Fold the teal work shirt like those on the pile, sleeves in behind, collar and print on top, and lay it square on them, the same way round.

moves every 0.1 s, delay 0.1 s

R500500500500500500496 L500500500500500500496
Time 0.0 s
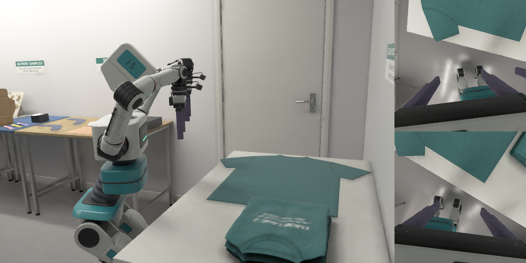C513 R481585610500600500497500400128e439533549 L487579676500600500497500400128e448529738

R503501497500501499500 L505502502500501499500
R507503493499503496491 L513504504499503496491
R510505490498505494500 L520506507498505494500
R512506488498507493491 L523508509498507493484
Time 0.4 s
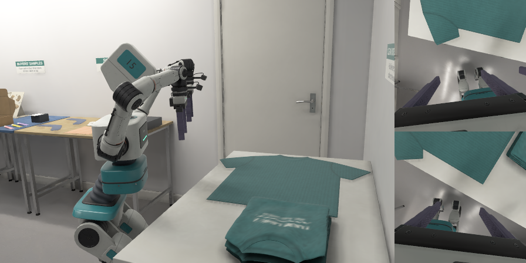C513 R484586607506600499491499400113e438534548 L493581678506600498491499400112e449531740

R515507486498507492500 L527510510498507492500
R516507483498508491493 L530510510498508491493e501508514
R517507483498508490500e497508489 L531510511498508490500
R517507483497508490493e503512488 L531510512498508490494
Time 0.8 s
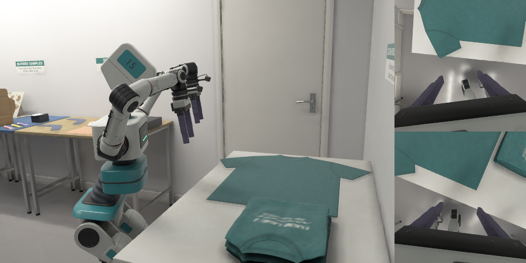C513 R491589601518598495481499402106e436536543 L504585683518598494480498402105e450535747

R517508483497509491500e502510490 L532511512497508490500
R517508483497509491495 L532511511497509490494
R516507484497507491500 L529509511498508491500
R515506485498507491496 L527508510498507491497
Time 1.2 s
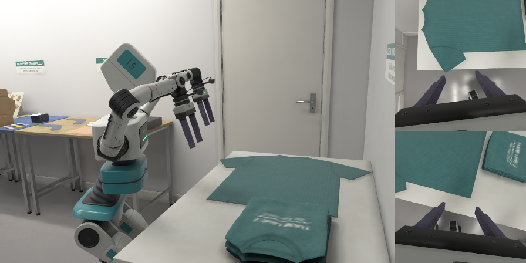C513 R499593594531594488468498405094e436540540 L518590688531594488467498406093e452542754

R513506487498507492500e500506494 L524508508498506492500
R511505490498505494500 L520507507499505494500
R507503493499503496500 L514504505499503496500
L506502502
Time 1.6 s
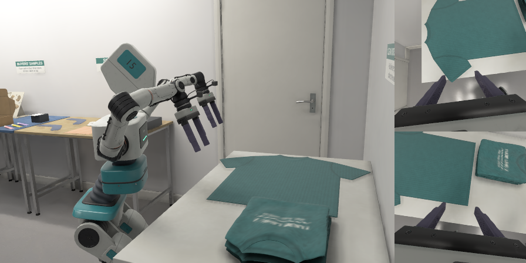C513 R504595589539591483460500408090e436542538 L527593692538591483460500408090e453546758

R500500499
hold
R500500500500500500497 L500499500500500500497
R501505499 L501504501
R503512498500500501500 L503513501
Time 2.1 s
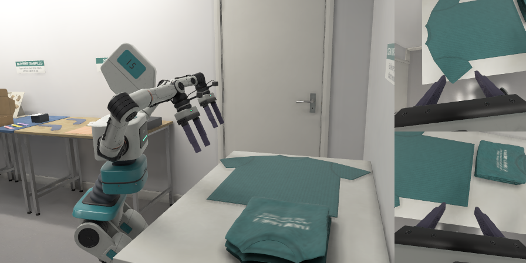C513 R504595589539591483460500408090e436542537 L527593692538591483460500408090e453547759

R505519497500500501497 L505521502501500501494e502504502
R505523497500500501493 L505525503501500501493e503504501
R505526496501500501500 L506527503501500501500
R507528496501500501495 L507530504500500501495
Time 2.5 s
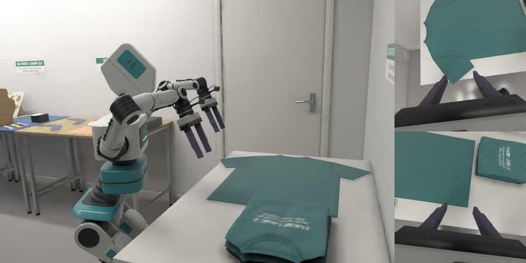C513 R506606587537591484460500408080e439545536 L530604693537591484460500408080e455550759

R507531495501500502500 L508532503500500502500
R507532495501500502496e507508497 L508533504501500502495
R507532495 L508533504
R507532496500500501495 L508534504501500501496e507509499
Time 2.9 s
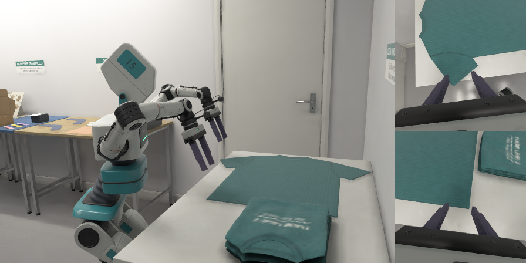C513 R509618585535592484460500408071e443550535 L533617695535592485460500408070e459555760

R507531496501500502500 L508533504e508509498
R508530495501500502497e511518494 L508532504501500501496e508510499
R507528495e511521493 L507530504e508510498
R506527496501500501497 L507527502500500501500
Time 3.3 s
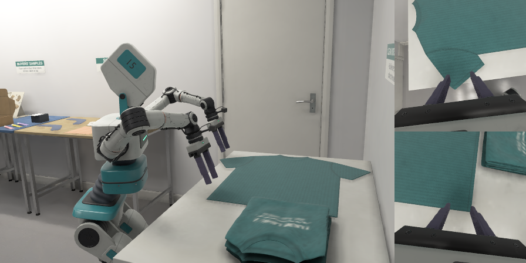C513 R512632583532593485460499408063e448557533 L536632697533593486460500408062e462559759

R505523497 L506524503500500501500
R504519496 L504521503501500501500
R502513498 L503513501
R501505499500500500500 L502505500500500500497
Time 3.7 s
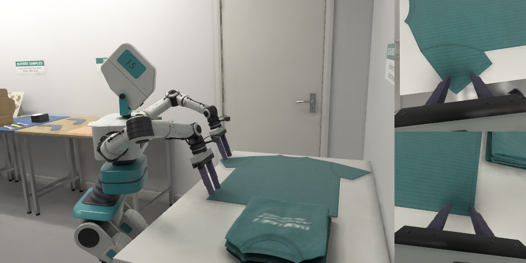C513 R514642582532594486460500408060e450561532 L538642698532594487460501409062e465563758

L500501501500500500497
hold
hold
L500499500500500500497
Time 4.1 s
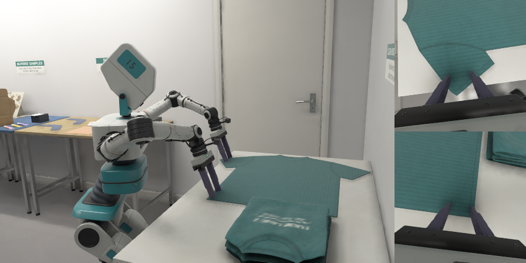C513 R515642582531594486460500408060e450561533 L539642698532594487460501409059e465563759

hold
hold
hold
R500501500 L500501500
R500502500 L500503500
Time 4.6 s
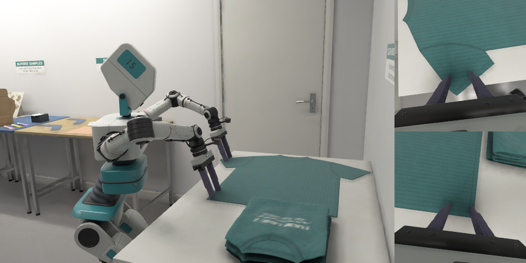C513 R515642582532594486460500408060e450561533 L539642698532594487460501409059e465563759

R500503500 L500504500
R500504500 L500503500
R500504500 L500503499
R500504500 L500503500
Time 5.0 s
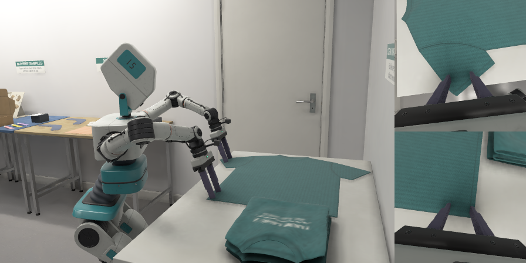C513 R515644582532594486460500408060e450562532 L539643698532594487460501409059e465564759

L500503500
L500504500
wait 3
R500504500500500501493 L500504500500500501494
hold
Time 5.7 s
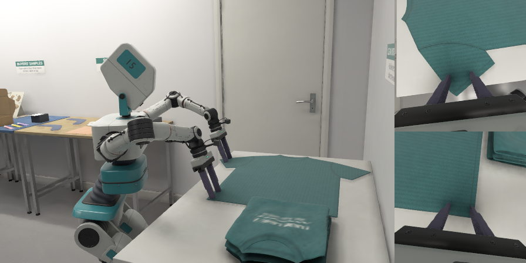C513 R515644582532594486460500408060e451562533 L539643698532594486460500409059e465564759

hold
R500504500501500501504
hold
hold
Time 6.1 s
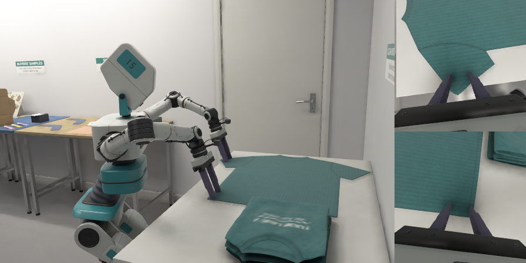C513 R515644582531594486460500408053e450562532 L539643698532594486460500409053e465564759

R500504500500500500495 L500503500500500500495
R500504501
R500504502500500501490 L500504500500500500494
R501504502
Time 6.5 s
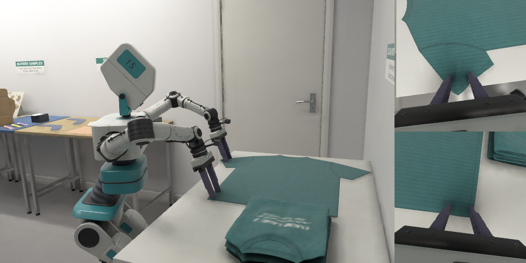C513 R515644582532594486460500408044e451561533 L539643698532594486460500409042e465564759

R501504502500501500492 L500504501500500501494
R501505502
R501504502500500501496 L500504501501500501495
R501504503
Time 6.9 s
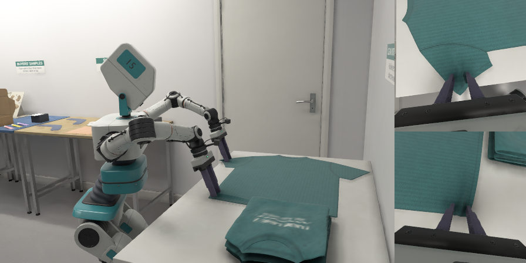C513 R515644583532594485459500409032e452561534 L539643698532594486460500409032e465564759

R501504503500500501494 L500504500500500500494
R501504503
R501504503501500500494 L500504501500500501494
R502505503
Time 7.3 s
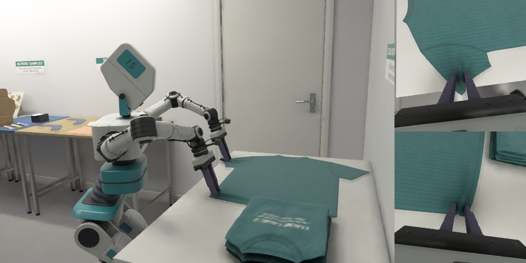C513 R516644584531594485459500409020e453561535 L539643698532594486460500409020e465564759

R501504502500500501495 L500504500501500500495
R501504502
R501505502500500500494 L500504501500500501494
R501504503
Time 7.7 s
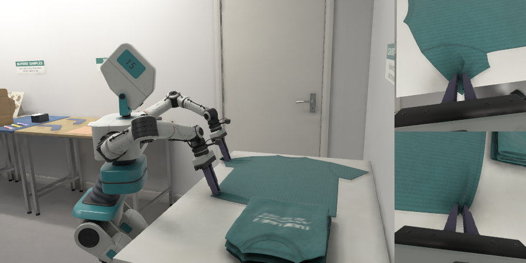C513 R516644585532594485459500409010e454561536 L539643698532594486460500409009e465564759

R501504503500500501497 L500504501500500501497
R501505503
R501505502
R501504502 L500505501501500500500
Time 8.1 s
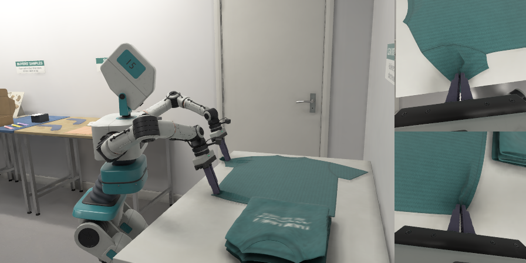C513 R517644586531594485459499409005e455560537 L539643698532594486460500409004e465564759

R501504503
R502504503
R502504503
R501504502
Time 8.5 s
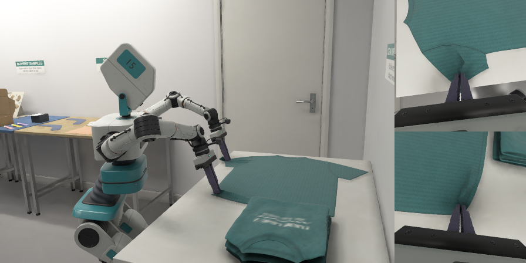C513 R517644588531594485459499409005e456560538 L539643698532594486460500409004e465564759

hold
hold
hold
R498502501501499500500 L498503502
R496500502 L496501502
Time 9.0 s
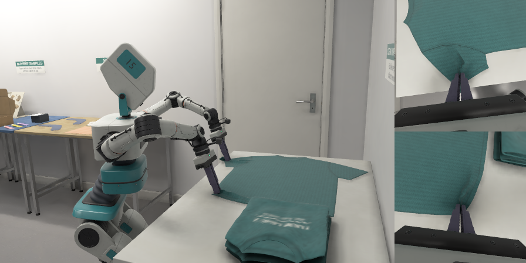C513 R517644588532594486460500408005e455560537 L539643698532594486460500409004e465564759

R494497503 L494498503500500501500
R493495504501500501500 L493496504500500501500
R492494504 L493494504500500501500
R491495504 L492493504
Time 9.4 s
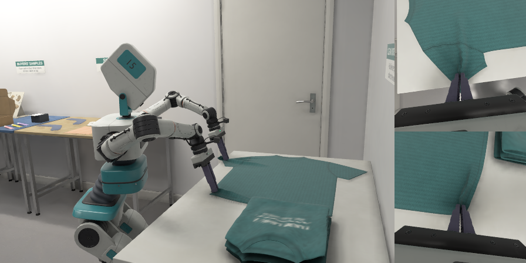C513 R513641589531594487460500408005e454560537 L535641699531594486460500408004e463564761

R490496505 L490493504
R488497506 L488493506
R487497506 L487493507
R485497507 L486493507
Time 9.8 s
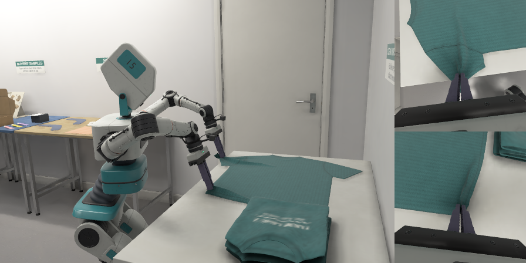C513 R508640592531594487460500408005e453558536 L530638702531594486460500408004e459563765

R484497508 L485493507
R483497508 L484493508
R482497508 L483494508e487498509
R481497509 L482494508501500501500
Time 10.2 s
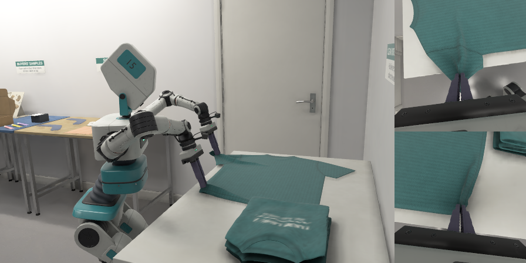C513 R501639595531594487460500408005e452557536 L523635705531594486460500408004e453563770

R480498510e498492503 L481494509
R479499510e498491504 L481494509
R479499510 L481494510
R479499509 L481495509
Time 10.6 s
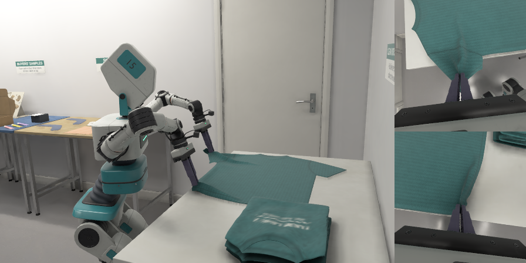C513 R490638599531594487460500408005e451553538 L514632709531594487460500408004e445564775

R480499509 L481496509
R480499510 L481496509
R481499510 L482496509
R482499509 L484497508
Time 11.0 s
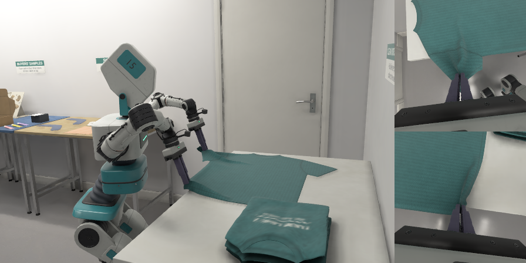C513 R482637603531594487460500408005e452551541 L505630712531594487460500408004e438568780

R484500507e500492507 L485498507
R487500506e500492507 L487498506
R492500504 L493498504
L498500501
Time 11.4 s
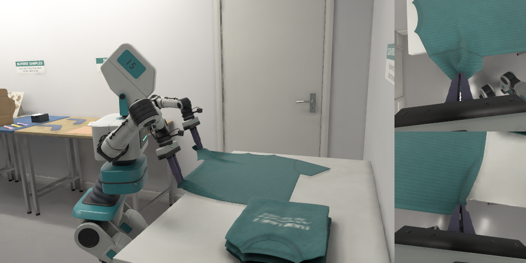C513 R477637605531594487460500408005e452548544 L501630714531594487460500408004e434571782

hold
L500500500
hold
hold
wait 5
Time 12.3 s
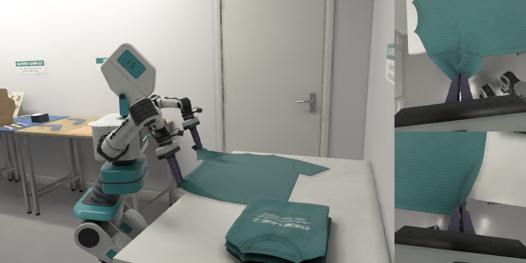C513 R477637605531594487460500408005e452548544 L501630714530594487460500408004e434571782

R501497499501500501500 L502493499
R502494498502500503500 L505487497500500501500
R504491497502500504500 L508483495501500502500e508483492
R505490497502500505500 L510481495501500502500e510480489
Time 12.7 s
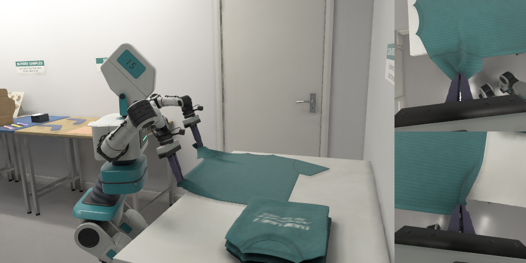C513 R478635605527596489460501408005e450549541 L503625713529595487460500408004e436567780

R506490498502500505500 L511480495501500503500
R506490497503500506500 L512480495502500503500
R507490496503500507500 L514480494502500503500
R509491496503500507500 L515481492502500503500
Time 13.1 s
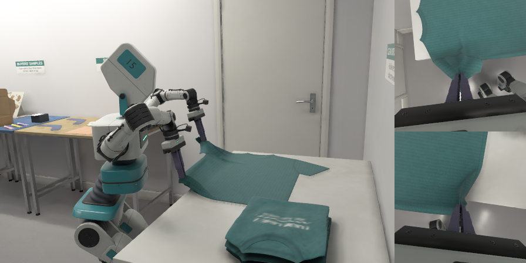C513 R481629603516598493460500408005e448552537 L509615711524597490460500408004e442559774

R510492496503500507500 L517482491502500504500
R510492495503500507500 L519483491502500505500
R511492494504500507500 L521483490502500505500e520483473
R512493494504500508500 L522485490502500505500e520484470
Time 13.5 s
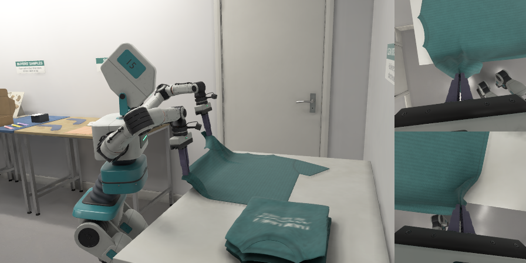C513 R486626601505600499460501408005e449555535 L518607707516598493460499408004e452551763

R512495494503500508500 L522488489503500505500
R512496495503500507500 L523491489503500505500
R512498495504500507500 L523495489503500504500
R511500494504500507500 L522497490502500504500
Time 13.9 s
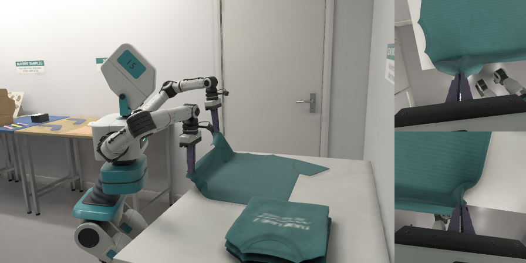C513 R492624599492600504460501408005e451558536 L528603702507600497460500409004e462548750

R511501495503500507500 L522498490502500504500
R511500495503500507500e508502505 L521499491502500504500
R510500495503500506500 L519499491502500504500
R508501495502500505500 L518499492502500503500
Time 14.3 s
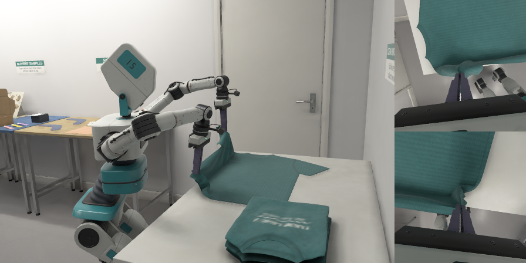C513 R496624597483598508460501408005e455559537 L536603699501600499460499409004e472550735

R508501496502500505500 L516500492502500502500
R507500497502500504500 L513500494502500502500
R504500499501500502500 L508500497
hold
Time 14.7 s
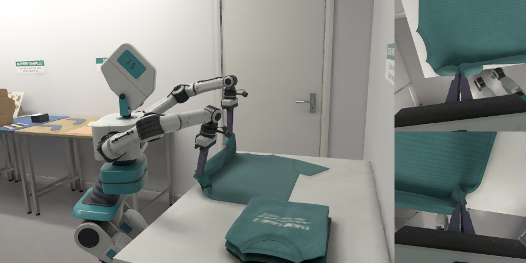C513 R499625596477597511460501408005e458561539 L542603696497600501459500409004e477553725

hold
L500499500
R500500499
hold
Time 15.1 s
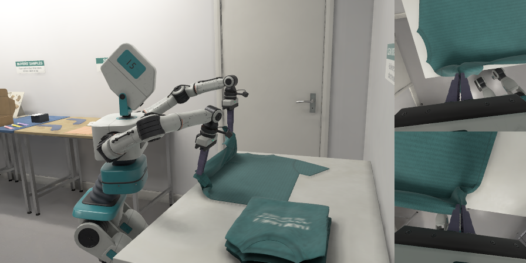C513 R499625596477597511460501408005e458561539 L542603696497600501459500409004e477553725

hold
R501499500
hold
R500500500
hold
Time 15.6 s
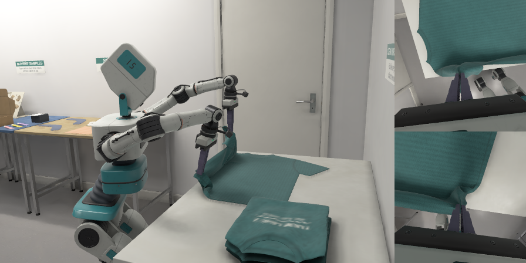C513 R499624596477597511460500408005e458561539 L542603696497600501459500409004e477553725

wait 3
R499500500 L499500500
R498500500 L498500500 B502500500
R497500500 L497500500 B503500500
R495500500 L495501500 B505500500
R493499500 L493500501 B507500500
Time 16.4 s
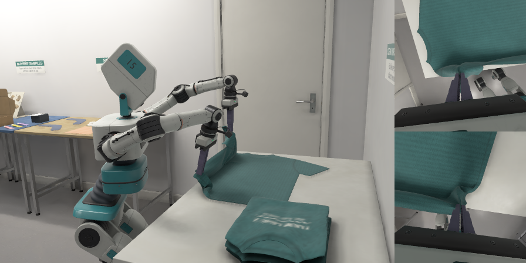C513 R498624596477597510460500408005e458561538 L542603696498600501460500409004e477552727

R492500501 L492499501e495494507 B508500500
R491500501 L490500501e494493509 B510500500
R488500501500500501500 L488500500e494494510 B511500500
R488500501 L488500501 B512500500
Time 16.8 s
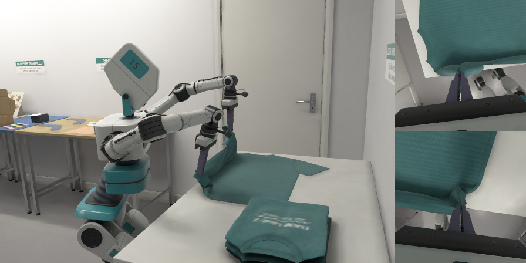C513 R498624596477597510460500408005e460561536 L542603696498600501459500409004e479550731

R487500500 L487500501 B513500500
R485500501 L485500501 B514500500
R485500501 L485500501 B515500500
R485499501e491498494 L485500501 B515500500
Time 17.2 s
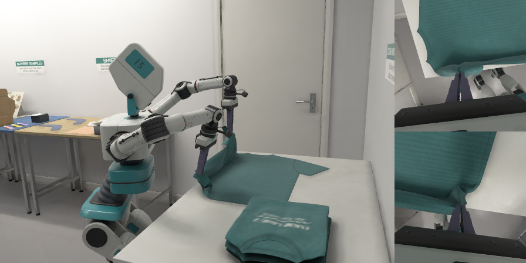C513 R498625596477597510460500408005e463561533 L542603696498600501459500409004e481548737

R484500501e490497494 L484500501 B516500500
R483500501 L483499501 B516500500
R484500501 L484500501 B516500500
R484500501 L484500501 B515500500
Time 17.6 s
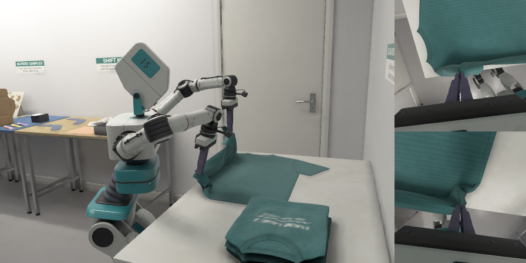C513 R498624596477597510460500408005e467561530 L542603696498600501460500409004e485546742

R484500501 L484500501 B515500500
R485500501 L485499500 B515500500
R486500501 L486499500e492496506 B514500500
R487500501 L487500501e492496506 B513500500
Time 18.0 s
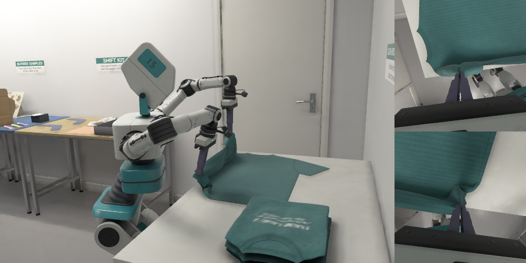C513 R498624596477597510460500408005e470562528 L542603696498600501459500409004e488545745

R487499501 L487500501 B512500500
R489500501 L489500501500500501500 B511500500
R491500500 L490500501 B510500500
R492500500 L491500501 B508500500
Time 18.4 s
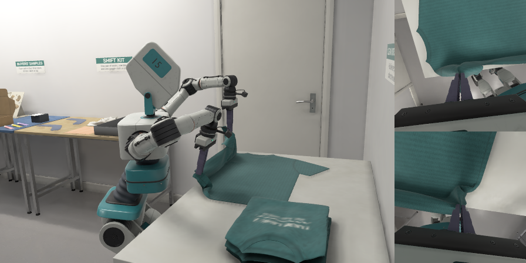C513 R498624596476597510460500408005e473563526 L541603696497600501460500409004e490545748

R493500500 L493500500 B507500500
R495500500 L495499500 B505500500
R497500500 L497500500 B503500500
hold
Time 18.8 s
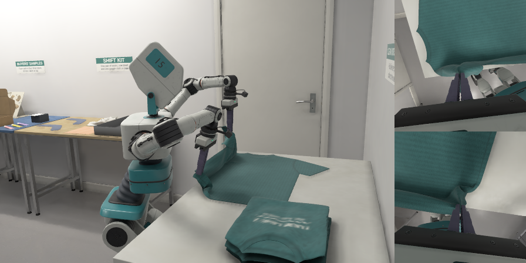C513 R498624596476597510460500408005e474563525 L542603696497600501460500409004e492545749

R501500500 L501500501
R502500501 L501500501500499500500 B501500498
R501500501500499500500 L500500502 B502500496
R500500501e499496501 L498500502 B502500494
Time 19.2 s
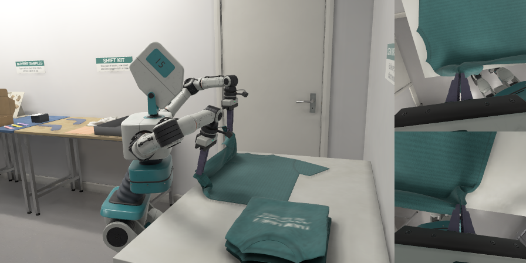C513 R498624596476597510460500408005e474563525 L542603696497600501460500408004e493545749

R500500502 L497500504500499500500 B502500492
R500500503500499500500 L496500505 B502500490
R500500504500498500500 L495500506500499500500 B503500488
R500500505500498500500 L494499508500498500500 B503500486
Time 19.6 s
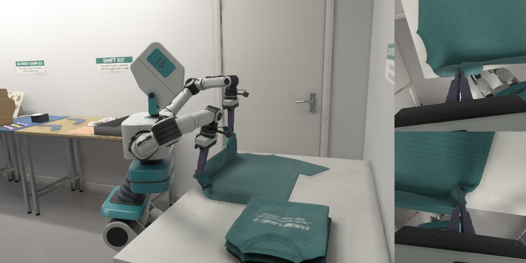C513 R498624595477597511459500409005e472561525 L543603695497600501458500409004e495545749

R501500506500498500500 L493499510500497500500 B504500485
R502500507500497500500 L492500511500497500500 B504500483
R502500507500497500500 L491500512500497500500 B505500482
R502500507500497500500 L490500513500497500500e490500511 B505500481
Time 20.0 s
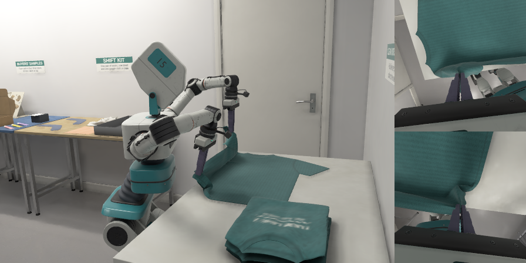C513 R497624594477597511458500409005e470560525 L543603694497600501458500409004e499546751

R502500508500497500500 L490500515500497501500 B505500480
R502500509500496500500 L490500516500496501500 B505500478
R503500510500496500500 L489500516500496500500 B505500478
R503500510500496500500 L488500517501496500500 B505500478
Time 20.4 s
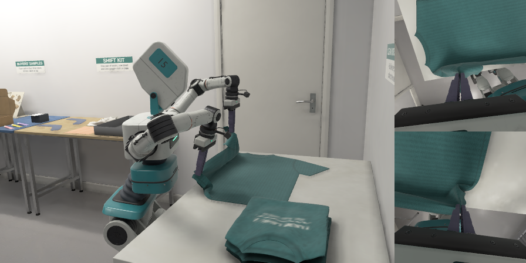C513 R497624594477597511457500410005e469558525 L544603693497600501457499410004e503548753

R503500510500496500500 L488500518501496500500 B506500477
R503500511501495499500 L488500518500496500500 B506500476
R504500511501495499500 L488500518500495501500 B506499477
R504500511500496500500e511493510 L488500519500495501500 B505499477
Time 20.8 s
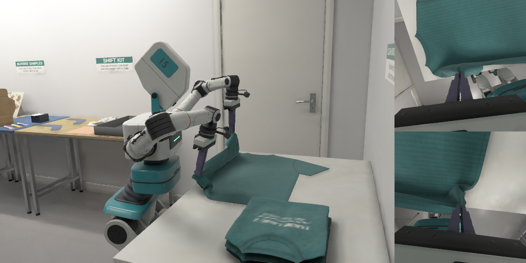C513 R497624594477597512457501410005e467557526 L544603692498600501456500410004e508551755

R504500511500496501500 L488500519500496500500 B505500477
R503499511500495500500 L488500520500495500500e488508516 B505500478
R504500511500495500500 L489500519500495501500 B506500479
R504500510500496500500 L488500517501496501500 B505500479
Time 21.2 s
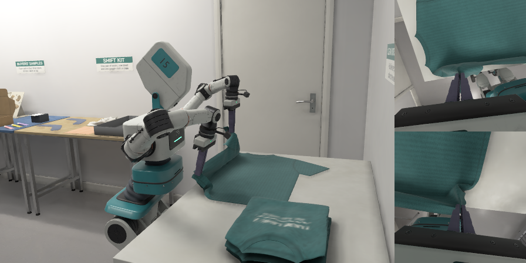C513 R497624594477597511457500410005e466554527 L544603693497600501457499410004e512556757

R504500510500496500500 L490500517501496500500 B505500480
R503500510500496499500 L489499517500496500500 B505500481
R504500509500496500500 L490500516500496500500 B504500483
R504500508500496500500 L491500514500496501500 B504500484
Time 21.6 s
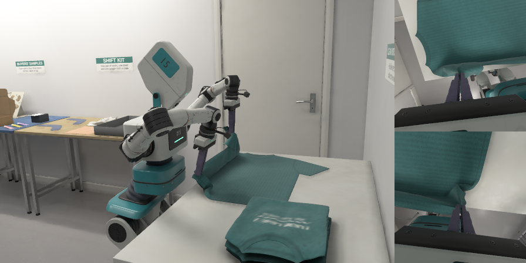C513 R497624594477597511457500410005e466553528 L544603693497600501457500410004e517562757

R503500508500497500500 L491499514500497501500 B503500486
R504500507500497500500 L492500512501497500500 B503500487
R503500507500497500500 L493500511501497500500 B503500489
R503500506501498500500 L495500510500498500500e493505507 B502500491
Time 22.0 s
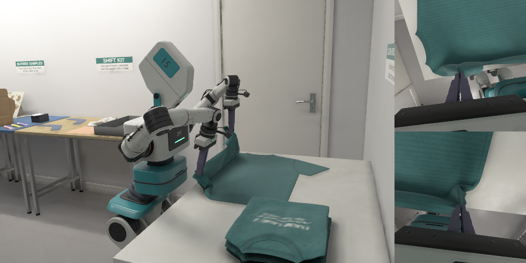C513 R498624595477597511458500409005e466553530 L543603694497600501458500409004e521566757

R503500505501498500500 L496500509500498500500e492503507 B502500493
R502500504500498500500 L495500507500498500500e494503505 B501500495
R502500502 L497500505e496502503 B501500497
R501500502500499500500 L498500504500499500500
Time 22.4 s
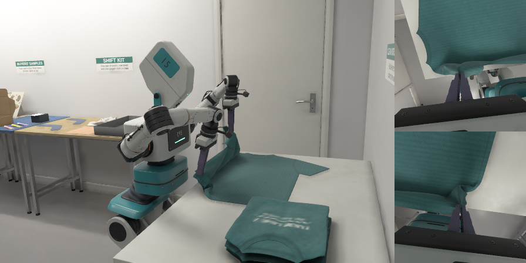C513 R499624595476597511459500409005e467553530 L543603696497600501459500409004e520568758

R501500502 L499500503
R502500501500499500500 L499500502501499500500
L499499502
R500500500
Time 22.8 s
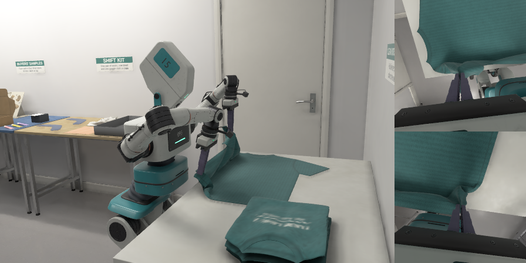C513 R499624596476597511460500408005e467553531 L542603697497600502460500408004e520568759

L500500500
hold
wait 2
R501500499501500502500 L506501497501500502500
R503501498502500504500 L512501494501500503500e509494491
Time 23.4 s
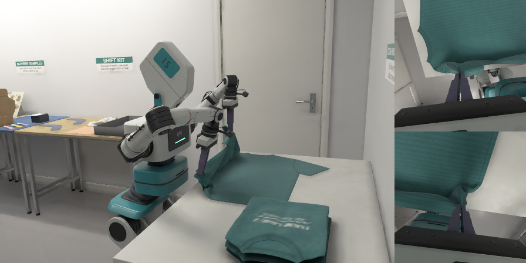C513 R499624596475596511461500408005e468553531 L543603696496600502460500408004e521567758

R505502496502501505500 L515502493502500504500e512494489
R504501496502501505500 L516504493502500505500e513493487
R504501497502500505500 L517504491502501505500e513492486
R505502496503500506500 L519506491503501505500e512489484
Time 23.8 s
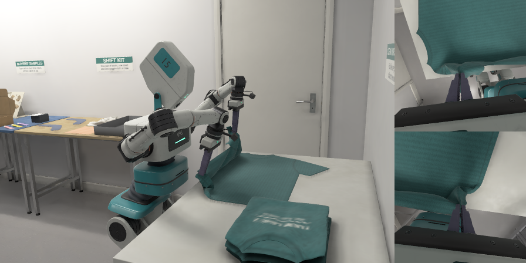C513 R501625594469594514460500409005e471556531 L549604693489599505460500408004e527564752

R506503496503500506500 L520507491503500505500
R506503496503500507500 L520508490503500506500
R506503496503501507500 L520509490503500506500
R506505495503500507500 L520511490503500506500
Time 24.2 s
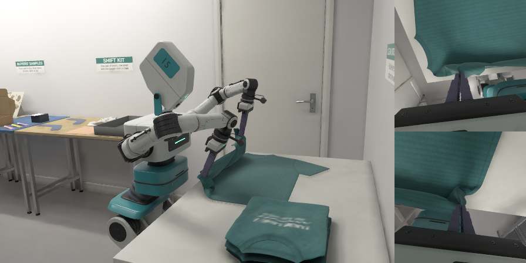C513 R504626593459589518459500409005e475560532 L558607689480597509459500409004e533559743

R506505495503500507500 L520513491503500507500
R507506496503500507500 L520515491503500507500
R507507496503500507500 L520517492503500506500
R506507496503500507500 L518519492503500506500e515500473
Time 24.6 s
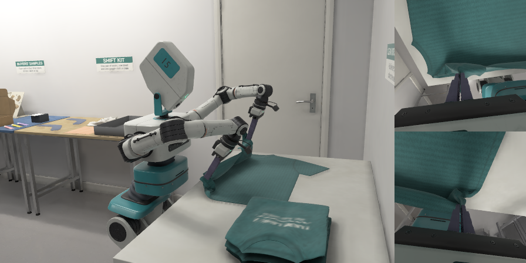C513 R507628591449583522459500409005e480566533 L567613685468594514459500409004e541559732

R505507496503500507500 L516520493503500506500
R504507496503500506500 L514519494503500505500
R504507497503500506500 L512518495503500505500
R504507498503500505500 L510517495502500504500
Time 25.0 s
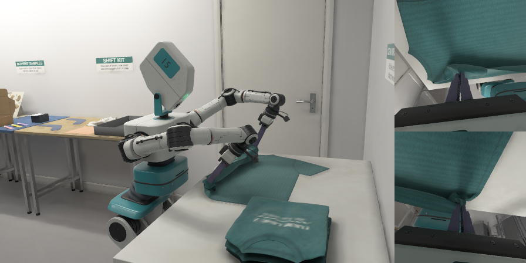C513 R509632589440575527459500409005e484571535 L575623683458589518460500408004e548561721

R503506498502500505500 L508517496502501504500
R503505498502500504500e507506505 L507516497502501503500
R503505498502500504500e506505505 L506515497502500503500
R502505498502500504500 L505514498
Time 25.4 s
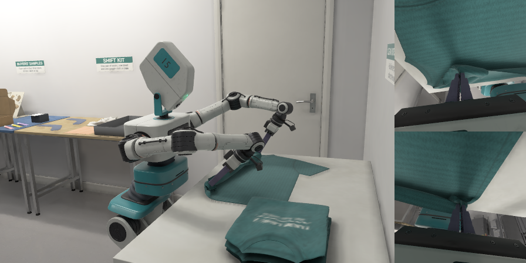C513 R511634588435570529459500409005e487575538 L578630681452585521459500409004e552566714

R501504499501500503500 L504512499501500502500
R501503499501500502500 L502510499501500502500
L501506499
hold
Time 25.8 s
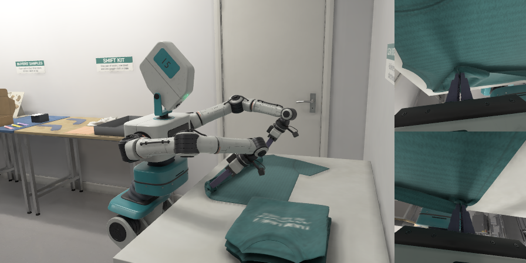C513 R512636588432567531459500409005e489577538 L579635681450584522459500409004e554569711

L500500500
hold
R500501500
hold
hold
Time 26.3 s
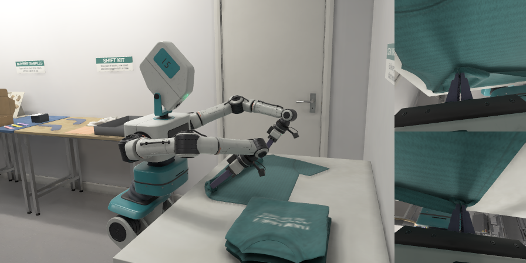C513 R511636588432567530459500409005e489577538 L579635680450584522459500409004e554568711

R500501501
hold
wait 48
R499498500500500501500 L498498501501500501500
R498495500 L495496502501500502500
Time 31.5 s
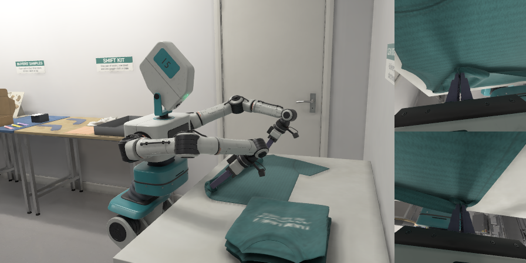C513 R511636588432567530459500409005e489577539 L579634681450584522459500409004e554568711

R497493500501500501500 L493495503501500502500
R497492500501499502500 L493495503501500502500
R497492500 L492496503501500502500
R496492500501500502500 L492498504501500502500e498496504
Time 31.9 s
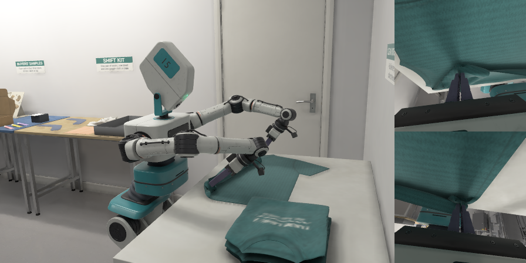C513 R510633588431565530460500409005e489576538 L576632682448582523459500409004e553568713

R495491500 L492499504501500502500e499496502
R496491500501500502500 L492500503501500503500
R497492500 L492501504501500502500
R497493501500500502500 L493502504501500502500
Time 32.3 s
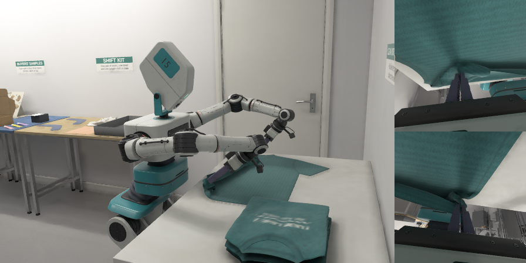C513 R508629588429563531459500409005e488575538 L572632683445580524459500409004e552567714

R497493501 L494501503
R498494500501500501500 L496502502
L498501501
hold
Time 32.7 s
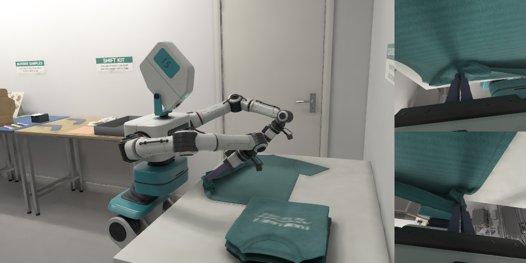C513 R507626588428562532459500409005e487575537 L570633684444579525459500409004e552567716

hold
hold
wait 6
R499500498500500500507
R498501496500500500518
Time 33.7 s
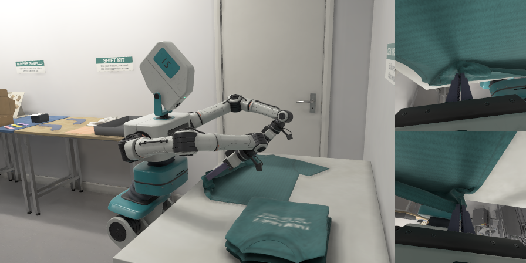C513 R507626588428561532459500409005e487575537 L570633684444579525459500409004e552567716

R497501494
R497501494500499500530
R497500494
R498500494500500500520
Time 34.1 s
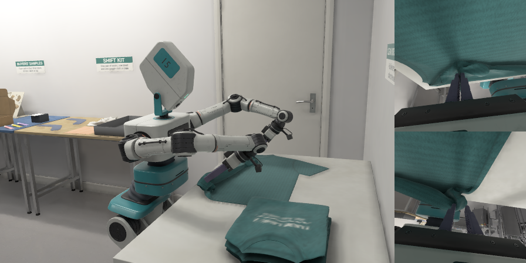C513 R506627585428561532460500408035e486575536 L570633684444579525459500409004e552567716

R499500494
R499500494500500500503e498497499
R503499493499500499500
R508498491498500497500
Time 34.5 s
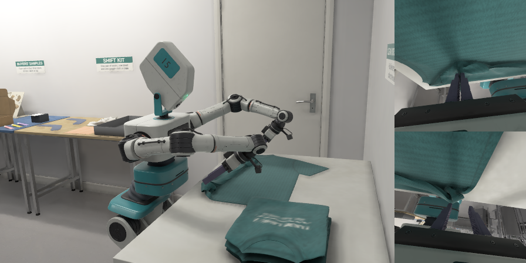C513 R506627582428562532460500409052e485574535 L570633684444579525459500409004e552567716

R514497489497500494500
R519496488496500492500e501488506
R520494489496500491500e501485507
R519493491495500490500
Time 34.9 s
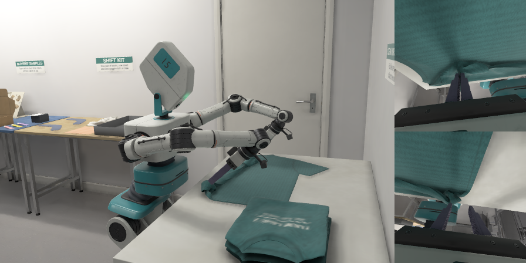C513 R514625578436571528459500409052e485570537 L570633684444579525459500409004e552567716

R518492491495500489500
R517491492494500488500
R516491493494500488500
R514490494494500489500
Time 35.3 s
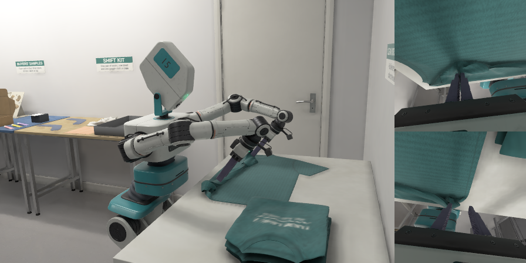C513 R523620574452585521459500409052e484564538 L570633684444579525459500409004e552567716

R513491495495500489500
R511492497496499491500
R506496498498500495500
R502499500499500498500
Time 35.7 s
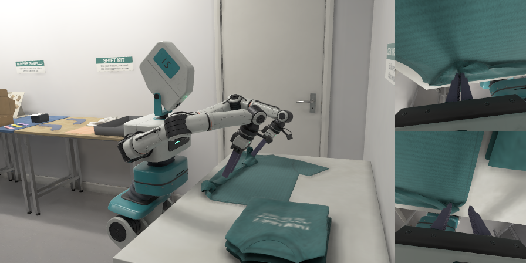C513 R526618573461590517460500409052e481561538 L570633684444579525459500409004e552567716

hold
hold
hold
hold
R498501501499503500500 L500501500500500500506
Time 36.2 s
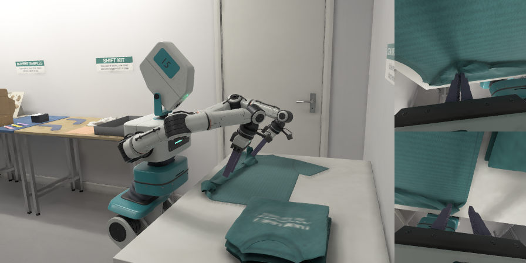C513 R526618573461591517460500408052e481560538 L570633684444579525459500409004e552567716

R495502502498506499500 L500502500500500500514
R494502503498507498500
R494502504498508498500e489493494 L500501500501500500523
R493502504497509498500
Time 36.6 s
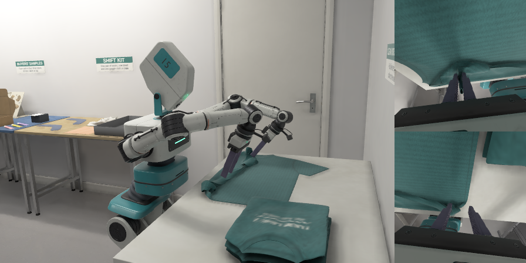C513 R524619574465592518450498413052e477558535 L570634684444579525459500409027e552567716

R492502504496510498500 L501500499500500500506
R492503504496510498500 L502499498
R492503504496511497497 L504498498499501499503
R491504505496511497500 L508495496497502498500
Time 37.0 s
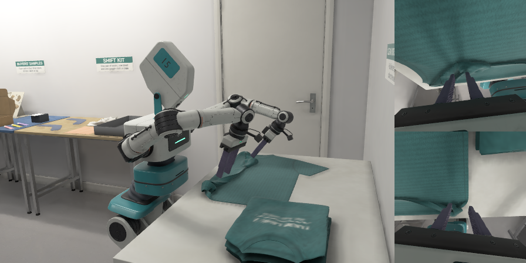C513 R521620576471594517439495421052e471556532 L571633684444579525459500409036e552567715

R491503505496512497500 L511491494495504497504
R491503505496512497500 L513488494494505496500
R490503505496512497500 L513487494494506495500
R490504506496513497500e486491498 L509487496493507495500
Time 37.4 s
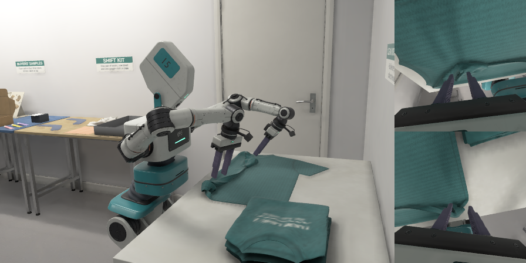C513 R516621578480597515423494436049e465553529 L577628681451584522452495412040e552565714

R490504506496513497500e486489500 L504488498492508495500
R490503506496512497500 L501489500492509495500
R491503505496512497500 L501490500493510495503
R491504504496512497500 L501491501493511495500
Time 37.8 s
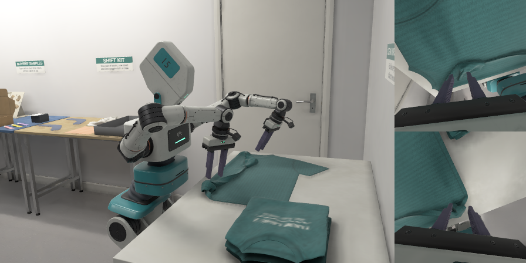C513 R512623581488599512412494453049e459549529 L578623681461590518440490421040e549563719

R491503505496512497497 L500491501492512495500e491493516
R491503506496511497500 L500491502492513494500
R491503505496511498500 L500491502493514495500
R492503504496511498500 L501492501493514495500
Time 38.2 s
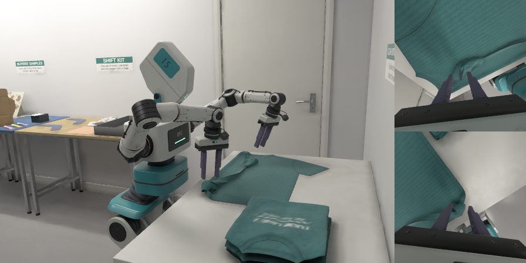C513 R508625583493599508406496467049e455545530 L578620681471595515426488434043e545560726

R492503504496510498500 L501493501493514495500
R492502504497509498500 L500494502493514495500
R494502504497508498500 L500494502493513495500
R495502503497507498500e496491506 L500495501494511496500
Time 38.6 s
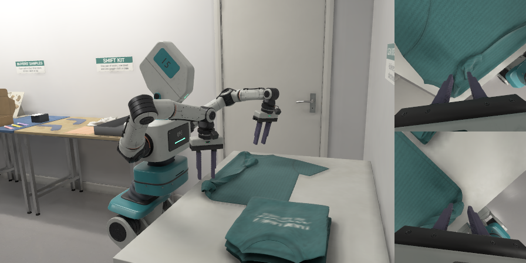C513 R504626584498600502401499484046e453542532 L578616682483598509411489455043e542562733

R495502502498506499500e496492506 L500496501496509497500
L500497501498506498500
R499500501
R500500501500500500500
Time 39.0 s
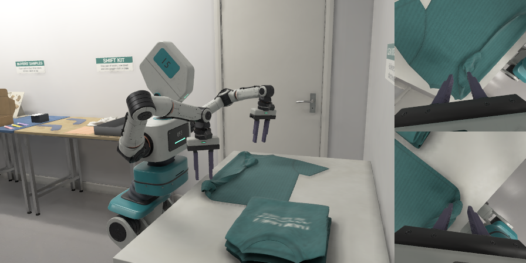C513 R503626585499600500401499490046e452540533 L578615683488599506407491464043e540562736

R500500500
L499501501499499500500
R500502500 L495503504497498498500
R500504500 L490505508496497496497
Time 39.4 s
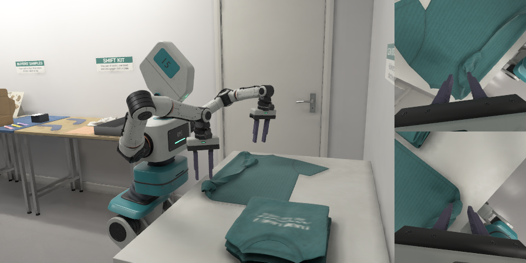C513 R503627585499600500401499490046e452540533 L577616683489599504408491463043e539563739

R500505501 L487507512494497495500
R501505500 L486509513493496494500
R501506500 L485511513493495494500
R500507500 L484511513493496495493
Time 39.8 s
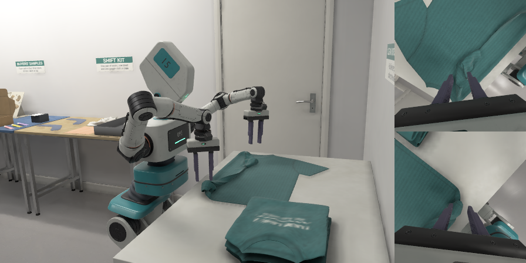C513 R503629585499600500401499490046e453541533 L572619688497600496409496459040e531573752

R499508500 L486512512494497495500
R500508500500500499500 L487514511495496496500
R501508500 L490515508496497497500
R500508501 L494516505497498498497
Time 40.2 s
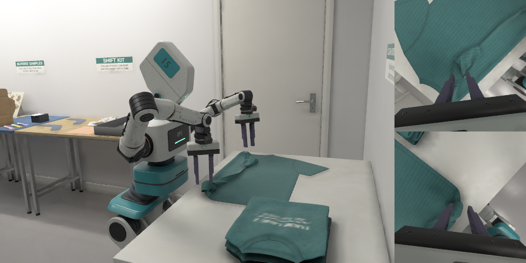C513 R503632585500600500401500490046e454542533 L565625693506599487412499453035e522585761

R500508501 L497516503498499499500
R501508500 L498516502
R500508500 L499517500
R500507500 L500517500
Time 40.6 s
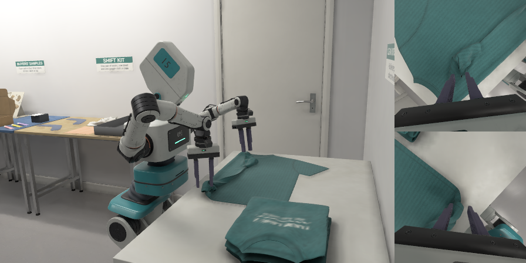C513 R503636585500600500401500490046e456543533 L564632694508598484412500452032e519590764

R501506500 L500515500
R501506500 L500514500
R500505500 L500513499
R500504500 L500511499
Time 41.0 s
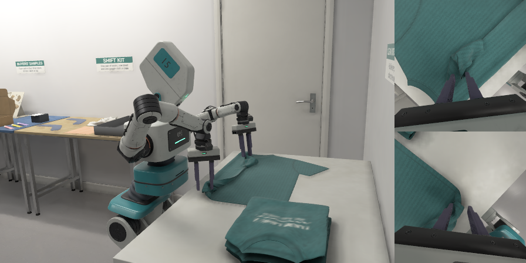C513 R503639585500600500401500490046e457543533 L564639694508598485412500452032e517592764

hold
R500501500 L500502500
hold
hold
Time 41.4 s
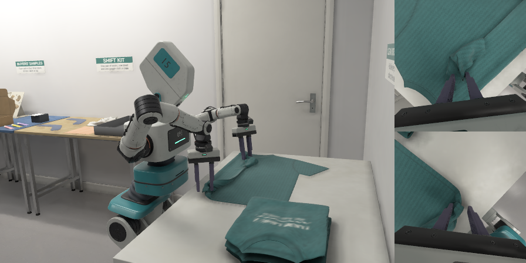C513 R503640585500600500401500490046e458544532 L564641693508598484412500452032e517592764

hold
hold
R500499500499500500500
hold
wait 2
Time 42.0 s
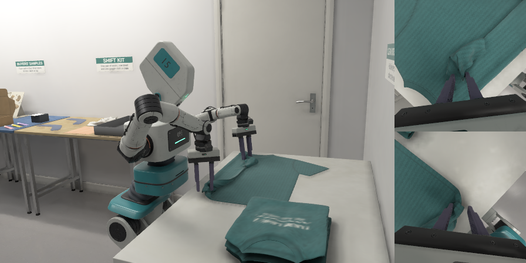C513 R503639585500600499401500490046e458543533 L564641693508598484412500452032e517592764

R500500500500500500492 L500500500500500500492
hold
hold
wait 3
R501500500500500500492 L500500500500500500496
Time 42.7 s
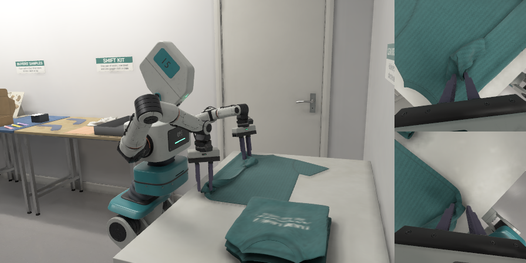C513 R503639585500600499401500490038e458543533 L564641693508598484412500452024e517592764

hold
R502500500500500500490 L500500500500500500494
R502500501500500500490 L499500500
R502500501500500500494e501497502 L499500499500500500496
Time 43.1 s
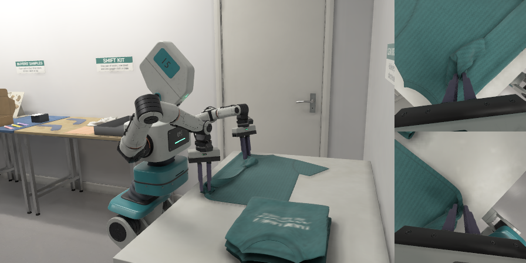C513 R504639585500600499401500490020e458543533 L564641693508598484412500452014e517592764

R503500500e501498502
R503500500500500500494e501499501 L499500500500500500497
R502500500
R502500500500500500495 L500500500500500500495
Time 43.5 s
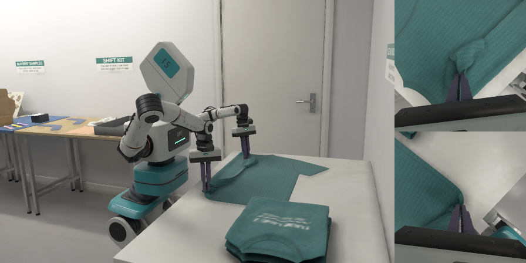C513 R505639586500600500401500490006e459543534 L564641693508598484412500452004e517592764

R502501500 L500500499
R502500500 L499500499
R502500500
R502500500
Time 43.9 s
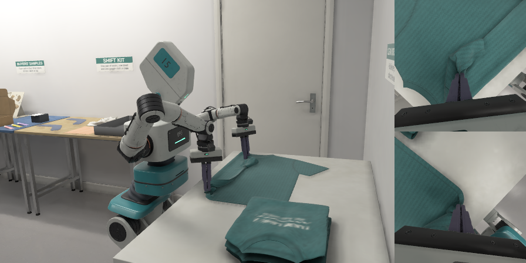C513 R506639586500600500401500490003e460543534 L563641693508598485412500452003e517592764

hold
hold
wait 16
Le500499500
hold
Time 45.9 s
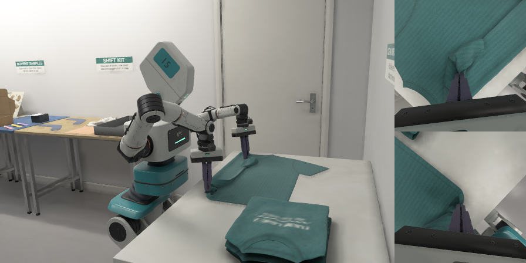C513 R506639586500600500401500490003e460543534 L563641693508598484412500452003e517592764

Le500499500
Le500500500
Le500500500
Le500500500
Le500500500
Le500500500
Le500500500
Le500500500
Le500500500
Le500500500
Le500500500
Le500500500
Le500500500
Le500500500
Le500500500
Le500500500
Le500500500
Le500500500
Le500500500
L500499500e489449501
R499498500501502500500 L499494501501498500500e502498499
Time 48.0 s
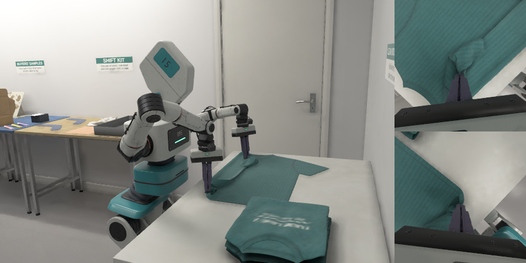C513 R506639586500600500401500490003e460542534 L563641693508598484412500452003e517591764

R498495500501504501500 L498488501502496500500e503497498
R497494500501505502500 L498484501502494500500e505495497
R497494500501505502500 L498483501502493500500e505494497
R496493499501505502500 L497482502502493501500e506493496
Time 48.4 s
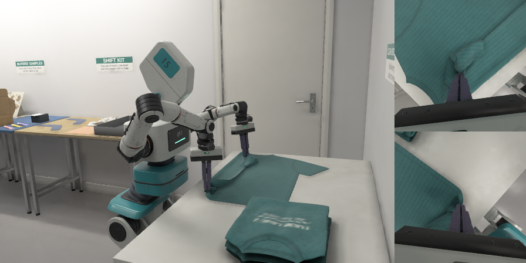C513 R505637585498600501400498497003e458542534 L562635694509599488416501445003e519590763

R495493500501506503500 L496481502503493501500
R495493500501507503500 L495479502503492501500
R494493500501507503500 L495479503503492501500
R493493500501507503500 L494479504502492501500
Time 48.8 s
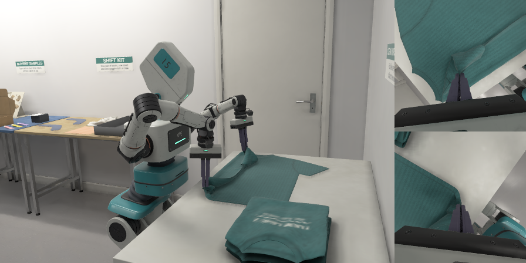C513 R503634585494600503400494506003e456542533 L560626695509599493423503436003e522585761

R494493500500507503500 L494478504502491501500
R493494500501507504500 L493478504502491502500
R493495500501507504500 L492479504502492502500
R492496500501507504500 L492479505501493502500
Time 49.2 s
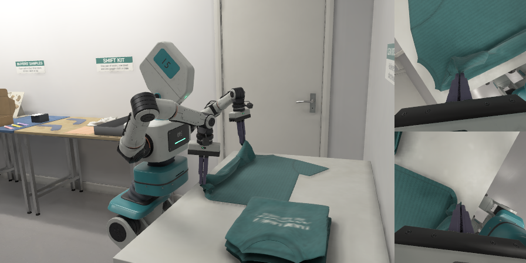C513 R500631585489599505402489517003e454542533 L557616696508600497432503426003e524581760

R491495501500507504500e496495501 L491480505501492502500
R491495501500507504500e496495502 L490481505501492502500e502491497
R491496501501506504500e496497500 L489482506501493502500e495485500
R491497501501506504500 L489482506501493502500
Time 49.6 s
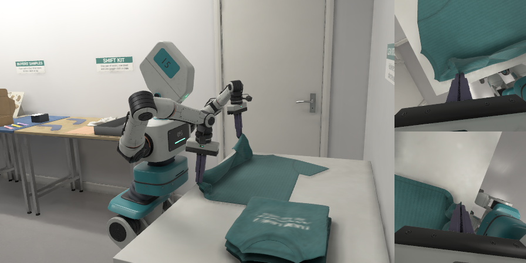C513 R496629586485599507405484526003e452540533 L553608698506600498440502420003e523577759

R491497502500506503500 L489482506501493502500
R491498502500505503500 L489485506501494502500e434421502
R491498502501505504500 L489486506500495502500
R492498501501504504500e497500499 L487486508499494501500e438440506
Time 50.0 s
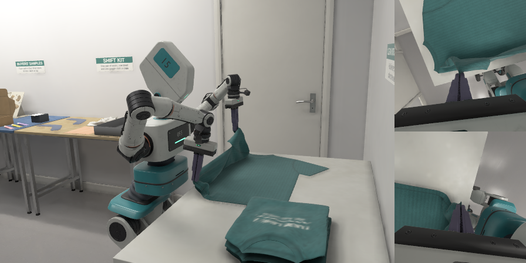C513 R492628586481598509408479534003e452538533 L549601700502600502447503415003e519568760

R493499501500504503500 L488488509499495501500
R494501501500504502500e491508505 L490492508497496500500e445457511
R495500502500503502500e486515507 L491493511497497500500e442458509
Re486514511 L491491511e445454510
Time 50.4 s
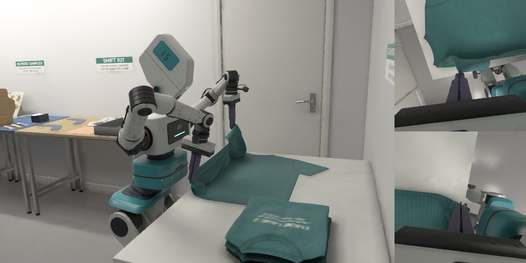C513 R489627587477597511412475539003e454536529 L545596701499600503454502411003e519562760

R499500500e485513515 L495495510496499499500e445464512
Re483515517 Le445471513
Re483514517 Le444470513
Re484514517 Le444469513
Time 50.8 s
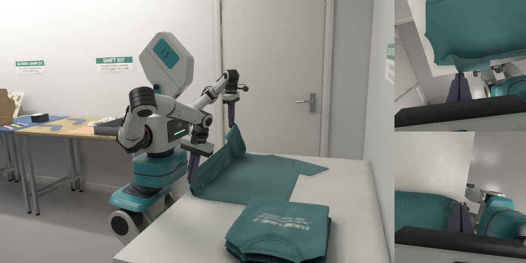C513 R489627586477597511412475539003e454536529 L544596701499600504454503411003e519561760

Re484514517 Le444469513
Re484514517 Le444469513
Re498496510
Re502490508
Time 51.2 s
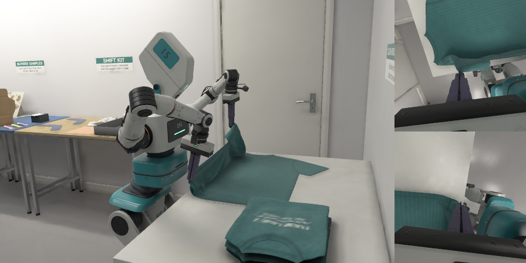C513 R489627586477597511412474539003e455534529 L544595701499600503454502411003e519562761

R500501500500500500500e498505499 L500501500501500500500
hold
R500499499
hold
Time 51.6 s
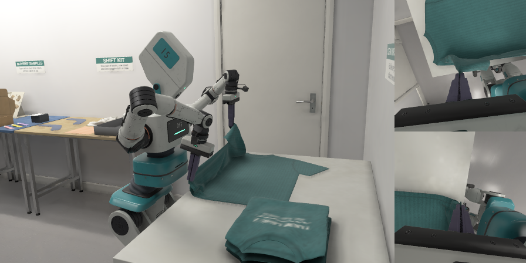C513 R489627586477597511412474539003e454536529 L544596700499600504454503411003e519561760

hold
hold
hold
hold
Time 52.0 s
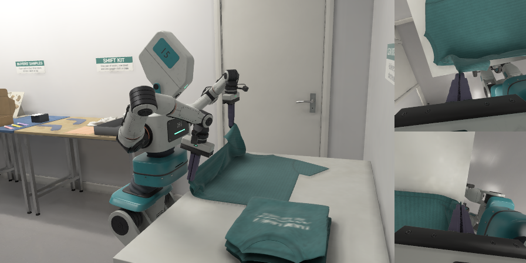C513 R489627587477597511412474539003e455536529 L544596701499600504454503411003e519561760

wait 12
R501500500
R502500499 B498500500
R504500497 B495500500
R507500496 B492500500
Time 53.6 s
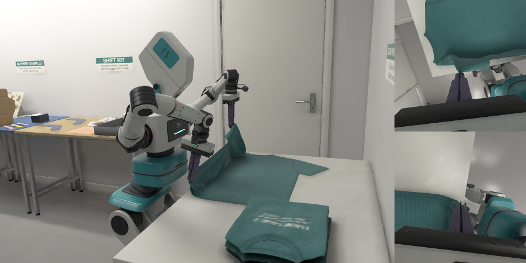C513 R489627586477597511412474539003e454536529 L543596701499600504454503411003e518561761

R509500496 B490500500
R510500495 B488500500
R511500494 B486500500
R512500493 B486500500
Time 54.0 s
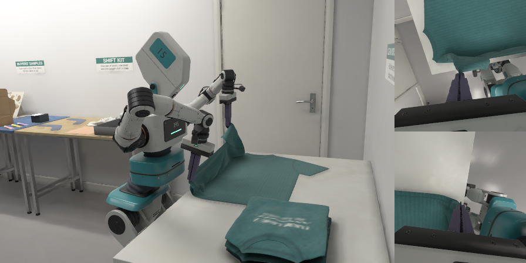C513 R489627586477597511412474539003e451537531 L538596703499600504454503411003e513561763

R513500494 B486500500
R512500494 B486500500
R510500494 B487500500
R509500495 B490500500
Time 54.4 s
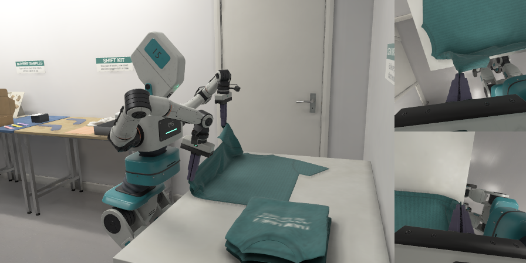C513 R488627587477597511412474539003e448538534 L532596706499600504454503411003e508561766

R508500496 B492500500
R506500497 B494500500
hold
hold
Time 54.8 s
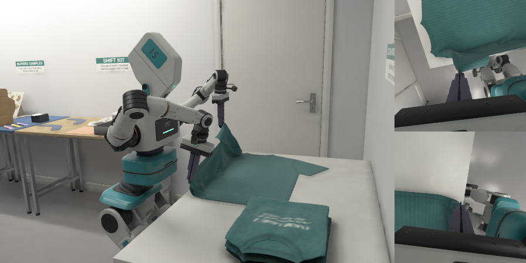C513 R488627587477597511412474539003e447539536 L530596707499600504454503411003e505561767

hold
hold
R500500500
hold
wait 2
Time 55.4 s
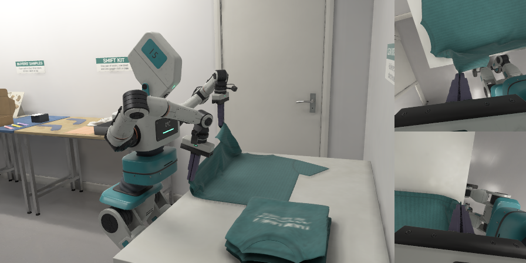C513 R489627586477597511412474539003e447539536 L530596707499600504454503411003e506561767

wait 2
R500498500 L500498500
R500492500e500492500 L500492500e500492500
R500487500e500486500 L500487500e500487500
R500488500e500487500 L500488500e500488501
R500494500e500493500 L500494500
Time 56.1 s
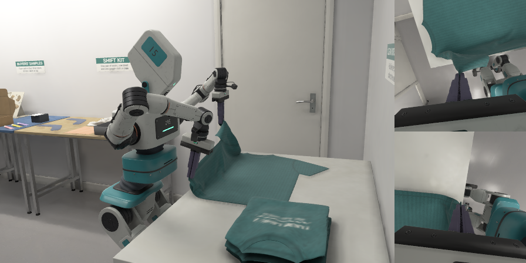C513 R489623586477597511412475539003e447534536 L530592707499600504454503411003e506557767

hold
hold
hold
hold
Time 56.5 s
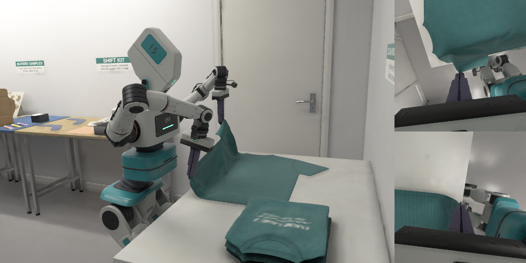C513 R489622586477597511412474539003e447534536 L530591707499600504454503411003e506557767

hold
hold
hold
hold
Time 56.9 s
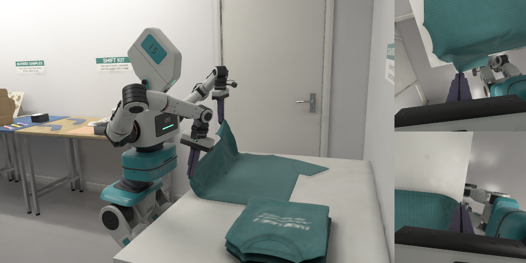C513 R489622586477597511412474539003e447534536 L531591707499600504454503411003e506556767

hold
R496501501
R492501503499500499500
R490501503498500498500
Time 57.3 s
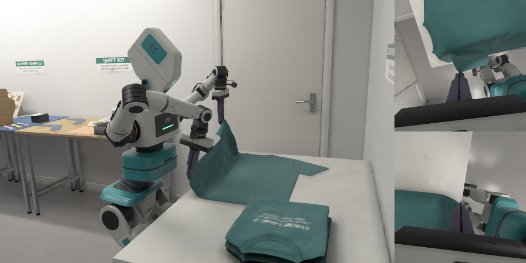C513 R487623587478597511411475539003e446534535 L531591707499600504454503411003e506556767

R489502504498500498500
R490502503499500498500
R492502503
R495501502
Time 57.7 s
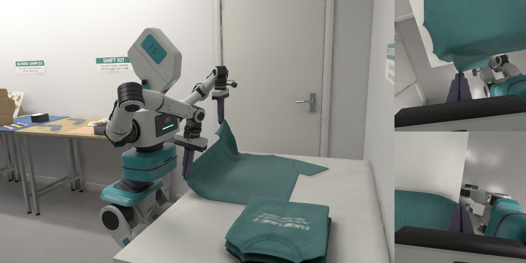C513 R483623589481598509411479539003e443533535 L530591707499600504454503411003e506556767

hold
hold
hold
R500500499499500500500
hold
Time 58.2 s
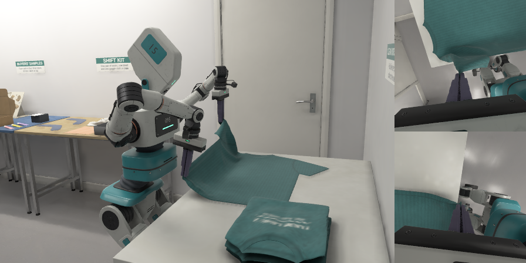C513 R483623588481598508411479539003e443532535 L531591707499600504454503411003e506556767

hold
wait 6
R501502500 L503501499500499500500
R503504499 L507503497
R504505498 L509504496499498501500
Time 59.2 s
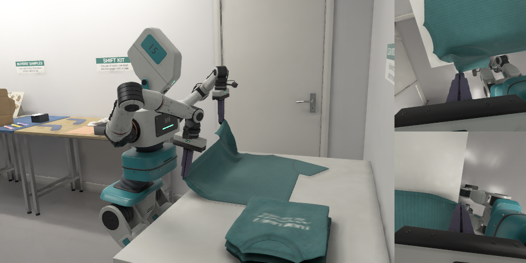C513 R483624588481598508411479539003e444533535 L532591706499600504455503411003e506556766

R505505498 L510504496499498501500
R505505498 L512505495500498501500e506498496
R505505497500501501500 L513506494500498501500e509500494
R506505497 L515507494500498501500e509500494
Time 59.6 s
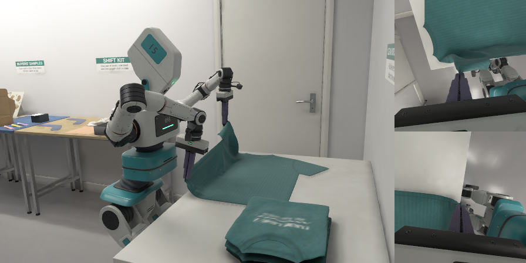C513 R485626587480598508411478540003e446534535 L537594704496600503457501410003e509555764

R506505497501500501500 L516507493500498502500e509498493
R507505497501500501500 L516508492500498502500e510497491
R507505496501500502500 L517509491500498501500
R507504496501500503500 L520510491501498501500
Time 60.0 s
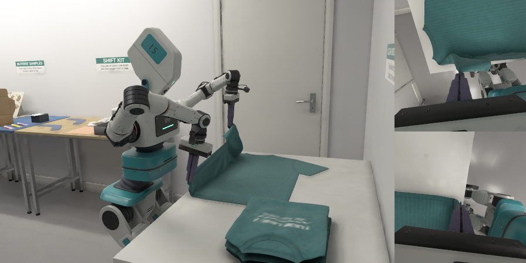C513 R488629586478597510411476539003e449536535 L545597701493600503460500408003e513553760

R507504497502500504500 L522511490501498502500
R508504497503500505500 L523512489502498503500
R508503496503501506500 L524513489502498503500
R508503495503500507500 L524514488502498503500
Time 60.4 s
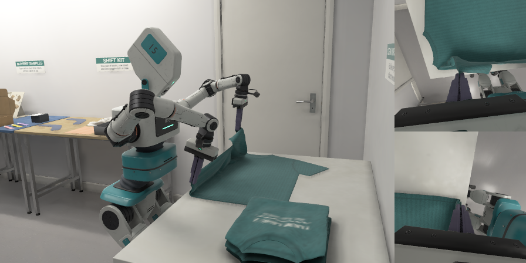C513 R492630584470595513414467539003e454540536 L555603697487599506462501407003e520549752

R507504496503500508500 L524514488502498503500
R507504496503500508500 L523515489502498503500e514493476
R507504496503500507500 L522516489502498503500
R507504497503500506500 L522518489502498503500
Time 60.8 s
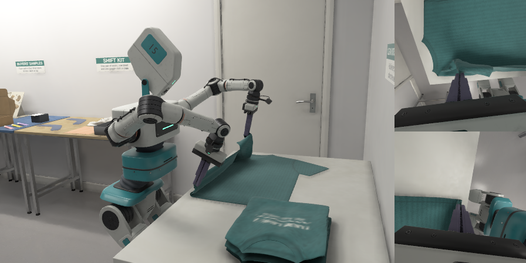C513 R496632583458589518419454537003e461545537 L567611691480598509465501406003e527546741

R507505497503500507500e515510506 L522519490502498503500
R507505496503500507500e516511507 L521520491502498502500
R507505496503500507500e515512507 L519520491502498502500
R506505497503500506500 L517520491502499503500
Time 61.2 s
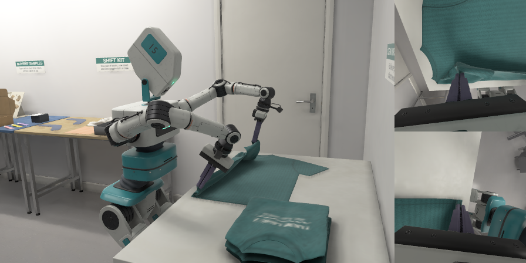C513 R499634581450584522424445534003e467550540 L575618688475596511467502405003e535548729

R506505497503500506500 L516520492502499503500
R505505498503500506500 L513519494502498502500
R504505499503500505500 L510517495502498502500
R503504499502500504500 L508516496502498502500
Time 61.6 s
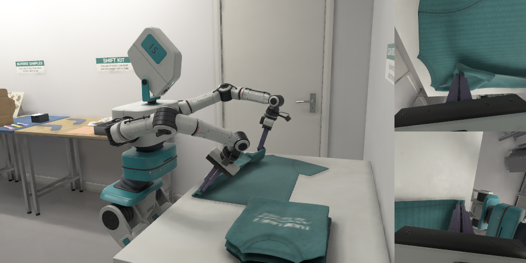C513 R501637580442577526430436532003e472557543 L581628685469594513470504405003e540554719

R503504498502500504500 L507515497
R503504498502500505500 L506514498501499501500
R502503499501500504500 L506512498501499502500
R502503499501500503500 L504512498502499501500
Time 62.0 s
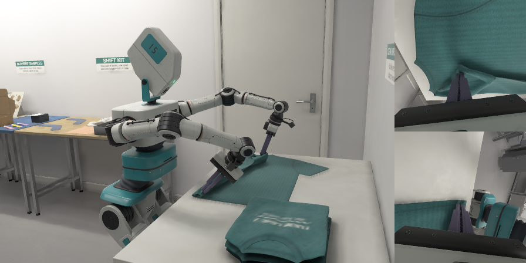C513 R502638580438573528433432530003e476561546 L584633684467593514471504404003e543559713

R502503499501500503500 L502510499502499501500
L502505500
hold
L500500500
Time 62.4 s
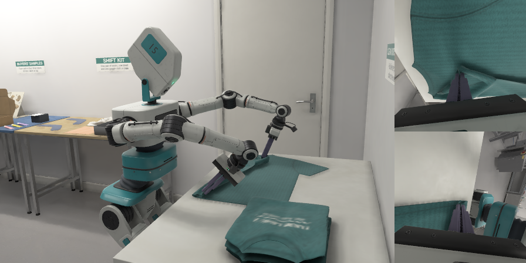C513 R503639580436571528435430530003e477563547 L584636683466593515471505404003e543561710

hold
hold
hold
L493493502e497490508
L486486504500500500500
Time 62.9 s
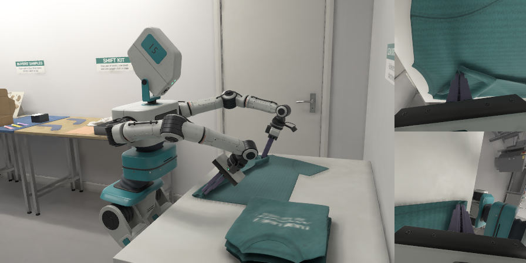C513 R503639580436571528435430530003e477563547 L583635684466593516471506404003e543559712

L482482505499501500500
L481482506499501501500
L481482505499501501500
L481482505500501501500
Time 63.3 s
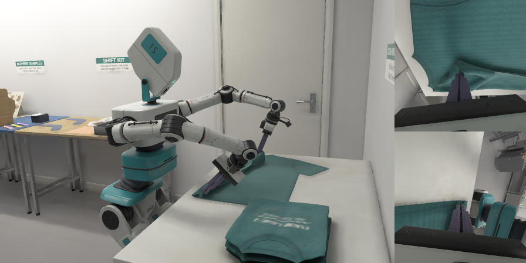C513 R503639580436571528435430530003e477563547 L575627686467593515470504405003e539553722

L482483505500501501500
L483485504
L484486503500501501500e493492511
L486488503e493491508
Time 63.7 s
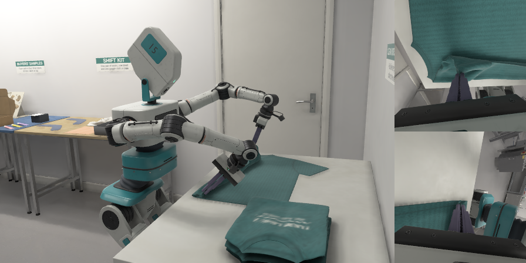C513 R503639580436571528435430530003e477563547 L568621687466593515468504405003e536549728

L489490502
L492493502499500501500
L495495501
L497498500
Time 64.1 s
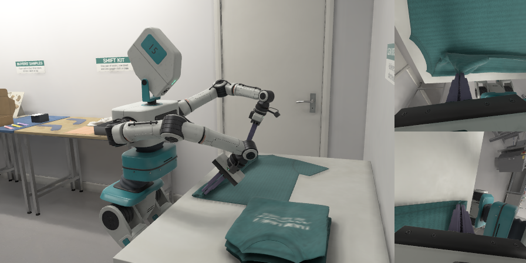C513 R503639580436571528435430530003e477563547 L563617688466593515468503405003e534548731

L501502499501500501500
R500500500501500500500 L506507497
L511512495501500502500
L514516493502500503500
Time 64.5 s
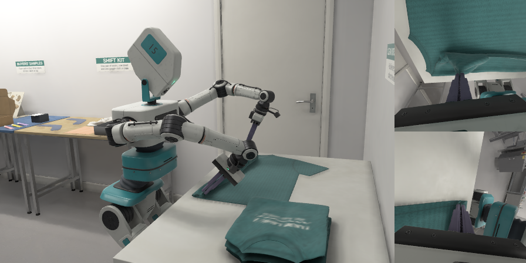C513 R503639580436571529435430529003e477563547 L565619687464592515467503405003e536549727

L515518493502499503500
L515518493502499503500
L513517494502499502500
L511516495502499501500
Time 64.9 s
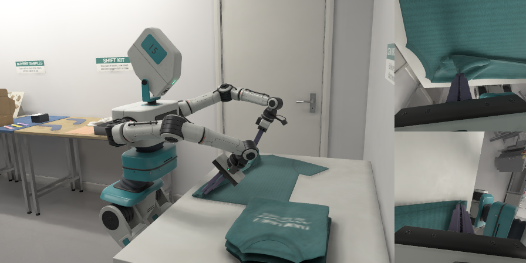C513 R503639580436571529435430529003e477563547 L571626684459589518468504405003e541555717

L509514497502499501500
L507513498501499501500
L506512498501499501500
L505511498501499501500
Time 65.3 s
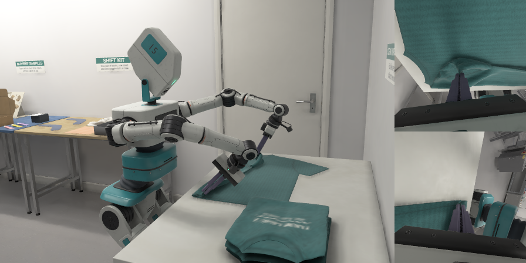C513 R503639580436571529435430529003e477563547 L575633683456588519470505405003e543560710

L504510498502499501500
L504508499
L502505499
L501502500500499500500
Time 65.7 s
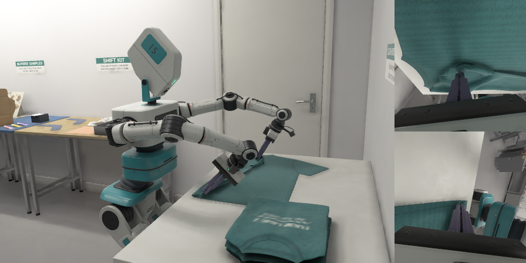C513 R503639580436571529435430529003e477564547 L577637683455587520470507405003e544564706

hold
hold
hold
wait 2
R501500499 L501495500e499495498
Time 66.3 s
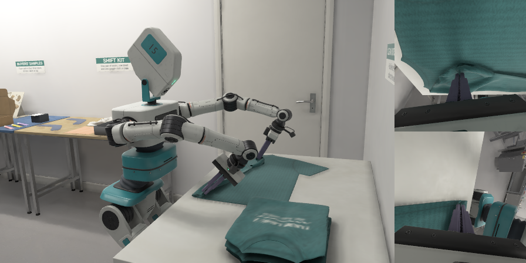C513 R503639580436571529435430529003e477564547 L577637683454587520471507405003e544564706

R503500498 L502490499500500499500
R504501498 L503488499499501499500
R504500498500499501500 L503487499499501499500
R504500498 L503487500499500499500
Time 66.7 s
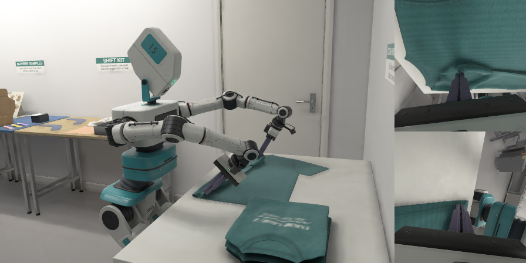C513 R505639579435571528435429529003e478565548 L578631682456588519470506405003e544561706

R504500498 L503487499499501499500
R504500498 L504488499499501498500
R504500498 L504489499
R504500498 L503491499499501499500
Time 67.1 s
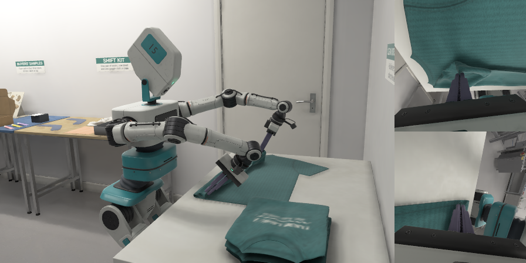C513 R506639578435571528435429529003e480566550 L580626682458589519469505405003e543559706

R504500498 L503493498499501499510
R504500498 L503496499499501499505
R504500498500500500510 L503499499499501499514
R503499499500500499500 L502500499499501498500
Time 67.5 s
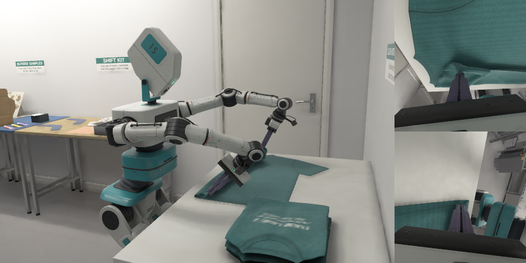C513 R508639577435571528435429529003e481567551 L581625681460590518468504405013e543558706

R502499499499500499518 L502501499499502498515
R503498498499500498500 L502501499498502499500
R504497498499500498522 L503501498498502499517
R507495497498500496500 L507500497497502497500
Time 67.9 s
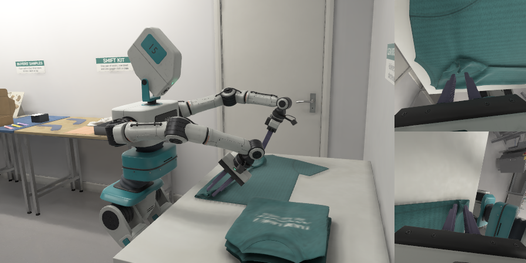C513 R510638576438573527433432530025e481566551 L583625681463592517464503407031e543557707

R510494496497500494505 L510499495496504496503
R513492494496500492500 L513499494495505494500
R516490492496500491503 L516498492495506493500e498494500
R517488492495500490500 L516497493494507493500e498493501
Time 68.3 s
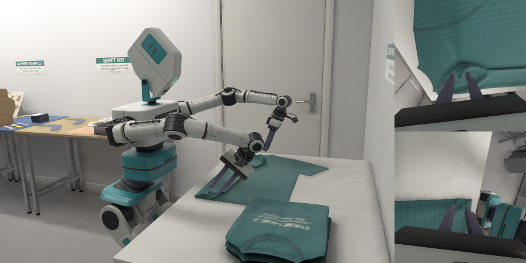C513 R515634574446581524426441533033e479561551 L588624678472595513458500409034e542556707

R516488491495500490500 L514496493494507493500
R516487492496500490500e495482500 L511495495495508494500
R515487493496500491503 L510493495495509494503
R515486493495500491500 L509491495495509494500
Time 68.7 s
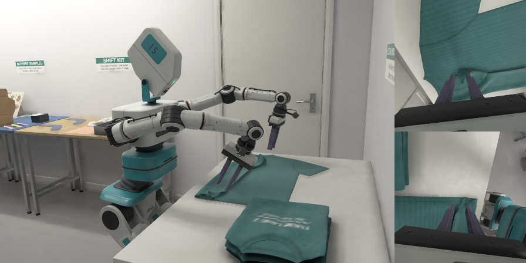C513 R523628571459589518418455536036e477553550 L593622676483598508447498415034e541553710

R515485493495500491500 L508490495495509494500
R514484494496500491500 L507489497496510494500
R513485494496500491500 L506489497497510495500
R513485493496500492500 L505489497497509495500
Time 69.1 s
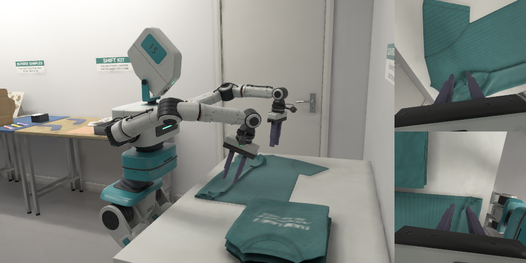C513 R529622568472595512413470539036e474547550 L597617674492600504435498424037e540550714

R512486494496500493503 L504490497497509495500
R511487495497500493500 L504490498497509496500
R509488496497500494500 L504491499497508497500
R505493497498500496500 L501495499499504498500
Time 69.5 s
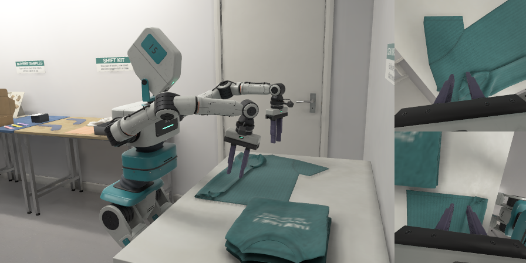C513 R534616566483598507410481540039e472543550 L598613673499600500425500434037e539549718

L500499499500501499500
hold
hold
hold
hold
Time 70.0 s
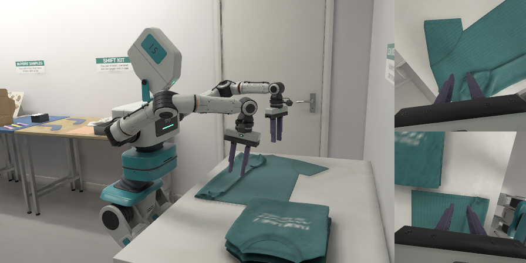C513 R534615566484598507410483540039e471542550 L599613673500600500424500435037e538548718

L494500503500498501500
L488501506501496502497
L485502507501495502500e496495511
L484503507501495502500
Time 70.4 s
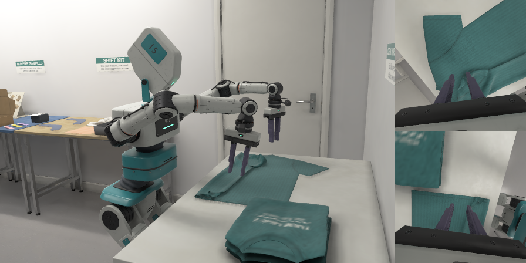C513 R534615566484598507410483540039e471542550 L594613675498600501428499431037e537547722

L483504508501494503500
L482505509501493503500
L482506509502493503495
L481507509502494503492
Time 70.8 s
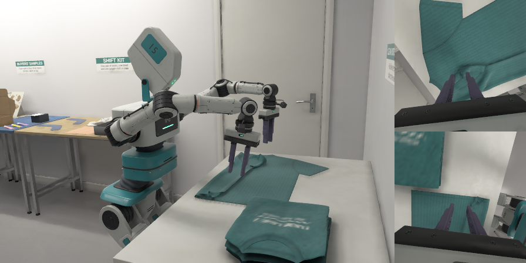C513 R534615566484598507410483540039e471542550 L585616679494600503436498423026e535547728

L481509508502493504500
L482510509502493504497e499508511
L483510508502493503500e499509511
L484511508502493503500
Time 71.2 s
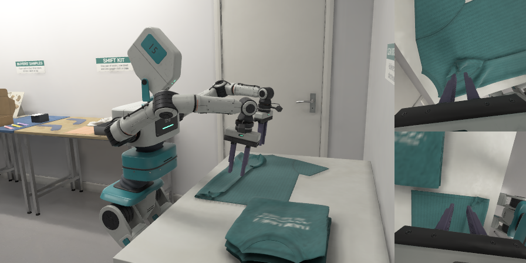C513 R534615566484598507410483540039e471542550 L578619682489599505444498417023e534550733

L484514508503492503500
L484517508503491503500
L485519507502492503500
L486521506502493503497
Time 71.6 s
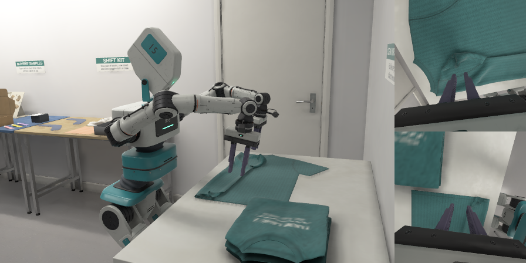C513 R534615566484598507410483540039e471542550 L570628686484598507456499410023e533553737

L491522504503495503500
L496521502502497503500
L500520500502499504500
L503519499502500504500
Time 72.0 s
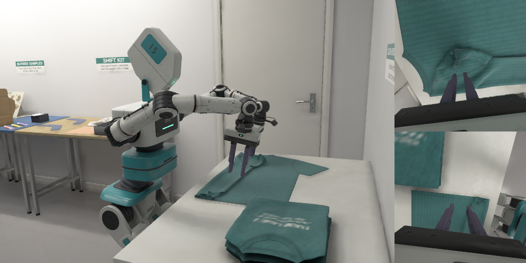C513 R534615566484598507410483540039e471542550 L568636686479597509459500409020e535556736

L505515497
L506509497500500501500
L508504496
L511502495
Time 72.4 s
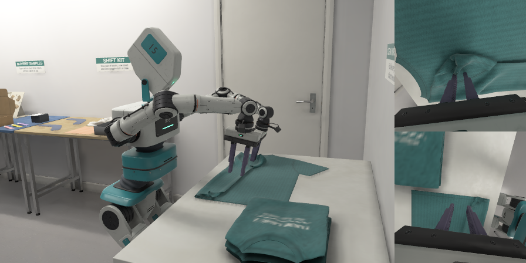C513 R534615566484598507410483540039e471542550 L571641685476597510460500408020e537559731

L514502494
L515502493
L517501492
L518501492
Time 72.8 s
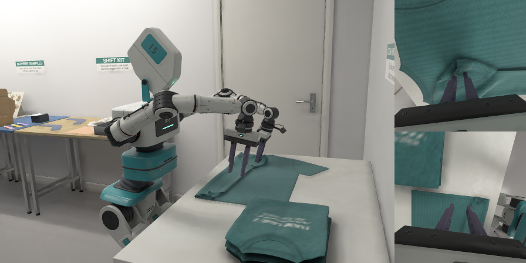C513 R534615566484598507410483540039e471542550 L579642682476596510460500409020e540560725

L518501492
L517500492
L516500492
L515500493
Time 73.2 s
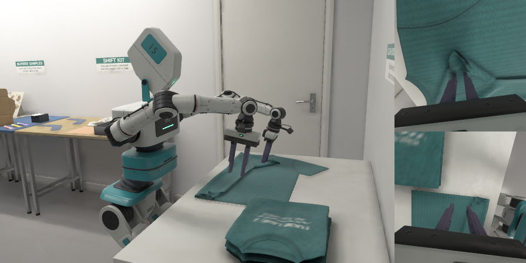C513 R534615566484598507410483540039e471542550 L587642678476596510460499409020e543563716

L509500497
L503500499
hold
hold
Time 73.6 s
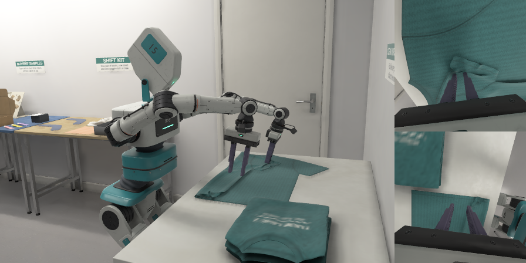C513 R534615566484598507410483540039e471542550 L588642678476597510460499409020e543564713

hold
hold
R502501500 L503499499500499499500e499496498
R504501501500500499500 L506499498499498498503
R505501501 L507498496499498497500
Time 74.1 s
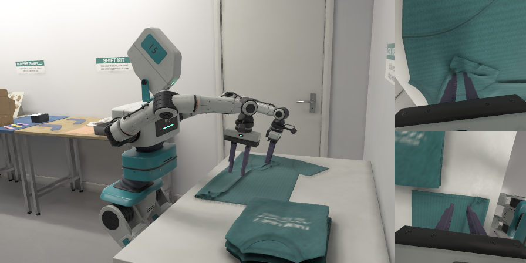C513 R535615566484598507410483540039e472543550 L589641678477597510460500408020e543563713

R505501500499499499500 L508497496499497496500
R506502500499499499500 L509496496499496496500
R507502500500499498500 L509497496499495496500
R507502501500499498500 L510497495499495495500
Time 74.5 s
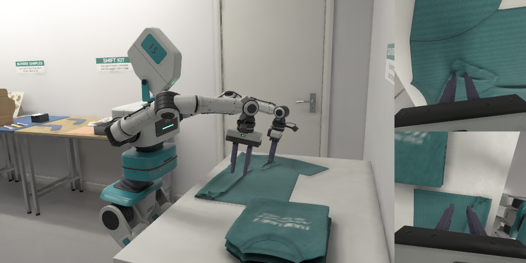C513 R537616566486599506409485539039e473543551 L593640676482598507466501406023e543562712

R507502501499500498500 L511495495500494495504
R508503501499500498500 L512495496500493494500
R508503500 L512495495499492493500
R508502500499499498500 L512494496499491493500
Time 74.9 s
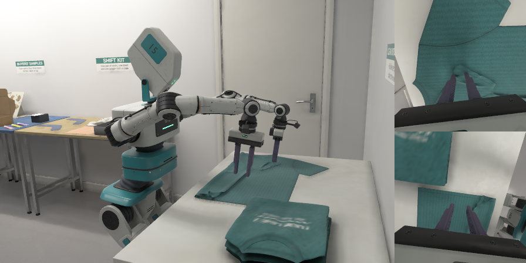C513 R541617567488599505409487539039e475545553 L598638674490599506475503403027e543561712

R508502500 L513493496500491493500
R508502501499499498500 L512493496500490493500
R509503501499499498500 L513493495500489493504
R509502501499499498500 L513492497500488492500
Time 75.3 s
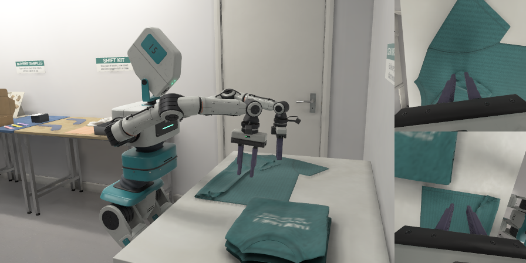C513 R544618567491600504408490537039e476546554 L603635672500600505491505401027e543559712

R508502500499500498500 L513491497500488491505
R508502500499500498500 L513491497501487492500
R508503501499499498500 L513491497501486492500
R509503501500499498500 L513491497501486491500
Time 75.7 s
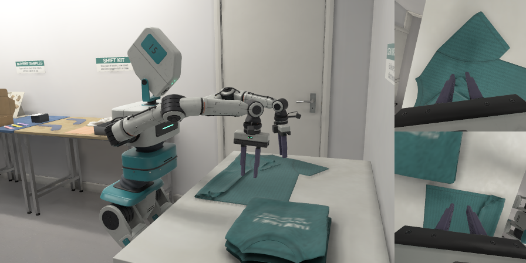C513 R548619567494600502407494537039e478547556 L609631671511599507512506401032e542556711

R508502501500499498500 L512491497501486491503
R508502500499499498500 L512491498501486492500
R508502500 L512490499502486492500
R507502501499500499500 L511491498502486492500e500500491
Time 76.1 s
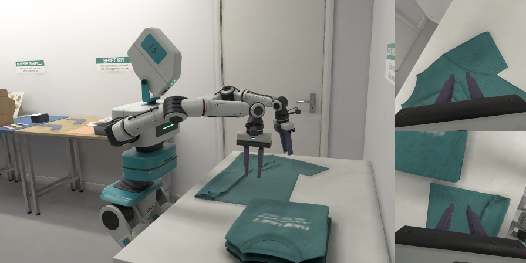C513 R552620568497600501407496536039e480549558 L616627670523596514536505407035e542554707

R506502500499500498500 L510491499501486492500e501500491
R506502500 L509492499501487493500
R505502500500499499500 L509492499501489493503
R505501501500499498500 L508494499501490494500
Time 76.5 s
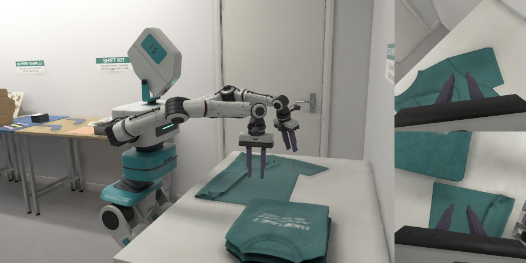C513 R554621568498600501406498535039e481550559 L619623670529593521553502415035e542554703

R504501501 L507494500501491495500
L503496500501494497500
R501500500 L501499500
hold
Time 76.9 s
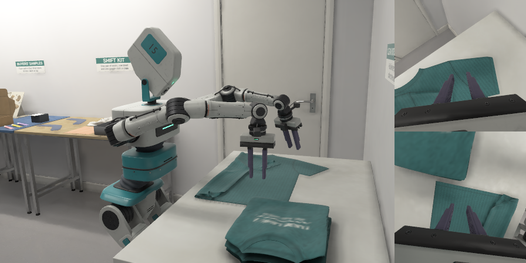C513 R556621568500600501406500535039e481550560 L622621670532591526563500422038e542554700

hold
hold
hold
B505500498
B517500494
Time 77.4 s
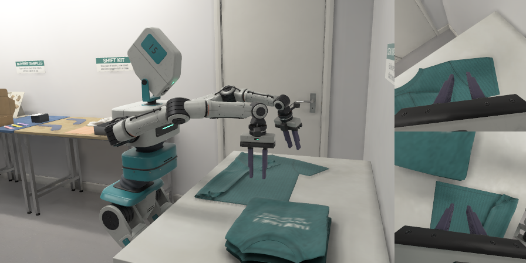C513 R557621567500600500406500535039e482550559 L623621669532591525562500422038e543554699

B532500489
B543499485
R501502499 B546499483
B539500486
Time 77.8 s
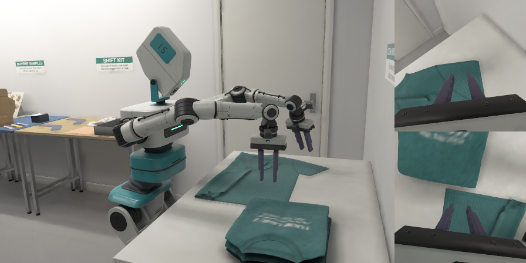C513 R568621554500600501408500539039e493550550 L638622653533591524559500419038e560554687

B525500491
hold
hold
hold
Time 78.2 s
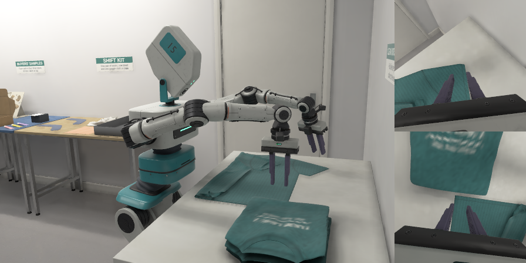C513 R572621550500600501409500540039e497550546 L644621647533591524558500418038e566554682

hold
hold
hold
hold
hold
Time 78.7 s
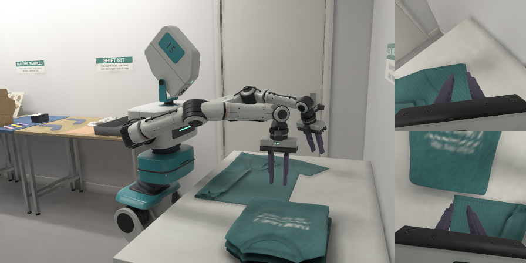C513 R572621550500600501408500540039e497550546 L644621648533591524557500418038e566554682

R500505500 L504507502
R500511500 L508513505e504514501
R500515499 L510518507
R500517499 L511520508
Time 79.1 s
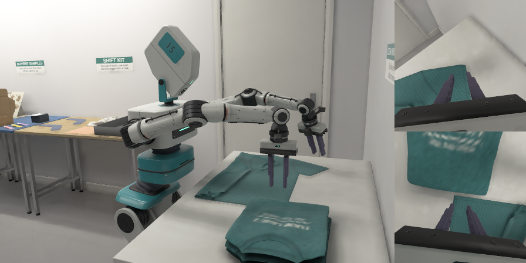C513 R572625550500600501408500540039e497552545 L646626649533591524558500418038e567558682

R499518499 L511519507500499500500
R499520499 L510519505
R500520498 L508519504
R500520499 L506518504
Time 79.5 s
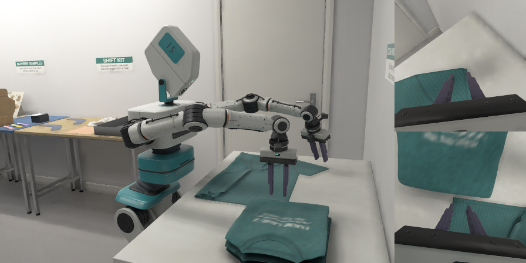C513 R572634549500600501409500540039e497555544 L651635652533591524558501419038e568565680

R499519499 L505516503
R499517499 L503514502
R500515499 L502511501
R500512500 L501508501
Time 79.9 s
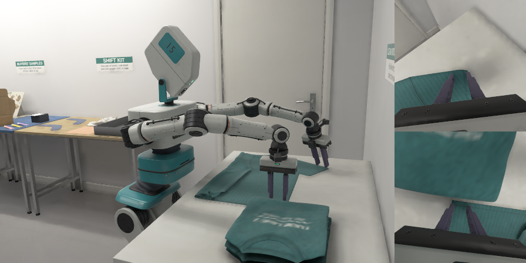C513 R571642549500600501409500540039e498559543 L652641653533591524558501419038e569569679

R500507500
hold
hold
hold
hold
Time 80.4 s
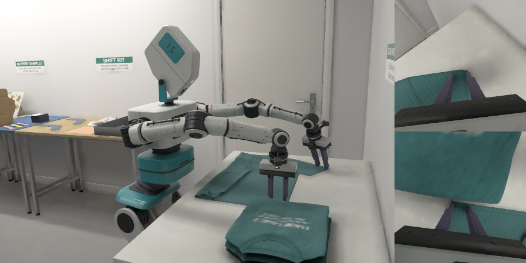C513 R571644549500600501408500540039e498560543 L652642653533591524558500419038e569569679

R500501500 L501502500
R500503500 L501503501
R500504500 L501503501
R500504500 L501503501
R500504500 L501503500
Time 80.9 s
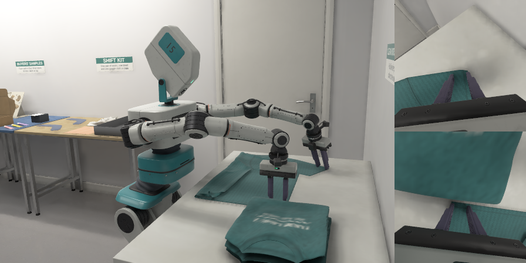C513 R571644549500600501409500540039e498560543 L653643654533591524558500419038e569570679

R500504500 L501503500
R500505500 L501504501
hold
hold
R500505500499500500493 L500504500500500501493
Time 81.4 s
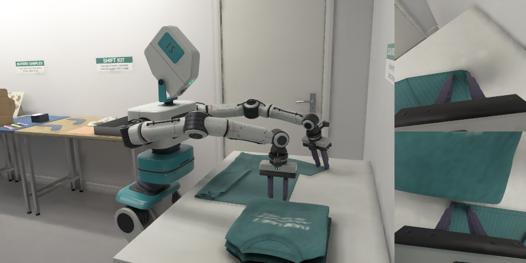C513 R571644549500600500409500541039e498561543 L653643654533591524558500419038e569570679

hold
L501505501
L501505501500500500504
R500504500 L500504500
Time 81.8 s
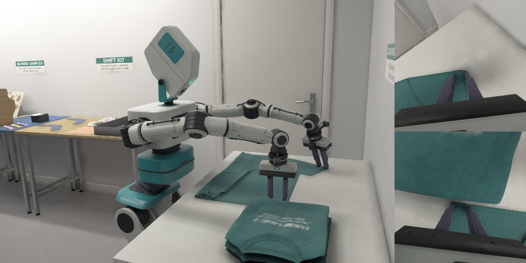C513 R571644549500600500409500541032e498560543 L653643654533591523558499419031e569570679

hold
R501505500500500500496 L500505501501500501496
R500504500
R499504501500500500494 L499505502500500500490
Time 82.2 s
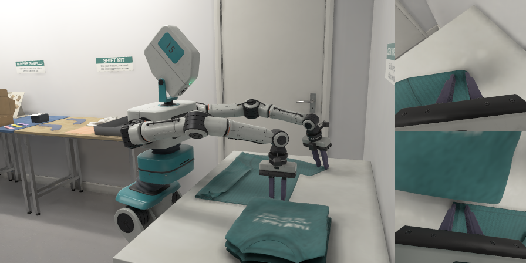C513 R571644549500600500409500541028e498560543 L653643654533591524558500419032e569570678

L499505503500500500490
R498504501500500500496 L499505503501500501495
L498505503
R498505501500500500495 L498506503500500501496
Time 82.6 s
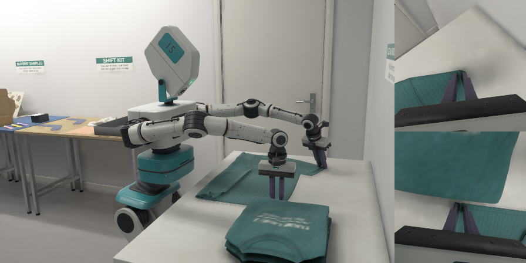C513 R570644549500600500409500541018e498559542 L652643655533591524558500419017e569570680

R497505501 L498506503
R498504501500500501496 L498506503501500501495
R497505501 L498506504
R498505502500500500497 L498506504501500501497
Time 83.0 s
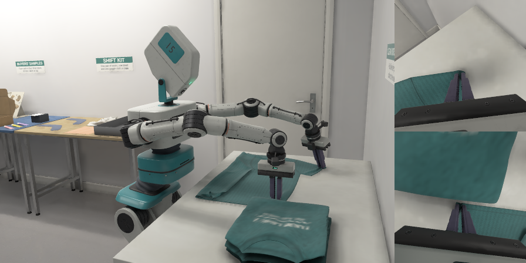C513 R570644549500600500409500541009e497559541 L652643655534591524558499419008e569569682

R497505502 L498506504
R497505501 L498506503
R497505501 L498506503500500501500
R497505501 L498506504
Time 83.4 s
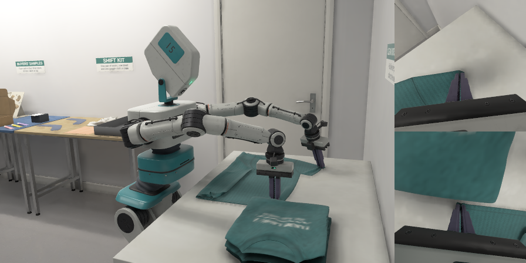C513 R569644550501600500409501541005e496558541 L651643656534591523558499419004e569568684

R497505501501500501490 L498506504501500501490
R497505502 L498506503501500501500
hold
hold
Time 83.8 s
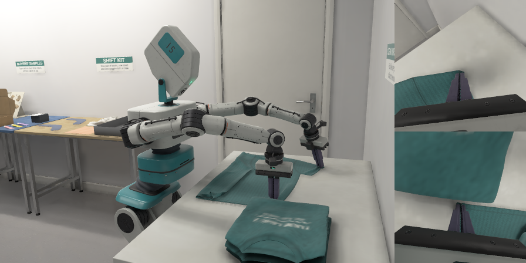C513 R568644550501600500409500541004e496558540 L651643657534591523558499419003e569568685

L499505502
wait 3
R499503501 L498501502
R499502501500499501500 L497497502501499501500
R499500501 L497491502500498501500
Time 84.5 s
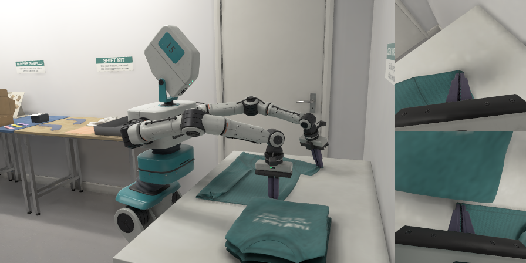C513 R568644550500600500409500540004e496558540 L650643658533591524559500419003e569567686

R499498501 L496487501500497500500
R499496501 L495485501500497500500
R499495500 L494484502500497500500
R498494501499500500500 L492483503499496500500
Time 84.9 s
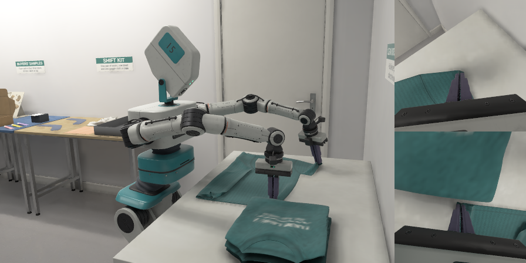C513 R567642551500600500408500540004e495557540 L647635658532591525563500422003e568564688

R498494501 L490481504499495500500
R497494501 L488479505499494501500
R496494502 L487478505498494502500
R496494502500500499500 L485477505498494502500e496484510
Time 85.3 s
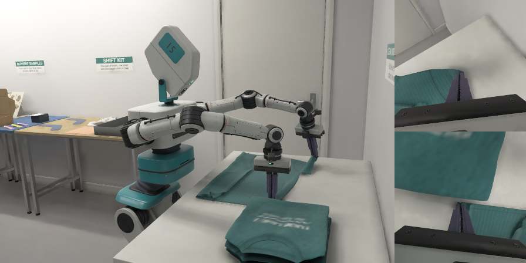C513 R566640551500600499408500540004e494554539 L643627660529592526568499427003e567558692

R495494502 L483477506498493501500
R494494503500500499500 L482478507498493501500
R494495503499500498500 L482480508498493502500
R495496503 L482483508497492502500
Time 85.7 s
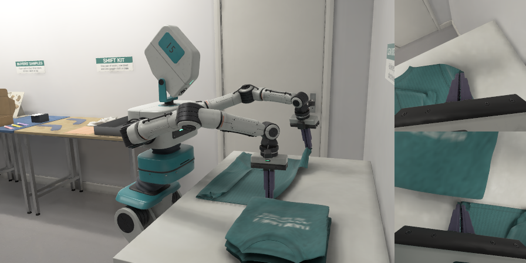C513 R563637552502600498408503540004e491551537 L634616663525594525577497436003e565552699

R495496502499500499500 L482485508497492501500
R494497503499500498500 L481487509498493501500
R494497503499500497500 L480488509498494501500
R495497502499500497500 L481489508497493501500e493492516
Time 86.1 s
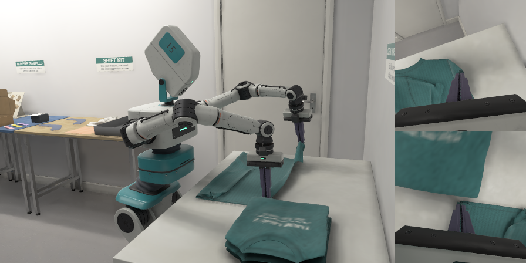C513 R561636553505600497409506540004e488547535 L626611666522595524582495443003e562549707

R495497502499500497500 L481490509497493501500
R494497502498500497500 L481492509498494502500
R494498503498500497500 L482493508498494501500
R495499503498500496500 L483494508498494501500
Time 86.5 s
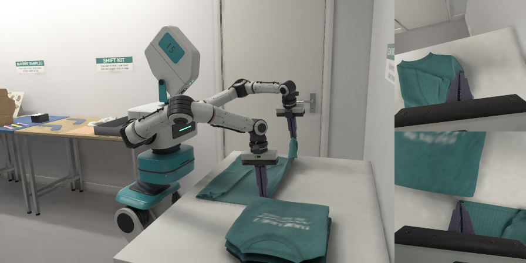C513 R558635555511599494409512540004e484544534 L617606670519596522588493452003e559547714

R495499503499500496500 L484495508498495501500
R496499502499500497500 L485496506498496501500
R496500502499500498500 L488497506498496501500
L493499504
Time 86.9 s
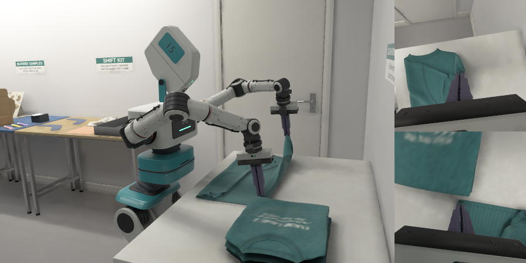C513 R556634556515599493410516539004e482542532 L611605672517597520590493458003e557548720

hold
hold
hold
hold
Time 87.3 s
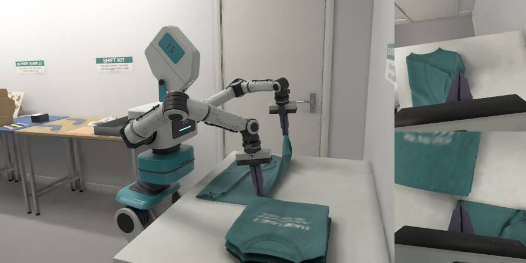C513 R556634555515599493410516539004e481541532 L611605673516597520591493458003e557548720

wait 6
R501499499 B499500500
R502499498 L502500499 B498500500
R504500498 L504500497 B496500500
R506500497 L506500496 B493500500
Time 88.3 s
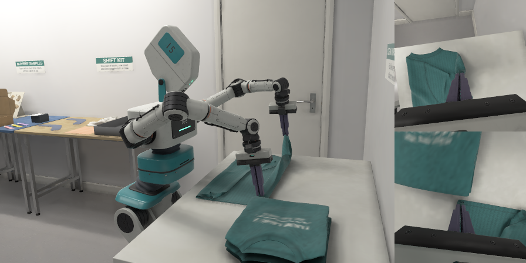C513 R557634555515599493410516539004e481542533 L611605672516597520591494458003e556548720

R508500495 L508500496 B491500500
R509500494499500499500 L509499495 B489500500
R510500494 L511500493 B487500500
R512500494 L511500493e503496488 B486500499
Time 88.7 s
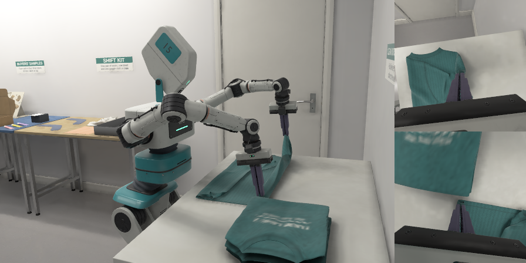C513 R556634555515599492410517539004e479544536 L611605673516597520591494458003e554547718

R512500493 L512500493500500499500 B486500499
R513500492 L513499493 B485500500
R513500492 L513500493 B485500500
R512500493 L512500493 B486500500
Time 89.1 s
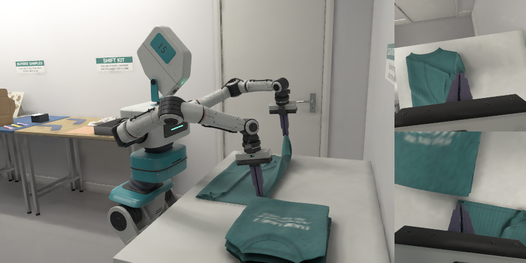C513 R556634555515599493410517539004e476547541 L611605673516597520591493458003e550546715

R512500493 L511500493 B487500500
R511500493 L511500493 B487500500
R509500495 L509500494 B489500499
R508500496 L507500496 B491500499
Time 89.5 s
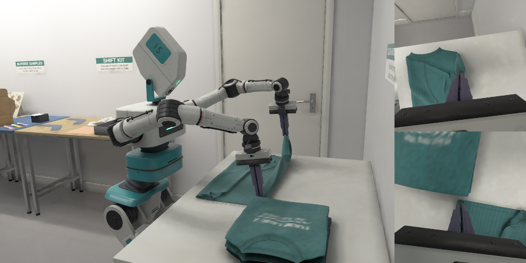C513 R556634555515599492410517540004e474550545 L610605672517597520590493458003e547547712

R506500496 L507500497 B493500500
R504500497 L505500498 B495500500
L502500498 B497500500
hold
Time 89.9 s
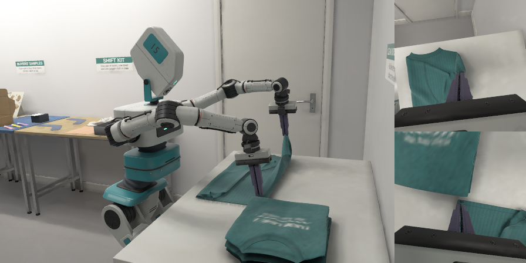C513 R555634555515599492410517540004e473551547 L610605672517597520590493458003e545547711

R501500500
hold
hold
hold
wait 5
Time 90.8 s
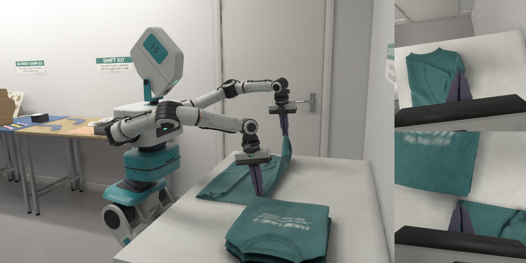C513 R556634555515599492410517540004e473551547 L610605672517597520590493458003e545547711

hold
R499500500499500498500 L495501502498500499500
R498500501499500497500 L489502505496499498500
R497499502498500496500 L486503508495499498500
R497500502498500495500 L484504508495499498500
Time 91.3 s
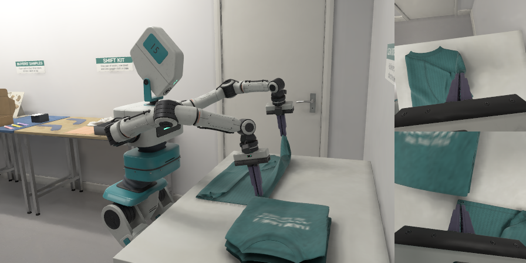C513 R555634556520597490411523539004e471549546 L605606675520597514590487459003e543548720

R496500501498500495500 L483505508494499498500
R496501502498500494500 L482506509493499497500
R496500502497501494500 L481508510493499497500
R495500503497501494500e490494494 L481509510493499496500
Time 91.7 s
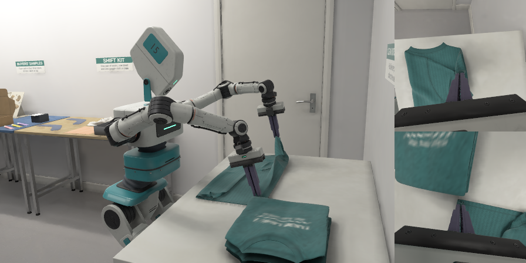C513 R553634557528595487413531539004e467545543 L598609678525597506590479461003e538552735

R495501502497500493500e489496492 L481510509493498496500
R495501502496500492500e490497493 L480512509493498496500
R496502502496500492500e491497494 L480514509493499496500
R496502503496500492500e492498495 L480517510493499496500
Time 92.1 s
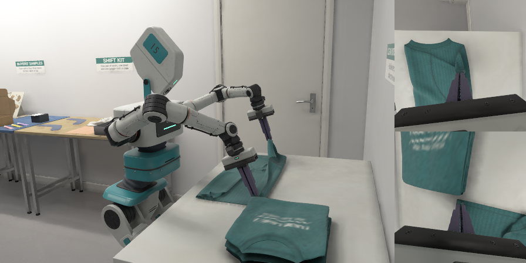C513 R551635558539590482417543537004e463543540 L589614682532595497589469466003e531560749

R495503502496500492500e492503492 L481519510493498496500
R495504502496500492500e493508490 L482521509493498495500
R496504502496500493500e494508491 L484521508494499495500
R496503503497500493500e496508493 L485520507494499496500
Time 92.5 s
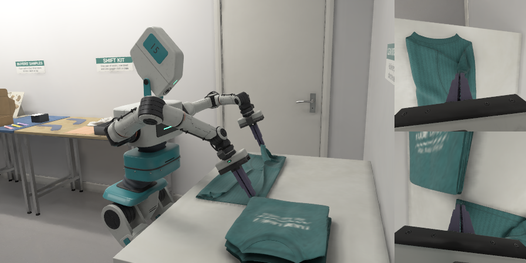C513 R549636558550584477423554534004e460546536 L581623686540591488586458472003e521571760

R497504502497500493500e496509493 L487518506494499496500
R497503501497500493500e497510493 L490516505494498496500
R497503501497500494500 L492515504495498496500
R498502501497500494500e498511494 L492514504496499496500
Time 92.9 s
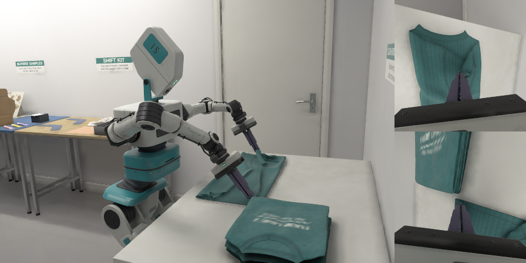C513 R547638559558577474429563532004e458550533 L576630688546587481584450478003e511579767

R499503501497500495500 L493514504496499496500
R499502500498500495500 L495512503496499497500
R499502500498500496500 L496510502497499497500
R498502501498500497500 L497508501497499498500
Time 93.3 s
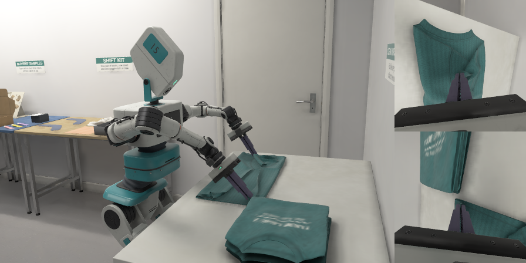C513 R547639560564572471435570529004e458553532 L573636689552583477581444482003e503584770

R499501501499500498500 L499505501
R500500500
hold
hold
L500500500500500499500
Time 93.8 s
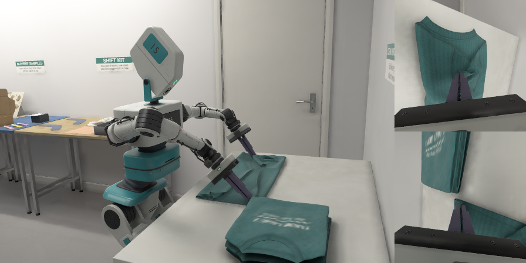C513 R547639560564571471435571529004e458554532 L573637689552582477581444483003e502585770

hold
hold
hold
L498499500
L497499501
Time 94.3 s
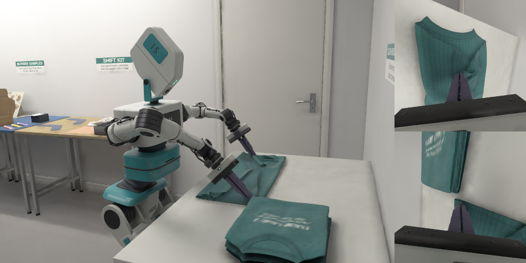C513 R547639560564571471435571529004e458554532 L573637689552582477581443483003e501585771

R499500500 L497499502e496507500
L497499502e495505502
R499500500 L496499502e496502501
R498499501500500500510 L495499502500500500510e496503500
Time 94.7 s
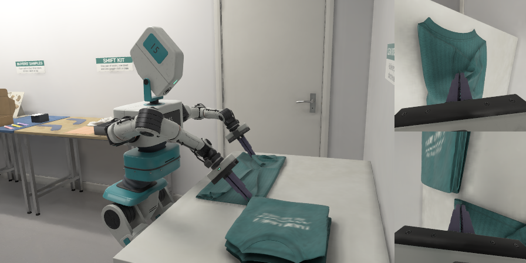C513 R546639560564571471435571529004e458554532 L572637690553582477581443483003e499587771

R498498501500500501506 L496498501501500501506
R498498501501500502515 L496498501501500502515
R497498501502500503500 L497498501502500503500
R496498502502500504512 L497498502502500504521
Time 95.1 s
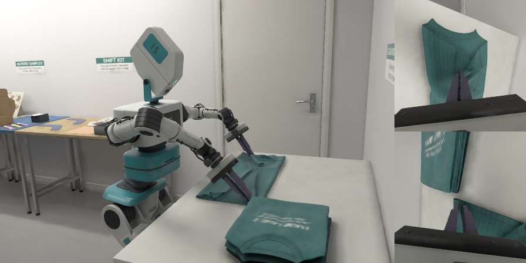C513 R545638560562573472433568530010e457552532 L570636690550584478582446482018e500587771

R495498502503500506500 L496497502503500505500
R494496503504500507503 L494496502503500507504
R492494504504500509500 L493495502504500508500
R491493505505500512503 L492493502505501509500
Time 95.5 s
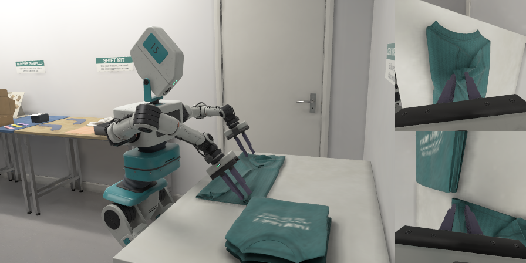C513 R543637561555580475427561533027e456549532 L568634691543588481587454480028e505584769

R491492506506500513500 L492492502506502510500
R492491505506500513500 L494491501506502510500
R495490504506500512500 L497491500505502509500
R497489504506500511500 L500491499505503508503
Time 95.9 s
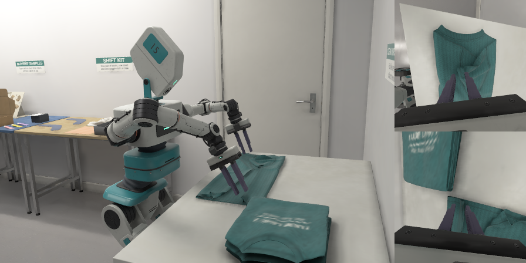C513 R539632563537592483416540537030e456545534 L564630692527596488592471474028e513578766

R499488505505500510500 L503491498505503507500
R500488504504500510500 L504491497504502507500
R500488503504500509500 L504492498503502506500
R500489503504500507500e507496507 L504493498503502505500
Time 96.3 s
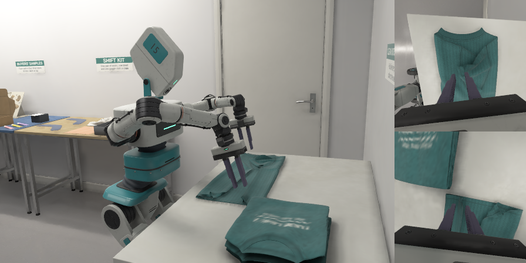C513 R539627565524597489412526539030e459545536 L566626691517598493593482469031e520571761

R500494502e504496505
R501498500500500501500
R500500500 L500500500500500500500
hold
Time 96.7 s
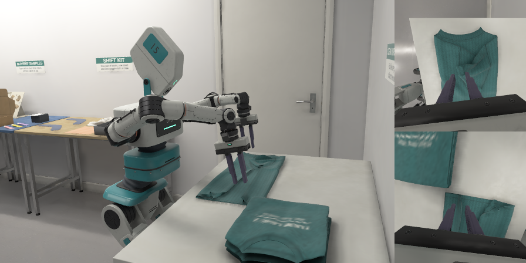C513 R539625566519598492410521539030e460544538 L566625690513599495594486468031e522570759

hold
hold
L503500498501504500500
L506501496502508499503
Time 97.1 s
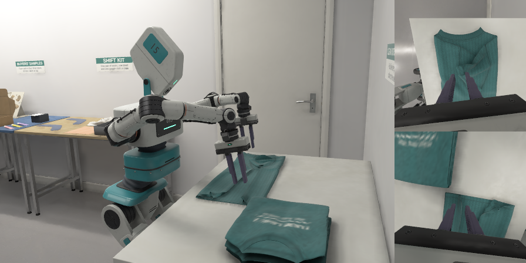C513 R539625566519598492410521539030e460544538 L567625690513599495593486465031e523569759

L507501494503509499500
L508501494503510499500
L508501494503511498500
L509501495504512498505
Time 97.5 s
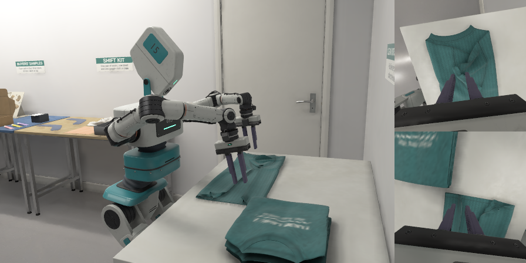C513 R539625566519598491410521539030e460544538 L571626687515599498585486448036e526567755

L510501494504512498500e507490491
L509502493504513498500
L509502494504513498500
L509503494504513499503
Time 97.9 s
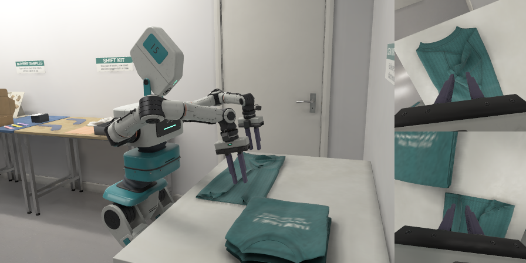C513 R539625566519598491410521539030e460544538 L575626685517599501574488434036e530563751

L509504494504514499500
L509504494503514498500
L508504494503514498500
L508505495504514498503
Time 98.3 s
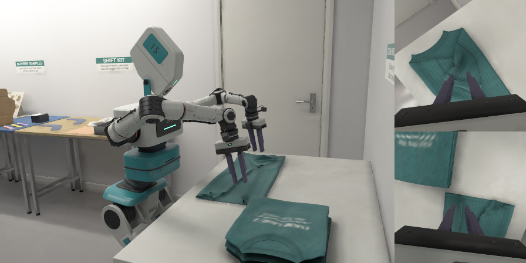C513 R539625566519598491410521539030e460544538 L579628682519598503557491419039e532562748

L508506495504514498500
L507508496504514499500
L506511496504515499500
L506514496503516499500
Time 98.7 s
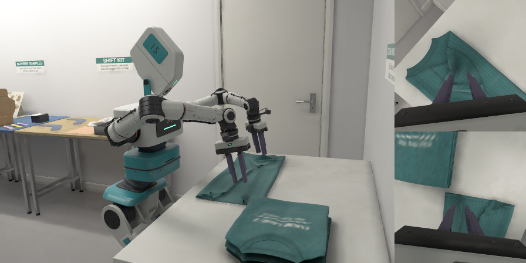C513 R539625566519598492410521539030e460544538 L582633680522598504534497406042e535562745

L506516497503515499500
L505516497503512498500e502501498
L502513498502508499500e502499497
L499508498501505500500
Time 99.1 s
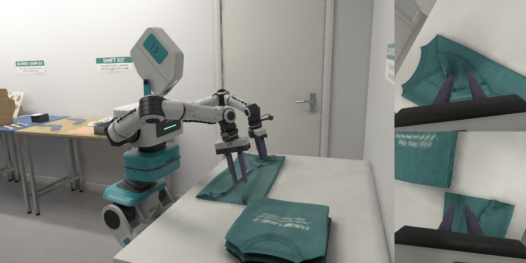C513 R539625566519598492410521539030e460544538 L584639679523597504519500402042e536562743

L494505497
L487503497
L482502498
L480501498
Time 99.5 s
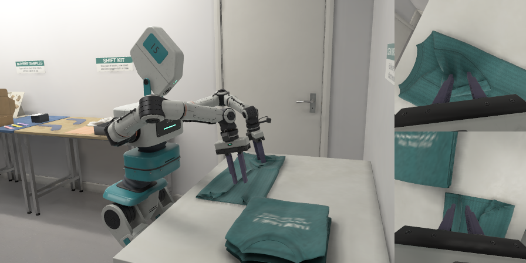C513 R539625566519598492410521539030e460544538 L578640678524597504518500402042e536563744

L480501498
L482501499
L487499501500500500500
L491497502
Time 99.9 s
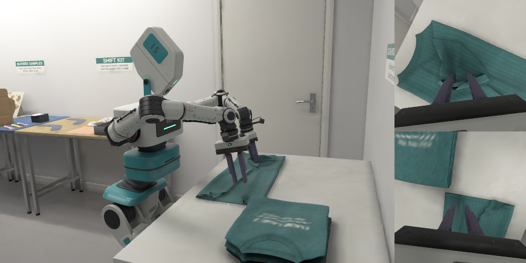C513 R539625566519598492410521539030e460544538 L571640677524597504518500402042e534564746

L493494503
L495490503
L496487503
L497487503
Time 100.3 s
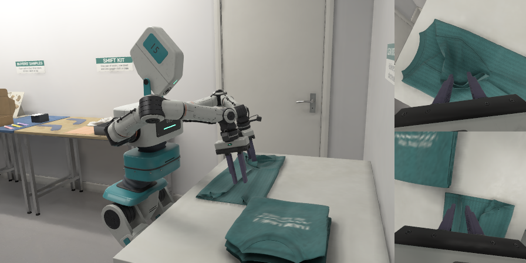C513 R539625566519598492410521539030e460544538 L569635679524597504518500402042e533564748

L498487504
L499488503
L500493502
L500498501
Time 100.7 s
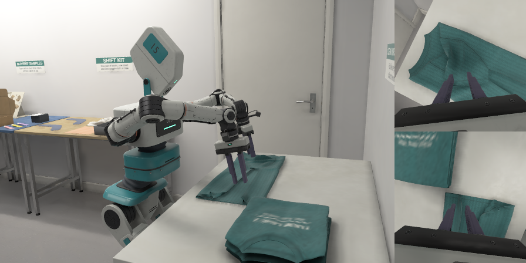C513 R539625566519598492410521539030e460544538 L568631680524597504518500402042e532563749

hold
hold
R500499492500498501500 L500498507500504501500
R500498482500496503504 L499497515500507502500
R501497476500494503500 L498496520500509502500
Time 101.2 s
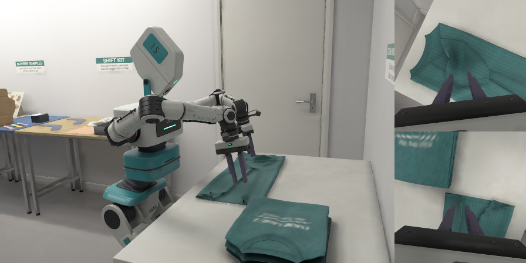C513 R539625563518598492409520537030e460545537 L568631682523597503514500401042e529565753

R501496472499492504506 L498496523501510502500
R501495468499491505500 L498495526501511503500
R501495467499491505504 L498495528501513504500
R501496465499491505500 L498494529501513504500
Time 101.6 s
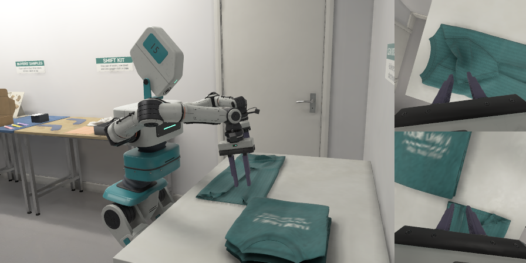C513 R540623548511599493404513524040e459548535 L567629695518598500494501400042e520572761

R501496464499491505500 L498494529501513503503
R501496465499491505500 L497494529501513503500
R501495466498491504505 L498494529501513504500
R501495468498491504500 L498495527501512504500
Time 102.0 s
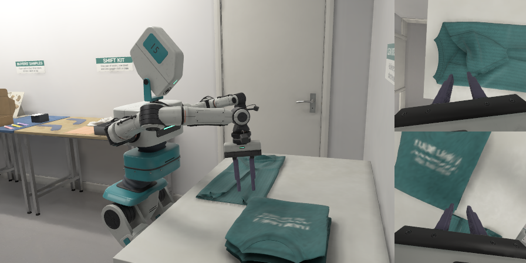C513 R541621534506600493401506512045e462551535 L565626706514599497476500403042e511578767

R501496470499492504500 L498496524501511503504e490513504
R501497475499494504500 L499496521501509502500
R501498480498495503500 L499497517501507502500
R501498488 L498499510501504501500
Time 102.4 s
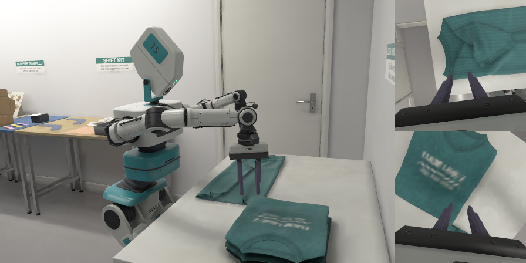C513 R541619522501600492400501500045e467554539 L564624716509599495461499408046e507583768

R500499496499499500500
L500500500501500500500
R500500500500500500500
hold
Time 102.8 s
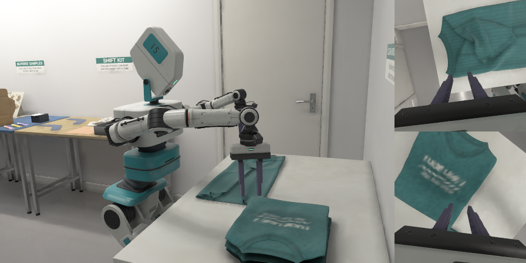C513 R541619520500600491400500498045e467554539 L564624718508600496459500409046e507583768

hold
hold
L501500499
B500500501
R501500501 L500500499 B500500502
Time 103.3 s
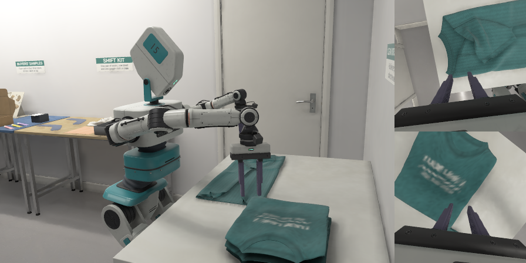C513 R542619520500600492400500498045e467554539 L564624717508600496459500409046e507583768

R502500502 L500500499500501500500 B500500503
R502500502 L500500498 B501500504
R502500501500499500500 L501500498 B501500505
R502501501 L502500497 B500500505
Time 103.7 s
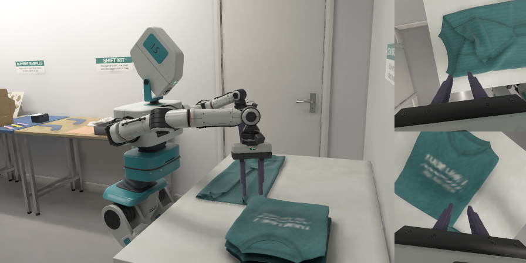C513 R544619522500600492400500497045e470554540 L564624718508600496459500409046e506582769

R502500501 L502500496500501500500 B500500506
R501499501 L502500495 B500500507
R502500502 L502500494500501500500 B501500508
L502499494500502500500 B501500509
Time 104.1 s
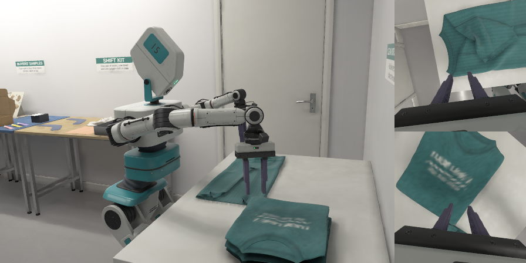C513 R548619525501600492400500494045e473555541 L563624719508600497460500408046e506581770

R502500501 L503500494 B501500509
R501500501500499500500 L503500493500502500500 B500500510
R501500501 L503500491 B500500511
R502500501 L504500491500502500500 B501500512
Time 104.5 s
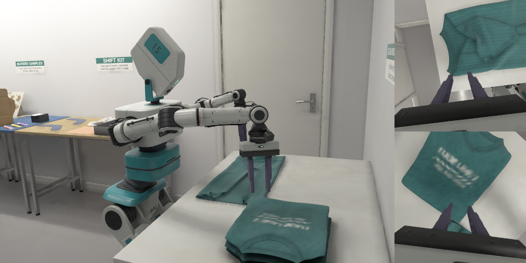C513 R552619529501600492400500491045e477555543 L563624719508600497460500408046e505578771

R502500502 L504500491500502500500 B501500512
R502501502 L504500490500502500500 B501500513
R501500501 L504500489499503500500 B501500514
R501500501 L505500489499503500500 B501500514
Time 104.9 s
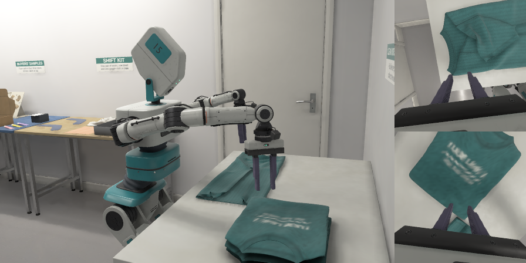C513 R558619534501600492401500487045e483555545 L562624720508600497461500408046e504575772

R501500501500499500500 L505500488500502500500 B501500515
R501500501 L505500487500503500500 B501500516
R502500501 L506500487500503500500 B501500516
R502500502 L506500487500503500500 B501500517
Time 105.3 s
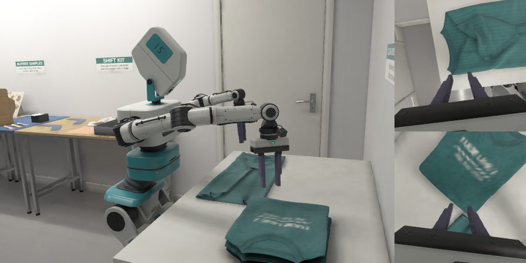C513 R564619540502600492402500481045e489555548 L562624721508600497461500408046e503572773

L506500486500503500500 B501500518
R501500501 L506500485500503499500 B502500518
R501500501 L507500485500504499500 B502500519
R501500501 L507500484500504500500 B501500519
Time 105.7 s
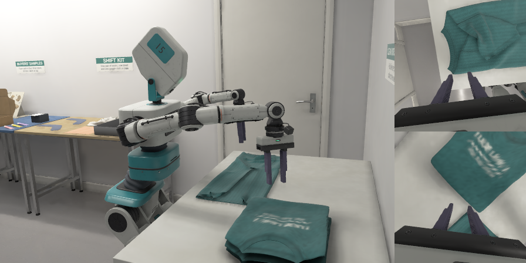C513 R571619548502600492403500476045e495555552 L562624721508600497462501408046e501568773

R501500502500499500500 L507499484499504500500 B501500520
L507499483499504500500 B501500520
R501500501 L508500483500504500500e513489490 B502500521
L508500482500504500500e512487490 B502500521
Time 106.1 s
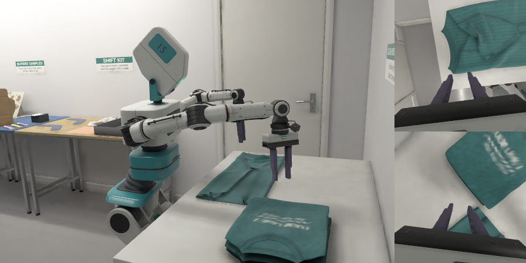C513 R579619559503600492405500468045e502555556 L562624722508600497462500408046e500564773

R501500501 L508500482500504500500 B501500521
L508500482500504500500 B501500522
R501500501 L508500481500504499500 B502500523
R501500501 L508500481500504500500 B502500523
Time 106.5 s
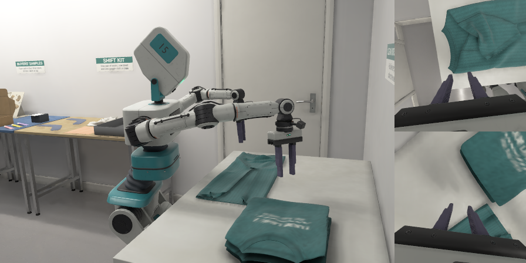C513 R586619569503600492408500462045e510556562 L561624722508600497462501407046e499559773

L508500481499505500500 B501500523
L508500480499505500500 B501500523
R500500501 L509500480500504500500 B502500523
L510500479500504499500 B502500524
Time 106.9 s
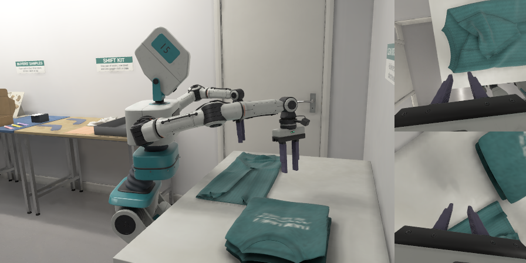C513 R592619580504600492411500455045e517556567 L561624722508600497463500407046e498557772

L509500479500505499500 B502500524
R500499501 L508499480500505500500 B502500524
R500500501500499500500 L509500479500505500500e514493486 B502500524
L510501479500505500500e514493486 B501500524
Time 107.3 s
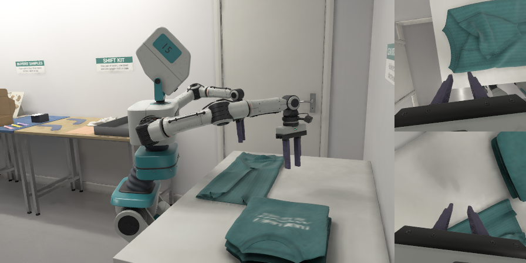C513 R597619591504600493414500449045e524556574 L561624722508600497463500407046e496554770

L509499479499505500500e514495486 B501500525
R500499501 L509500479499504500500 B502500525
R501500501 L510500479500504499500 B502500525
R501500500 L510500479500505499500 B502500524
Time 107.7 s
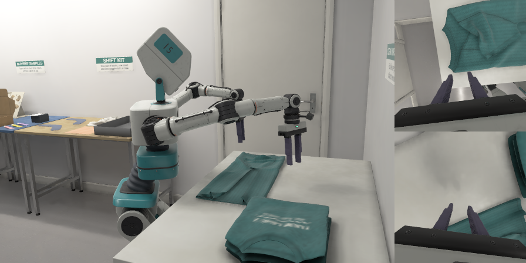C513 R602619604505600493419500442045e530556581 L561624723508600497463500407046e495552769

L509500479500505500500 B502500524
L510500478500505500500 B502500525
L510500478500505500500 B501500525
L509500479500505500500e512496486 B501500524
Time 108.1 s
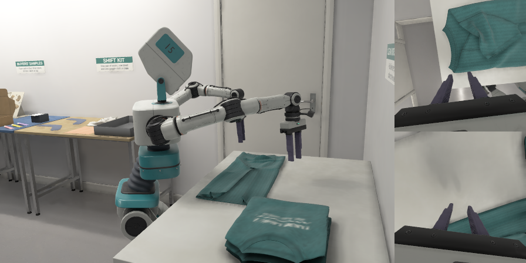C513 R606619616505600493423500436045e536556588 L561624723508600497463500407046e494552767

L509500479500505500500e513496485 B502501524
L510500479500505500500e512498486 B502501524
L509501479499505500500 B502500524
R500500499 L509500478499505499500 B501499524
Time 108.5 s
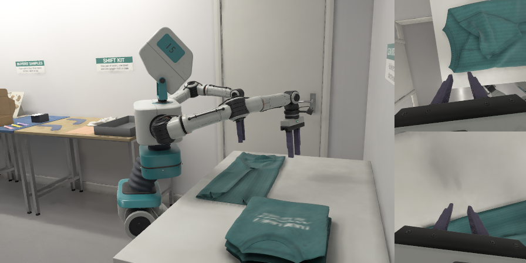C513 R609619629506600494428500430045e541556596 L561624723508600497463500407046e492551764

R500500498 L510499478500505499500 B501500523
L510499479500504500500 B502500523
L509500480500504500500 B502500523
R500500500 L509501481500505500500 B502500523
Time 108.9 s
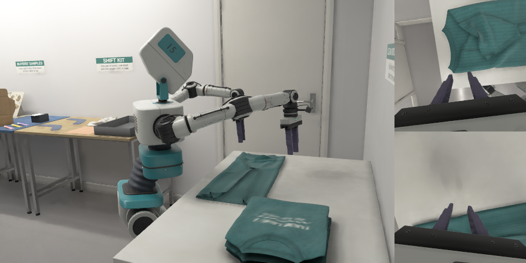C513 R611619643506600494434500425045e546556603 L561624722508600497463500407046e491552762

L508500480500505500500e511498485 B501500522
R500500499500501500500 L508500480500505500500 B501500522
R500500498 L509500480500504499500 B501500521
L509500481500504499500 B502500521
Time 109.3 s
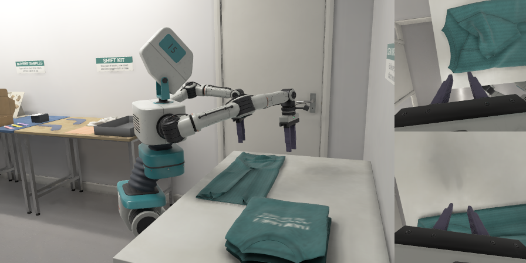C513 R612619653507600495438500421045e549556610 L561624722508600497462500407046e489552759

R500500499 L508500481500504500500 B502500520
R500500499 L508500482500504500500 B501500520
R500500498 L508500482500504500500 B501500520
L507500483500504500500 B501500519
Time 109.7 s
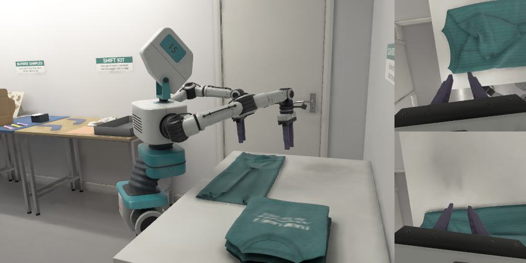C513 R612619663507600495444500417045e552556617 L561624722508600497463500407046e488553756

R501500499 L508500483500504500500e508499487 B502500518
L508500483500504499500e508498487 B502500518
R500500498 L508500484500504499500 B501500518
L507500485500503500500 B501500517
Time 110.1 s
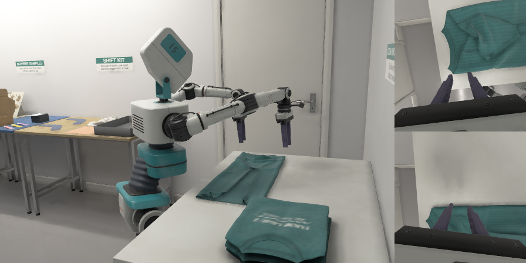C513 R612619673507600495448500414045e555556623 L562624721508600497462500408046e487553753

R500499498 L506500485500503500500 B501500516
R501500498500501500500 L507500485500504500500 B501500515
L507500486500504500500 B501500515
R500500499 L506500487500503500500 B501500514
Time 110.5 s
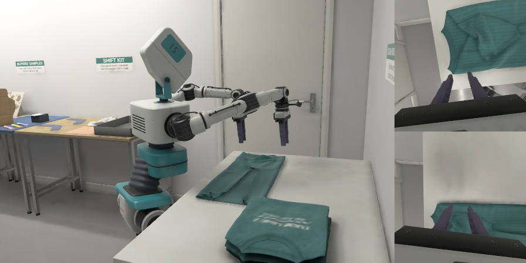C513 R611619680507600496452500412045e557555628 L562624721508600497461500408046e487554750

R500501499 L505500488500503500500 B501500513
R500500498 L505500487500503500500 B501500513
R500500498 L505500488500502499500 B501500512
R500500498 L505500489500502499500 B501500511
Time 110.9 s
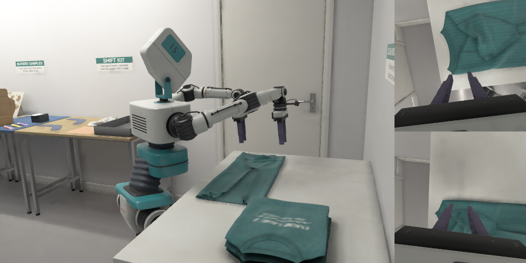C513 R610619687507600496456500410045e558555632 L562624721508600497461500408046e486555748

R501500498500501500500 L505500489500502500500 B500500510
R501500498 L505500490500502500500e505499490 B500500510
R500500498 L504500491500502500500e504498491 B501500509
L504500492500502500500 B501500508
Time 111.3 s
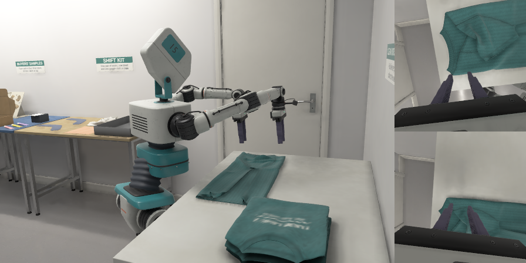C513 R609619692508600496458500409045e559555635 L562624720508600497461500408046e486555746

R501500498 L503501492500502500500 B501500507
L503500492500502500500 B500500507
R500500498 L503499494 B500500506
R500500498500501500500 L502500495500501500500 B500500505
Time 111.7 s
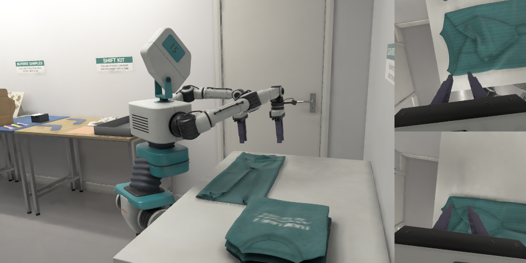C513 R609619695508600496460500408045e560555636 L563624719508600497461500408046e486555744

R501500498 L503500494500502500500 B501500504
R500500498 L503500495 B500500503
R500500497 L502500497 B500500503
L501500497
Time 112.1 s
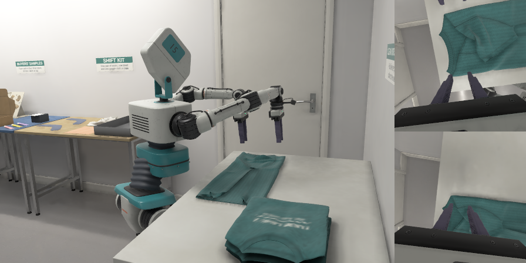C513 R609619696508600496460500408045e561555636 L563624719508600497460500408046e486556742

R501500498 L501500497500501500500
R501501498500501500500 L501500498
R501500497 L501500498
hold
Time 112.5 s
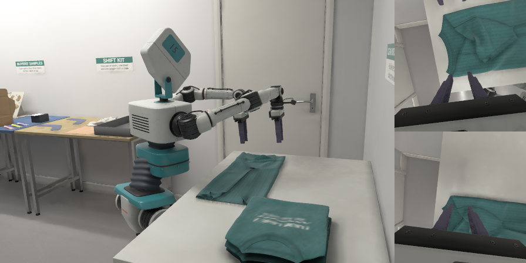C513 R609619695508600496459500409045e561555636 L564624718508600497459500409046e486556741

hold
R500501500 L500501500
R500505500 L500504500
R501511500 L500508501
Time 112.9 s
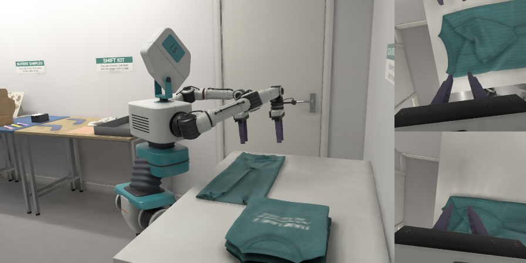C513 R609620695508600496459500409045e561555635 L564625718508600497459500409046e487557741

R502515501 L500512502
R502517501 L500514501
R502520501501499500500 L501515501500499501500
R502521500 L501516501
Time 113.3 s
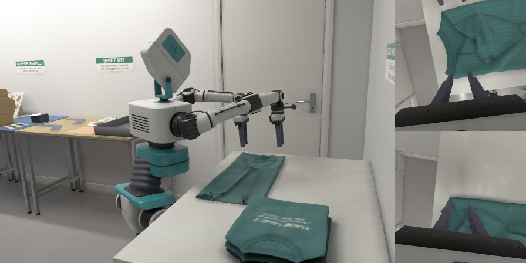C513 R610629695508600497460500408045e562559635 L564631718507600497460500408046e487560742

R502521501500499501500 L500517501
R501521501 L500516502
R501519501 L500515502
R502518500 L500514501
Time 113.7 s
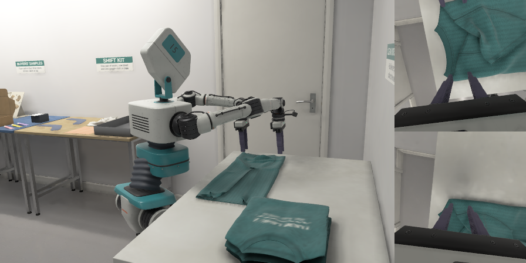C513 R611638695507600497461499408045e563563636 L564639719507600497460500408046e488564743

R502516501 L500512501501499500500
R501513501501499500500 L500510501
L500506500
R500502500
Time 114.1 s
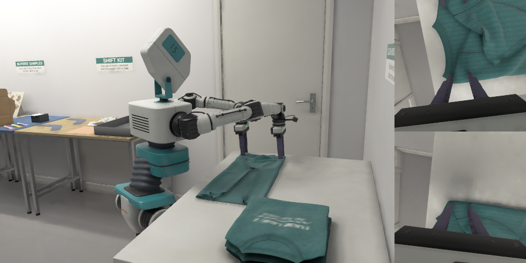C513 R611642695507600497461500408045e563566636 L564642719507600498461500408046e488566743

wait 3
R500501500 L500501500
R500503500 L500502500
R500504500 L501503500
R501504500 L501503500
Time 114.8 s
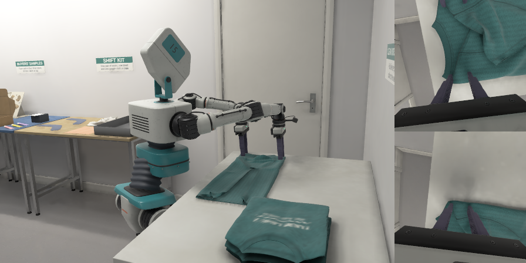C513 R611643696507600497461500408045e563567637 L564643719507600498461500408046e488567742

R501504500 L500503500
R500504500
R500504499 L500502500
L500503500
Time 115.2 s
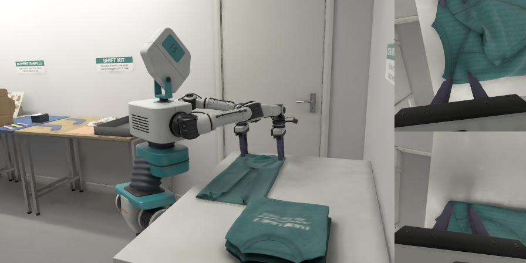C513 R611644696507600497461500408045e563567637 L564643719507600498461501408046e488567742

R501505500
L501503500
L501503500
hold
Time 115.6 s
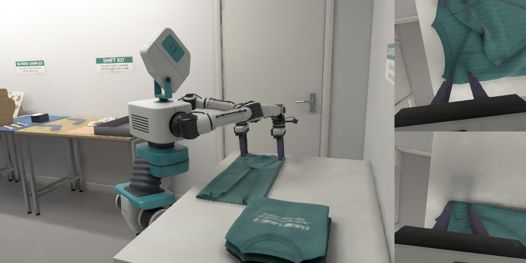C513 R611644696507600497461500408045e563568637 L564644719507600498461501408046e488567742

hold
L500503500499500501500
R500504499499500501500 L500504500497500502500
R500505499498500501500 L500504499
hold
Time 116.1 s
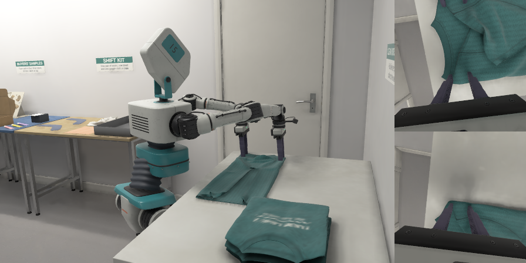C513 R611644696506600496461499408045e563568639 L564644719505600495461497408046e489568742

R500505499500500500495 L500504500500501500493
hold
hold
R501506499 L501505499499500500504
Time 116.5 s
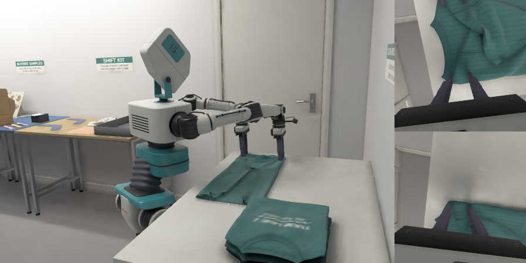C513 R611644695506600496461499408040e563568638 L564644719506600495461498408046e488568742

hold
L500504500
R500506499500500501494 L500504500500500501495
R500506498 L500504499
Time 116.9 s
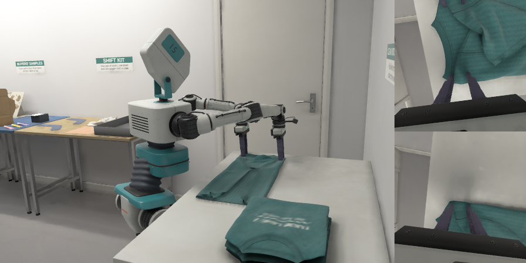C513 R611644695506600496461499408035e563568638 L564644719505600495461497408040e489568742

R500506497500501500495 L499504498500500500490
R499506497 L499504497
R499507497499500500494 L499505497500500500490
R499506497 L499505497
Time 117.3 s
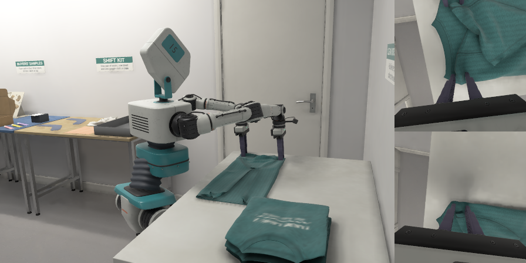C513 R611644695506600496461499408025e563568637 L564644718506600495461498408024e488568743

R499506497500500501494 L499504498500500501494
R499506496 L499504497
R499506496500500500494 L499505498500500500495
R499506496 L499504497
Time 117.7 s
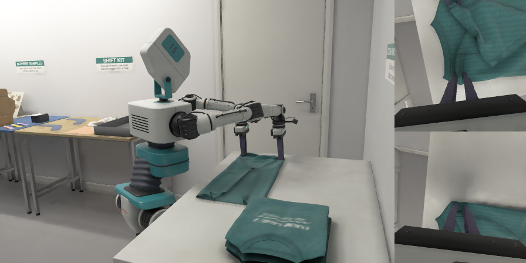C513 R610644694506600497461499408014e564567635 L563644717506600495461498408015e488568743

R499506496499500500495 L499505498500500500495
L499505497
R500506496500500501497 L499504498501500500496
R499506496 L499504497
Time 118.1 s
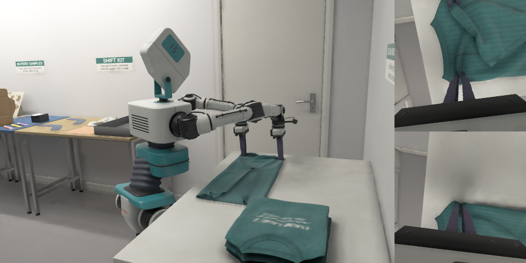C513 R610644693507600497461499408005e564567633 L563644716506600496461499408005e488567743

R499505496500500500500 L499505497
R499505496 L499505497
R499506496 L498504497
R499506496 L498504497501500500500
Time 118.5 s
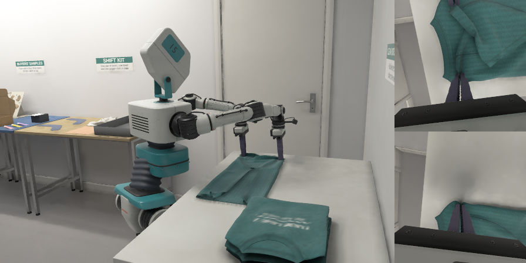C513 R609644692507600498461501408005e565566631 L562644715507600497461499408005e488567743

L499505498
R500506497
R500506497
hold
hold
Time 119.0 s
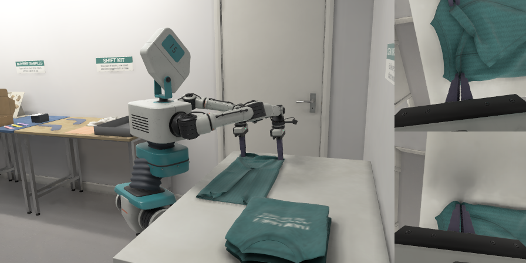C513 R609644692507600498461501408005e565566631 L562644715507600498461501408005e488567743

hold
R500500497 L499499498
R499494495 L498493496499501501500
R499487495 L498487496
R499482495 L498482496
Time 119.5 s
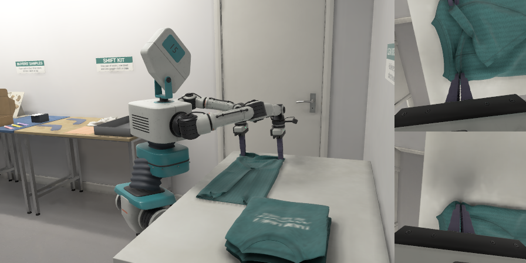C513 R609640690506600497461500408004e565564629 L562640714506600497461500408004e488565743

R497480494500500500495 L497480495
R497480492 L496480493
R496479491 L495479491500500501500
R496479490 L495479489
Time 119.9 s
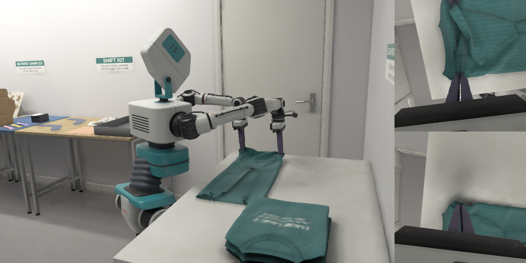C513 R608632687507600497461500408003e565559624 L560632711506600497461499408004e487561742

R495480488 L494479487e497485496
R494480486 L493479486e497484496
R493480485 L493479484
R493481484499500500500 L492480483
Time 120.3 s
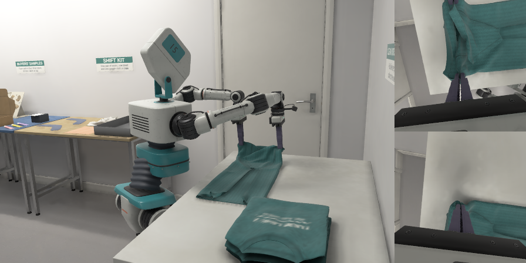C513 R605622680507600497461500408003e565554617 L557621703506600497461499408004e486554740

R493482483 L491481482499500500500
R493483483 L492482483
R493485484 L492484483500500499500
R493488485 L492486483
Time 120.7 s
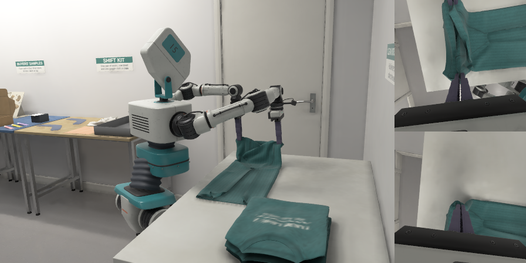C513 R602615673507600497461500408003e564551609 L554614696507600497461500408004e486550738

R494489486 L493488485
R495491488499500499500 L494491487499500500500
R497495493 L496495492
hold
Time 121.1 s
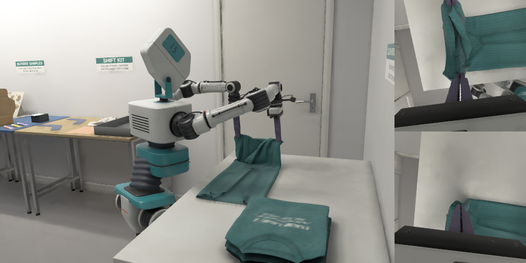C513 R600611668508600496461499408003e563549603 L552610691508600496461499408004e485547737

hold
hold
hold
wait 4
R498496497502500498500 L498496497e499494496
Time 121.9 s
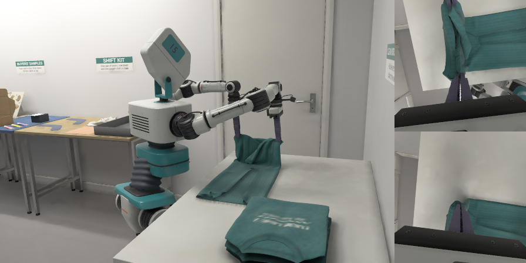C513 R600611668508600496461499408003e563549603 L552610691507600496461499408004e485547737

R496492493503500497500e495495483 L497491493
R495488489504500495500 L495488489
R494487488504500494500 L494487488500500501500
R494486487504500494500 L494485487
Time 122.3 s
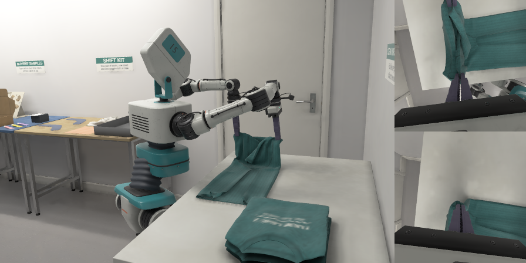C513 R599607665514599501462506408003e561548593 L550606688507600496461499408004e485544734

R494485486505500494500 L494484486499500501500
R493485486505500494500 L493484485
R493485486505500494500 L493484485
R494485487504500494500 L493485487
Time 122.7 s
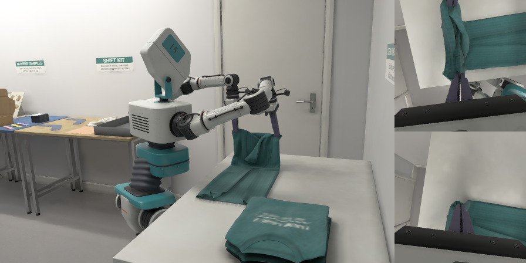C513 R596600658525596510463519409003e557549581 L547598680506600495461498408004e485541730

R495486488504500494500 L494487488499500501500
R496489490503500495500 L495488489
R496491492503499496500 L496490492
R497495495 L498495496
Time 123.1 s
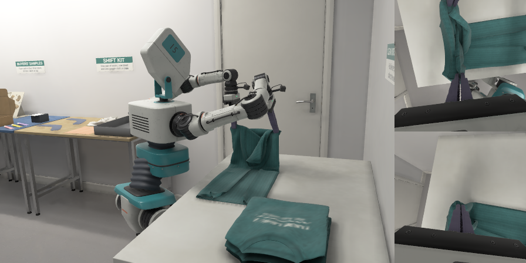C513 R594595653532593516466527410003e553552572 L545593676505600494461497408004e485539727

hold
hold
L500500500
hold
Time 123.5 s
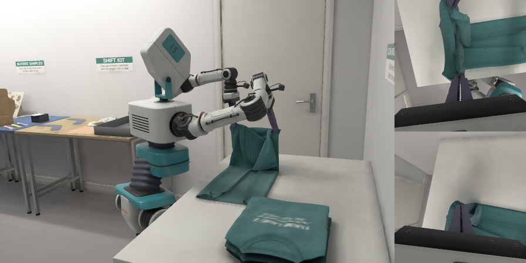C513 R593594653532593516466527410003e553552572 L545592675505600494461497408004e485538727

hold
hold
hold
R501499501
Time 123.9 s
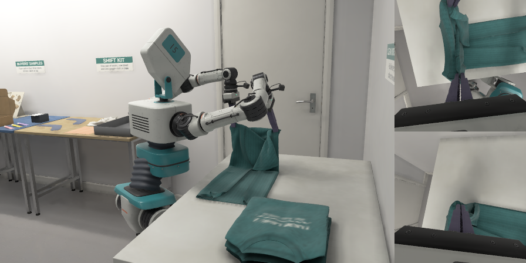C513 R593594653532593516466527410003e553552572 L545592675505600494461497408004e485538727

L500500501 B500500498
R500500502 L500500502 B499500496
R501500502 L500500502500499500500 B499500495
R501500504 L500500503 B499500494
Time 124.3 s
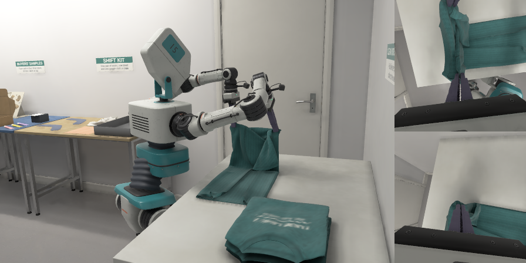C513 R593594652532593516465527410003e552552571 L545592675505600494460497408004e485539726

R501500506500499500500 L501500504500499500500 B499500493
R501500507500498500500 L501500505 B499500491
R502499508 L500499506500498500500 B499500490
R502500510501498500500 L500500507 B498500488
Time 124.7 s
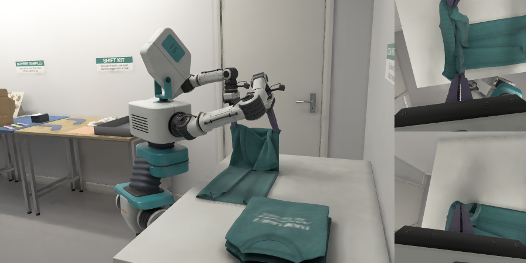C513 R594594650532593515464527411003e551551571 L545592674505600494460497409004e486539727

R502500512 L500500508500498500500 B498500487
R502500512500498499500 L500500509500498500500e498497505 B498500486
R502500514500497499500 L500500511500497500500e497496506 B498500485
R502499516500497500500 L500500511500497500500 B498500484
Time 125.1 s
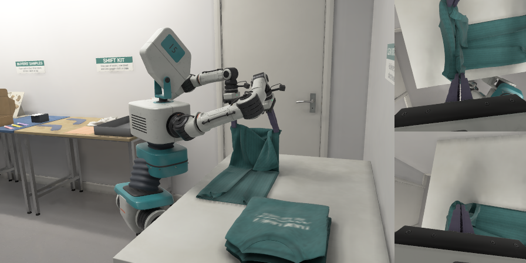C513 R594594649533593515464527411003e548549569 L545592673505600494459497409004e487538727

R503499517500497500500e504492513 L500500511500497500500 B498500483
R503500518500497500500 L500500513500497500500 B497500481
R503500518501497499500 L500500514500497500500 B497500480
R503500519501496499500 L500500514501496501500 B497500480
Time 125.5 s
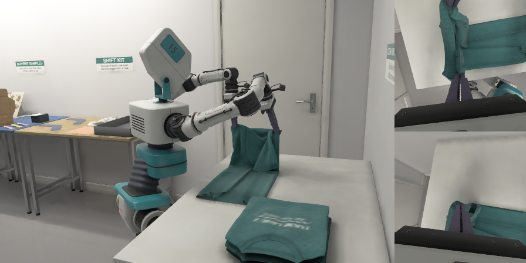C513 R593594648533593515463528411003e545546569 L546592672505600494458497409004e490538728

R504500521500496500500 L500500515501496501500 B497500480
R504500523500496500500 L500500516500496500500 B497500479
R504500524500496500500 L500500517500496500500 B497500478
R504499523500496500500 L500500516500496500500 B497500477
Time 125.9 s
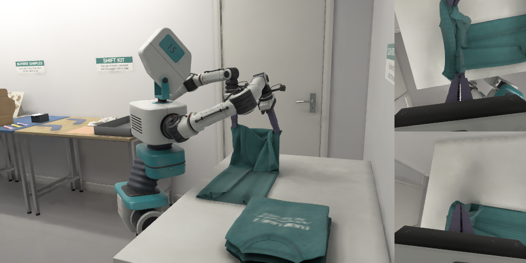C513 R594594647533593515462527411003e541545570 L546592672505600494458497409004e492538730

R504499523500496499500 L500500516500496500500 B497500476
R504500525501496499500 L500500517500496500500e494497514 B496500476
R504500526501496500500 L500500518500495500500 B496500477
R504500526500495500500 L499499518500495500500 B497500477
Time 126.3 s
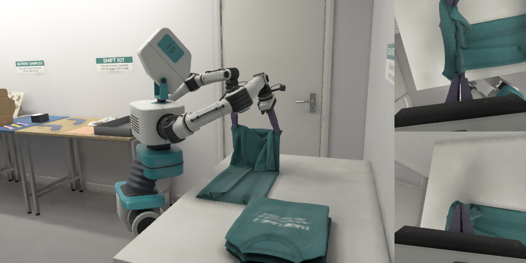C513 R593594646533593515461527412003e537543570 L546592671505600494457497410004e494537731

R504500526500495499500 L500500519500495500500 B497500476
R504500526500495499500e506495521 L500500519500495501500 B496500476
R504499526500495500500 L500500518500496501500 B496501476
R504499526501496500500 L499500518500496500500 B497501476
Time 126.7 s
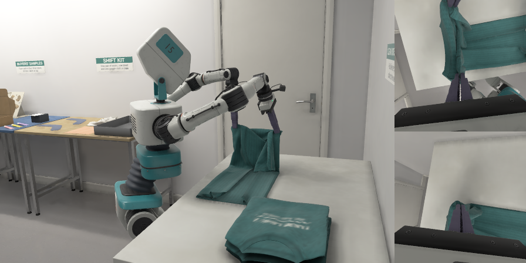C513 R593594646533593514462527412003e533542573 L546592670505600494457496410004e497537733

R505501526501496499500 L500500519500495500500 B497500476
R505500525500495499500 L501500518501495500500 B497500477
R504499525500495500500 L500500517501496500500 B497500478
R504499526500496500500 L500499518500496500500e493497514 B497500478
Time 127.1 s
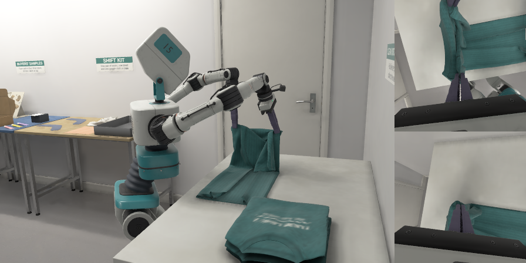C513 R594594646533593515462527412003e529542575 L546592670505600494457497410004e500538735

R504500525500496499500 L500500518500495500500 B497500478
R504500523501496499500 L499500517500495500500 B497500479
R504500523501495500500 L499500516500496500500 B497500480
R503500523500496500500 L500500516500496500500 B497500481
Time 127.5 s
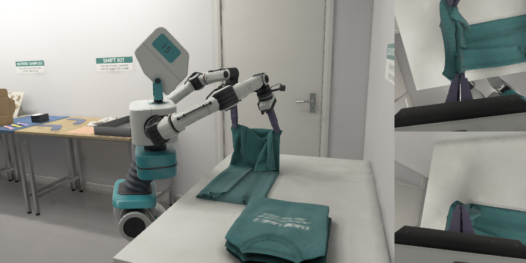C513 R594594646533593515462528412003e525543578 L546592671505600494457497410004e501537737

R503500522500496499500 L500500516500496501500 B497500482
R503500521500496499500 L500500516500496501500 B498500483
R503500520500497500500 L499500514501497500500 B498500484
R503500519500497500500 L500500513501497500500 B498500485
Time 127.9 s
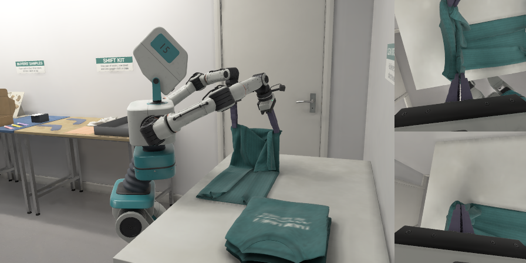C513 R594594647533593515462527412003e522544581 L546592671505600494458497410004e503538738

R503500518500497499500 L500499512500497500500 B498500486
R503500517500497499500 L499500512500497500500 B498500487
R502500515500497500500 L499500511500497500500e494498509 B498500489
R501499514500497500500 L499500510500497500500 B498500490
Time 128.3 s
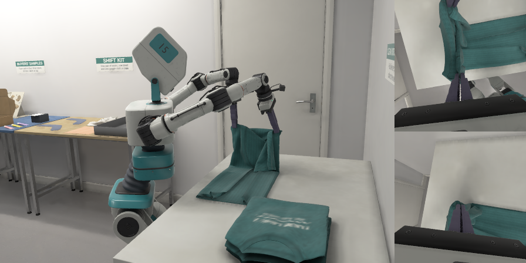C513 R594594648533593515463527411003e520545585 L546592672505600494458497409004e504538739

R502499513 L499500509500498500500 B499500491
R502500511500498500500 L500500508500498500500 B499500493
R501501510 L500500507500498500500 B499500494
R501500508500499500500 L499499506 B499500495
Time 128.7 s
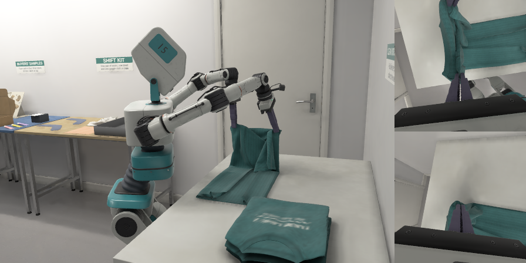C513 R593594650533593515464527411003e518546588 L545592673505600494459497409004e504538741

R501499507501499499500 L499499504500499500500
R500500506 L500500504 B500500499
R500500504500499500500 L500500503500499500500
R500500503 L499500502
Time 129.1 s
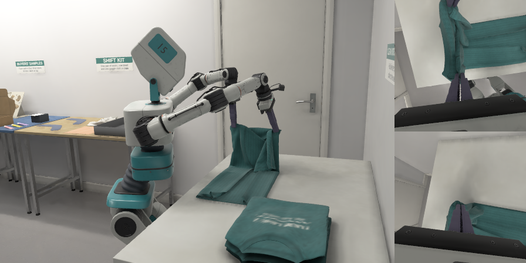C513 R593594651533593516464528411003e518546589 L545592674505600494460497409004e504538742

R500500502 L499500502
L500500501
hold
hold
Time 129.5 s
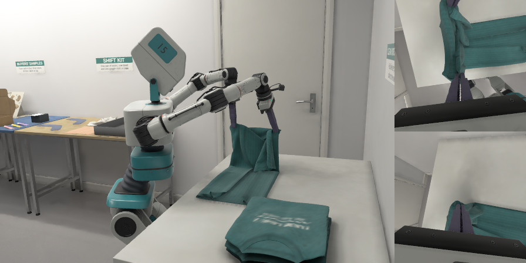C513 R593594652533593516465527411003e518546590 L545592675505600494460497408004e504538742

hold
R497493495 L497493495
R495486489500500501500 L495486489501500500500
R493483485499500502500 L493481485
R493483484 L492481484501500500500
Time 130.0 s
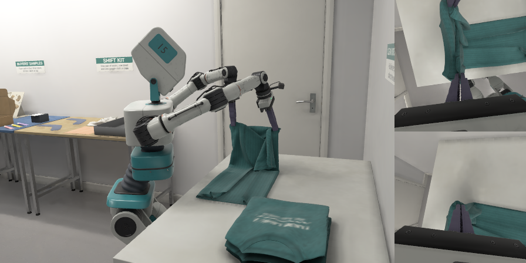C513 R592590649532594516465527410003e517544587 L543588671505600495460498408004e504536738

R492482483499501501500 L491482482501500501500
R490483481499501502500 L490482480501500501500
R489486479 L489485478502500500500
R489490478500500502500 L489489477e498488478
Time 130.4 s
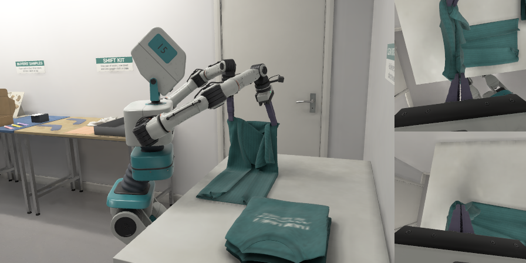C513 R588583640530594514463525410003e515540581 L540580663505600497460499408004e504531729

R489494476 L488494475501501500500e498490479
R488499475 L488498474501500499500
R488503474500500501500 L487503472501500499500
R488505473 L486505471
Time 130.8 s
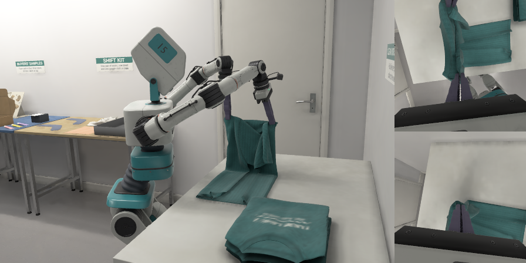C513 R583581630529595514463525410003e512539568 L535578651506600499460501408004e504528719

R487507473 L486507471501500500500
R487508473500500501500 L486508472
R488508474 L487509472501500499500e497497476
R488510476 L488510474e497498476
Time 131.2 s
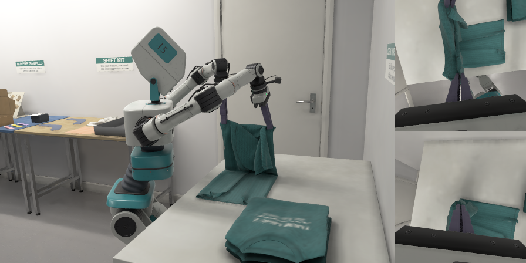C513 R578584617528595514463525410003e508541555 L529581638506600501460503408004e504527707

R488512477501500501500 L488512476e498500478
R490513479501500500500 L489514477500500500500
R491515480501500499500 L490515479
R491517481501500499500 L490517480500500500500
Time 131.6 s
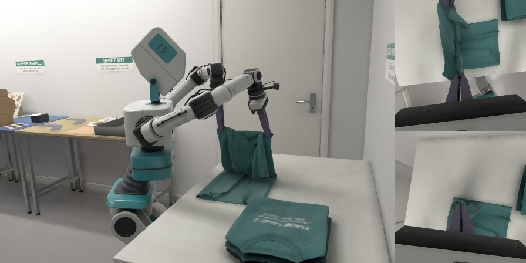C513 R574590607528595515463526411003e502546544 L524587627507600502460504408004e504528698

R492517483501499499500 L492517482
R492516485501499499500e487507483 L493516484
R494514487502500499500 L493515486500500500500
R495511489 L494513489
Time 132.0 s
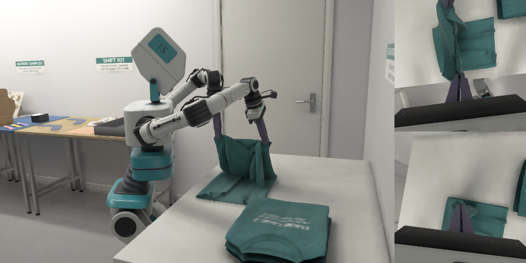C513 R570597600530594517464528411003e497550535 L521594619507600502460505408004e505530691

R497508494 L497507494
hold
R500500500
L500500500
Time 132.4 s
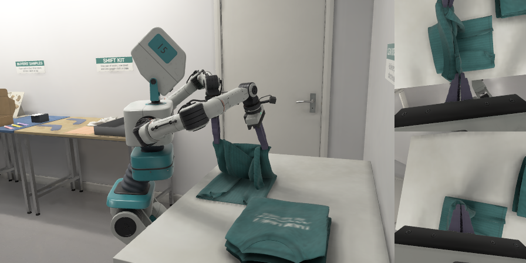C513 R569600597530594518464529411003e496551534 L520597617507600502460505408004e505531690

hold
hold
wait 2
R503495507499500501500 L503495506
R506490514497500503500 L506491513
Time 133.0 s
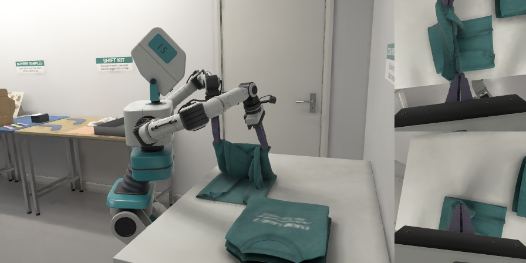C513 R570599598529594518464528411003e497551535 L520596618507600502460505408004e505531691

R508489518496500504500 L507489517
R509489518497501504500 L508489517
R509490518497501503500 L507490516e499494516
R509491518497500503500 L507491516
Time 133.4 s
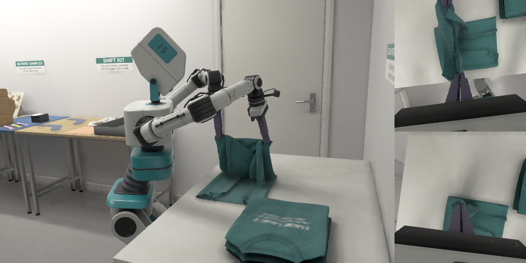C513 R574594607523597512462520410003e505545547 L524591626507600502460505408004e505529698

R508493517497500503500 L507492516
R508495515498500503500 L507494514
R506496512498500503500 L505497511
R504497509 L503498508
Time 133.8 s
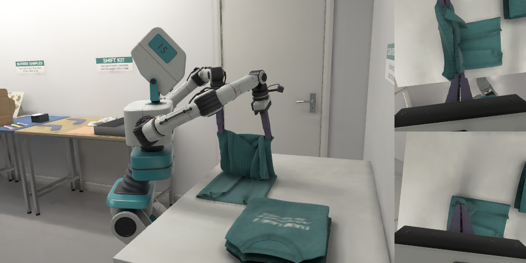C513 R576591613518598509461515409003e510543558 L526589632507600502460505408004e506528704

R502500505 L502500505
R501503500 L501503501
R499510497502500500500 L499509498
R498516495503500499500 L497514496
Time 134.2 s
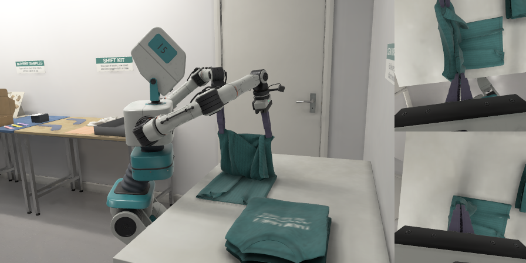C513 R577594614518598510461516409003e510544558 L526592633507600502460505408004e506529705

R497518493504500499500 L497517494501500500500
R496518492504499498500 L497518493501500499500
R496516491503499498500 L496516493e500502492
R496514491503500498500 L496513492e499501491
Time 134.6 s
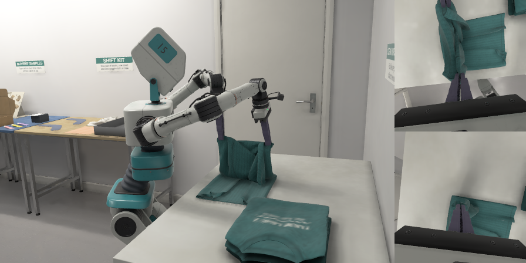C513 R575602610521597515462522410003e508549549 L525599629507600503460506409004e507531702

R495513490503500498500 L496512490501500500500
R494512488502500497500e488506481 L495512489
R494511487502500497500e487504482 L494511488
R494510488502500497500 L494509488
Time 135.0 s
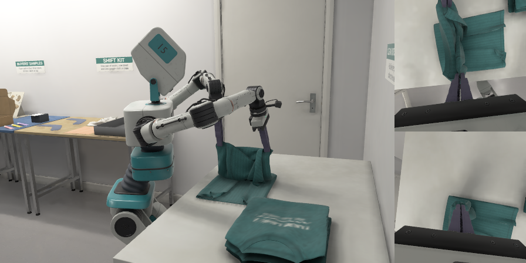C513 R573607605525595518463527411003e503552541 L523604625507600504460507409004e507533696

R494509488501500497500 L494509488
R495508488501500497500 L494508489
R495507489501500498500 L495507490500500499500
R495506490501500498500 L496506491
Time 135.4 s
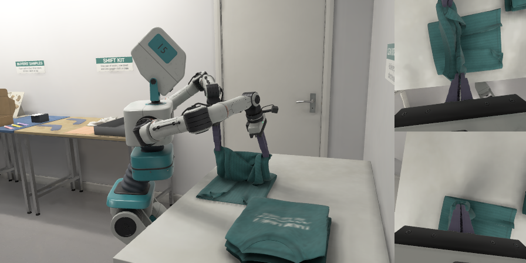C513 R571610600529594520464530411003e498555534 L521607620508600505460507409004e507534691

L498503495
R499501499
hold
L499500500
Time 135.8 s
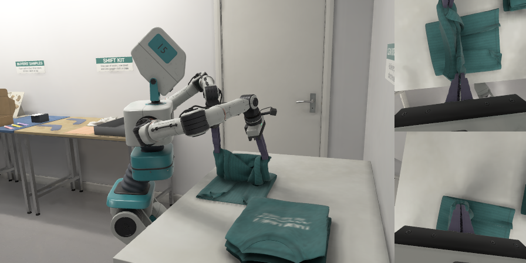C513 R570611599530593521465531412003e496556532 L520608619508600505460507409004e507534690

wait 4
R501500500
R501500501 L501500501 B500500499
B500500498
R500500501 L500500501 B500500496
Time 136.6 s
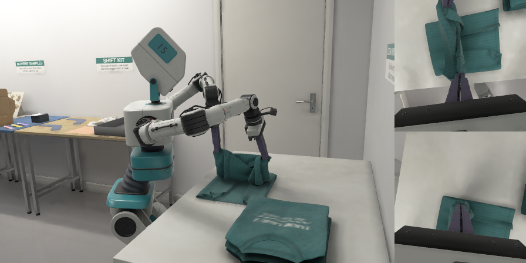C513 R570611598530593520464531412003e496556532 L520608618508600504460507409004e507534690

R500500502 L499500501 B501500495
R501500503500499500500 L500500502500499500500 B501500494
R502500505 L501500503 B501500493
R501500506500499500500 L501499504500499500500 B501500491
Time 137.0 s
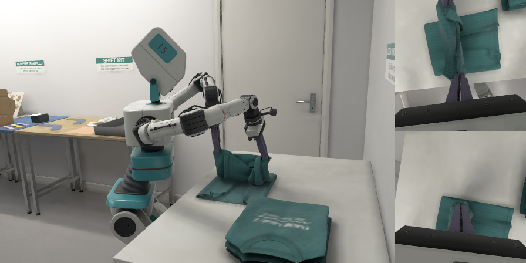C513 R570611598530593520464531412003e496556532 L520608618508600504459507409004e509534689

R501499507500499499500 L500499504500498500500 B501500490
R502500508501498499500 L500500505 B501500489
R503500509500498500500 L501500506500498501500 B501500488
R503500510500498500500 L502500506 B501500487
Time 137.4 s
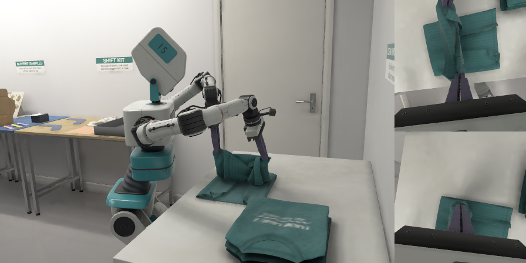C513 R569611596530593520463531412003e494556532 L519608617508600504458507409004e511534689

R503500511500498500500 L501501507501498500500 B501500486
R504500512500497500500 L501500508501497500500 B501500485
R504500513500497500500 L502500509500497500500 B502500484
R504500514500497500500 L502500509500497500500 B502500483
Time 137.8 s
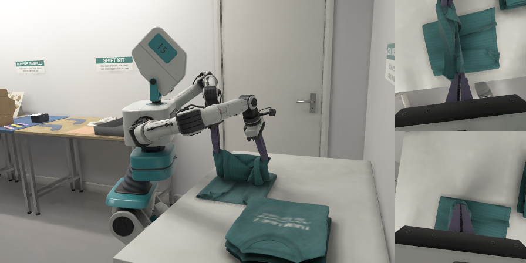C513 R569611596530593520463531412003e492555532 L519608617508600505457507410004e514534688

R504500514500497500500 L502500509500497500500 B502500482
R504500515501497500500 L502500510500497500500e499495509 B501500481
R505500516501497499500 L502500511500496500500 B502500481
R506500517500496499500 L502499511500496500500 B502500480
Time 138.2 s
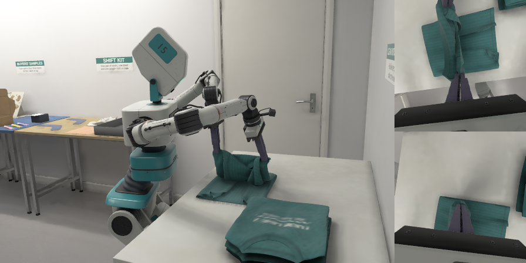C513 R568611594531593520462531413003e490555533 L519608616508600504457507410004e517532688

R507500518500496500500e511495512 L503500511500496500500 B502500479
R506500519500496500500 L503500512501496500500 B502500478
R505499519500496499500 L503499512501496500500 B502500478
R506500520500496500500 L503500513500496500500 B502500478
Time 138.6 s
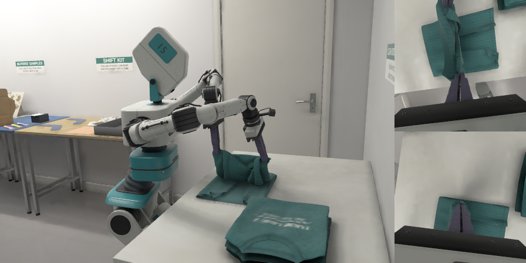C513 R568611594531593519462531413003e488554534 L519608615508600505457508410004e521531686

R507500521500496500500 L503500513500496500500 B502500477
R506500521500496500500 L503500513500496500500 B502500477
R506500520501496499500 L502500513500495500500 B502500476
R507500521501495499500 L503500514500495500500 B503500476
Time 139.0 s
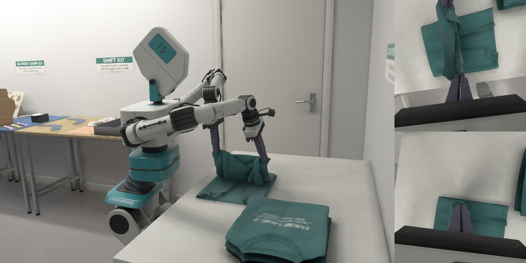C513 R568611593531593520461531414003e486554536 L519608615508600504456508410004e526530685

R507500522500495500500 L503500514500495501500 B503500476
R508500522500496500500 L504500514500495501500 B502500476
R507500522500496500500 L503500514501496500500 B502500476
R507499522500495500500 L502500514501496500500e499495512 B502500476
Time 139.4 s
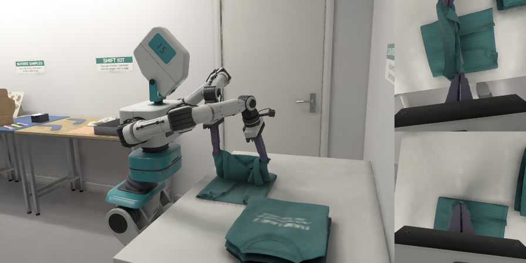C513 R568611593531593519461531413003e485554538 L518608615508600505456508411004e531530684

R508500522500495500500 L504500514500495500500e500495514 B502500476
R507500523500495499500 L503500515500495500500 B502500476
R507500523500495499500 L503499515500495500500 B503500476
R507500521500496500500 L503500514501495500500 B503500477
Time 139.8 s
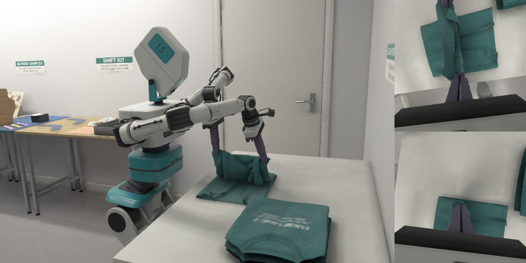C513 R568611593531593519461531413003e483554541 L518608615508600504456507411004e535528683

R507500522500496500500 L504500514501495500500 B502500477
R507499522500495499500 L504500514500495500500 B502500477
R507499521500495499500 L503500514500496500500 B502499478
R508500520501496500500 L503500513500496500500 B502499479
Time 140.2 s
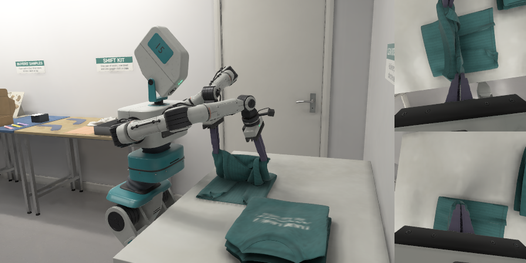C513 R568611593531593519461531413003e481555543 L519608615508600504456507411004e540528681

R507501520501496500500e511497515 L503500513500496500500 B502500479
R507500521500496500500e510497515 L503500513501496500500 B502501480
R507499520500496500500 L504499513501496500500 B502500481
R506500518500496500500 L503500512500496500500 B502500481
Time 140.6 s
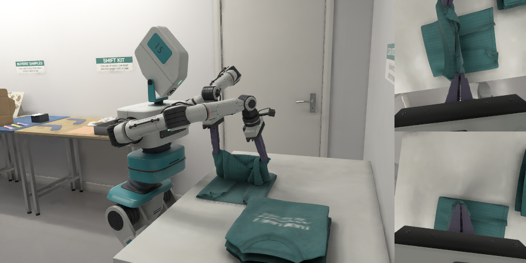C513 R568611594530593520461531413003e480554547 L519608616508600505456508411004e544528680

R505500517500496499500 L502500510500496500500 B502500482
R506500517500497499500 L503500511500496500500 B501500483
R506500517500497500500 L503500511500496500500 B501500484
R505500516500496500500 L502500510500497500500 B502500485
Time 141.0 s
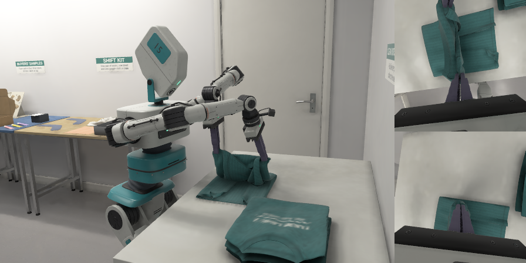C513 R568611594531593520461531413003e479555550 L519608616508600504457507410004e547528679

R505500515500497500500 L502500509501497500500e499497510 B502500486
R505500514500497500500 L502500509501497500500 B501500487
R504499513500497499500 L502500508500497500500 B501500488
R504500512500498499500 L502500508500497500500 B501500489
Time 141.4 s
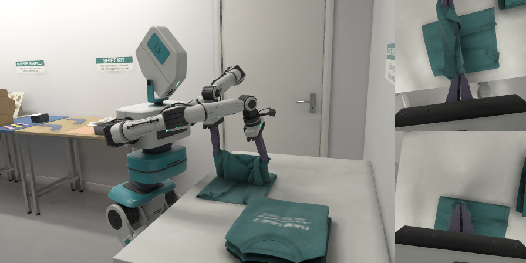C513 R568611595531593520462531413003e479556552 L519608616508600505457508410004e549527678

R504501511500498500500 L502500507500498500500 B501500490
R504500510500498500500 L502500506500498500500 B501500491
R503499509500498500500 L502500506500498500500 B501500492
R503500507500498500500 L501500505500498500500 B500500494
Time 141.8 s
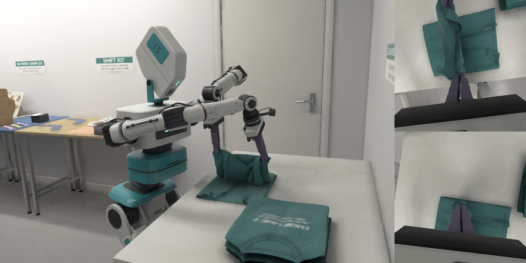C513 R569611596531593520462531413003e479556555 L519608617508600504458507410004e550528678

R503500507 L501500504 B500500495
R502500507500499500500 L501500504500499500500 B500500497
R502500504500499500500 L501500503 B500500498
R501500503 L501500502501499500500
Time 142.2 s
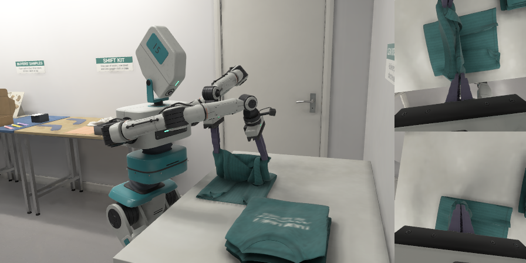C513 R569611597530593520463531412003e479556557 L520608618508600504458507409004e551528679

R501500503 L500499502
R501500502500499500500 L500500501500499500500
R501500502 L501500501
hold
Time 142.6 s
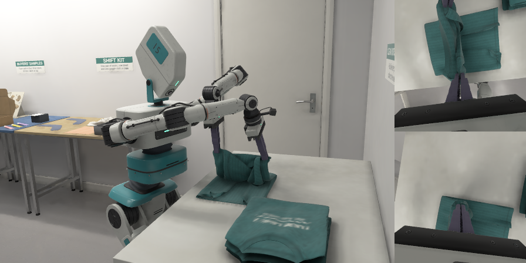C513 R569611598530593520464531412003e480556558 L520608618508600505459508409004e551528679

hold
hold
R500500500
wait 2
Le508510497
Le514519494
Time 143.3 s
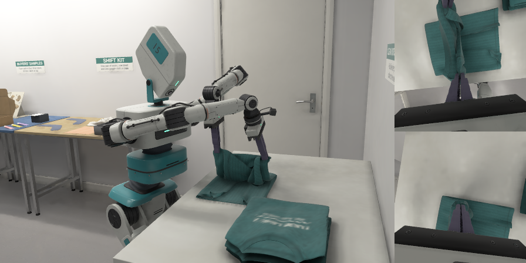C513 R569611598530593520464531412003e480556558 L520608618508600505459508409004e553530679

Le514521494
Le512521493
R499501497501500500500 L499502498501500499500e507515488
R497503493502500500500 L496505493503500499500
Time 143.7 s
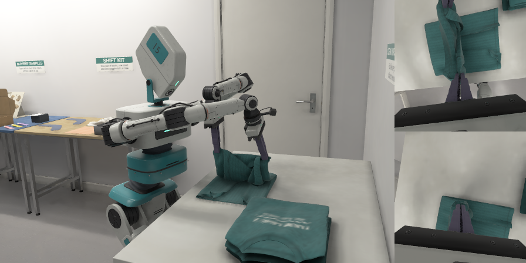C513 R569612597530593521464531412003e479557557 L519609618509599506459509409004e558538675

R495506488503500500500 L494507488505500498500
R493508486504499500500 L493508486506500497500
R493509485504499500500 L492510484506500497500
R493509484504500500500 L491511483506500497500
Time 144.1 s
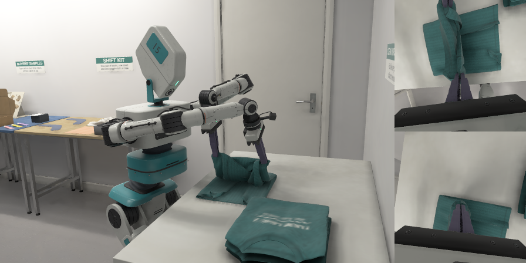C513 R567615592530592526465536413003e476560550 L517612612512598514460518410004e554537661

R492510482504500501500 L491512483506500497500
R492511482504499500500 L491513482506500497500
R492512482505499500500 L492514482507500496500
R492512482505500500500 L492514483507500496500
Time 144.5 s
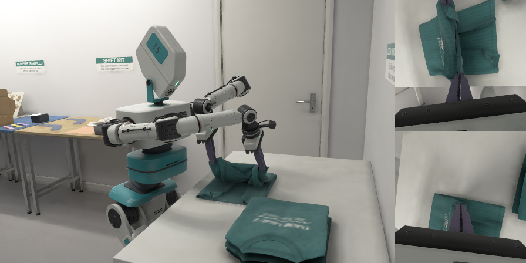C513 R564620584529590532465541416003e472565543 L513618604517595525461530413004e547539645

R492513483504500500500 L491514484506500497500
R492513485504499499500 L491514484506500497500
R493512485504499499500 L493515485506500497500
R493513485504500500500 L493515485505500497500
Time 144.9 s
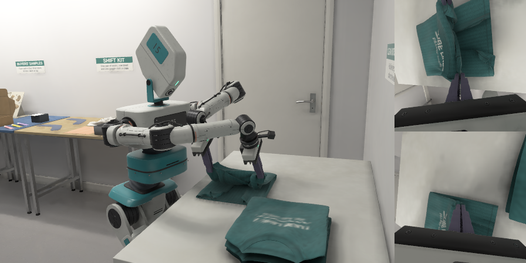C513 R560625576529588538466547418003e467571536 L510624596521591535463541416004e539545631

R494513486504500500500 L494514487505500497500
R494512488503500499500 L494513488505500497500
R494511489503500499500 L494513489504500497500
R495511490503499499500 L495512490503501498500
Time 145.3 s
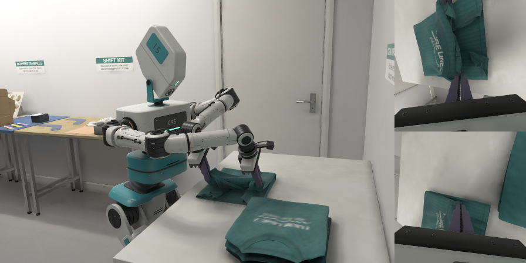C513 R558631571530585543467551421003e463576532 L507630591525587543465549420004e531551622

R496510491503500499500 L496511492503501499500
R497508493 L497510494503500499500
R498506495501500500500 L497506495
R499503498 L498502498500500499500
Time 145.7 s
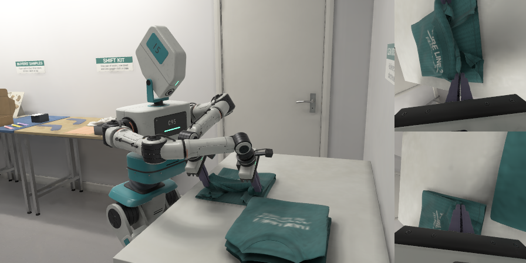C513 R556635567530584546467554423003e461579531 L506634588526585546466553422004e527555617

L500501500
hold
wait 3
R500501500 L500501500
R501502500 L500503500
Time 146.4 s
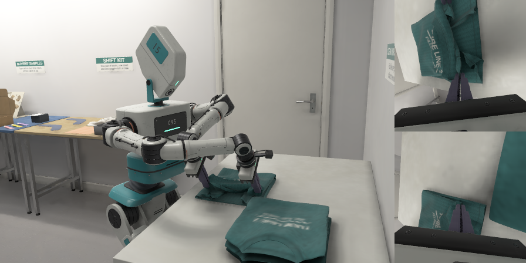C513 R556635567530584546467554423003e461579531 L506635588527585546466553422004e526555617

R501503500 L500504500
R500503500 L499504500
R500503499 L499503499
R500502499500500500510 L499503499500500501505
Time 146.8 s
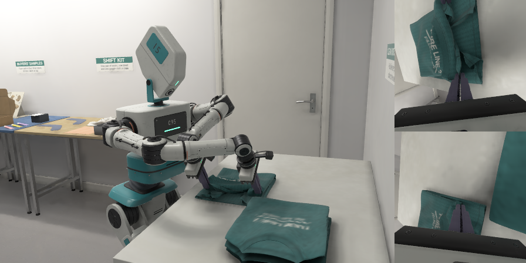C513 R556636567530584546467554423003e461580531 L506636588527585546466553422004e526556617

R500501499500500500507
R500500498499500500514 L500500499499500501512
R499499497497500501500 L499499497497500501500
R498498497496500502515 L498498497496500501515
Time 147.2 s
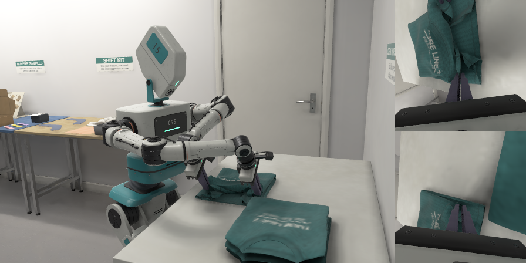C513 R556636566530584545467553422009e461579531 L506637587526586545465551422016e527556617

R498498497496500502500 L498497497496500502500
R498497496495500503508 L498497495495500503500
R497495495494500504500 L498495494494500503500
R497492494492501504500 L498492494493500504504
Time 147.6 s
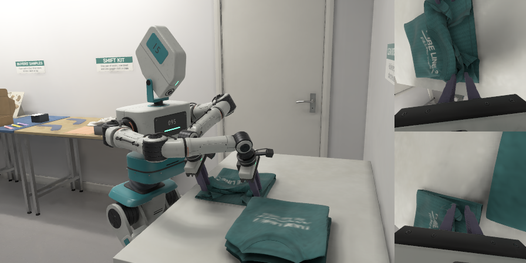C513 R556635565526588539465546418028e463575532 L505635585523589538464544418026e530554620

R497488494491501505500 L498488494491500505500
R497486494490500506503 L499486494490500505500
R498485496490500506500 L500485495491500504500
R499486500491500506500 L501486498492500504500
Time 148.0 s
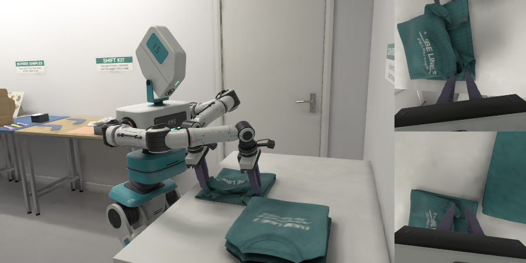C513 R554630562520595525462531413031e467567537 L504630583517595525461530413030e536549626

R500487503492500505500 L504486501492500504500
R502487506493500505500 L506486504493500504500
R503487508494500504500 L507486506494500504500
R503488509494500503500 L508487506494500503500
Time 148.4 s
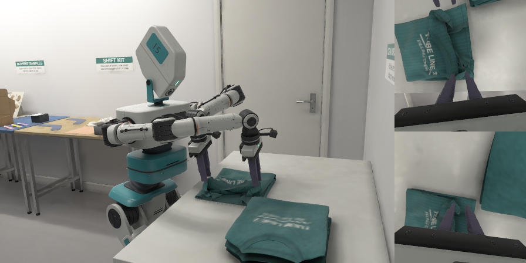C513 R555623564513598514460518410031e472561544 L506624583512598513460517410030e543546635

R503489509494500503500 L508489506495500502500
R503490508496500503500 L507490506496500502500
R502494505 L505494504
R500499501499500500500
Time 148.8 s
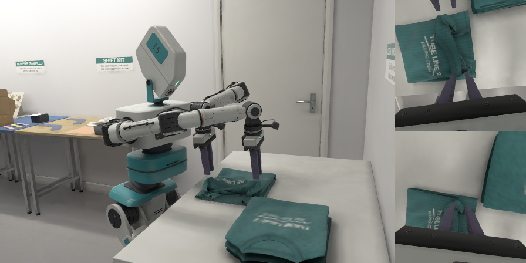C513 R556619568509599506459509409031e476558551 L509619586508599506459509409030e548544642

R500500500
L499500500500500500500
hold
L501500501
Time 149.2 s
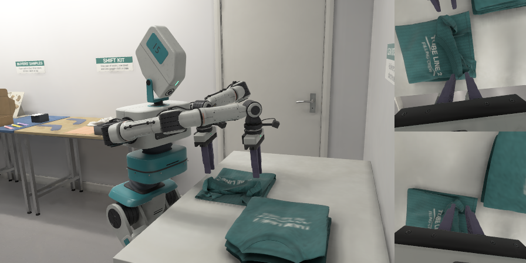C513 R556619568509599506459509409031e476558550 L509619586508599506459509409030e548544642

R501500505 L502500504
R503500510501500501497 L503500507500500501497
R504500513 L504500509
R504501514 L505501510501500500500
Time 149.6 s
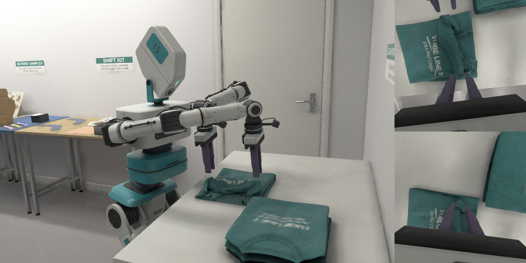C513 R557619572508599506459509409028e478558553 L510619589507600505459508409027e550544645

R504501515 L505501511
R504501515501501500495 L505501512501500500495
R504501516 L505501511
R504501515501500500500 L505501511501500500500
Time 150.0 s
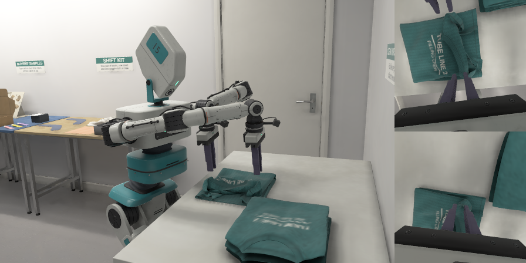C513 R558619578508599507458510410023e480559557 L512619594508600506459509409022e553544649

R504501515 L505501511502500500500
R504502514501500500494 L505502511502500500495
R503503514 L505502510
R503503512502500499500 L504502510501500499497e502497507
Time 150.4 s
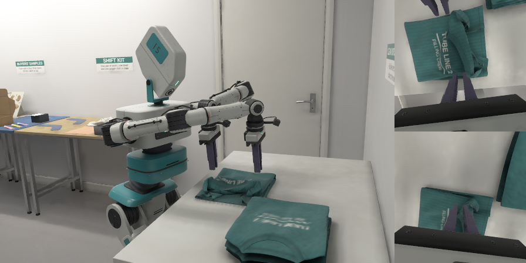C513 R559620584508599508459511410017e482559561 L514620598508599508459511409017e555545653

R502503511 L503503509502500499500e501497505
R501503508502500500496 L503503507
R501504507502500499500 L502505506502500499500
R500507505502500499500 L502507505503500499500
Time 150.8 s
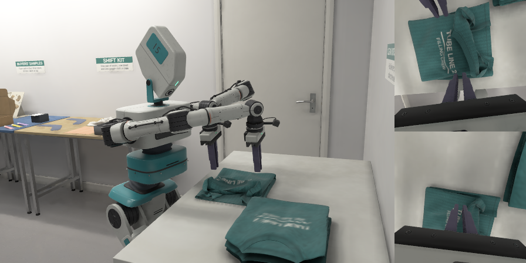C513 R560621589508599511459514410013e482561561 L516621602509599510459513410014e555544654

R499512504504500498500e496503490 L501512504504500498500
R500516504505500498500e495508488 L501517504505500498500
R499519502505500498500e494512486 L501519503505500498500
R499520503505500497500 L501520503505500498500
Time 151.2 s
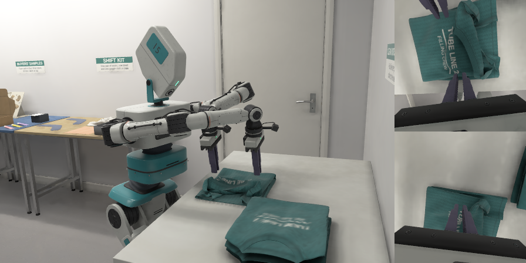C513 R560627591511598517459520411013e480564556 L516627604511598517460520411014e554547650

R500517502504500498500 L500518503504500498500
R499513501503500499500 L500515501502500498500
R499508498 L499510498
R497504494 L497506494
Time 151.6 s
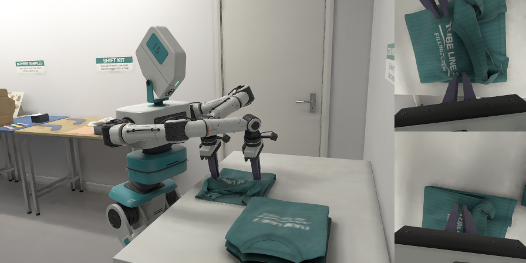C513 R559634591513597522460526412013e479568552 L516635605514597522460526412014e553550646

R495502489 L495504490
R493502486 L493504487
R492502484 L491503484
R491502482 L491502483
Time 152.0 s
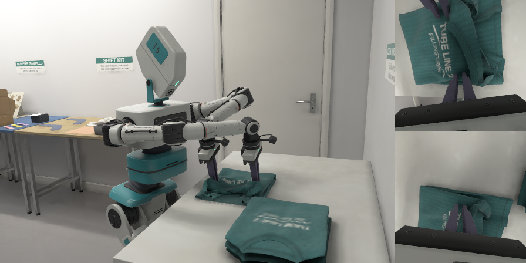C513 R557635585514597522460526412013e476568547 L513637599514597522460526412014e550552640

R491502481 L491502483500500500500
R492502482 L491503483
R492502482 L491502484
R491502482 L492502484e488500488
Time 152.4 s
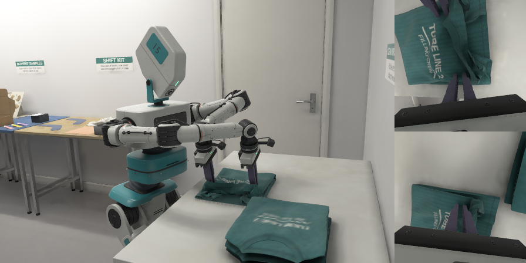C513 R553636577514597522460526412013e472569542 L510638591514597522460526412014e546554633

R491502481 L492502484
R491502481 L491501484499500500500
R492502484499500501500 L492501486
R494501487 L494501488498500501500
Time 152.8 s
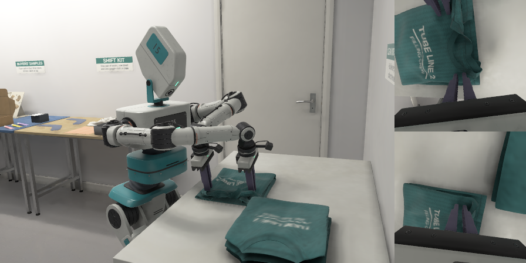C513 R550637569514597522460526412013e468570537 L506638585514597522460526412014e541555628

R496499490498500501500 L495500491
R497498492 L496498494498500501500
R498495495498500501500 L498495496497500501500
R499492496497500502500 L499492496497500501500
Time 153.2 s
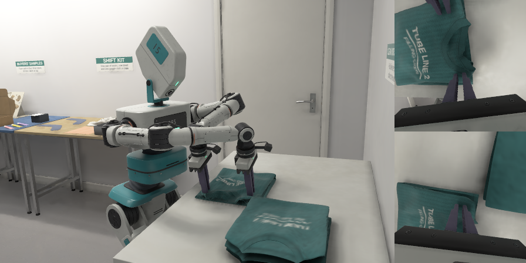C513 R548636565512597519459523412013e467569536 L505637581512597519460522411014e540555627

R499490497496500502500 L498490497496500502500
R499489497496500502500 L499489497496500502500
R500489498496500502500 L500489498496500502500
R501490499496500502500 L499490499497500502500
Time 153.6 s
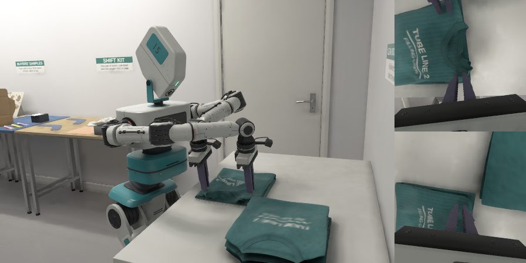C513 R548632564510599514459517410013e468565539 L504633580510599513459516410014e542552630

R500494500
L500498500
hold
hold
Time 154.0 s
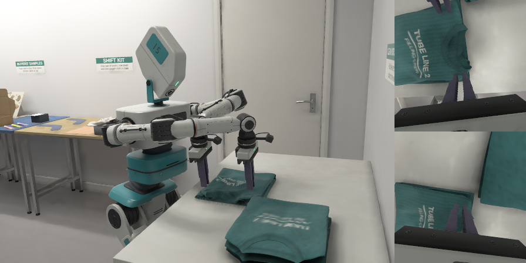C513 R548630563508599511459514410013e469564540 L504631580509599511459514410014e543552631

R500499501
R500495500e499492500 L500496500e500493501
R500487500e500484500 L500488500e500485501
R500480500e500480500 L500480500e501480501
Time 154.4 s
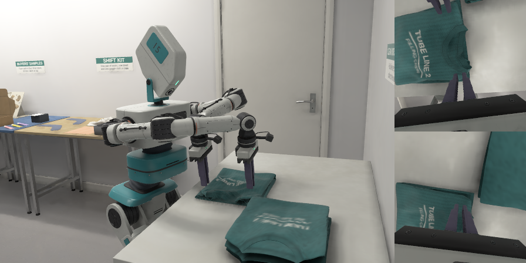C513 R548627564508599512459514410013e469560540 L504628580509599511459514410014e543548631

R500476500e500478500 L500476500e501478501
R500474500e500476500 L500474500e500476502
R500477500e500478500 L500477500e500478501
R500480500e500480500 L500479500e501480501
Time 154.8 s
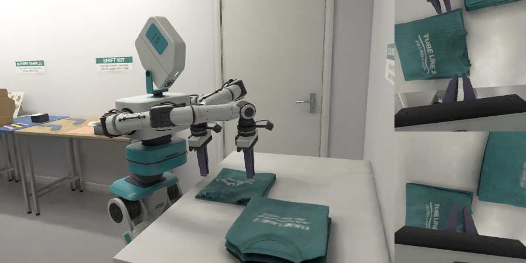C513 R548615564508599511459514410013e469550540 L504616580509599511459514410014e543538631

R501483500e500481500 L500483500e501481500
R501489500e500485499 L500490500e501485500
R500497500
L500500500
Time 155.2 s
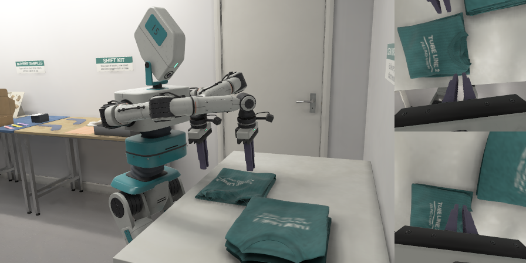C513 R548611564508599511459514410013e469544540 L504613580509599512459514410014e543532631

hold
hold
hold
B500500498
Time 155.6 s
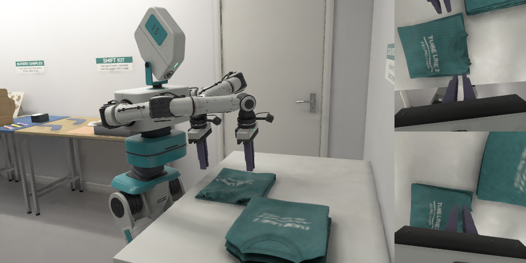C513 R548611564508599511459514410013e469544540 L504613580509599512459514410014e543532631

B500500493
B500500485
B500500477
B500500469
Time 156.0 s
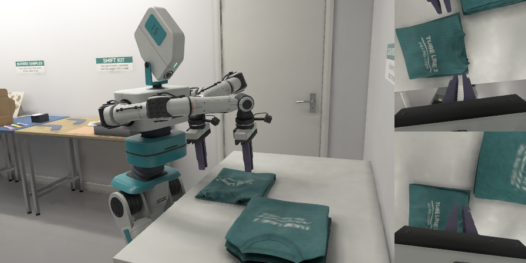C513 R544611558509599511454514412013e465544539 L500612577509599511454514412014e542532627

R499500499 L499500499499501500500 B500500461
B500500454
L500500500500500500500 B500500447
L500500500 B500500441
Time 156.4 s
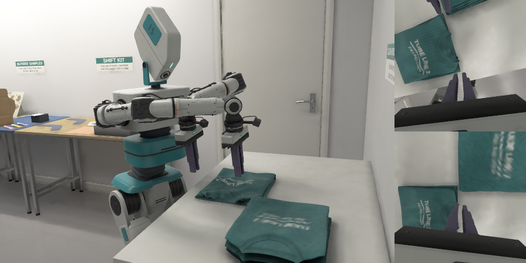C513 R531611545510599510443514419013e449544536 L491612570511599509443513419014e539532613

B500500436
B500500431
R499500500 B500500427
B500500424
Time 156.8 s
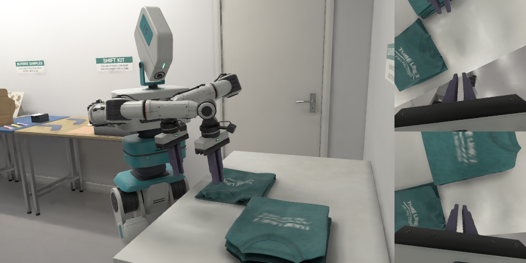C513 R508611529512599507427514433013e426544537 L474613561512599507427514433014e529532593

B500500422
B500500421
B500500420
B500500420
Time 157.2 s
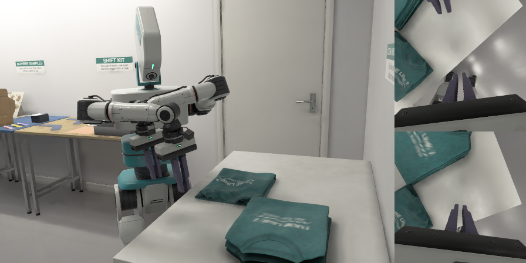C513 R477611516514599504413514453013e400544545 L452613556514599504413514453014e514532573

B500500421
B500500424
B500500427
B500500430
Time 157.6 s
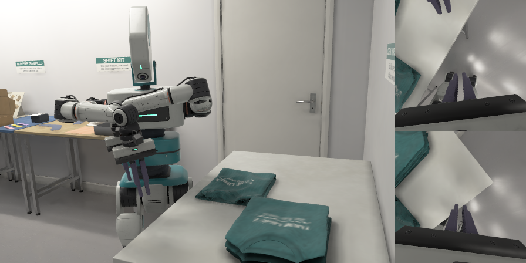C513 R445611511514599501404514475013e377544557 L430613556514599500404514475014e495532558

B500500434
B500500439
B500500445
B500500452
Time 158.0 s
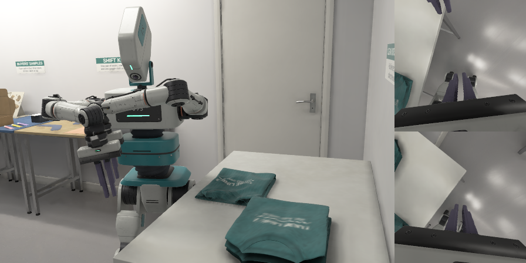C513 R420611513514599498401514494013e361544572 L413613560514599497401514494014e477532550

B500500459
R501500500 B500500466
B500500474
B500500482
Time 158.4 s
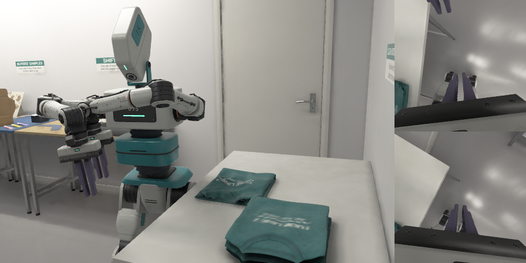C513 R405611517514599496401514506013e354544581 L404613564514599496401514505014e466532546

R501500499 L501500500 B500500490
B502500497
R501500500 B510500500
L500500499 B522500500
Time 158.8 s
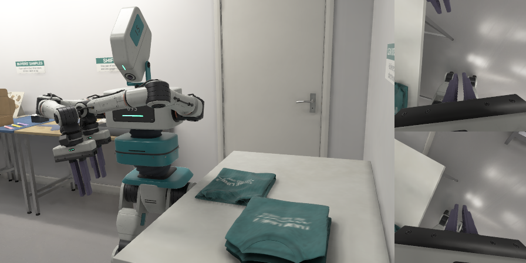C513 R403610515514599496401514507013e352544581 L402612562513599495401513506014e464532544

B534500500
B544500500
B552500499
B558500499
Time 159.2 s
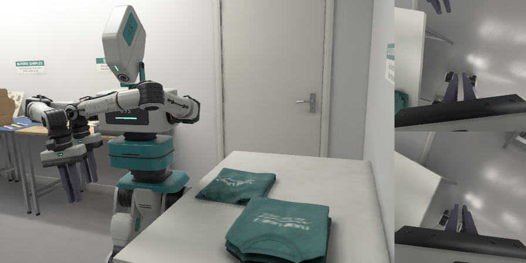C513 R396611495514599496401514507013e346544563 L395612542513599495401513507014e458532527

B561500499
B563500499
B562500499
B558500499
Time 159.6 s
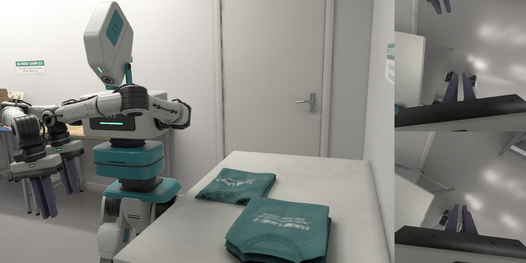C513 R387611471514599496401514507013e337544537 L386612518513599496401514507014e448532500

B552500499
B545500500
B536500500
B524500500
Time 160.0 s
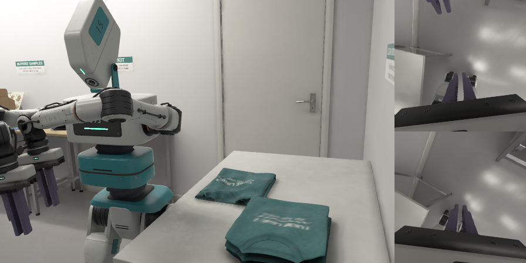C513 R379611450514599497401514507013e330544518 L379613497513599496401514507014e441532481

B512500500
B503500501
B499500505
B499500512
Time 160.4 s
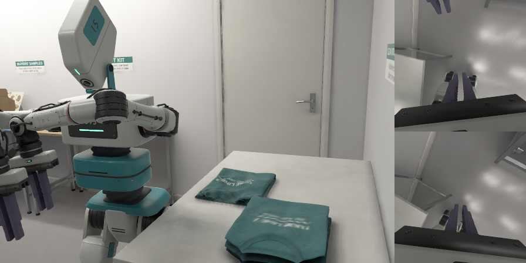C513 R380611449514599496401514506013e329544514 L379612496513599496401514506014e441532478

B500500519
B501500525
R501500500 B501500531
B501500537
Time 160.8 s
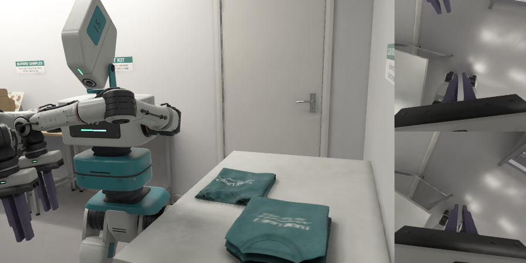C513 R389611447514599497401514499013e334544508 L385612493514599497401514499014e448532480

L501500500 B500500543
B500500548
B500500552
R501500499 B500500557
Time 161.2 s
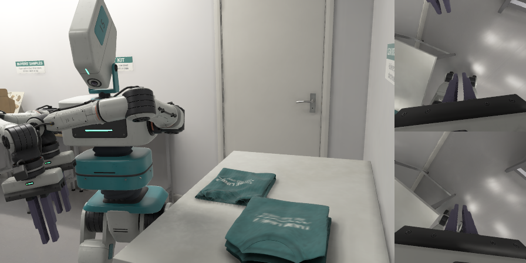C513 R409611444514599499402514485013e345544496 L398612490514599499402514484014e462532486

B500500562
B500500566
B500500570
B500500573
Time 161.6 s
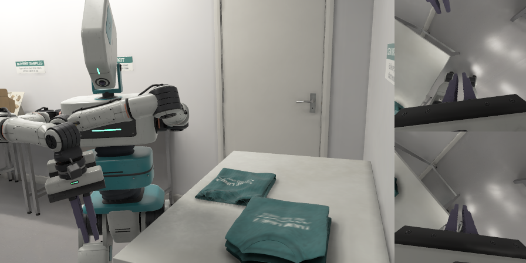C513 R441611445514599503408514462013e364544483 L419613487514599502408513462014e480532497

L501500500 B500500576
B500500578
B500500579
B500500581
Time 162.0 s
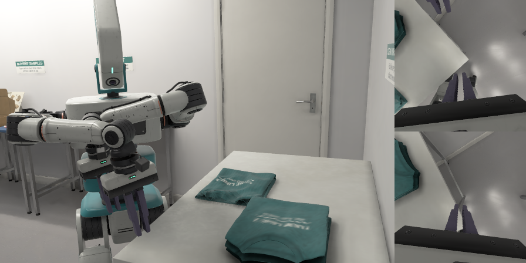C513 R472611455513599506420514441013e388544473 L441613490513599505420513441014e498532514

B500500582
L500500500500499500500 B500500582
B500500582
B500500582
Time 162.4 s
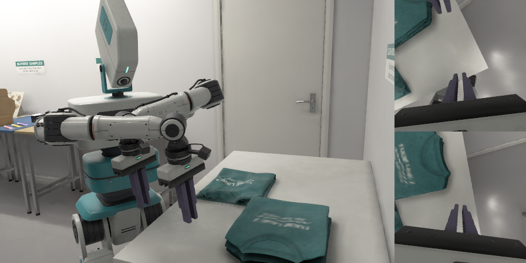C513 R498611470511599509436514425013e416544469 L460613498511599508436513424014e512532537

B500500580
B500500578
B500500577
B500500575
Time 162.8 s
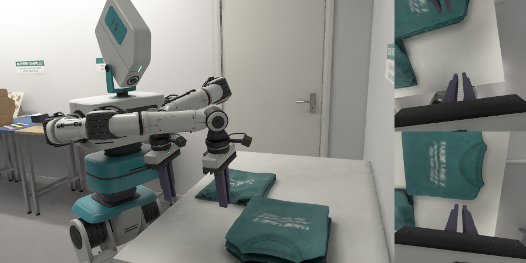C513 R525611496508599511459514410013e442544472 L480613512508599511460513409014e519532561

B500500571
B500500567
B500500564
B500500560
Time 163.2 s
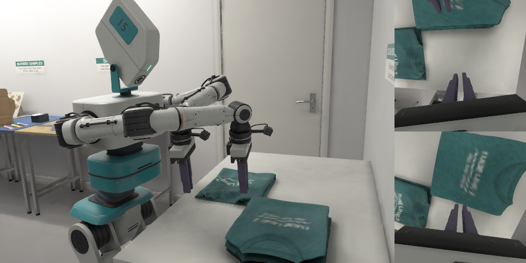C513 R539611520506599513478514403013e464544479 L492613527506599512479513403014e520532583

B500500555
B500500549
B500500544
B500500539
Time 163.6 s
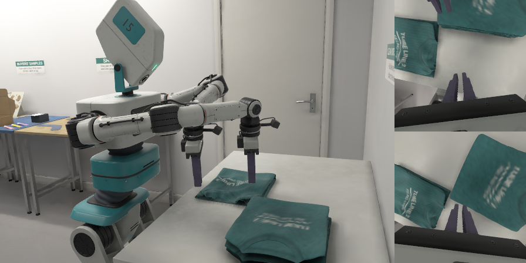C513 R546611537504599513491514401013e479544488 L498613537504599513492513401014e518532599

L500500499 B500500534
R499500499 B500500528
B500500521
L499500500500501500500 B500500515
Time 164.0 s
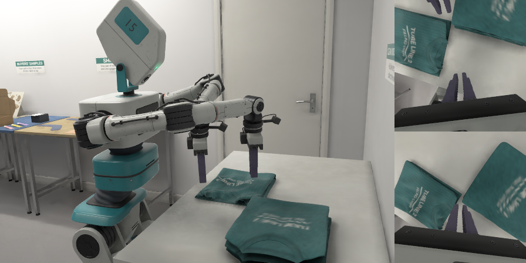C513 R548611548503599514500514401013e487544493 L502613544503599513501513401014e515532608

R500499499 L499500499 B500500509
hold
hold
hold
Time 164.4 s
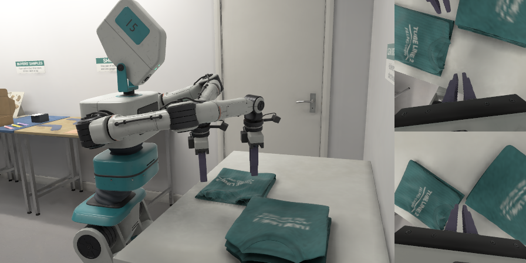C513 R549611550503599514502514401013e488544494 L502613545503599513502513401014e515533609

hold
R499502503500503499506 L501501511500503500506
R499505505499507498516 L501503522500507499515
R499507507498509498500 L502505528499509499500
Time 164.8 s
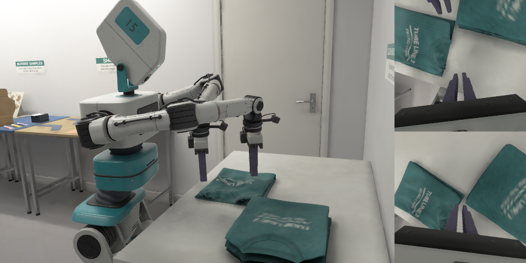C513 R549612551505599513495513401029e488544494 L502613552505599513495513401029e516532613

R499508508498510498516 L502507531499510500517
R499510508499511497500 L502510532500510500500
R498512508499511497511 L502512532500511499511
R499514507499511498500 L501513530500511500500e504502528
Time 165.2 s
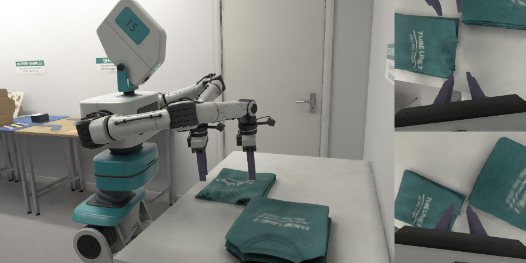C513 R548616554511599510481511403050e488544495 L503617564508599511481512403050e519534627

R499515507499510498504 L500515527500510500504
R499515506499509499500 L500516523500509500500
R500515505499508499503 L499518520500508500503
R500516505499508499500 L500519517500508500500
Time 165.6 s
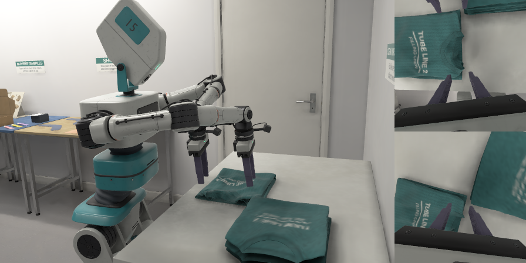C513 R548623557514599506467510406057e489545497 L502625575509599509467511406057e520536637

R499516504500507499500 L500519514500507500500
R500514502500505499500 L499517510500505501500
R500511501500503500500 L499514506500503501500
R501506501500502500500 L500509503500502500500
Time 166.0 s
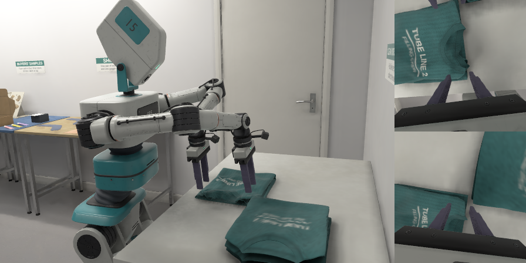C513 R548629559515599504459510409057e490548499 L502633580509599508459511410057e521541641

hold
hold
hold
R500504500 L500503500
R500509500 L500506501
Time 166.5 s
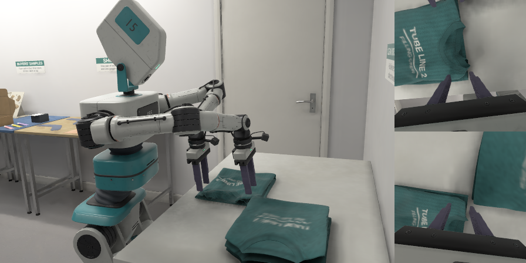C513 R548630559515599504459510410057e490549499 L502634580509599508458511410057e521542641

R500513501 L500509501
R500514501500500501500 L500511500
R500515500 L500511500
R500515500 L500511500499500500500
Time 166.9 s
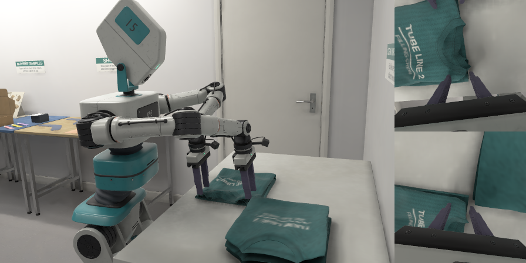C513 R548636559514599504459510410057e490552500 L502638580509599508458511410057e521544640

R500512500501499500500 L500510500
R500510501 L500507501
R500506500 L500504500
hold
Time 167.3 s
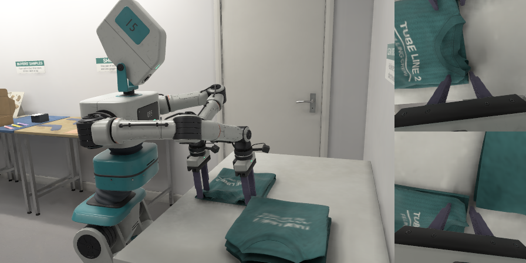C513 R548641559514599505459511409057e491555500 L502641580509599507458510410057e522547640

L500500500
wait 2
R500501500 L500501500
R500503500 L500502500
R500505500 L500503500
R500505500
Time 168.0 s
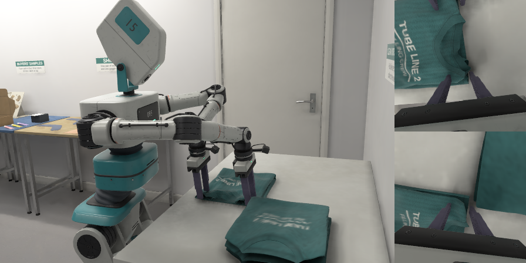C513 R548642559514599505459511409057e491555500 L502642580509599507458510410057e522547640

R500504500 L500502500
R500504500 L500503500
R500504500 L500503500
R500504499 L500503500
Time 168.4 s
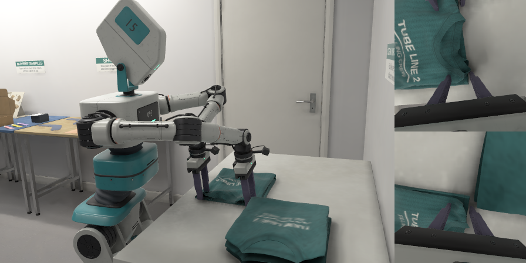C513 R548643559514599506459511409057e491556501 L502643580509599507458510410057e522548640

R500504499
hold
hold
hold
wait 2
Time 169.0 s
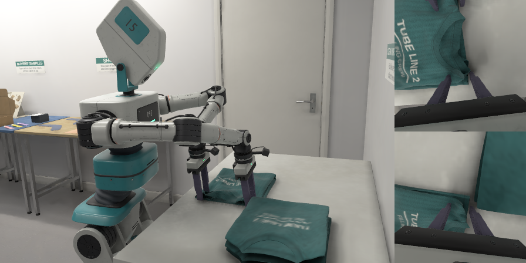C513 R548644559515599506459512409057e491557500 L502643580509599507458510410057e522548640

L500502500500500500500
R500504499499501501496 L500502500501500500496
R500503500 L501502501
R501503501499500500491 L502502502500499500491
R501503502 L502502503501499500500
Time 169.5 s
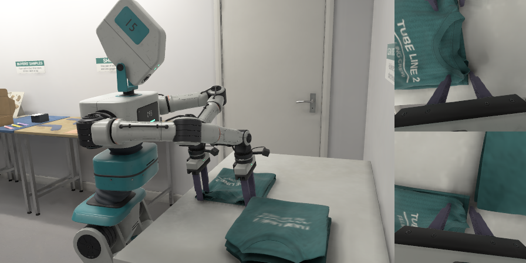C513 R548644560514599506459512410049e491557501 L502644580510599508459512410055e522548639

R501503501499500501493 L501501503501500500492
R501504502500500500500 L501502503501500499500
R501504502501500500495 L501503503501500499496
R501504502501500500500 L501502504
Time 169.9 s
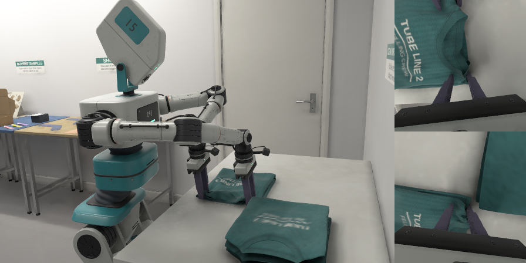C513 R548643561515599507459513410037e491557501 L502643581511599510459514410037e522548638

R501504502501500500494 L502502504502500500494
R501504502501500499500 L502503504
R501504502501500499495 L501503503502500500495
R501504503501500500500 L501503504503500499500
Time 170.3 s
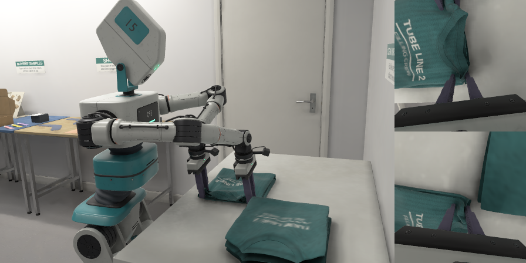C513 R549643562516598510459515410027e491557500 L503643583512598512459516410027e522547638

R501504502502500500495 L501503503503500499494
R501504502502500499500 L502503504503500499500
R501504502502500498493 L502503504503500499494
R501504503503500498500 L502502504503500499500
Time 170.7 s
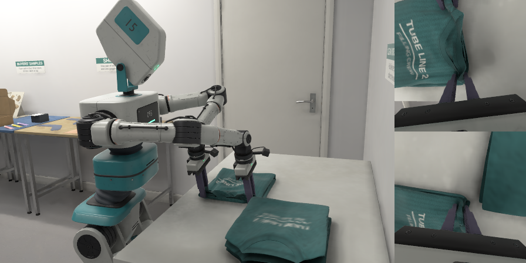C513 R549643563518597513459519411018e490558499 L503643584514597517459522411018e522547635

R502504503504500499491 L502503504503500499491
R502503502502500500491 L502503504502500500491
R501505501500500500495 L501503504501500501494
R501505501500500500495 L500503503500500501494
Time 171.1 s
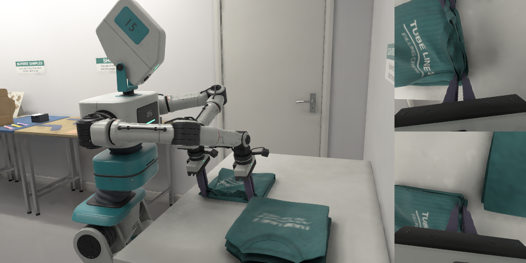C513 R550643564519597517460523411007e490558497 L504643585516597520460525412007e522546634

R500505499
R500504499 L500503501
hold
hold
hold
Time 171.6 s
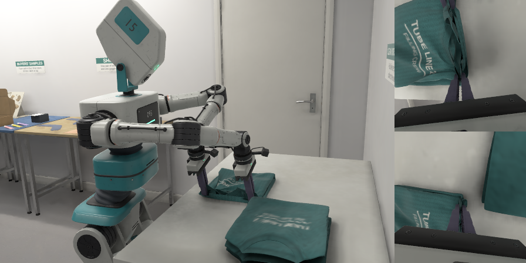C513 R550643564520597517460524411007e490558497 L504643585516597519460524412007e522546634

hold
R500502499499500500500 L500501501
R501499499 L500498501499500501500
R501496500499500499500 L500495502
R501492500498500499500 L500491502498500501500
R501489500498500499500 L500489501
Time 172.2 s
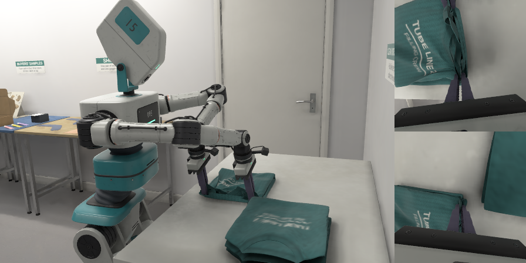C513 R550641564520597516460523411007e490556497 L504641585515597518460523411007e522545637

R501488501499500499500 L500488501498500500500
R501487502499501499500 L501486502498500500500
R502485502498501498500 L502485503498500500500
R503484503 L502485503
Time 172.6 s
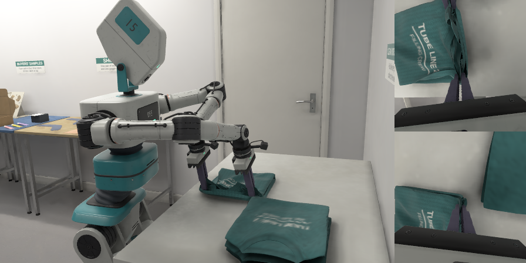C513 R550635565522597513460522411007e490552498 L504635586515598515460520411007e521542642

R503485503499500499500 L502485503499500500500
R503486503499500499500 L502486503
R501489503 L502489503499500500500
R501494502499500500500 L501494502
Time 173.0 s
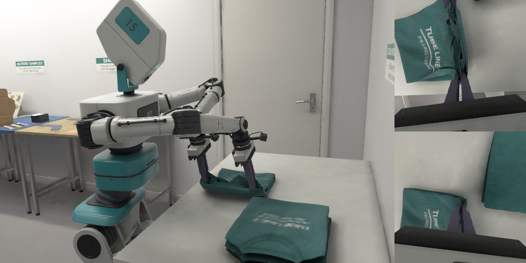C513 R551629566524596512460521411007e490549500 L505628587515598513459518410007e519538646

R501498500
hold
hold
R500500500
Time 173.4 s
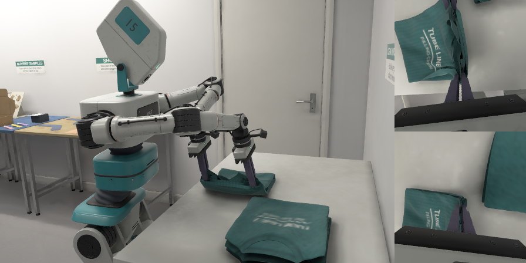C513 R551628566524597511460520410007e490549500 L505628588515598513459518410007e519538647

hold
R501497502500500499500 L501497502
R502493504 L502493504
R504489507500500498500 L504489506499500500500
R505487508 L505487508499500499500
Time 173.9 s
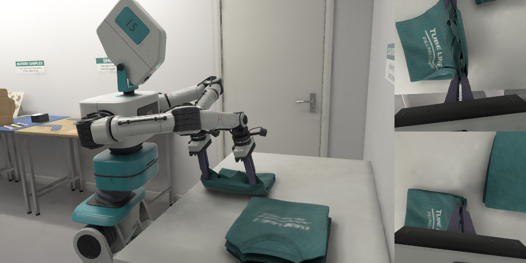C513 R552625568525596511461521410007e490547501 L506625589515598512459517410007e518537650

R505485508501500498500 L505486508
R505484508501500497500 L505484508500500499500e493488513
R506482508500500497500 L506482508500501499500
R507480509500500497500 L506481508499500498500
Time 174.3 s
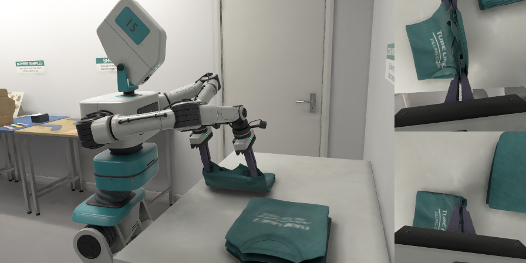C513 R555618571529595512461523411007e490544504 L509618593517598511459517410007e515533656

R507479508500500497500 L506480508499500498500
R506479506500500497500 L507478507
R507477506500500496500 L507477506500500498500
R507475505500500496500 L506476505499500498500
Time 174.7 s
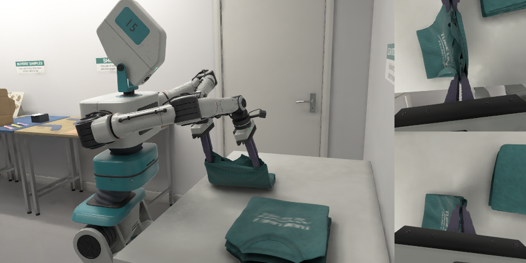C513 R558607575534593512463525411007e490540507 L512607597520598509459517410007e511529663

R506474503500500496500 L506475503499500498500
R506472502500501496500 L507472502499500497500
R507471501500501495500 L507471501499500497500
R508469500500500495500 L508469500499500497500e491487506
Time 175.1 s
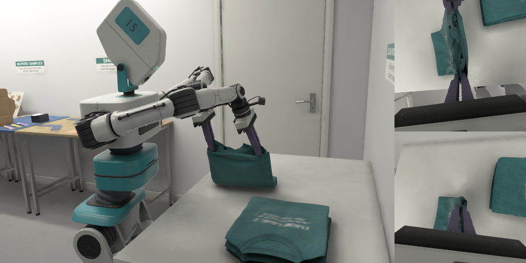C513 R561594576540591512464527411007e488534508 L515594598524597507460517410007e507526667

R509467498500500495500 L509468499499500497500e491486504
R510467498500500494500 L509468498499500497500
R511469497500500494500 L510469498499500496500
R512471496500501495500 L511471497499500496500
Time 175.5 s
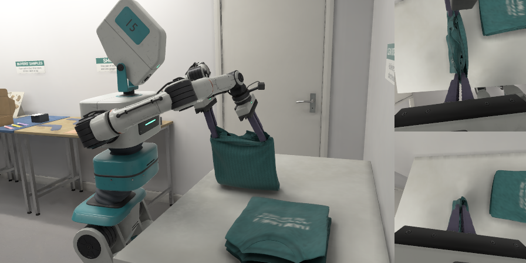C513 R565581575546588512466530411007e486529509 L519581597528596506461517410007e504520668

R511474495500501495500 L511473495498501497500
R511477495500500495500 L512477495498501497500
R512479493500500495500 L512480493499500497500
R513481490499500496500 L512482490499500497500
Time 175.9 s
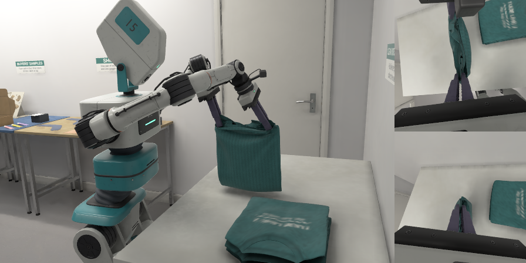C513 R570569572553584511467533411007e485525509 L525570594533594503461517410007e503518667

R513483486499500496500 L512483487499500497500
R512485485500500496500 L512485485499500497500e500490487
R513487483500501496500 L512487483499500497500e500490486
R512489482500501497500 L512488482
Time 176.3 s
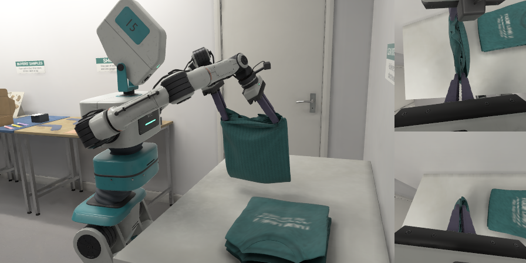C513 R576564566557582511468534411007e484524508 L530564588536593502461517409007e503514661

R511490483499500497500 L512490483499500498500
R511491483 L511491483
R510493484500500498500 L510492484499500498500
R509495485500500498500 L509494485499500498500
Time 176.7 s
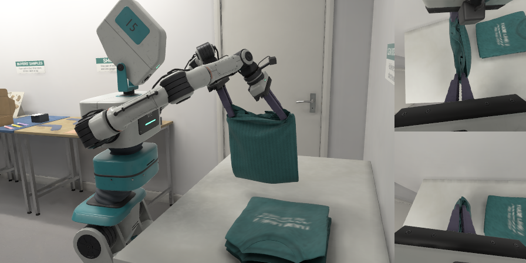C513 R581560559559580510469534411007e484524506 L535560581538593501462517409007e505512654

R507496489 L506496489
R504498495
R501500500500500499500
L500500500
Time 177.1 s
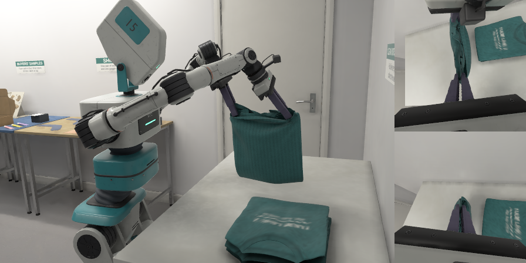C513 R582559556560579510470535411007e484524505 L537559578539592501462517409007e505511651

hold
hold
hold
hold
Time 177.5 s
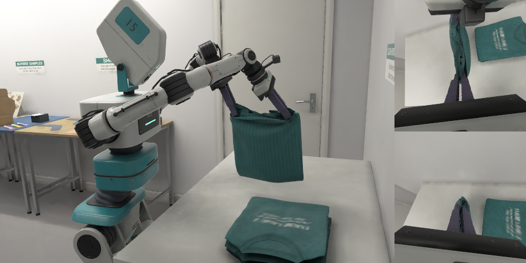C513 R583559556560579510470535411007e484524505 L537559578539592501462517409007e505511651

hold
hold
hold
hold
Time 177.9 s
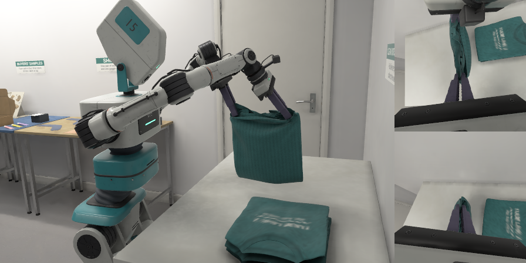C513 R583559556560579510470535411007e484524505 L537559578539592501462517409007e505511651

hold
hold
hold
hold
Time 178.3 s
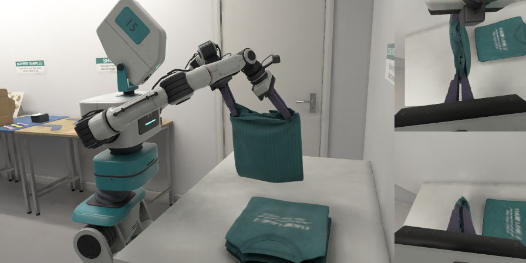C513 R583559556560579510470535411007e484524505 L537559578539592501462517409007e505511651

R504498496 L504498497500501499500
R508497492499500499500 L507497492
R510498490 L509498489499500499500
R511498490500501498500 L510498489
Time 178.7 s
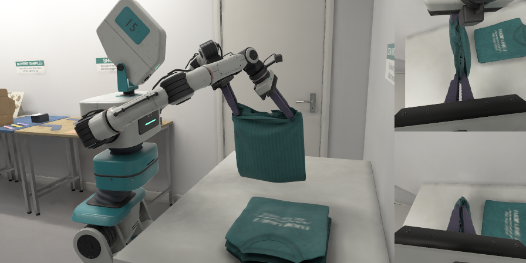C513 R585558553561579509470534411007e485525506 L539558575540592500461517409007e506511649

R511497489500501498500 L511497488499500499500
R511498487499500498500 L511497487499500498500
R511498486499500498500 L510498486
R511499485499501498500 L510499485
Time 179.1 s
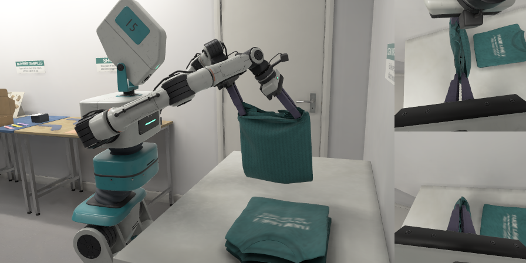C513 R591557547563577508470534411007e485526507 L545557569541591499462516409007e507512643

R511499485499501498500 L510499485499501499500e500498487
R511499485499500498500 L510499485
R509499485499500498500 L508498484499500499500
R508499484 L507499483499500499500
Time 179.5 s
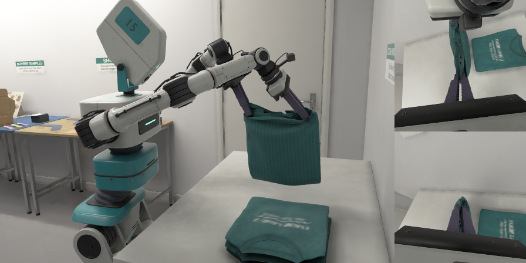C513 R595557542565576507470534411007e486527507 L549557563542591498461516409007e508511636

R508500482499501499500 L506500483
R507501483 L506501483498500500500
R505503483499500499500 L505503482
R504504482498501499500 L504504481498501500500
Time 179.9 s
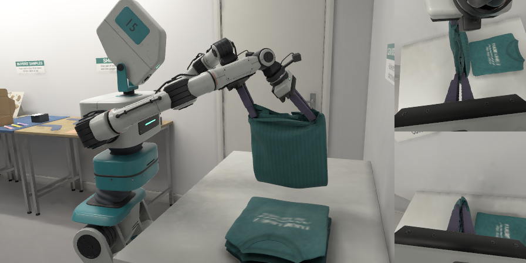C513 R598558533565576506470532410007e486529506 L552558554541591496461514409007e509513629

R503506481 L502505481498501501500
R501506481498501500500 L500506483497501501500
R497508482 L497508483497501501500
R495510483498501501500 L494509483497500501500e500503492
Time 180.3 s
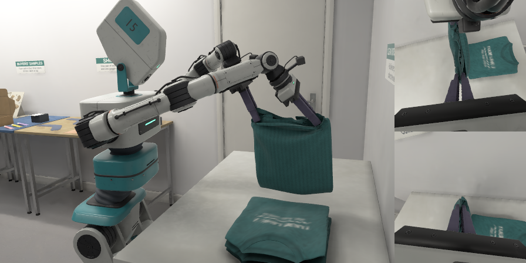C513 R599561526565576503469530410007e486530501 L552561547540591493459510409007e510515624

R493513483497501503500 L493513483497500501500e500503493
R492516484497501505500 L492516483497501502500
R493519483497501505500 L492518484497501503500
R493520483496501505500 L492519483496501503500
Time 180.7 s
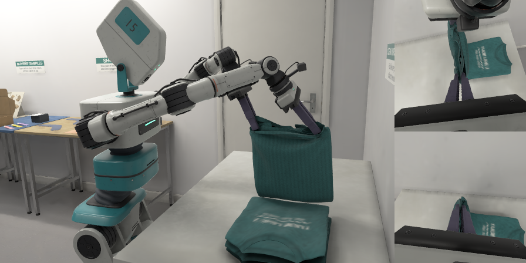C513 R595569517560580497465523409007e485532496 L549569538536592488459504409007e511517620

R492519483496501506500 L492519483496501502500
R492517484497501505500 L492517483496501502500
R492516484497501505500 L493516483497501502500
R493516483496502505500 L493515483497501502500
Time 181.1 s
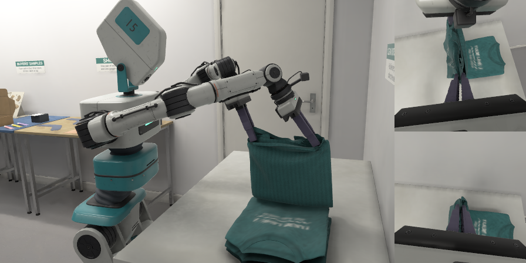C513 R592576510554584493463516409007e485534494 L546576532534593483457499410007e513522617

R493515484496502504500 L493515484497501502500
R493514485497501504500 L493514486497501502500e501505494
R494513485497501504500 L493513486497501502500
R494512486497501504500 L494513486497500502500
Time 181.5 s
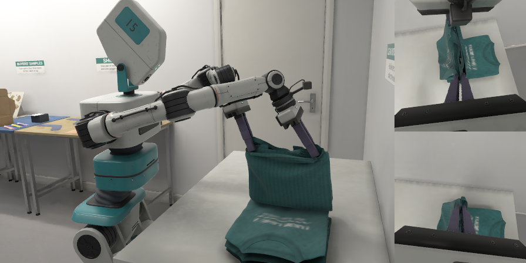C513 R590582503548587487460509409007e485536492 L543582525531593479456494410007e513525614

R494512487497501504500 L495512487497500502500
R495511488498501504500 L494511488498501501500
R495510489498501503500 L495509489498501501500
R496508491498501503500 L496508491498500501500
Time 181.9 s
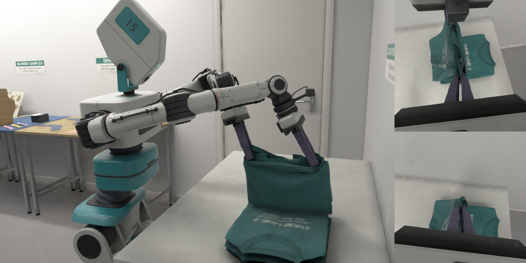C513 R588587498543589484458503409007e486538492 L541587519529593475456490411007e514528610

R498505494 L497505494
hold
R499500500499500500500 L500499500
L500499501499501500500
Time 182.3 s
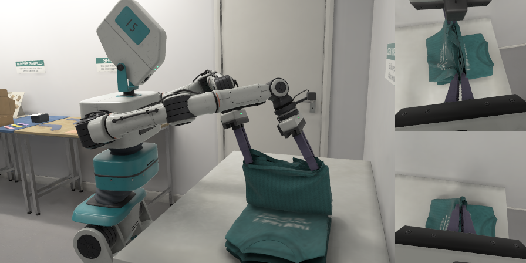C513 R587589496542589482458501409007e486538492 L541589518528592475456489411007e514529609

hold
L500500500
hold
hold
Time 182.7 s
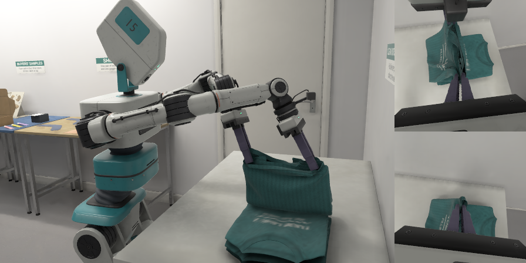C513 R587589496542589482458501409007e486538492 L541589518528592474455488411007e514529610

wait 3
R499504496 L498504496499500501500
R497508491501500500500 L496508491
R495512487 L495511487499500501500
R494513486501499501500 L494513486499500502500
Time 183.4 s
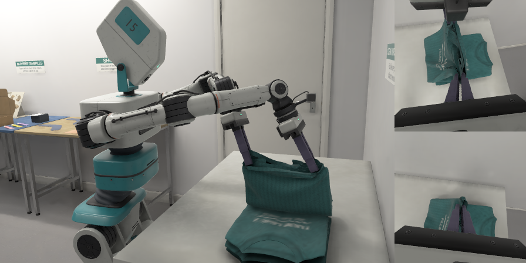C513 R586591494542589483458502409007e485539488 L540591515527592473456487411007e514531607

R494514485501499501500 L493514485498500502500
R494514485 L493515484498500501500e497507488
R493516483501500500500 L493516484498500501500e497508487
R493517482502500500500 L492516483498500502500e497510488
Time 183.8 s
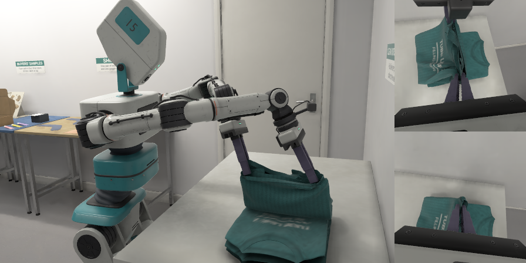C513 R583598486541590485459503409007e482542480 L537598507525592471456484412007e513535602

R493517482 L492517483498501502500e497510488
R493517484501499501500 L492517483497501502500
R492517483502499501500 L492516483497500501500
R493516484 L492516483497500501500
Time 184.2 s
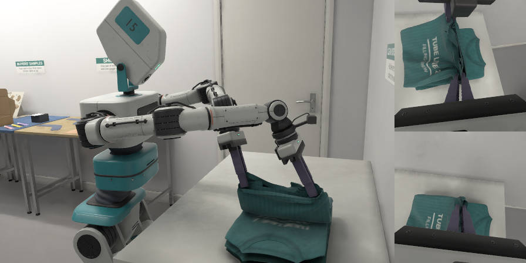C513 R580605479540591487459505409007e479546474 L534605500522592468456480412007e511540596

R493516484501500500500 L493516484497501501500
R494516485501500500500 L494516486497501501500
R495515486502500499500 L494515486497501502500
R494514487502499500500 L494513487497500501500
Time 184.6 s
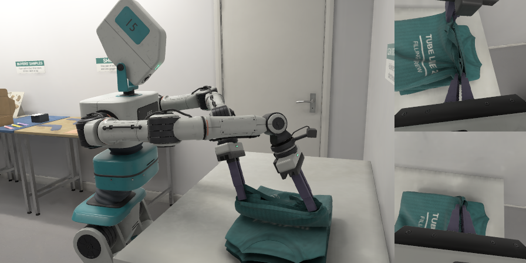C513 R578612472541591489460507409007e476550468 L531613493520591464456476414007e510546592

R495512488 L494512488497500501500
R496511490501500500500 L495511490497501501500
R496510492502500499500 L496510492
R497508493 L496507493498500501500
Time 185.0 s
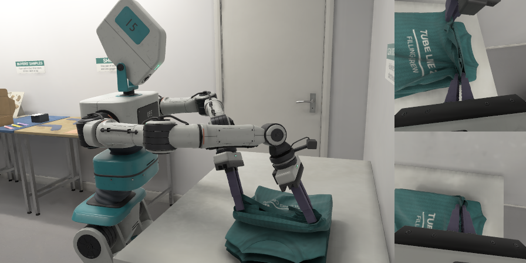C513 R576618467541591492460509409007e473552465 L529618489519590461456472415007e509550589

R498504495 L497504495
R499501499
hold
R500500500
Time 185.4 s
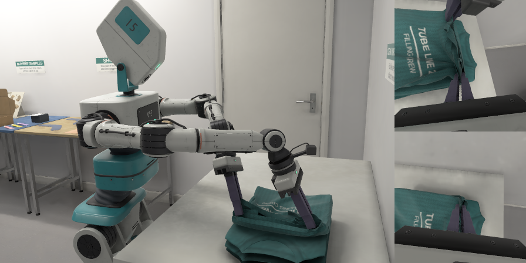C513 R575620466541591493461511409007e472553464 L528620487518590460456471415007e509551588

hold
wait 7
R501500501 L501500501
R502500503 L502500502 B500500497
R503500504500499500500 L502500503 B500500493
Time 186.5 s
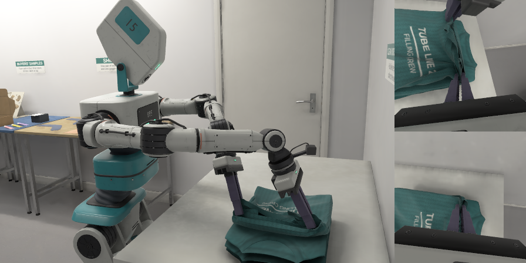C513 R575620466541591493460510409007e473553465 L528620487518590460456471415007e509551589

R504500504 L502500503500499500500 B500500489
R505500506500499500500 L504500504 B500500486
R507500510500498500500 L506500507500498500500e503494505 B500500483
R510500514500497500500e510498511 L508500509500497500500e505495509 B500500481
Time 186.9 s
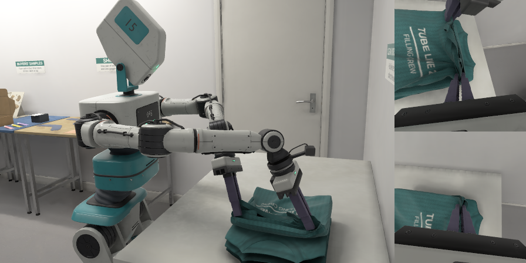C513 R573620463541591492459511410007e470554465 L526620485518590460454471416007e510550586

R513500515500497500500 L510499511500497500500e507497511 B500500480
R515499518500497500500 L511499513500497501500e508497511 B500500480
R515501519499497500500 L512500514500497500500 B500500480
R515500519499496500500 L512500513499497500500 B500500481
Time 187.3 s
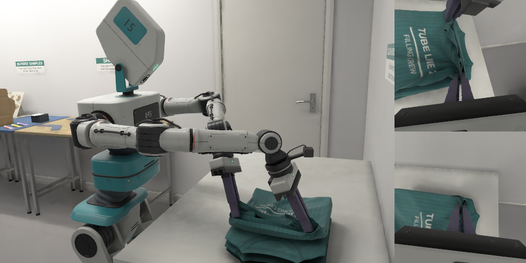C513 R572620461541591491457511410007e469554469 L525619484517590460453471417007e514548585

R515500519500496500500 L512500512500497500500 B500500483
R515500518500497499500 L511500513500496501500 B500500485
R513500516500497499500 L510501512500497501500 B500500488
R511499514 L509500510500498500500 B500500492
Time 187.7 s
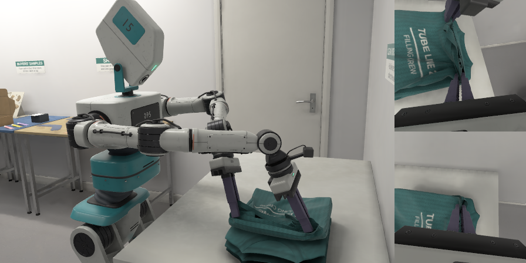C513 R572620461541591492458511410007e469555474 L526619484517590459453471417007e518548586

R510500512500498500500 L507500508500498500500
R508500510499498500500 L507500507500498500500
R506500508499499500500 L506500506
R504500504500499500500 L503500503500499500500
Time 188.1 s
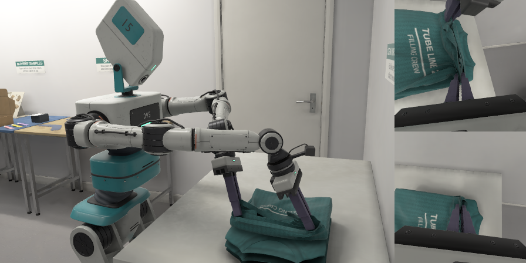C513 R575620465541591492460510409007e472555479 L528619487518590460455471416007e520547588

R502500502 L501500501
hold
hold
R500500500
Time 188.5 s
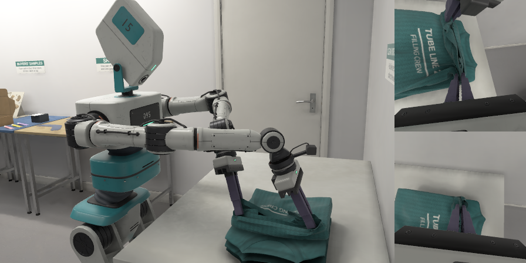C513 R575620466541591493460511409007e473556480 L528619487518590460455471415007e520547588

R498502496 L498502497500500499500
R496504493499500499500 L496504494501500499500
R495506491 L495506492502500498500
R495506490500501499500 L494507492
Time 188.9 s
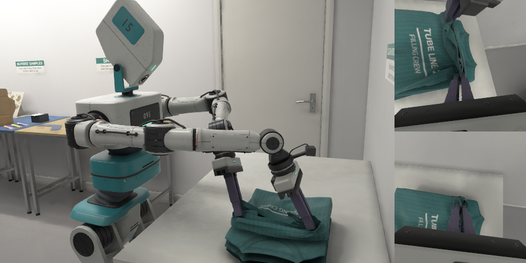C513 R574621463542590492460510409007e471556477 L527621485520590462455474415007e518548585

R495507491499501498500 L494507492501500498500
R495508492 L496507492501499498500
R496509493500500499500 L496508492501499499500
R497509494500500499500 L497508494501500500500
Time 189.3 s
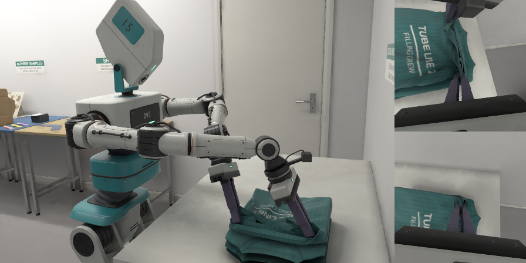C513 R572624460544589491460510409007e468557472 L525624481522591464455476414007e514550580

R498509494499500499500 L497508496
R498509496 L497508496501500499500
R498508496 L499508497
R498508496 L499507498
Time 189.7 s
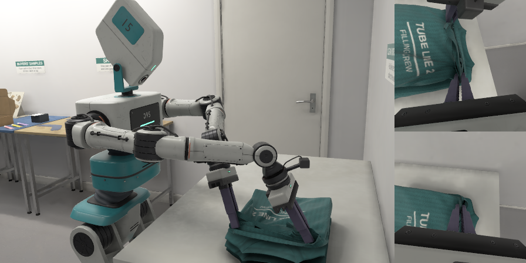C513 R572626459545589490460511409007e466559470 L524627480523591465455478413007e512552577

R499508497
hold
hold
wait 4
R498504496498501501507 L498503498501500501507
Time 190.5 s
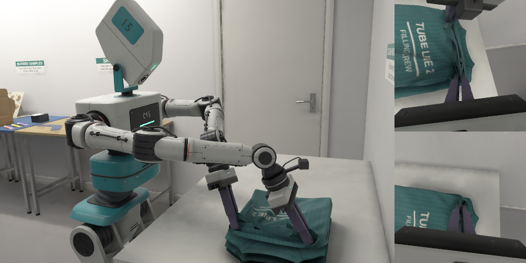C513 R571627458546588491460511409007e466559470 L524627480524591465455478413007e512552577

R498502495498501502515 L498501497502500501515
R498502494498501502500 L498500495
R497502494497501502523 L497500495500500500523
R497502493 L497500495
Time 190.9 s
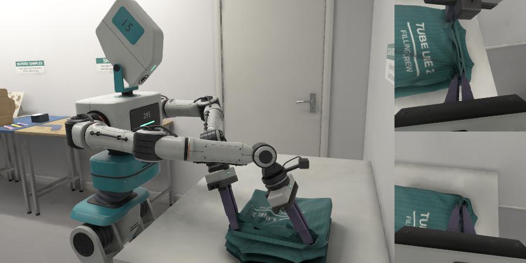C513 R570627456544589487459507409022e466558470 L523627478524591467455480413030e510552575

R498501495498500501516 L499499496500500500508
R498501496497500501500 L498499496
R499500497497501501504 L499499496500500500504
R499500497498501502500 L499499497
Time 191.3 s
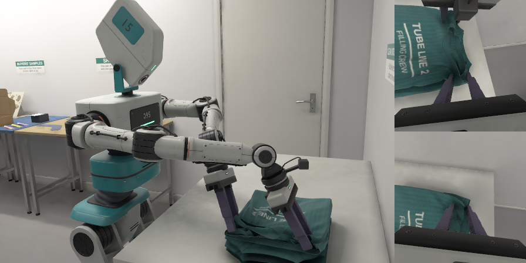C513 R570627455543589484458504409042e466558470 L523626477524591467455480413042e509552573

R498500497 L499499497
R498500496499500501500 L498498496498501501500
R497500493 L497498494496501502500
R496500492499500500500 L497498493495501502500
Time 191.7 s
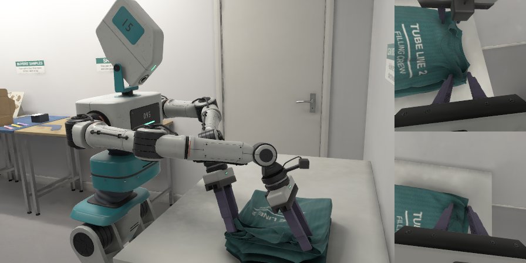C513 R569627453542589483458502409042e466557470 L522625475523591465455478414042e509553573

R496500491 L496498491495501502500
R495500490 L495499490496501502500
R495500489 L495499489496501502500e498500499
R495501489 L494499489496501502500
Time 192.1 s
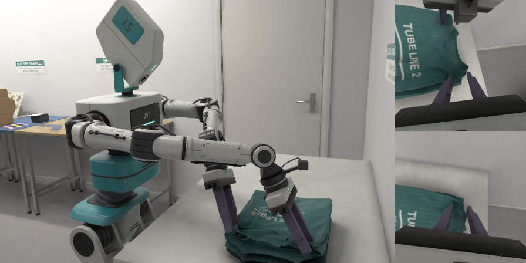C513 R567626448542589482458501409042e464557467 L520624471519589458454470416042e509553573

R494501489499501501500 L495499489496501502500
R494501490 L495499490495501503500
R495500489 L495499491495501503500
R496499490 L496498491495500502500
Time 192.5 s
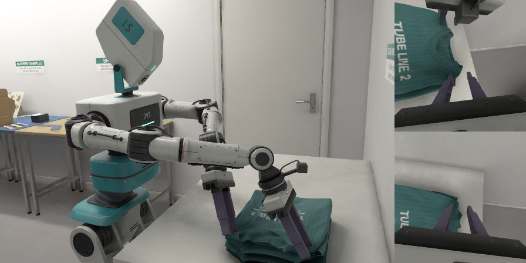C513 R565627444541589481457500409042e463557466 L518624467516586452454463419042e509555573

R496497492 L497496492496500501500
R498491495 L497491495498501501500
R499485498 L499486497
R500481501 L501481501
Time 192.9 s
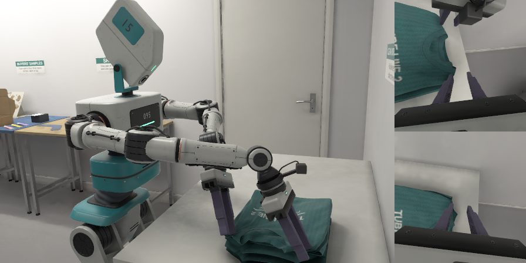C513 R564624441541589481458500409042e462556464 L517621464514584448454459421042e509554573

R501481504 L501480503
R502487504 L501488503
L500496501
hold
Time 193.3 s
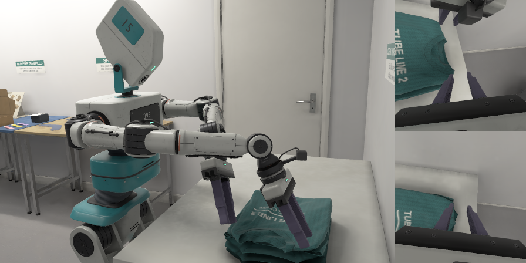C513 R564617442541589481457500410042e462553465 L517614465514584448454459421042e510552574

hold
hold
hold
R498495502500500500503 L499496505501500500503
R496490505500500501507 L498491511502499500507
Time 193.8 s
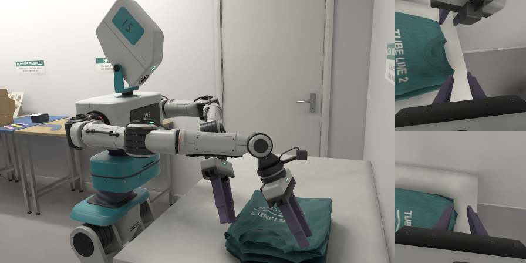C513 R564617442541589481457500409042e461552464 L517614465514585448454459421042e510551575

R495485506 L497487515503499500500e505485507
R494484509500499501505 L496486517504500500513e504483506
R493483510501500502500 L496486521505500499500
R492482511501500502506 L496485524506500500505
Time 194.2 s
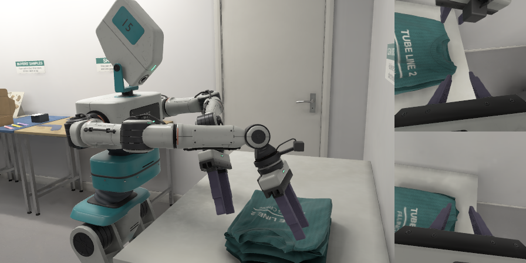C513 R561610446539590481458500409054e459548463 L515608473515587454455464418055e513544579

R492482514501500502500 L496485527506499500500
R491482515501500502505 L496486529506499500506
R490482517502500503500 L496486532506500501500
R489482518502500503505 L496487535506500501505
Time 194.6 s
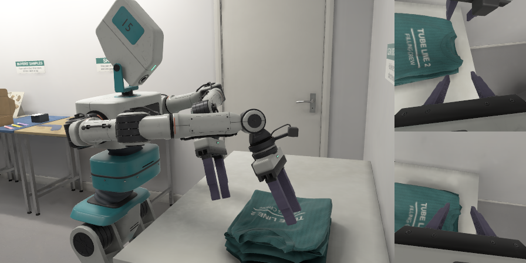C513 R557602452537591482458500409065e457543462 L513602484515591460456470415066e516537586

R489482521502500503500 L497489538506499501500e508483521
R488483522502500504505 L497489539507500501504
R488484524502500504500 L497490542507500501500
R489485525502500504505 L498491544507500501505
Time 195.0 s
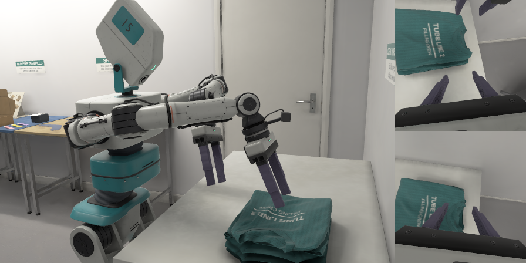C513 R551594462532594485458500409075e456538462 L511596504514594470456478413075e520531597

R488486526502500504500 L499491545506500502500
R488486526502500504504 L499492545506499502504
R488488526502500504500 L499493545506499502500e506491529
R489489526502500504503 L499495543506500502503e505492529
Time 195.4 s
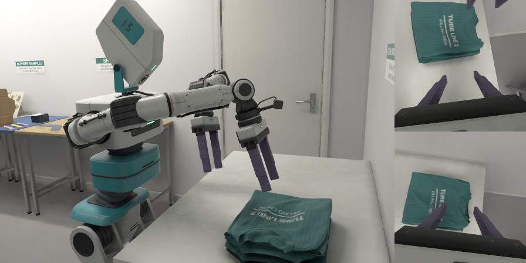C513 R546588472527595487458500409084e455533463 L510592521512596476457484411084e523527611

R489490525502500504500 L499496541506500502500e504495528
R490492523502499504500 L500497539505500502503
R491493520502499504500 L500498534504500501500
R493495517502500503500 L500498529504500501500
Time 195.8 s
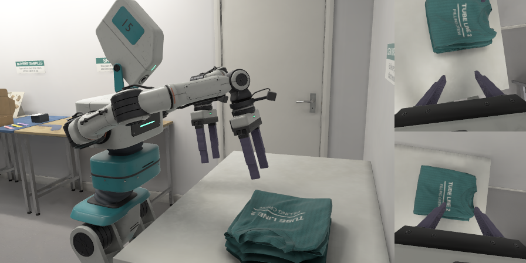C513 R540584484521597490458499409087e457530466 L509591541510598484458489410090e525526623

R496498510e500494503 L500499517
R499500503501500501503
R500500499
hold
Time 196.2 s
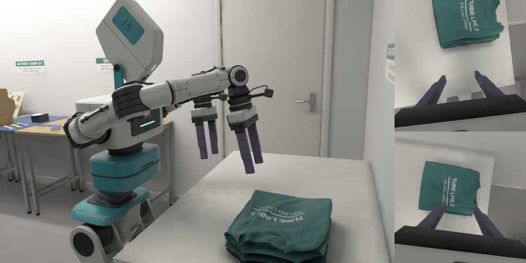C513 R539583486519598491458500409087e457529467 L509590545509599486458491410090e525526626

hold
hold
hold
R500500500
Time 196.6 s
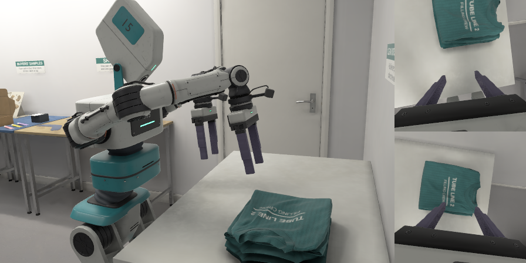C513 R539583486519598491458500409090e457529467 L509590545509599486458491410090e525526626

hold
hold
hold
hold
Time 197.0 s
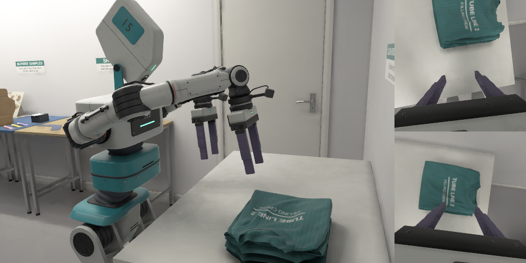C513 R539583486519598491458500409090e457529467 L509590545509599486458491410090e525526626

hold
hold
hold
hold
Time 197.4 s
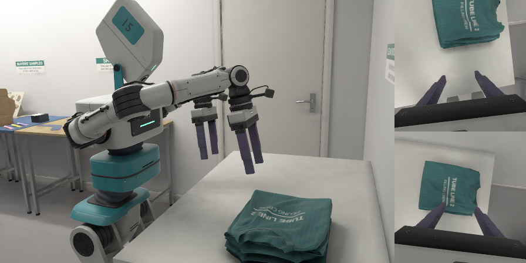C513 R539583486519598491458500409090e457529467 L509590545509599486458491410090e525526626

done
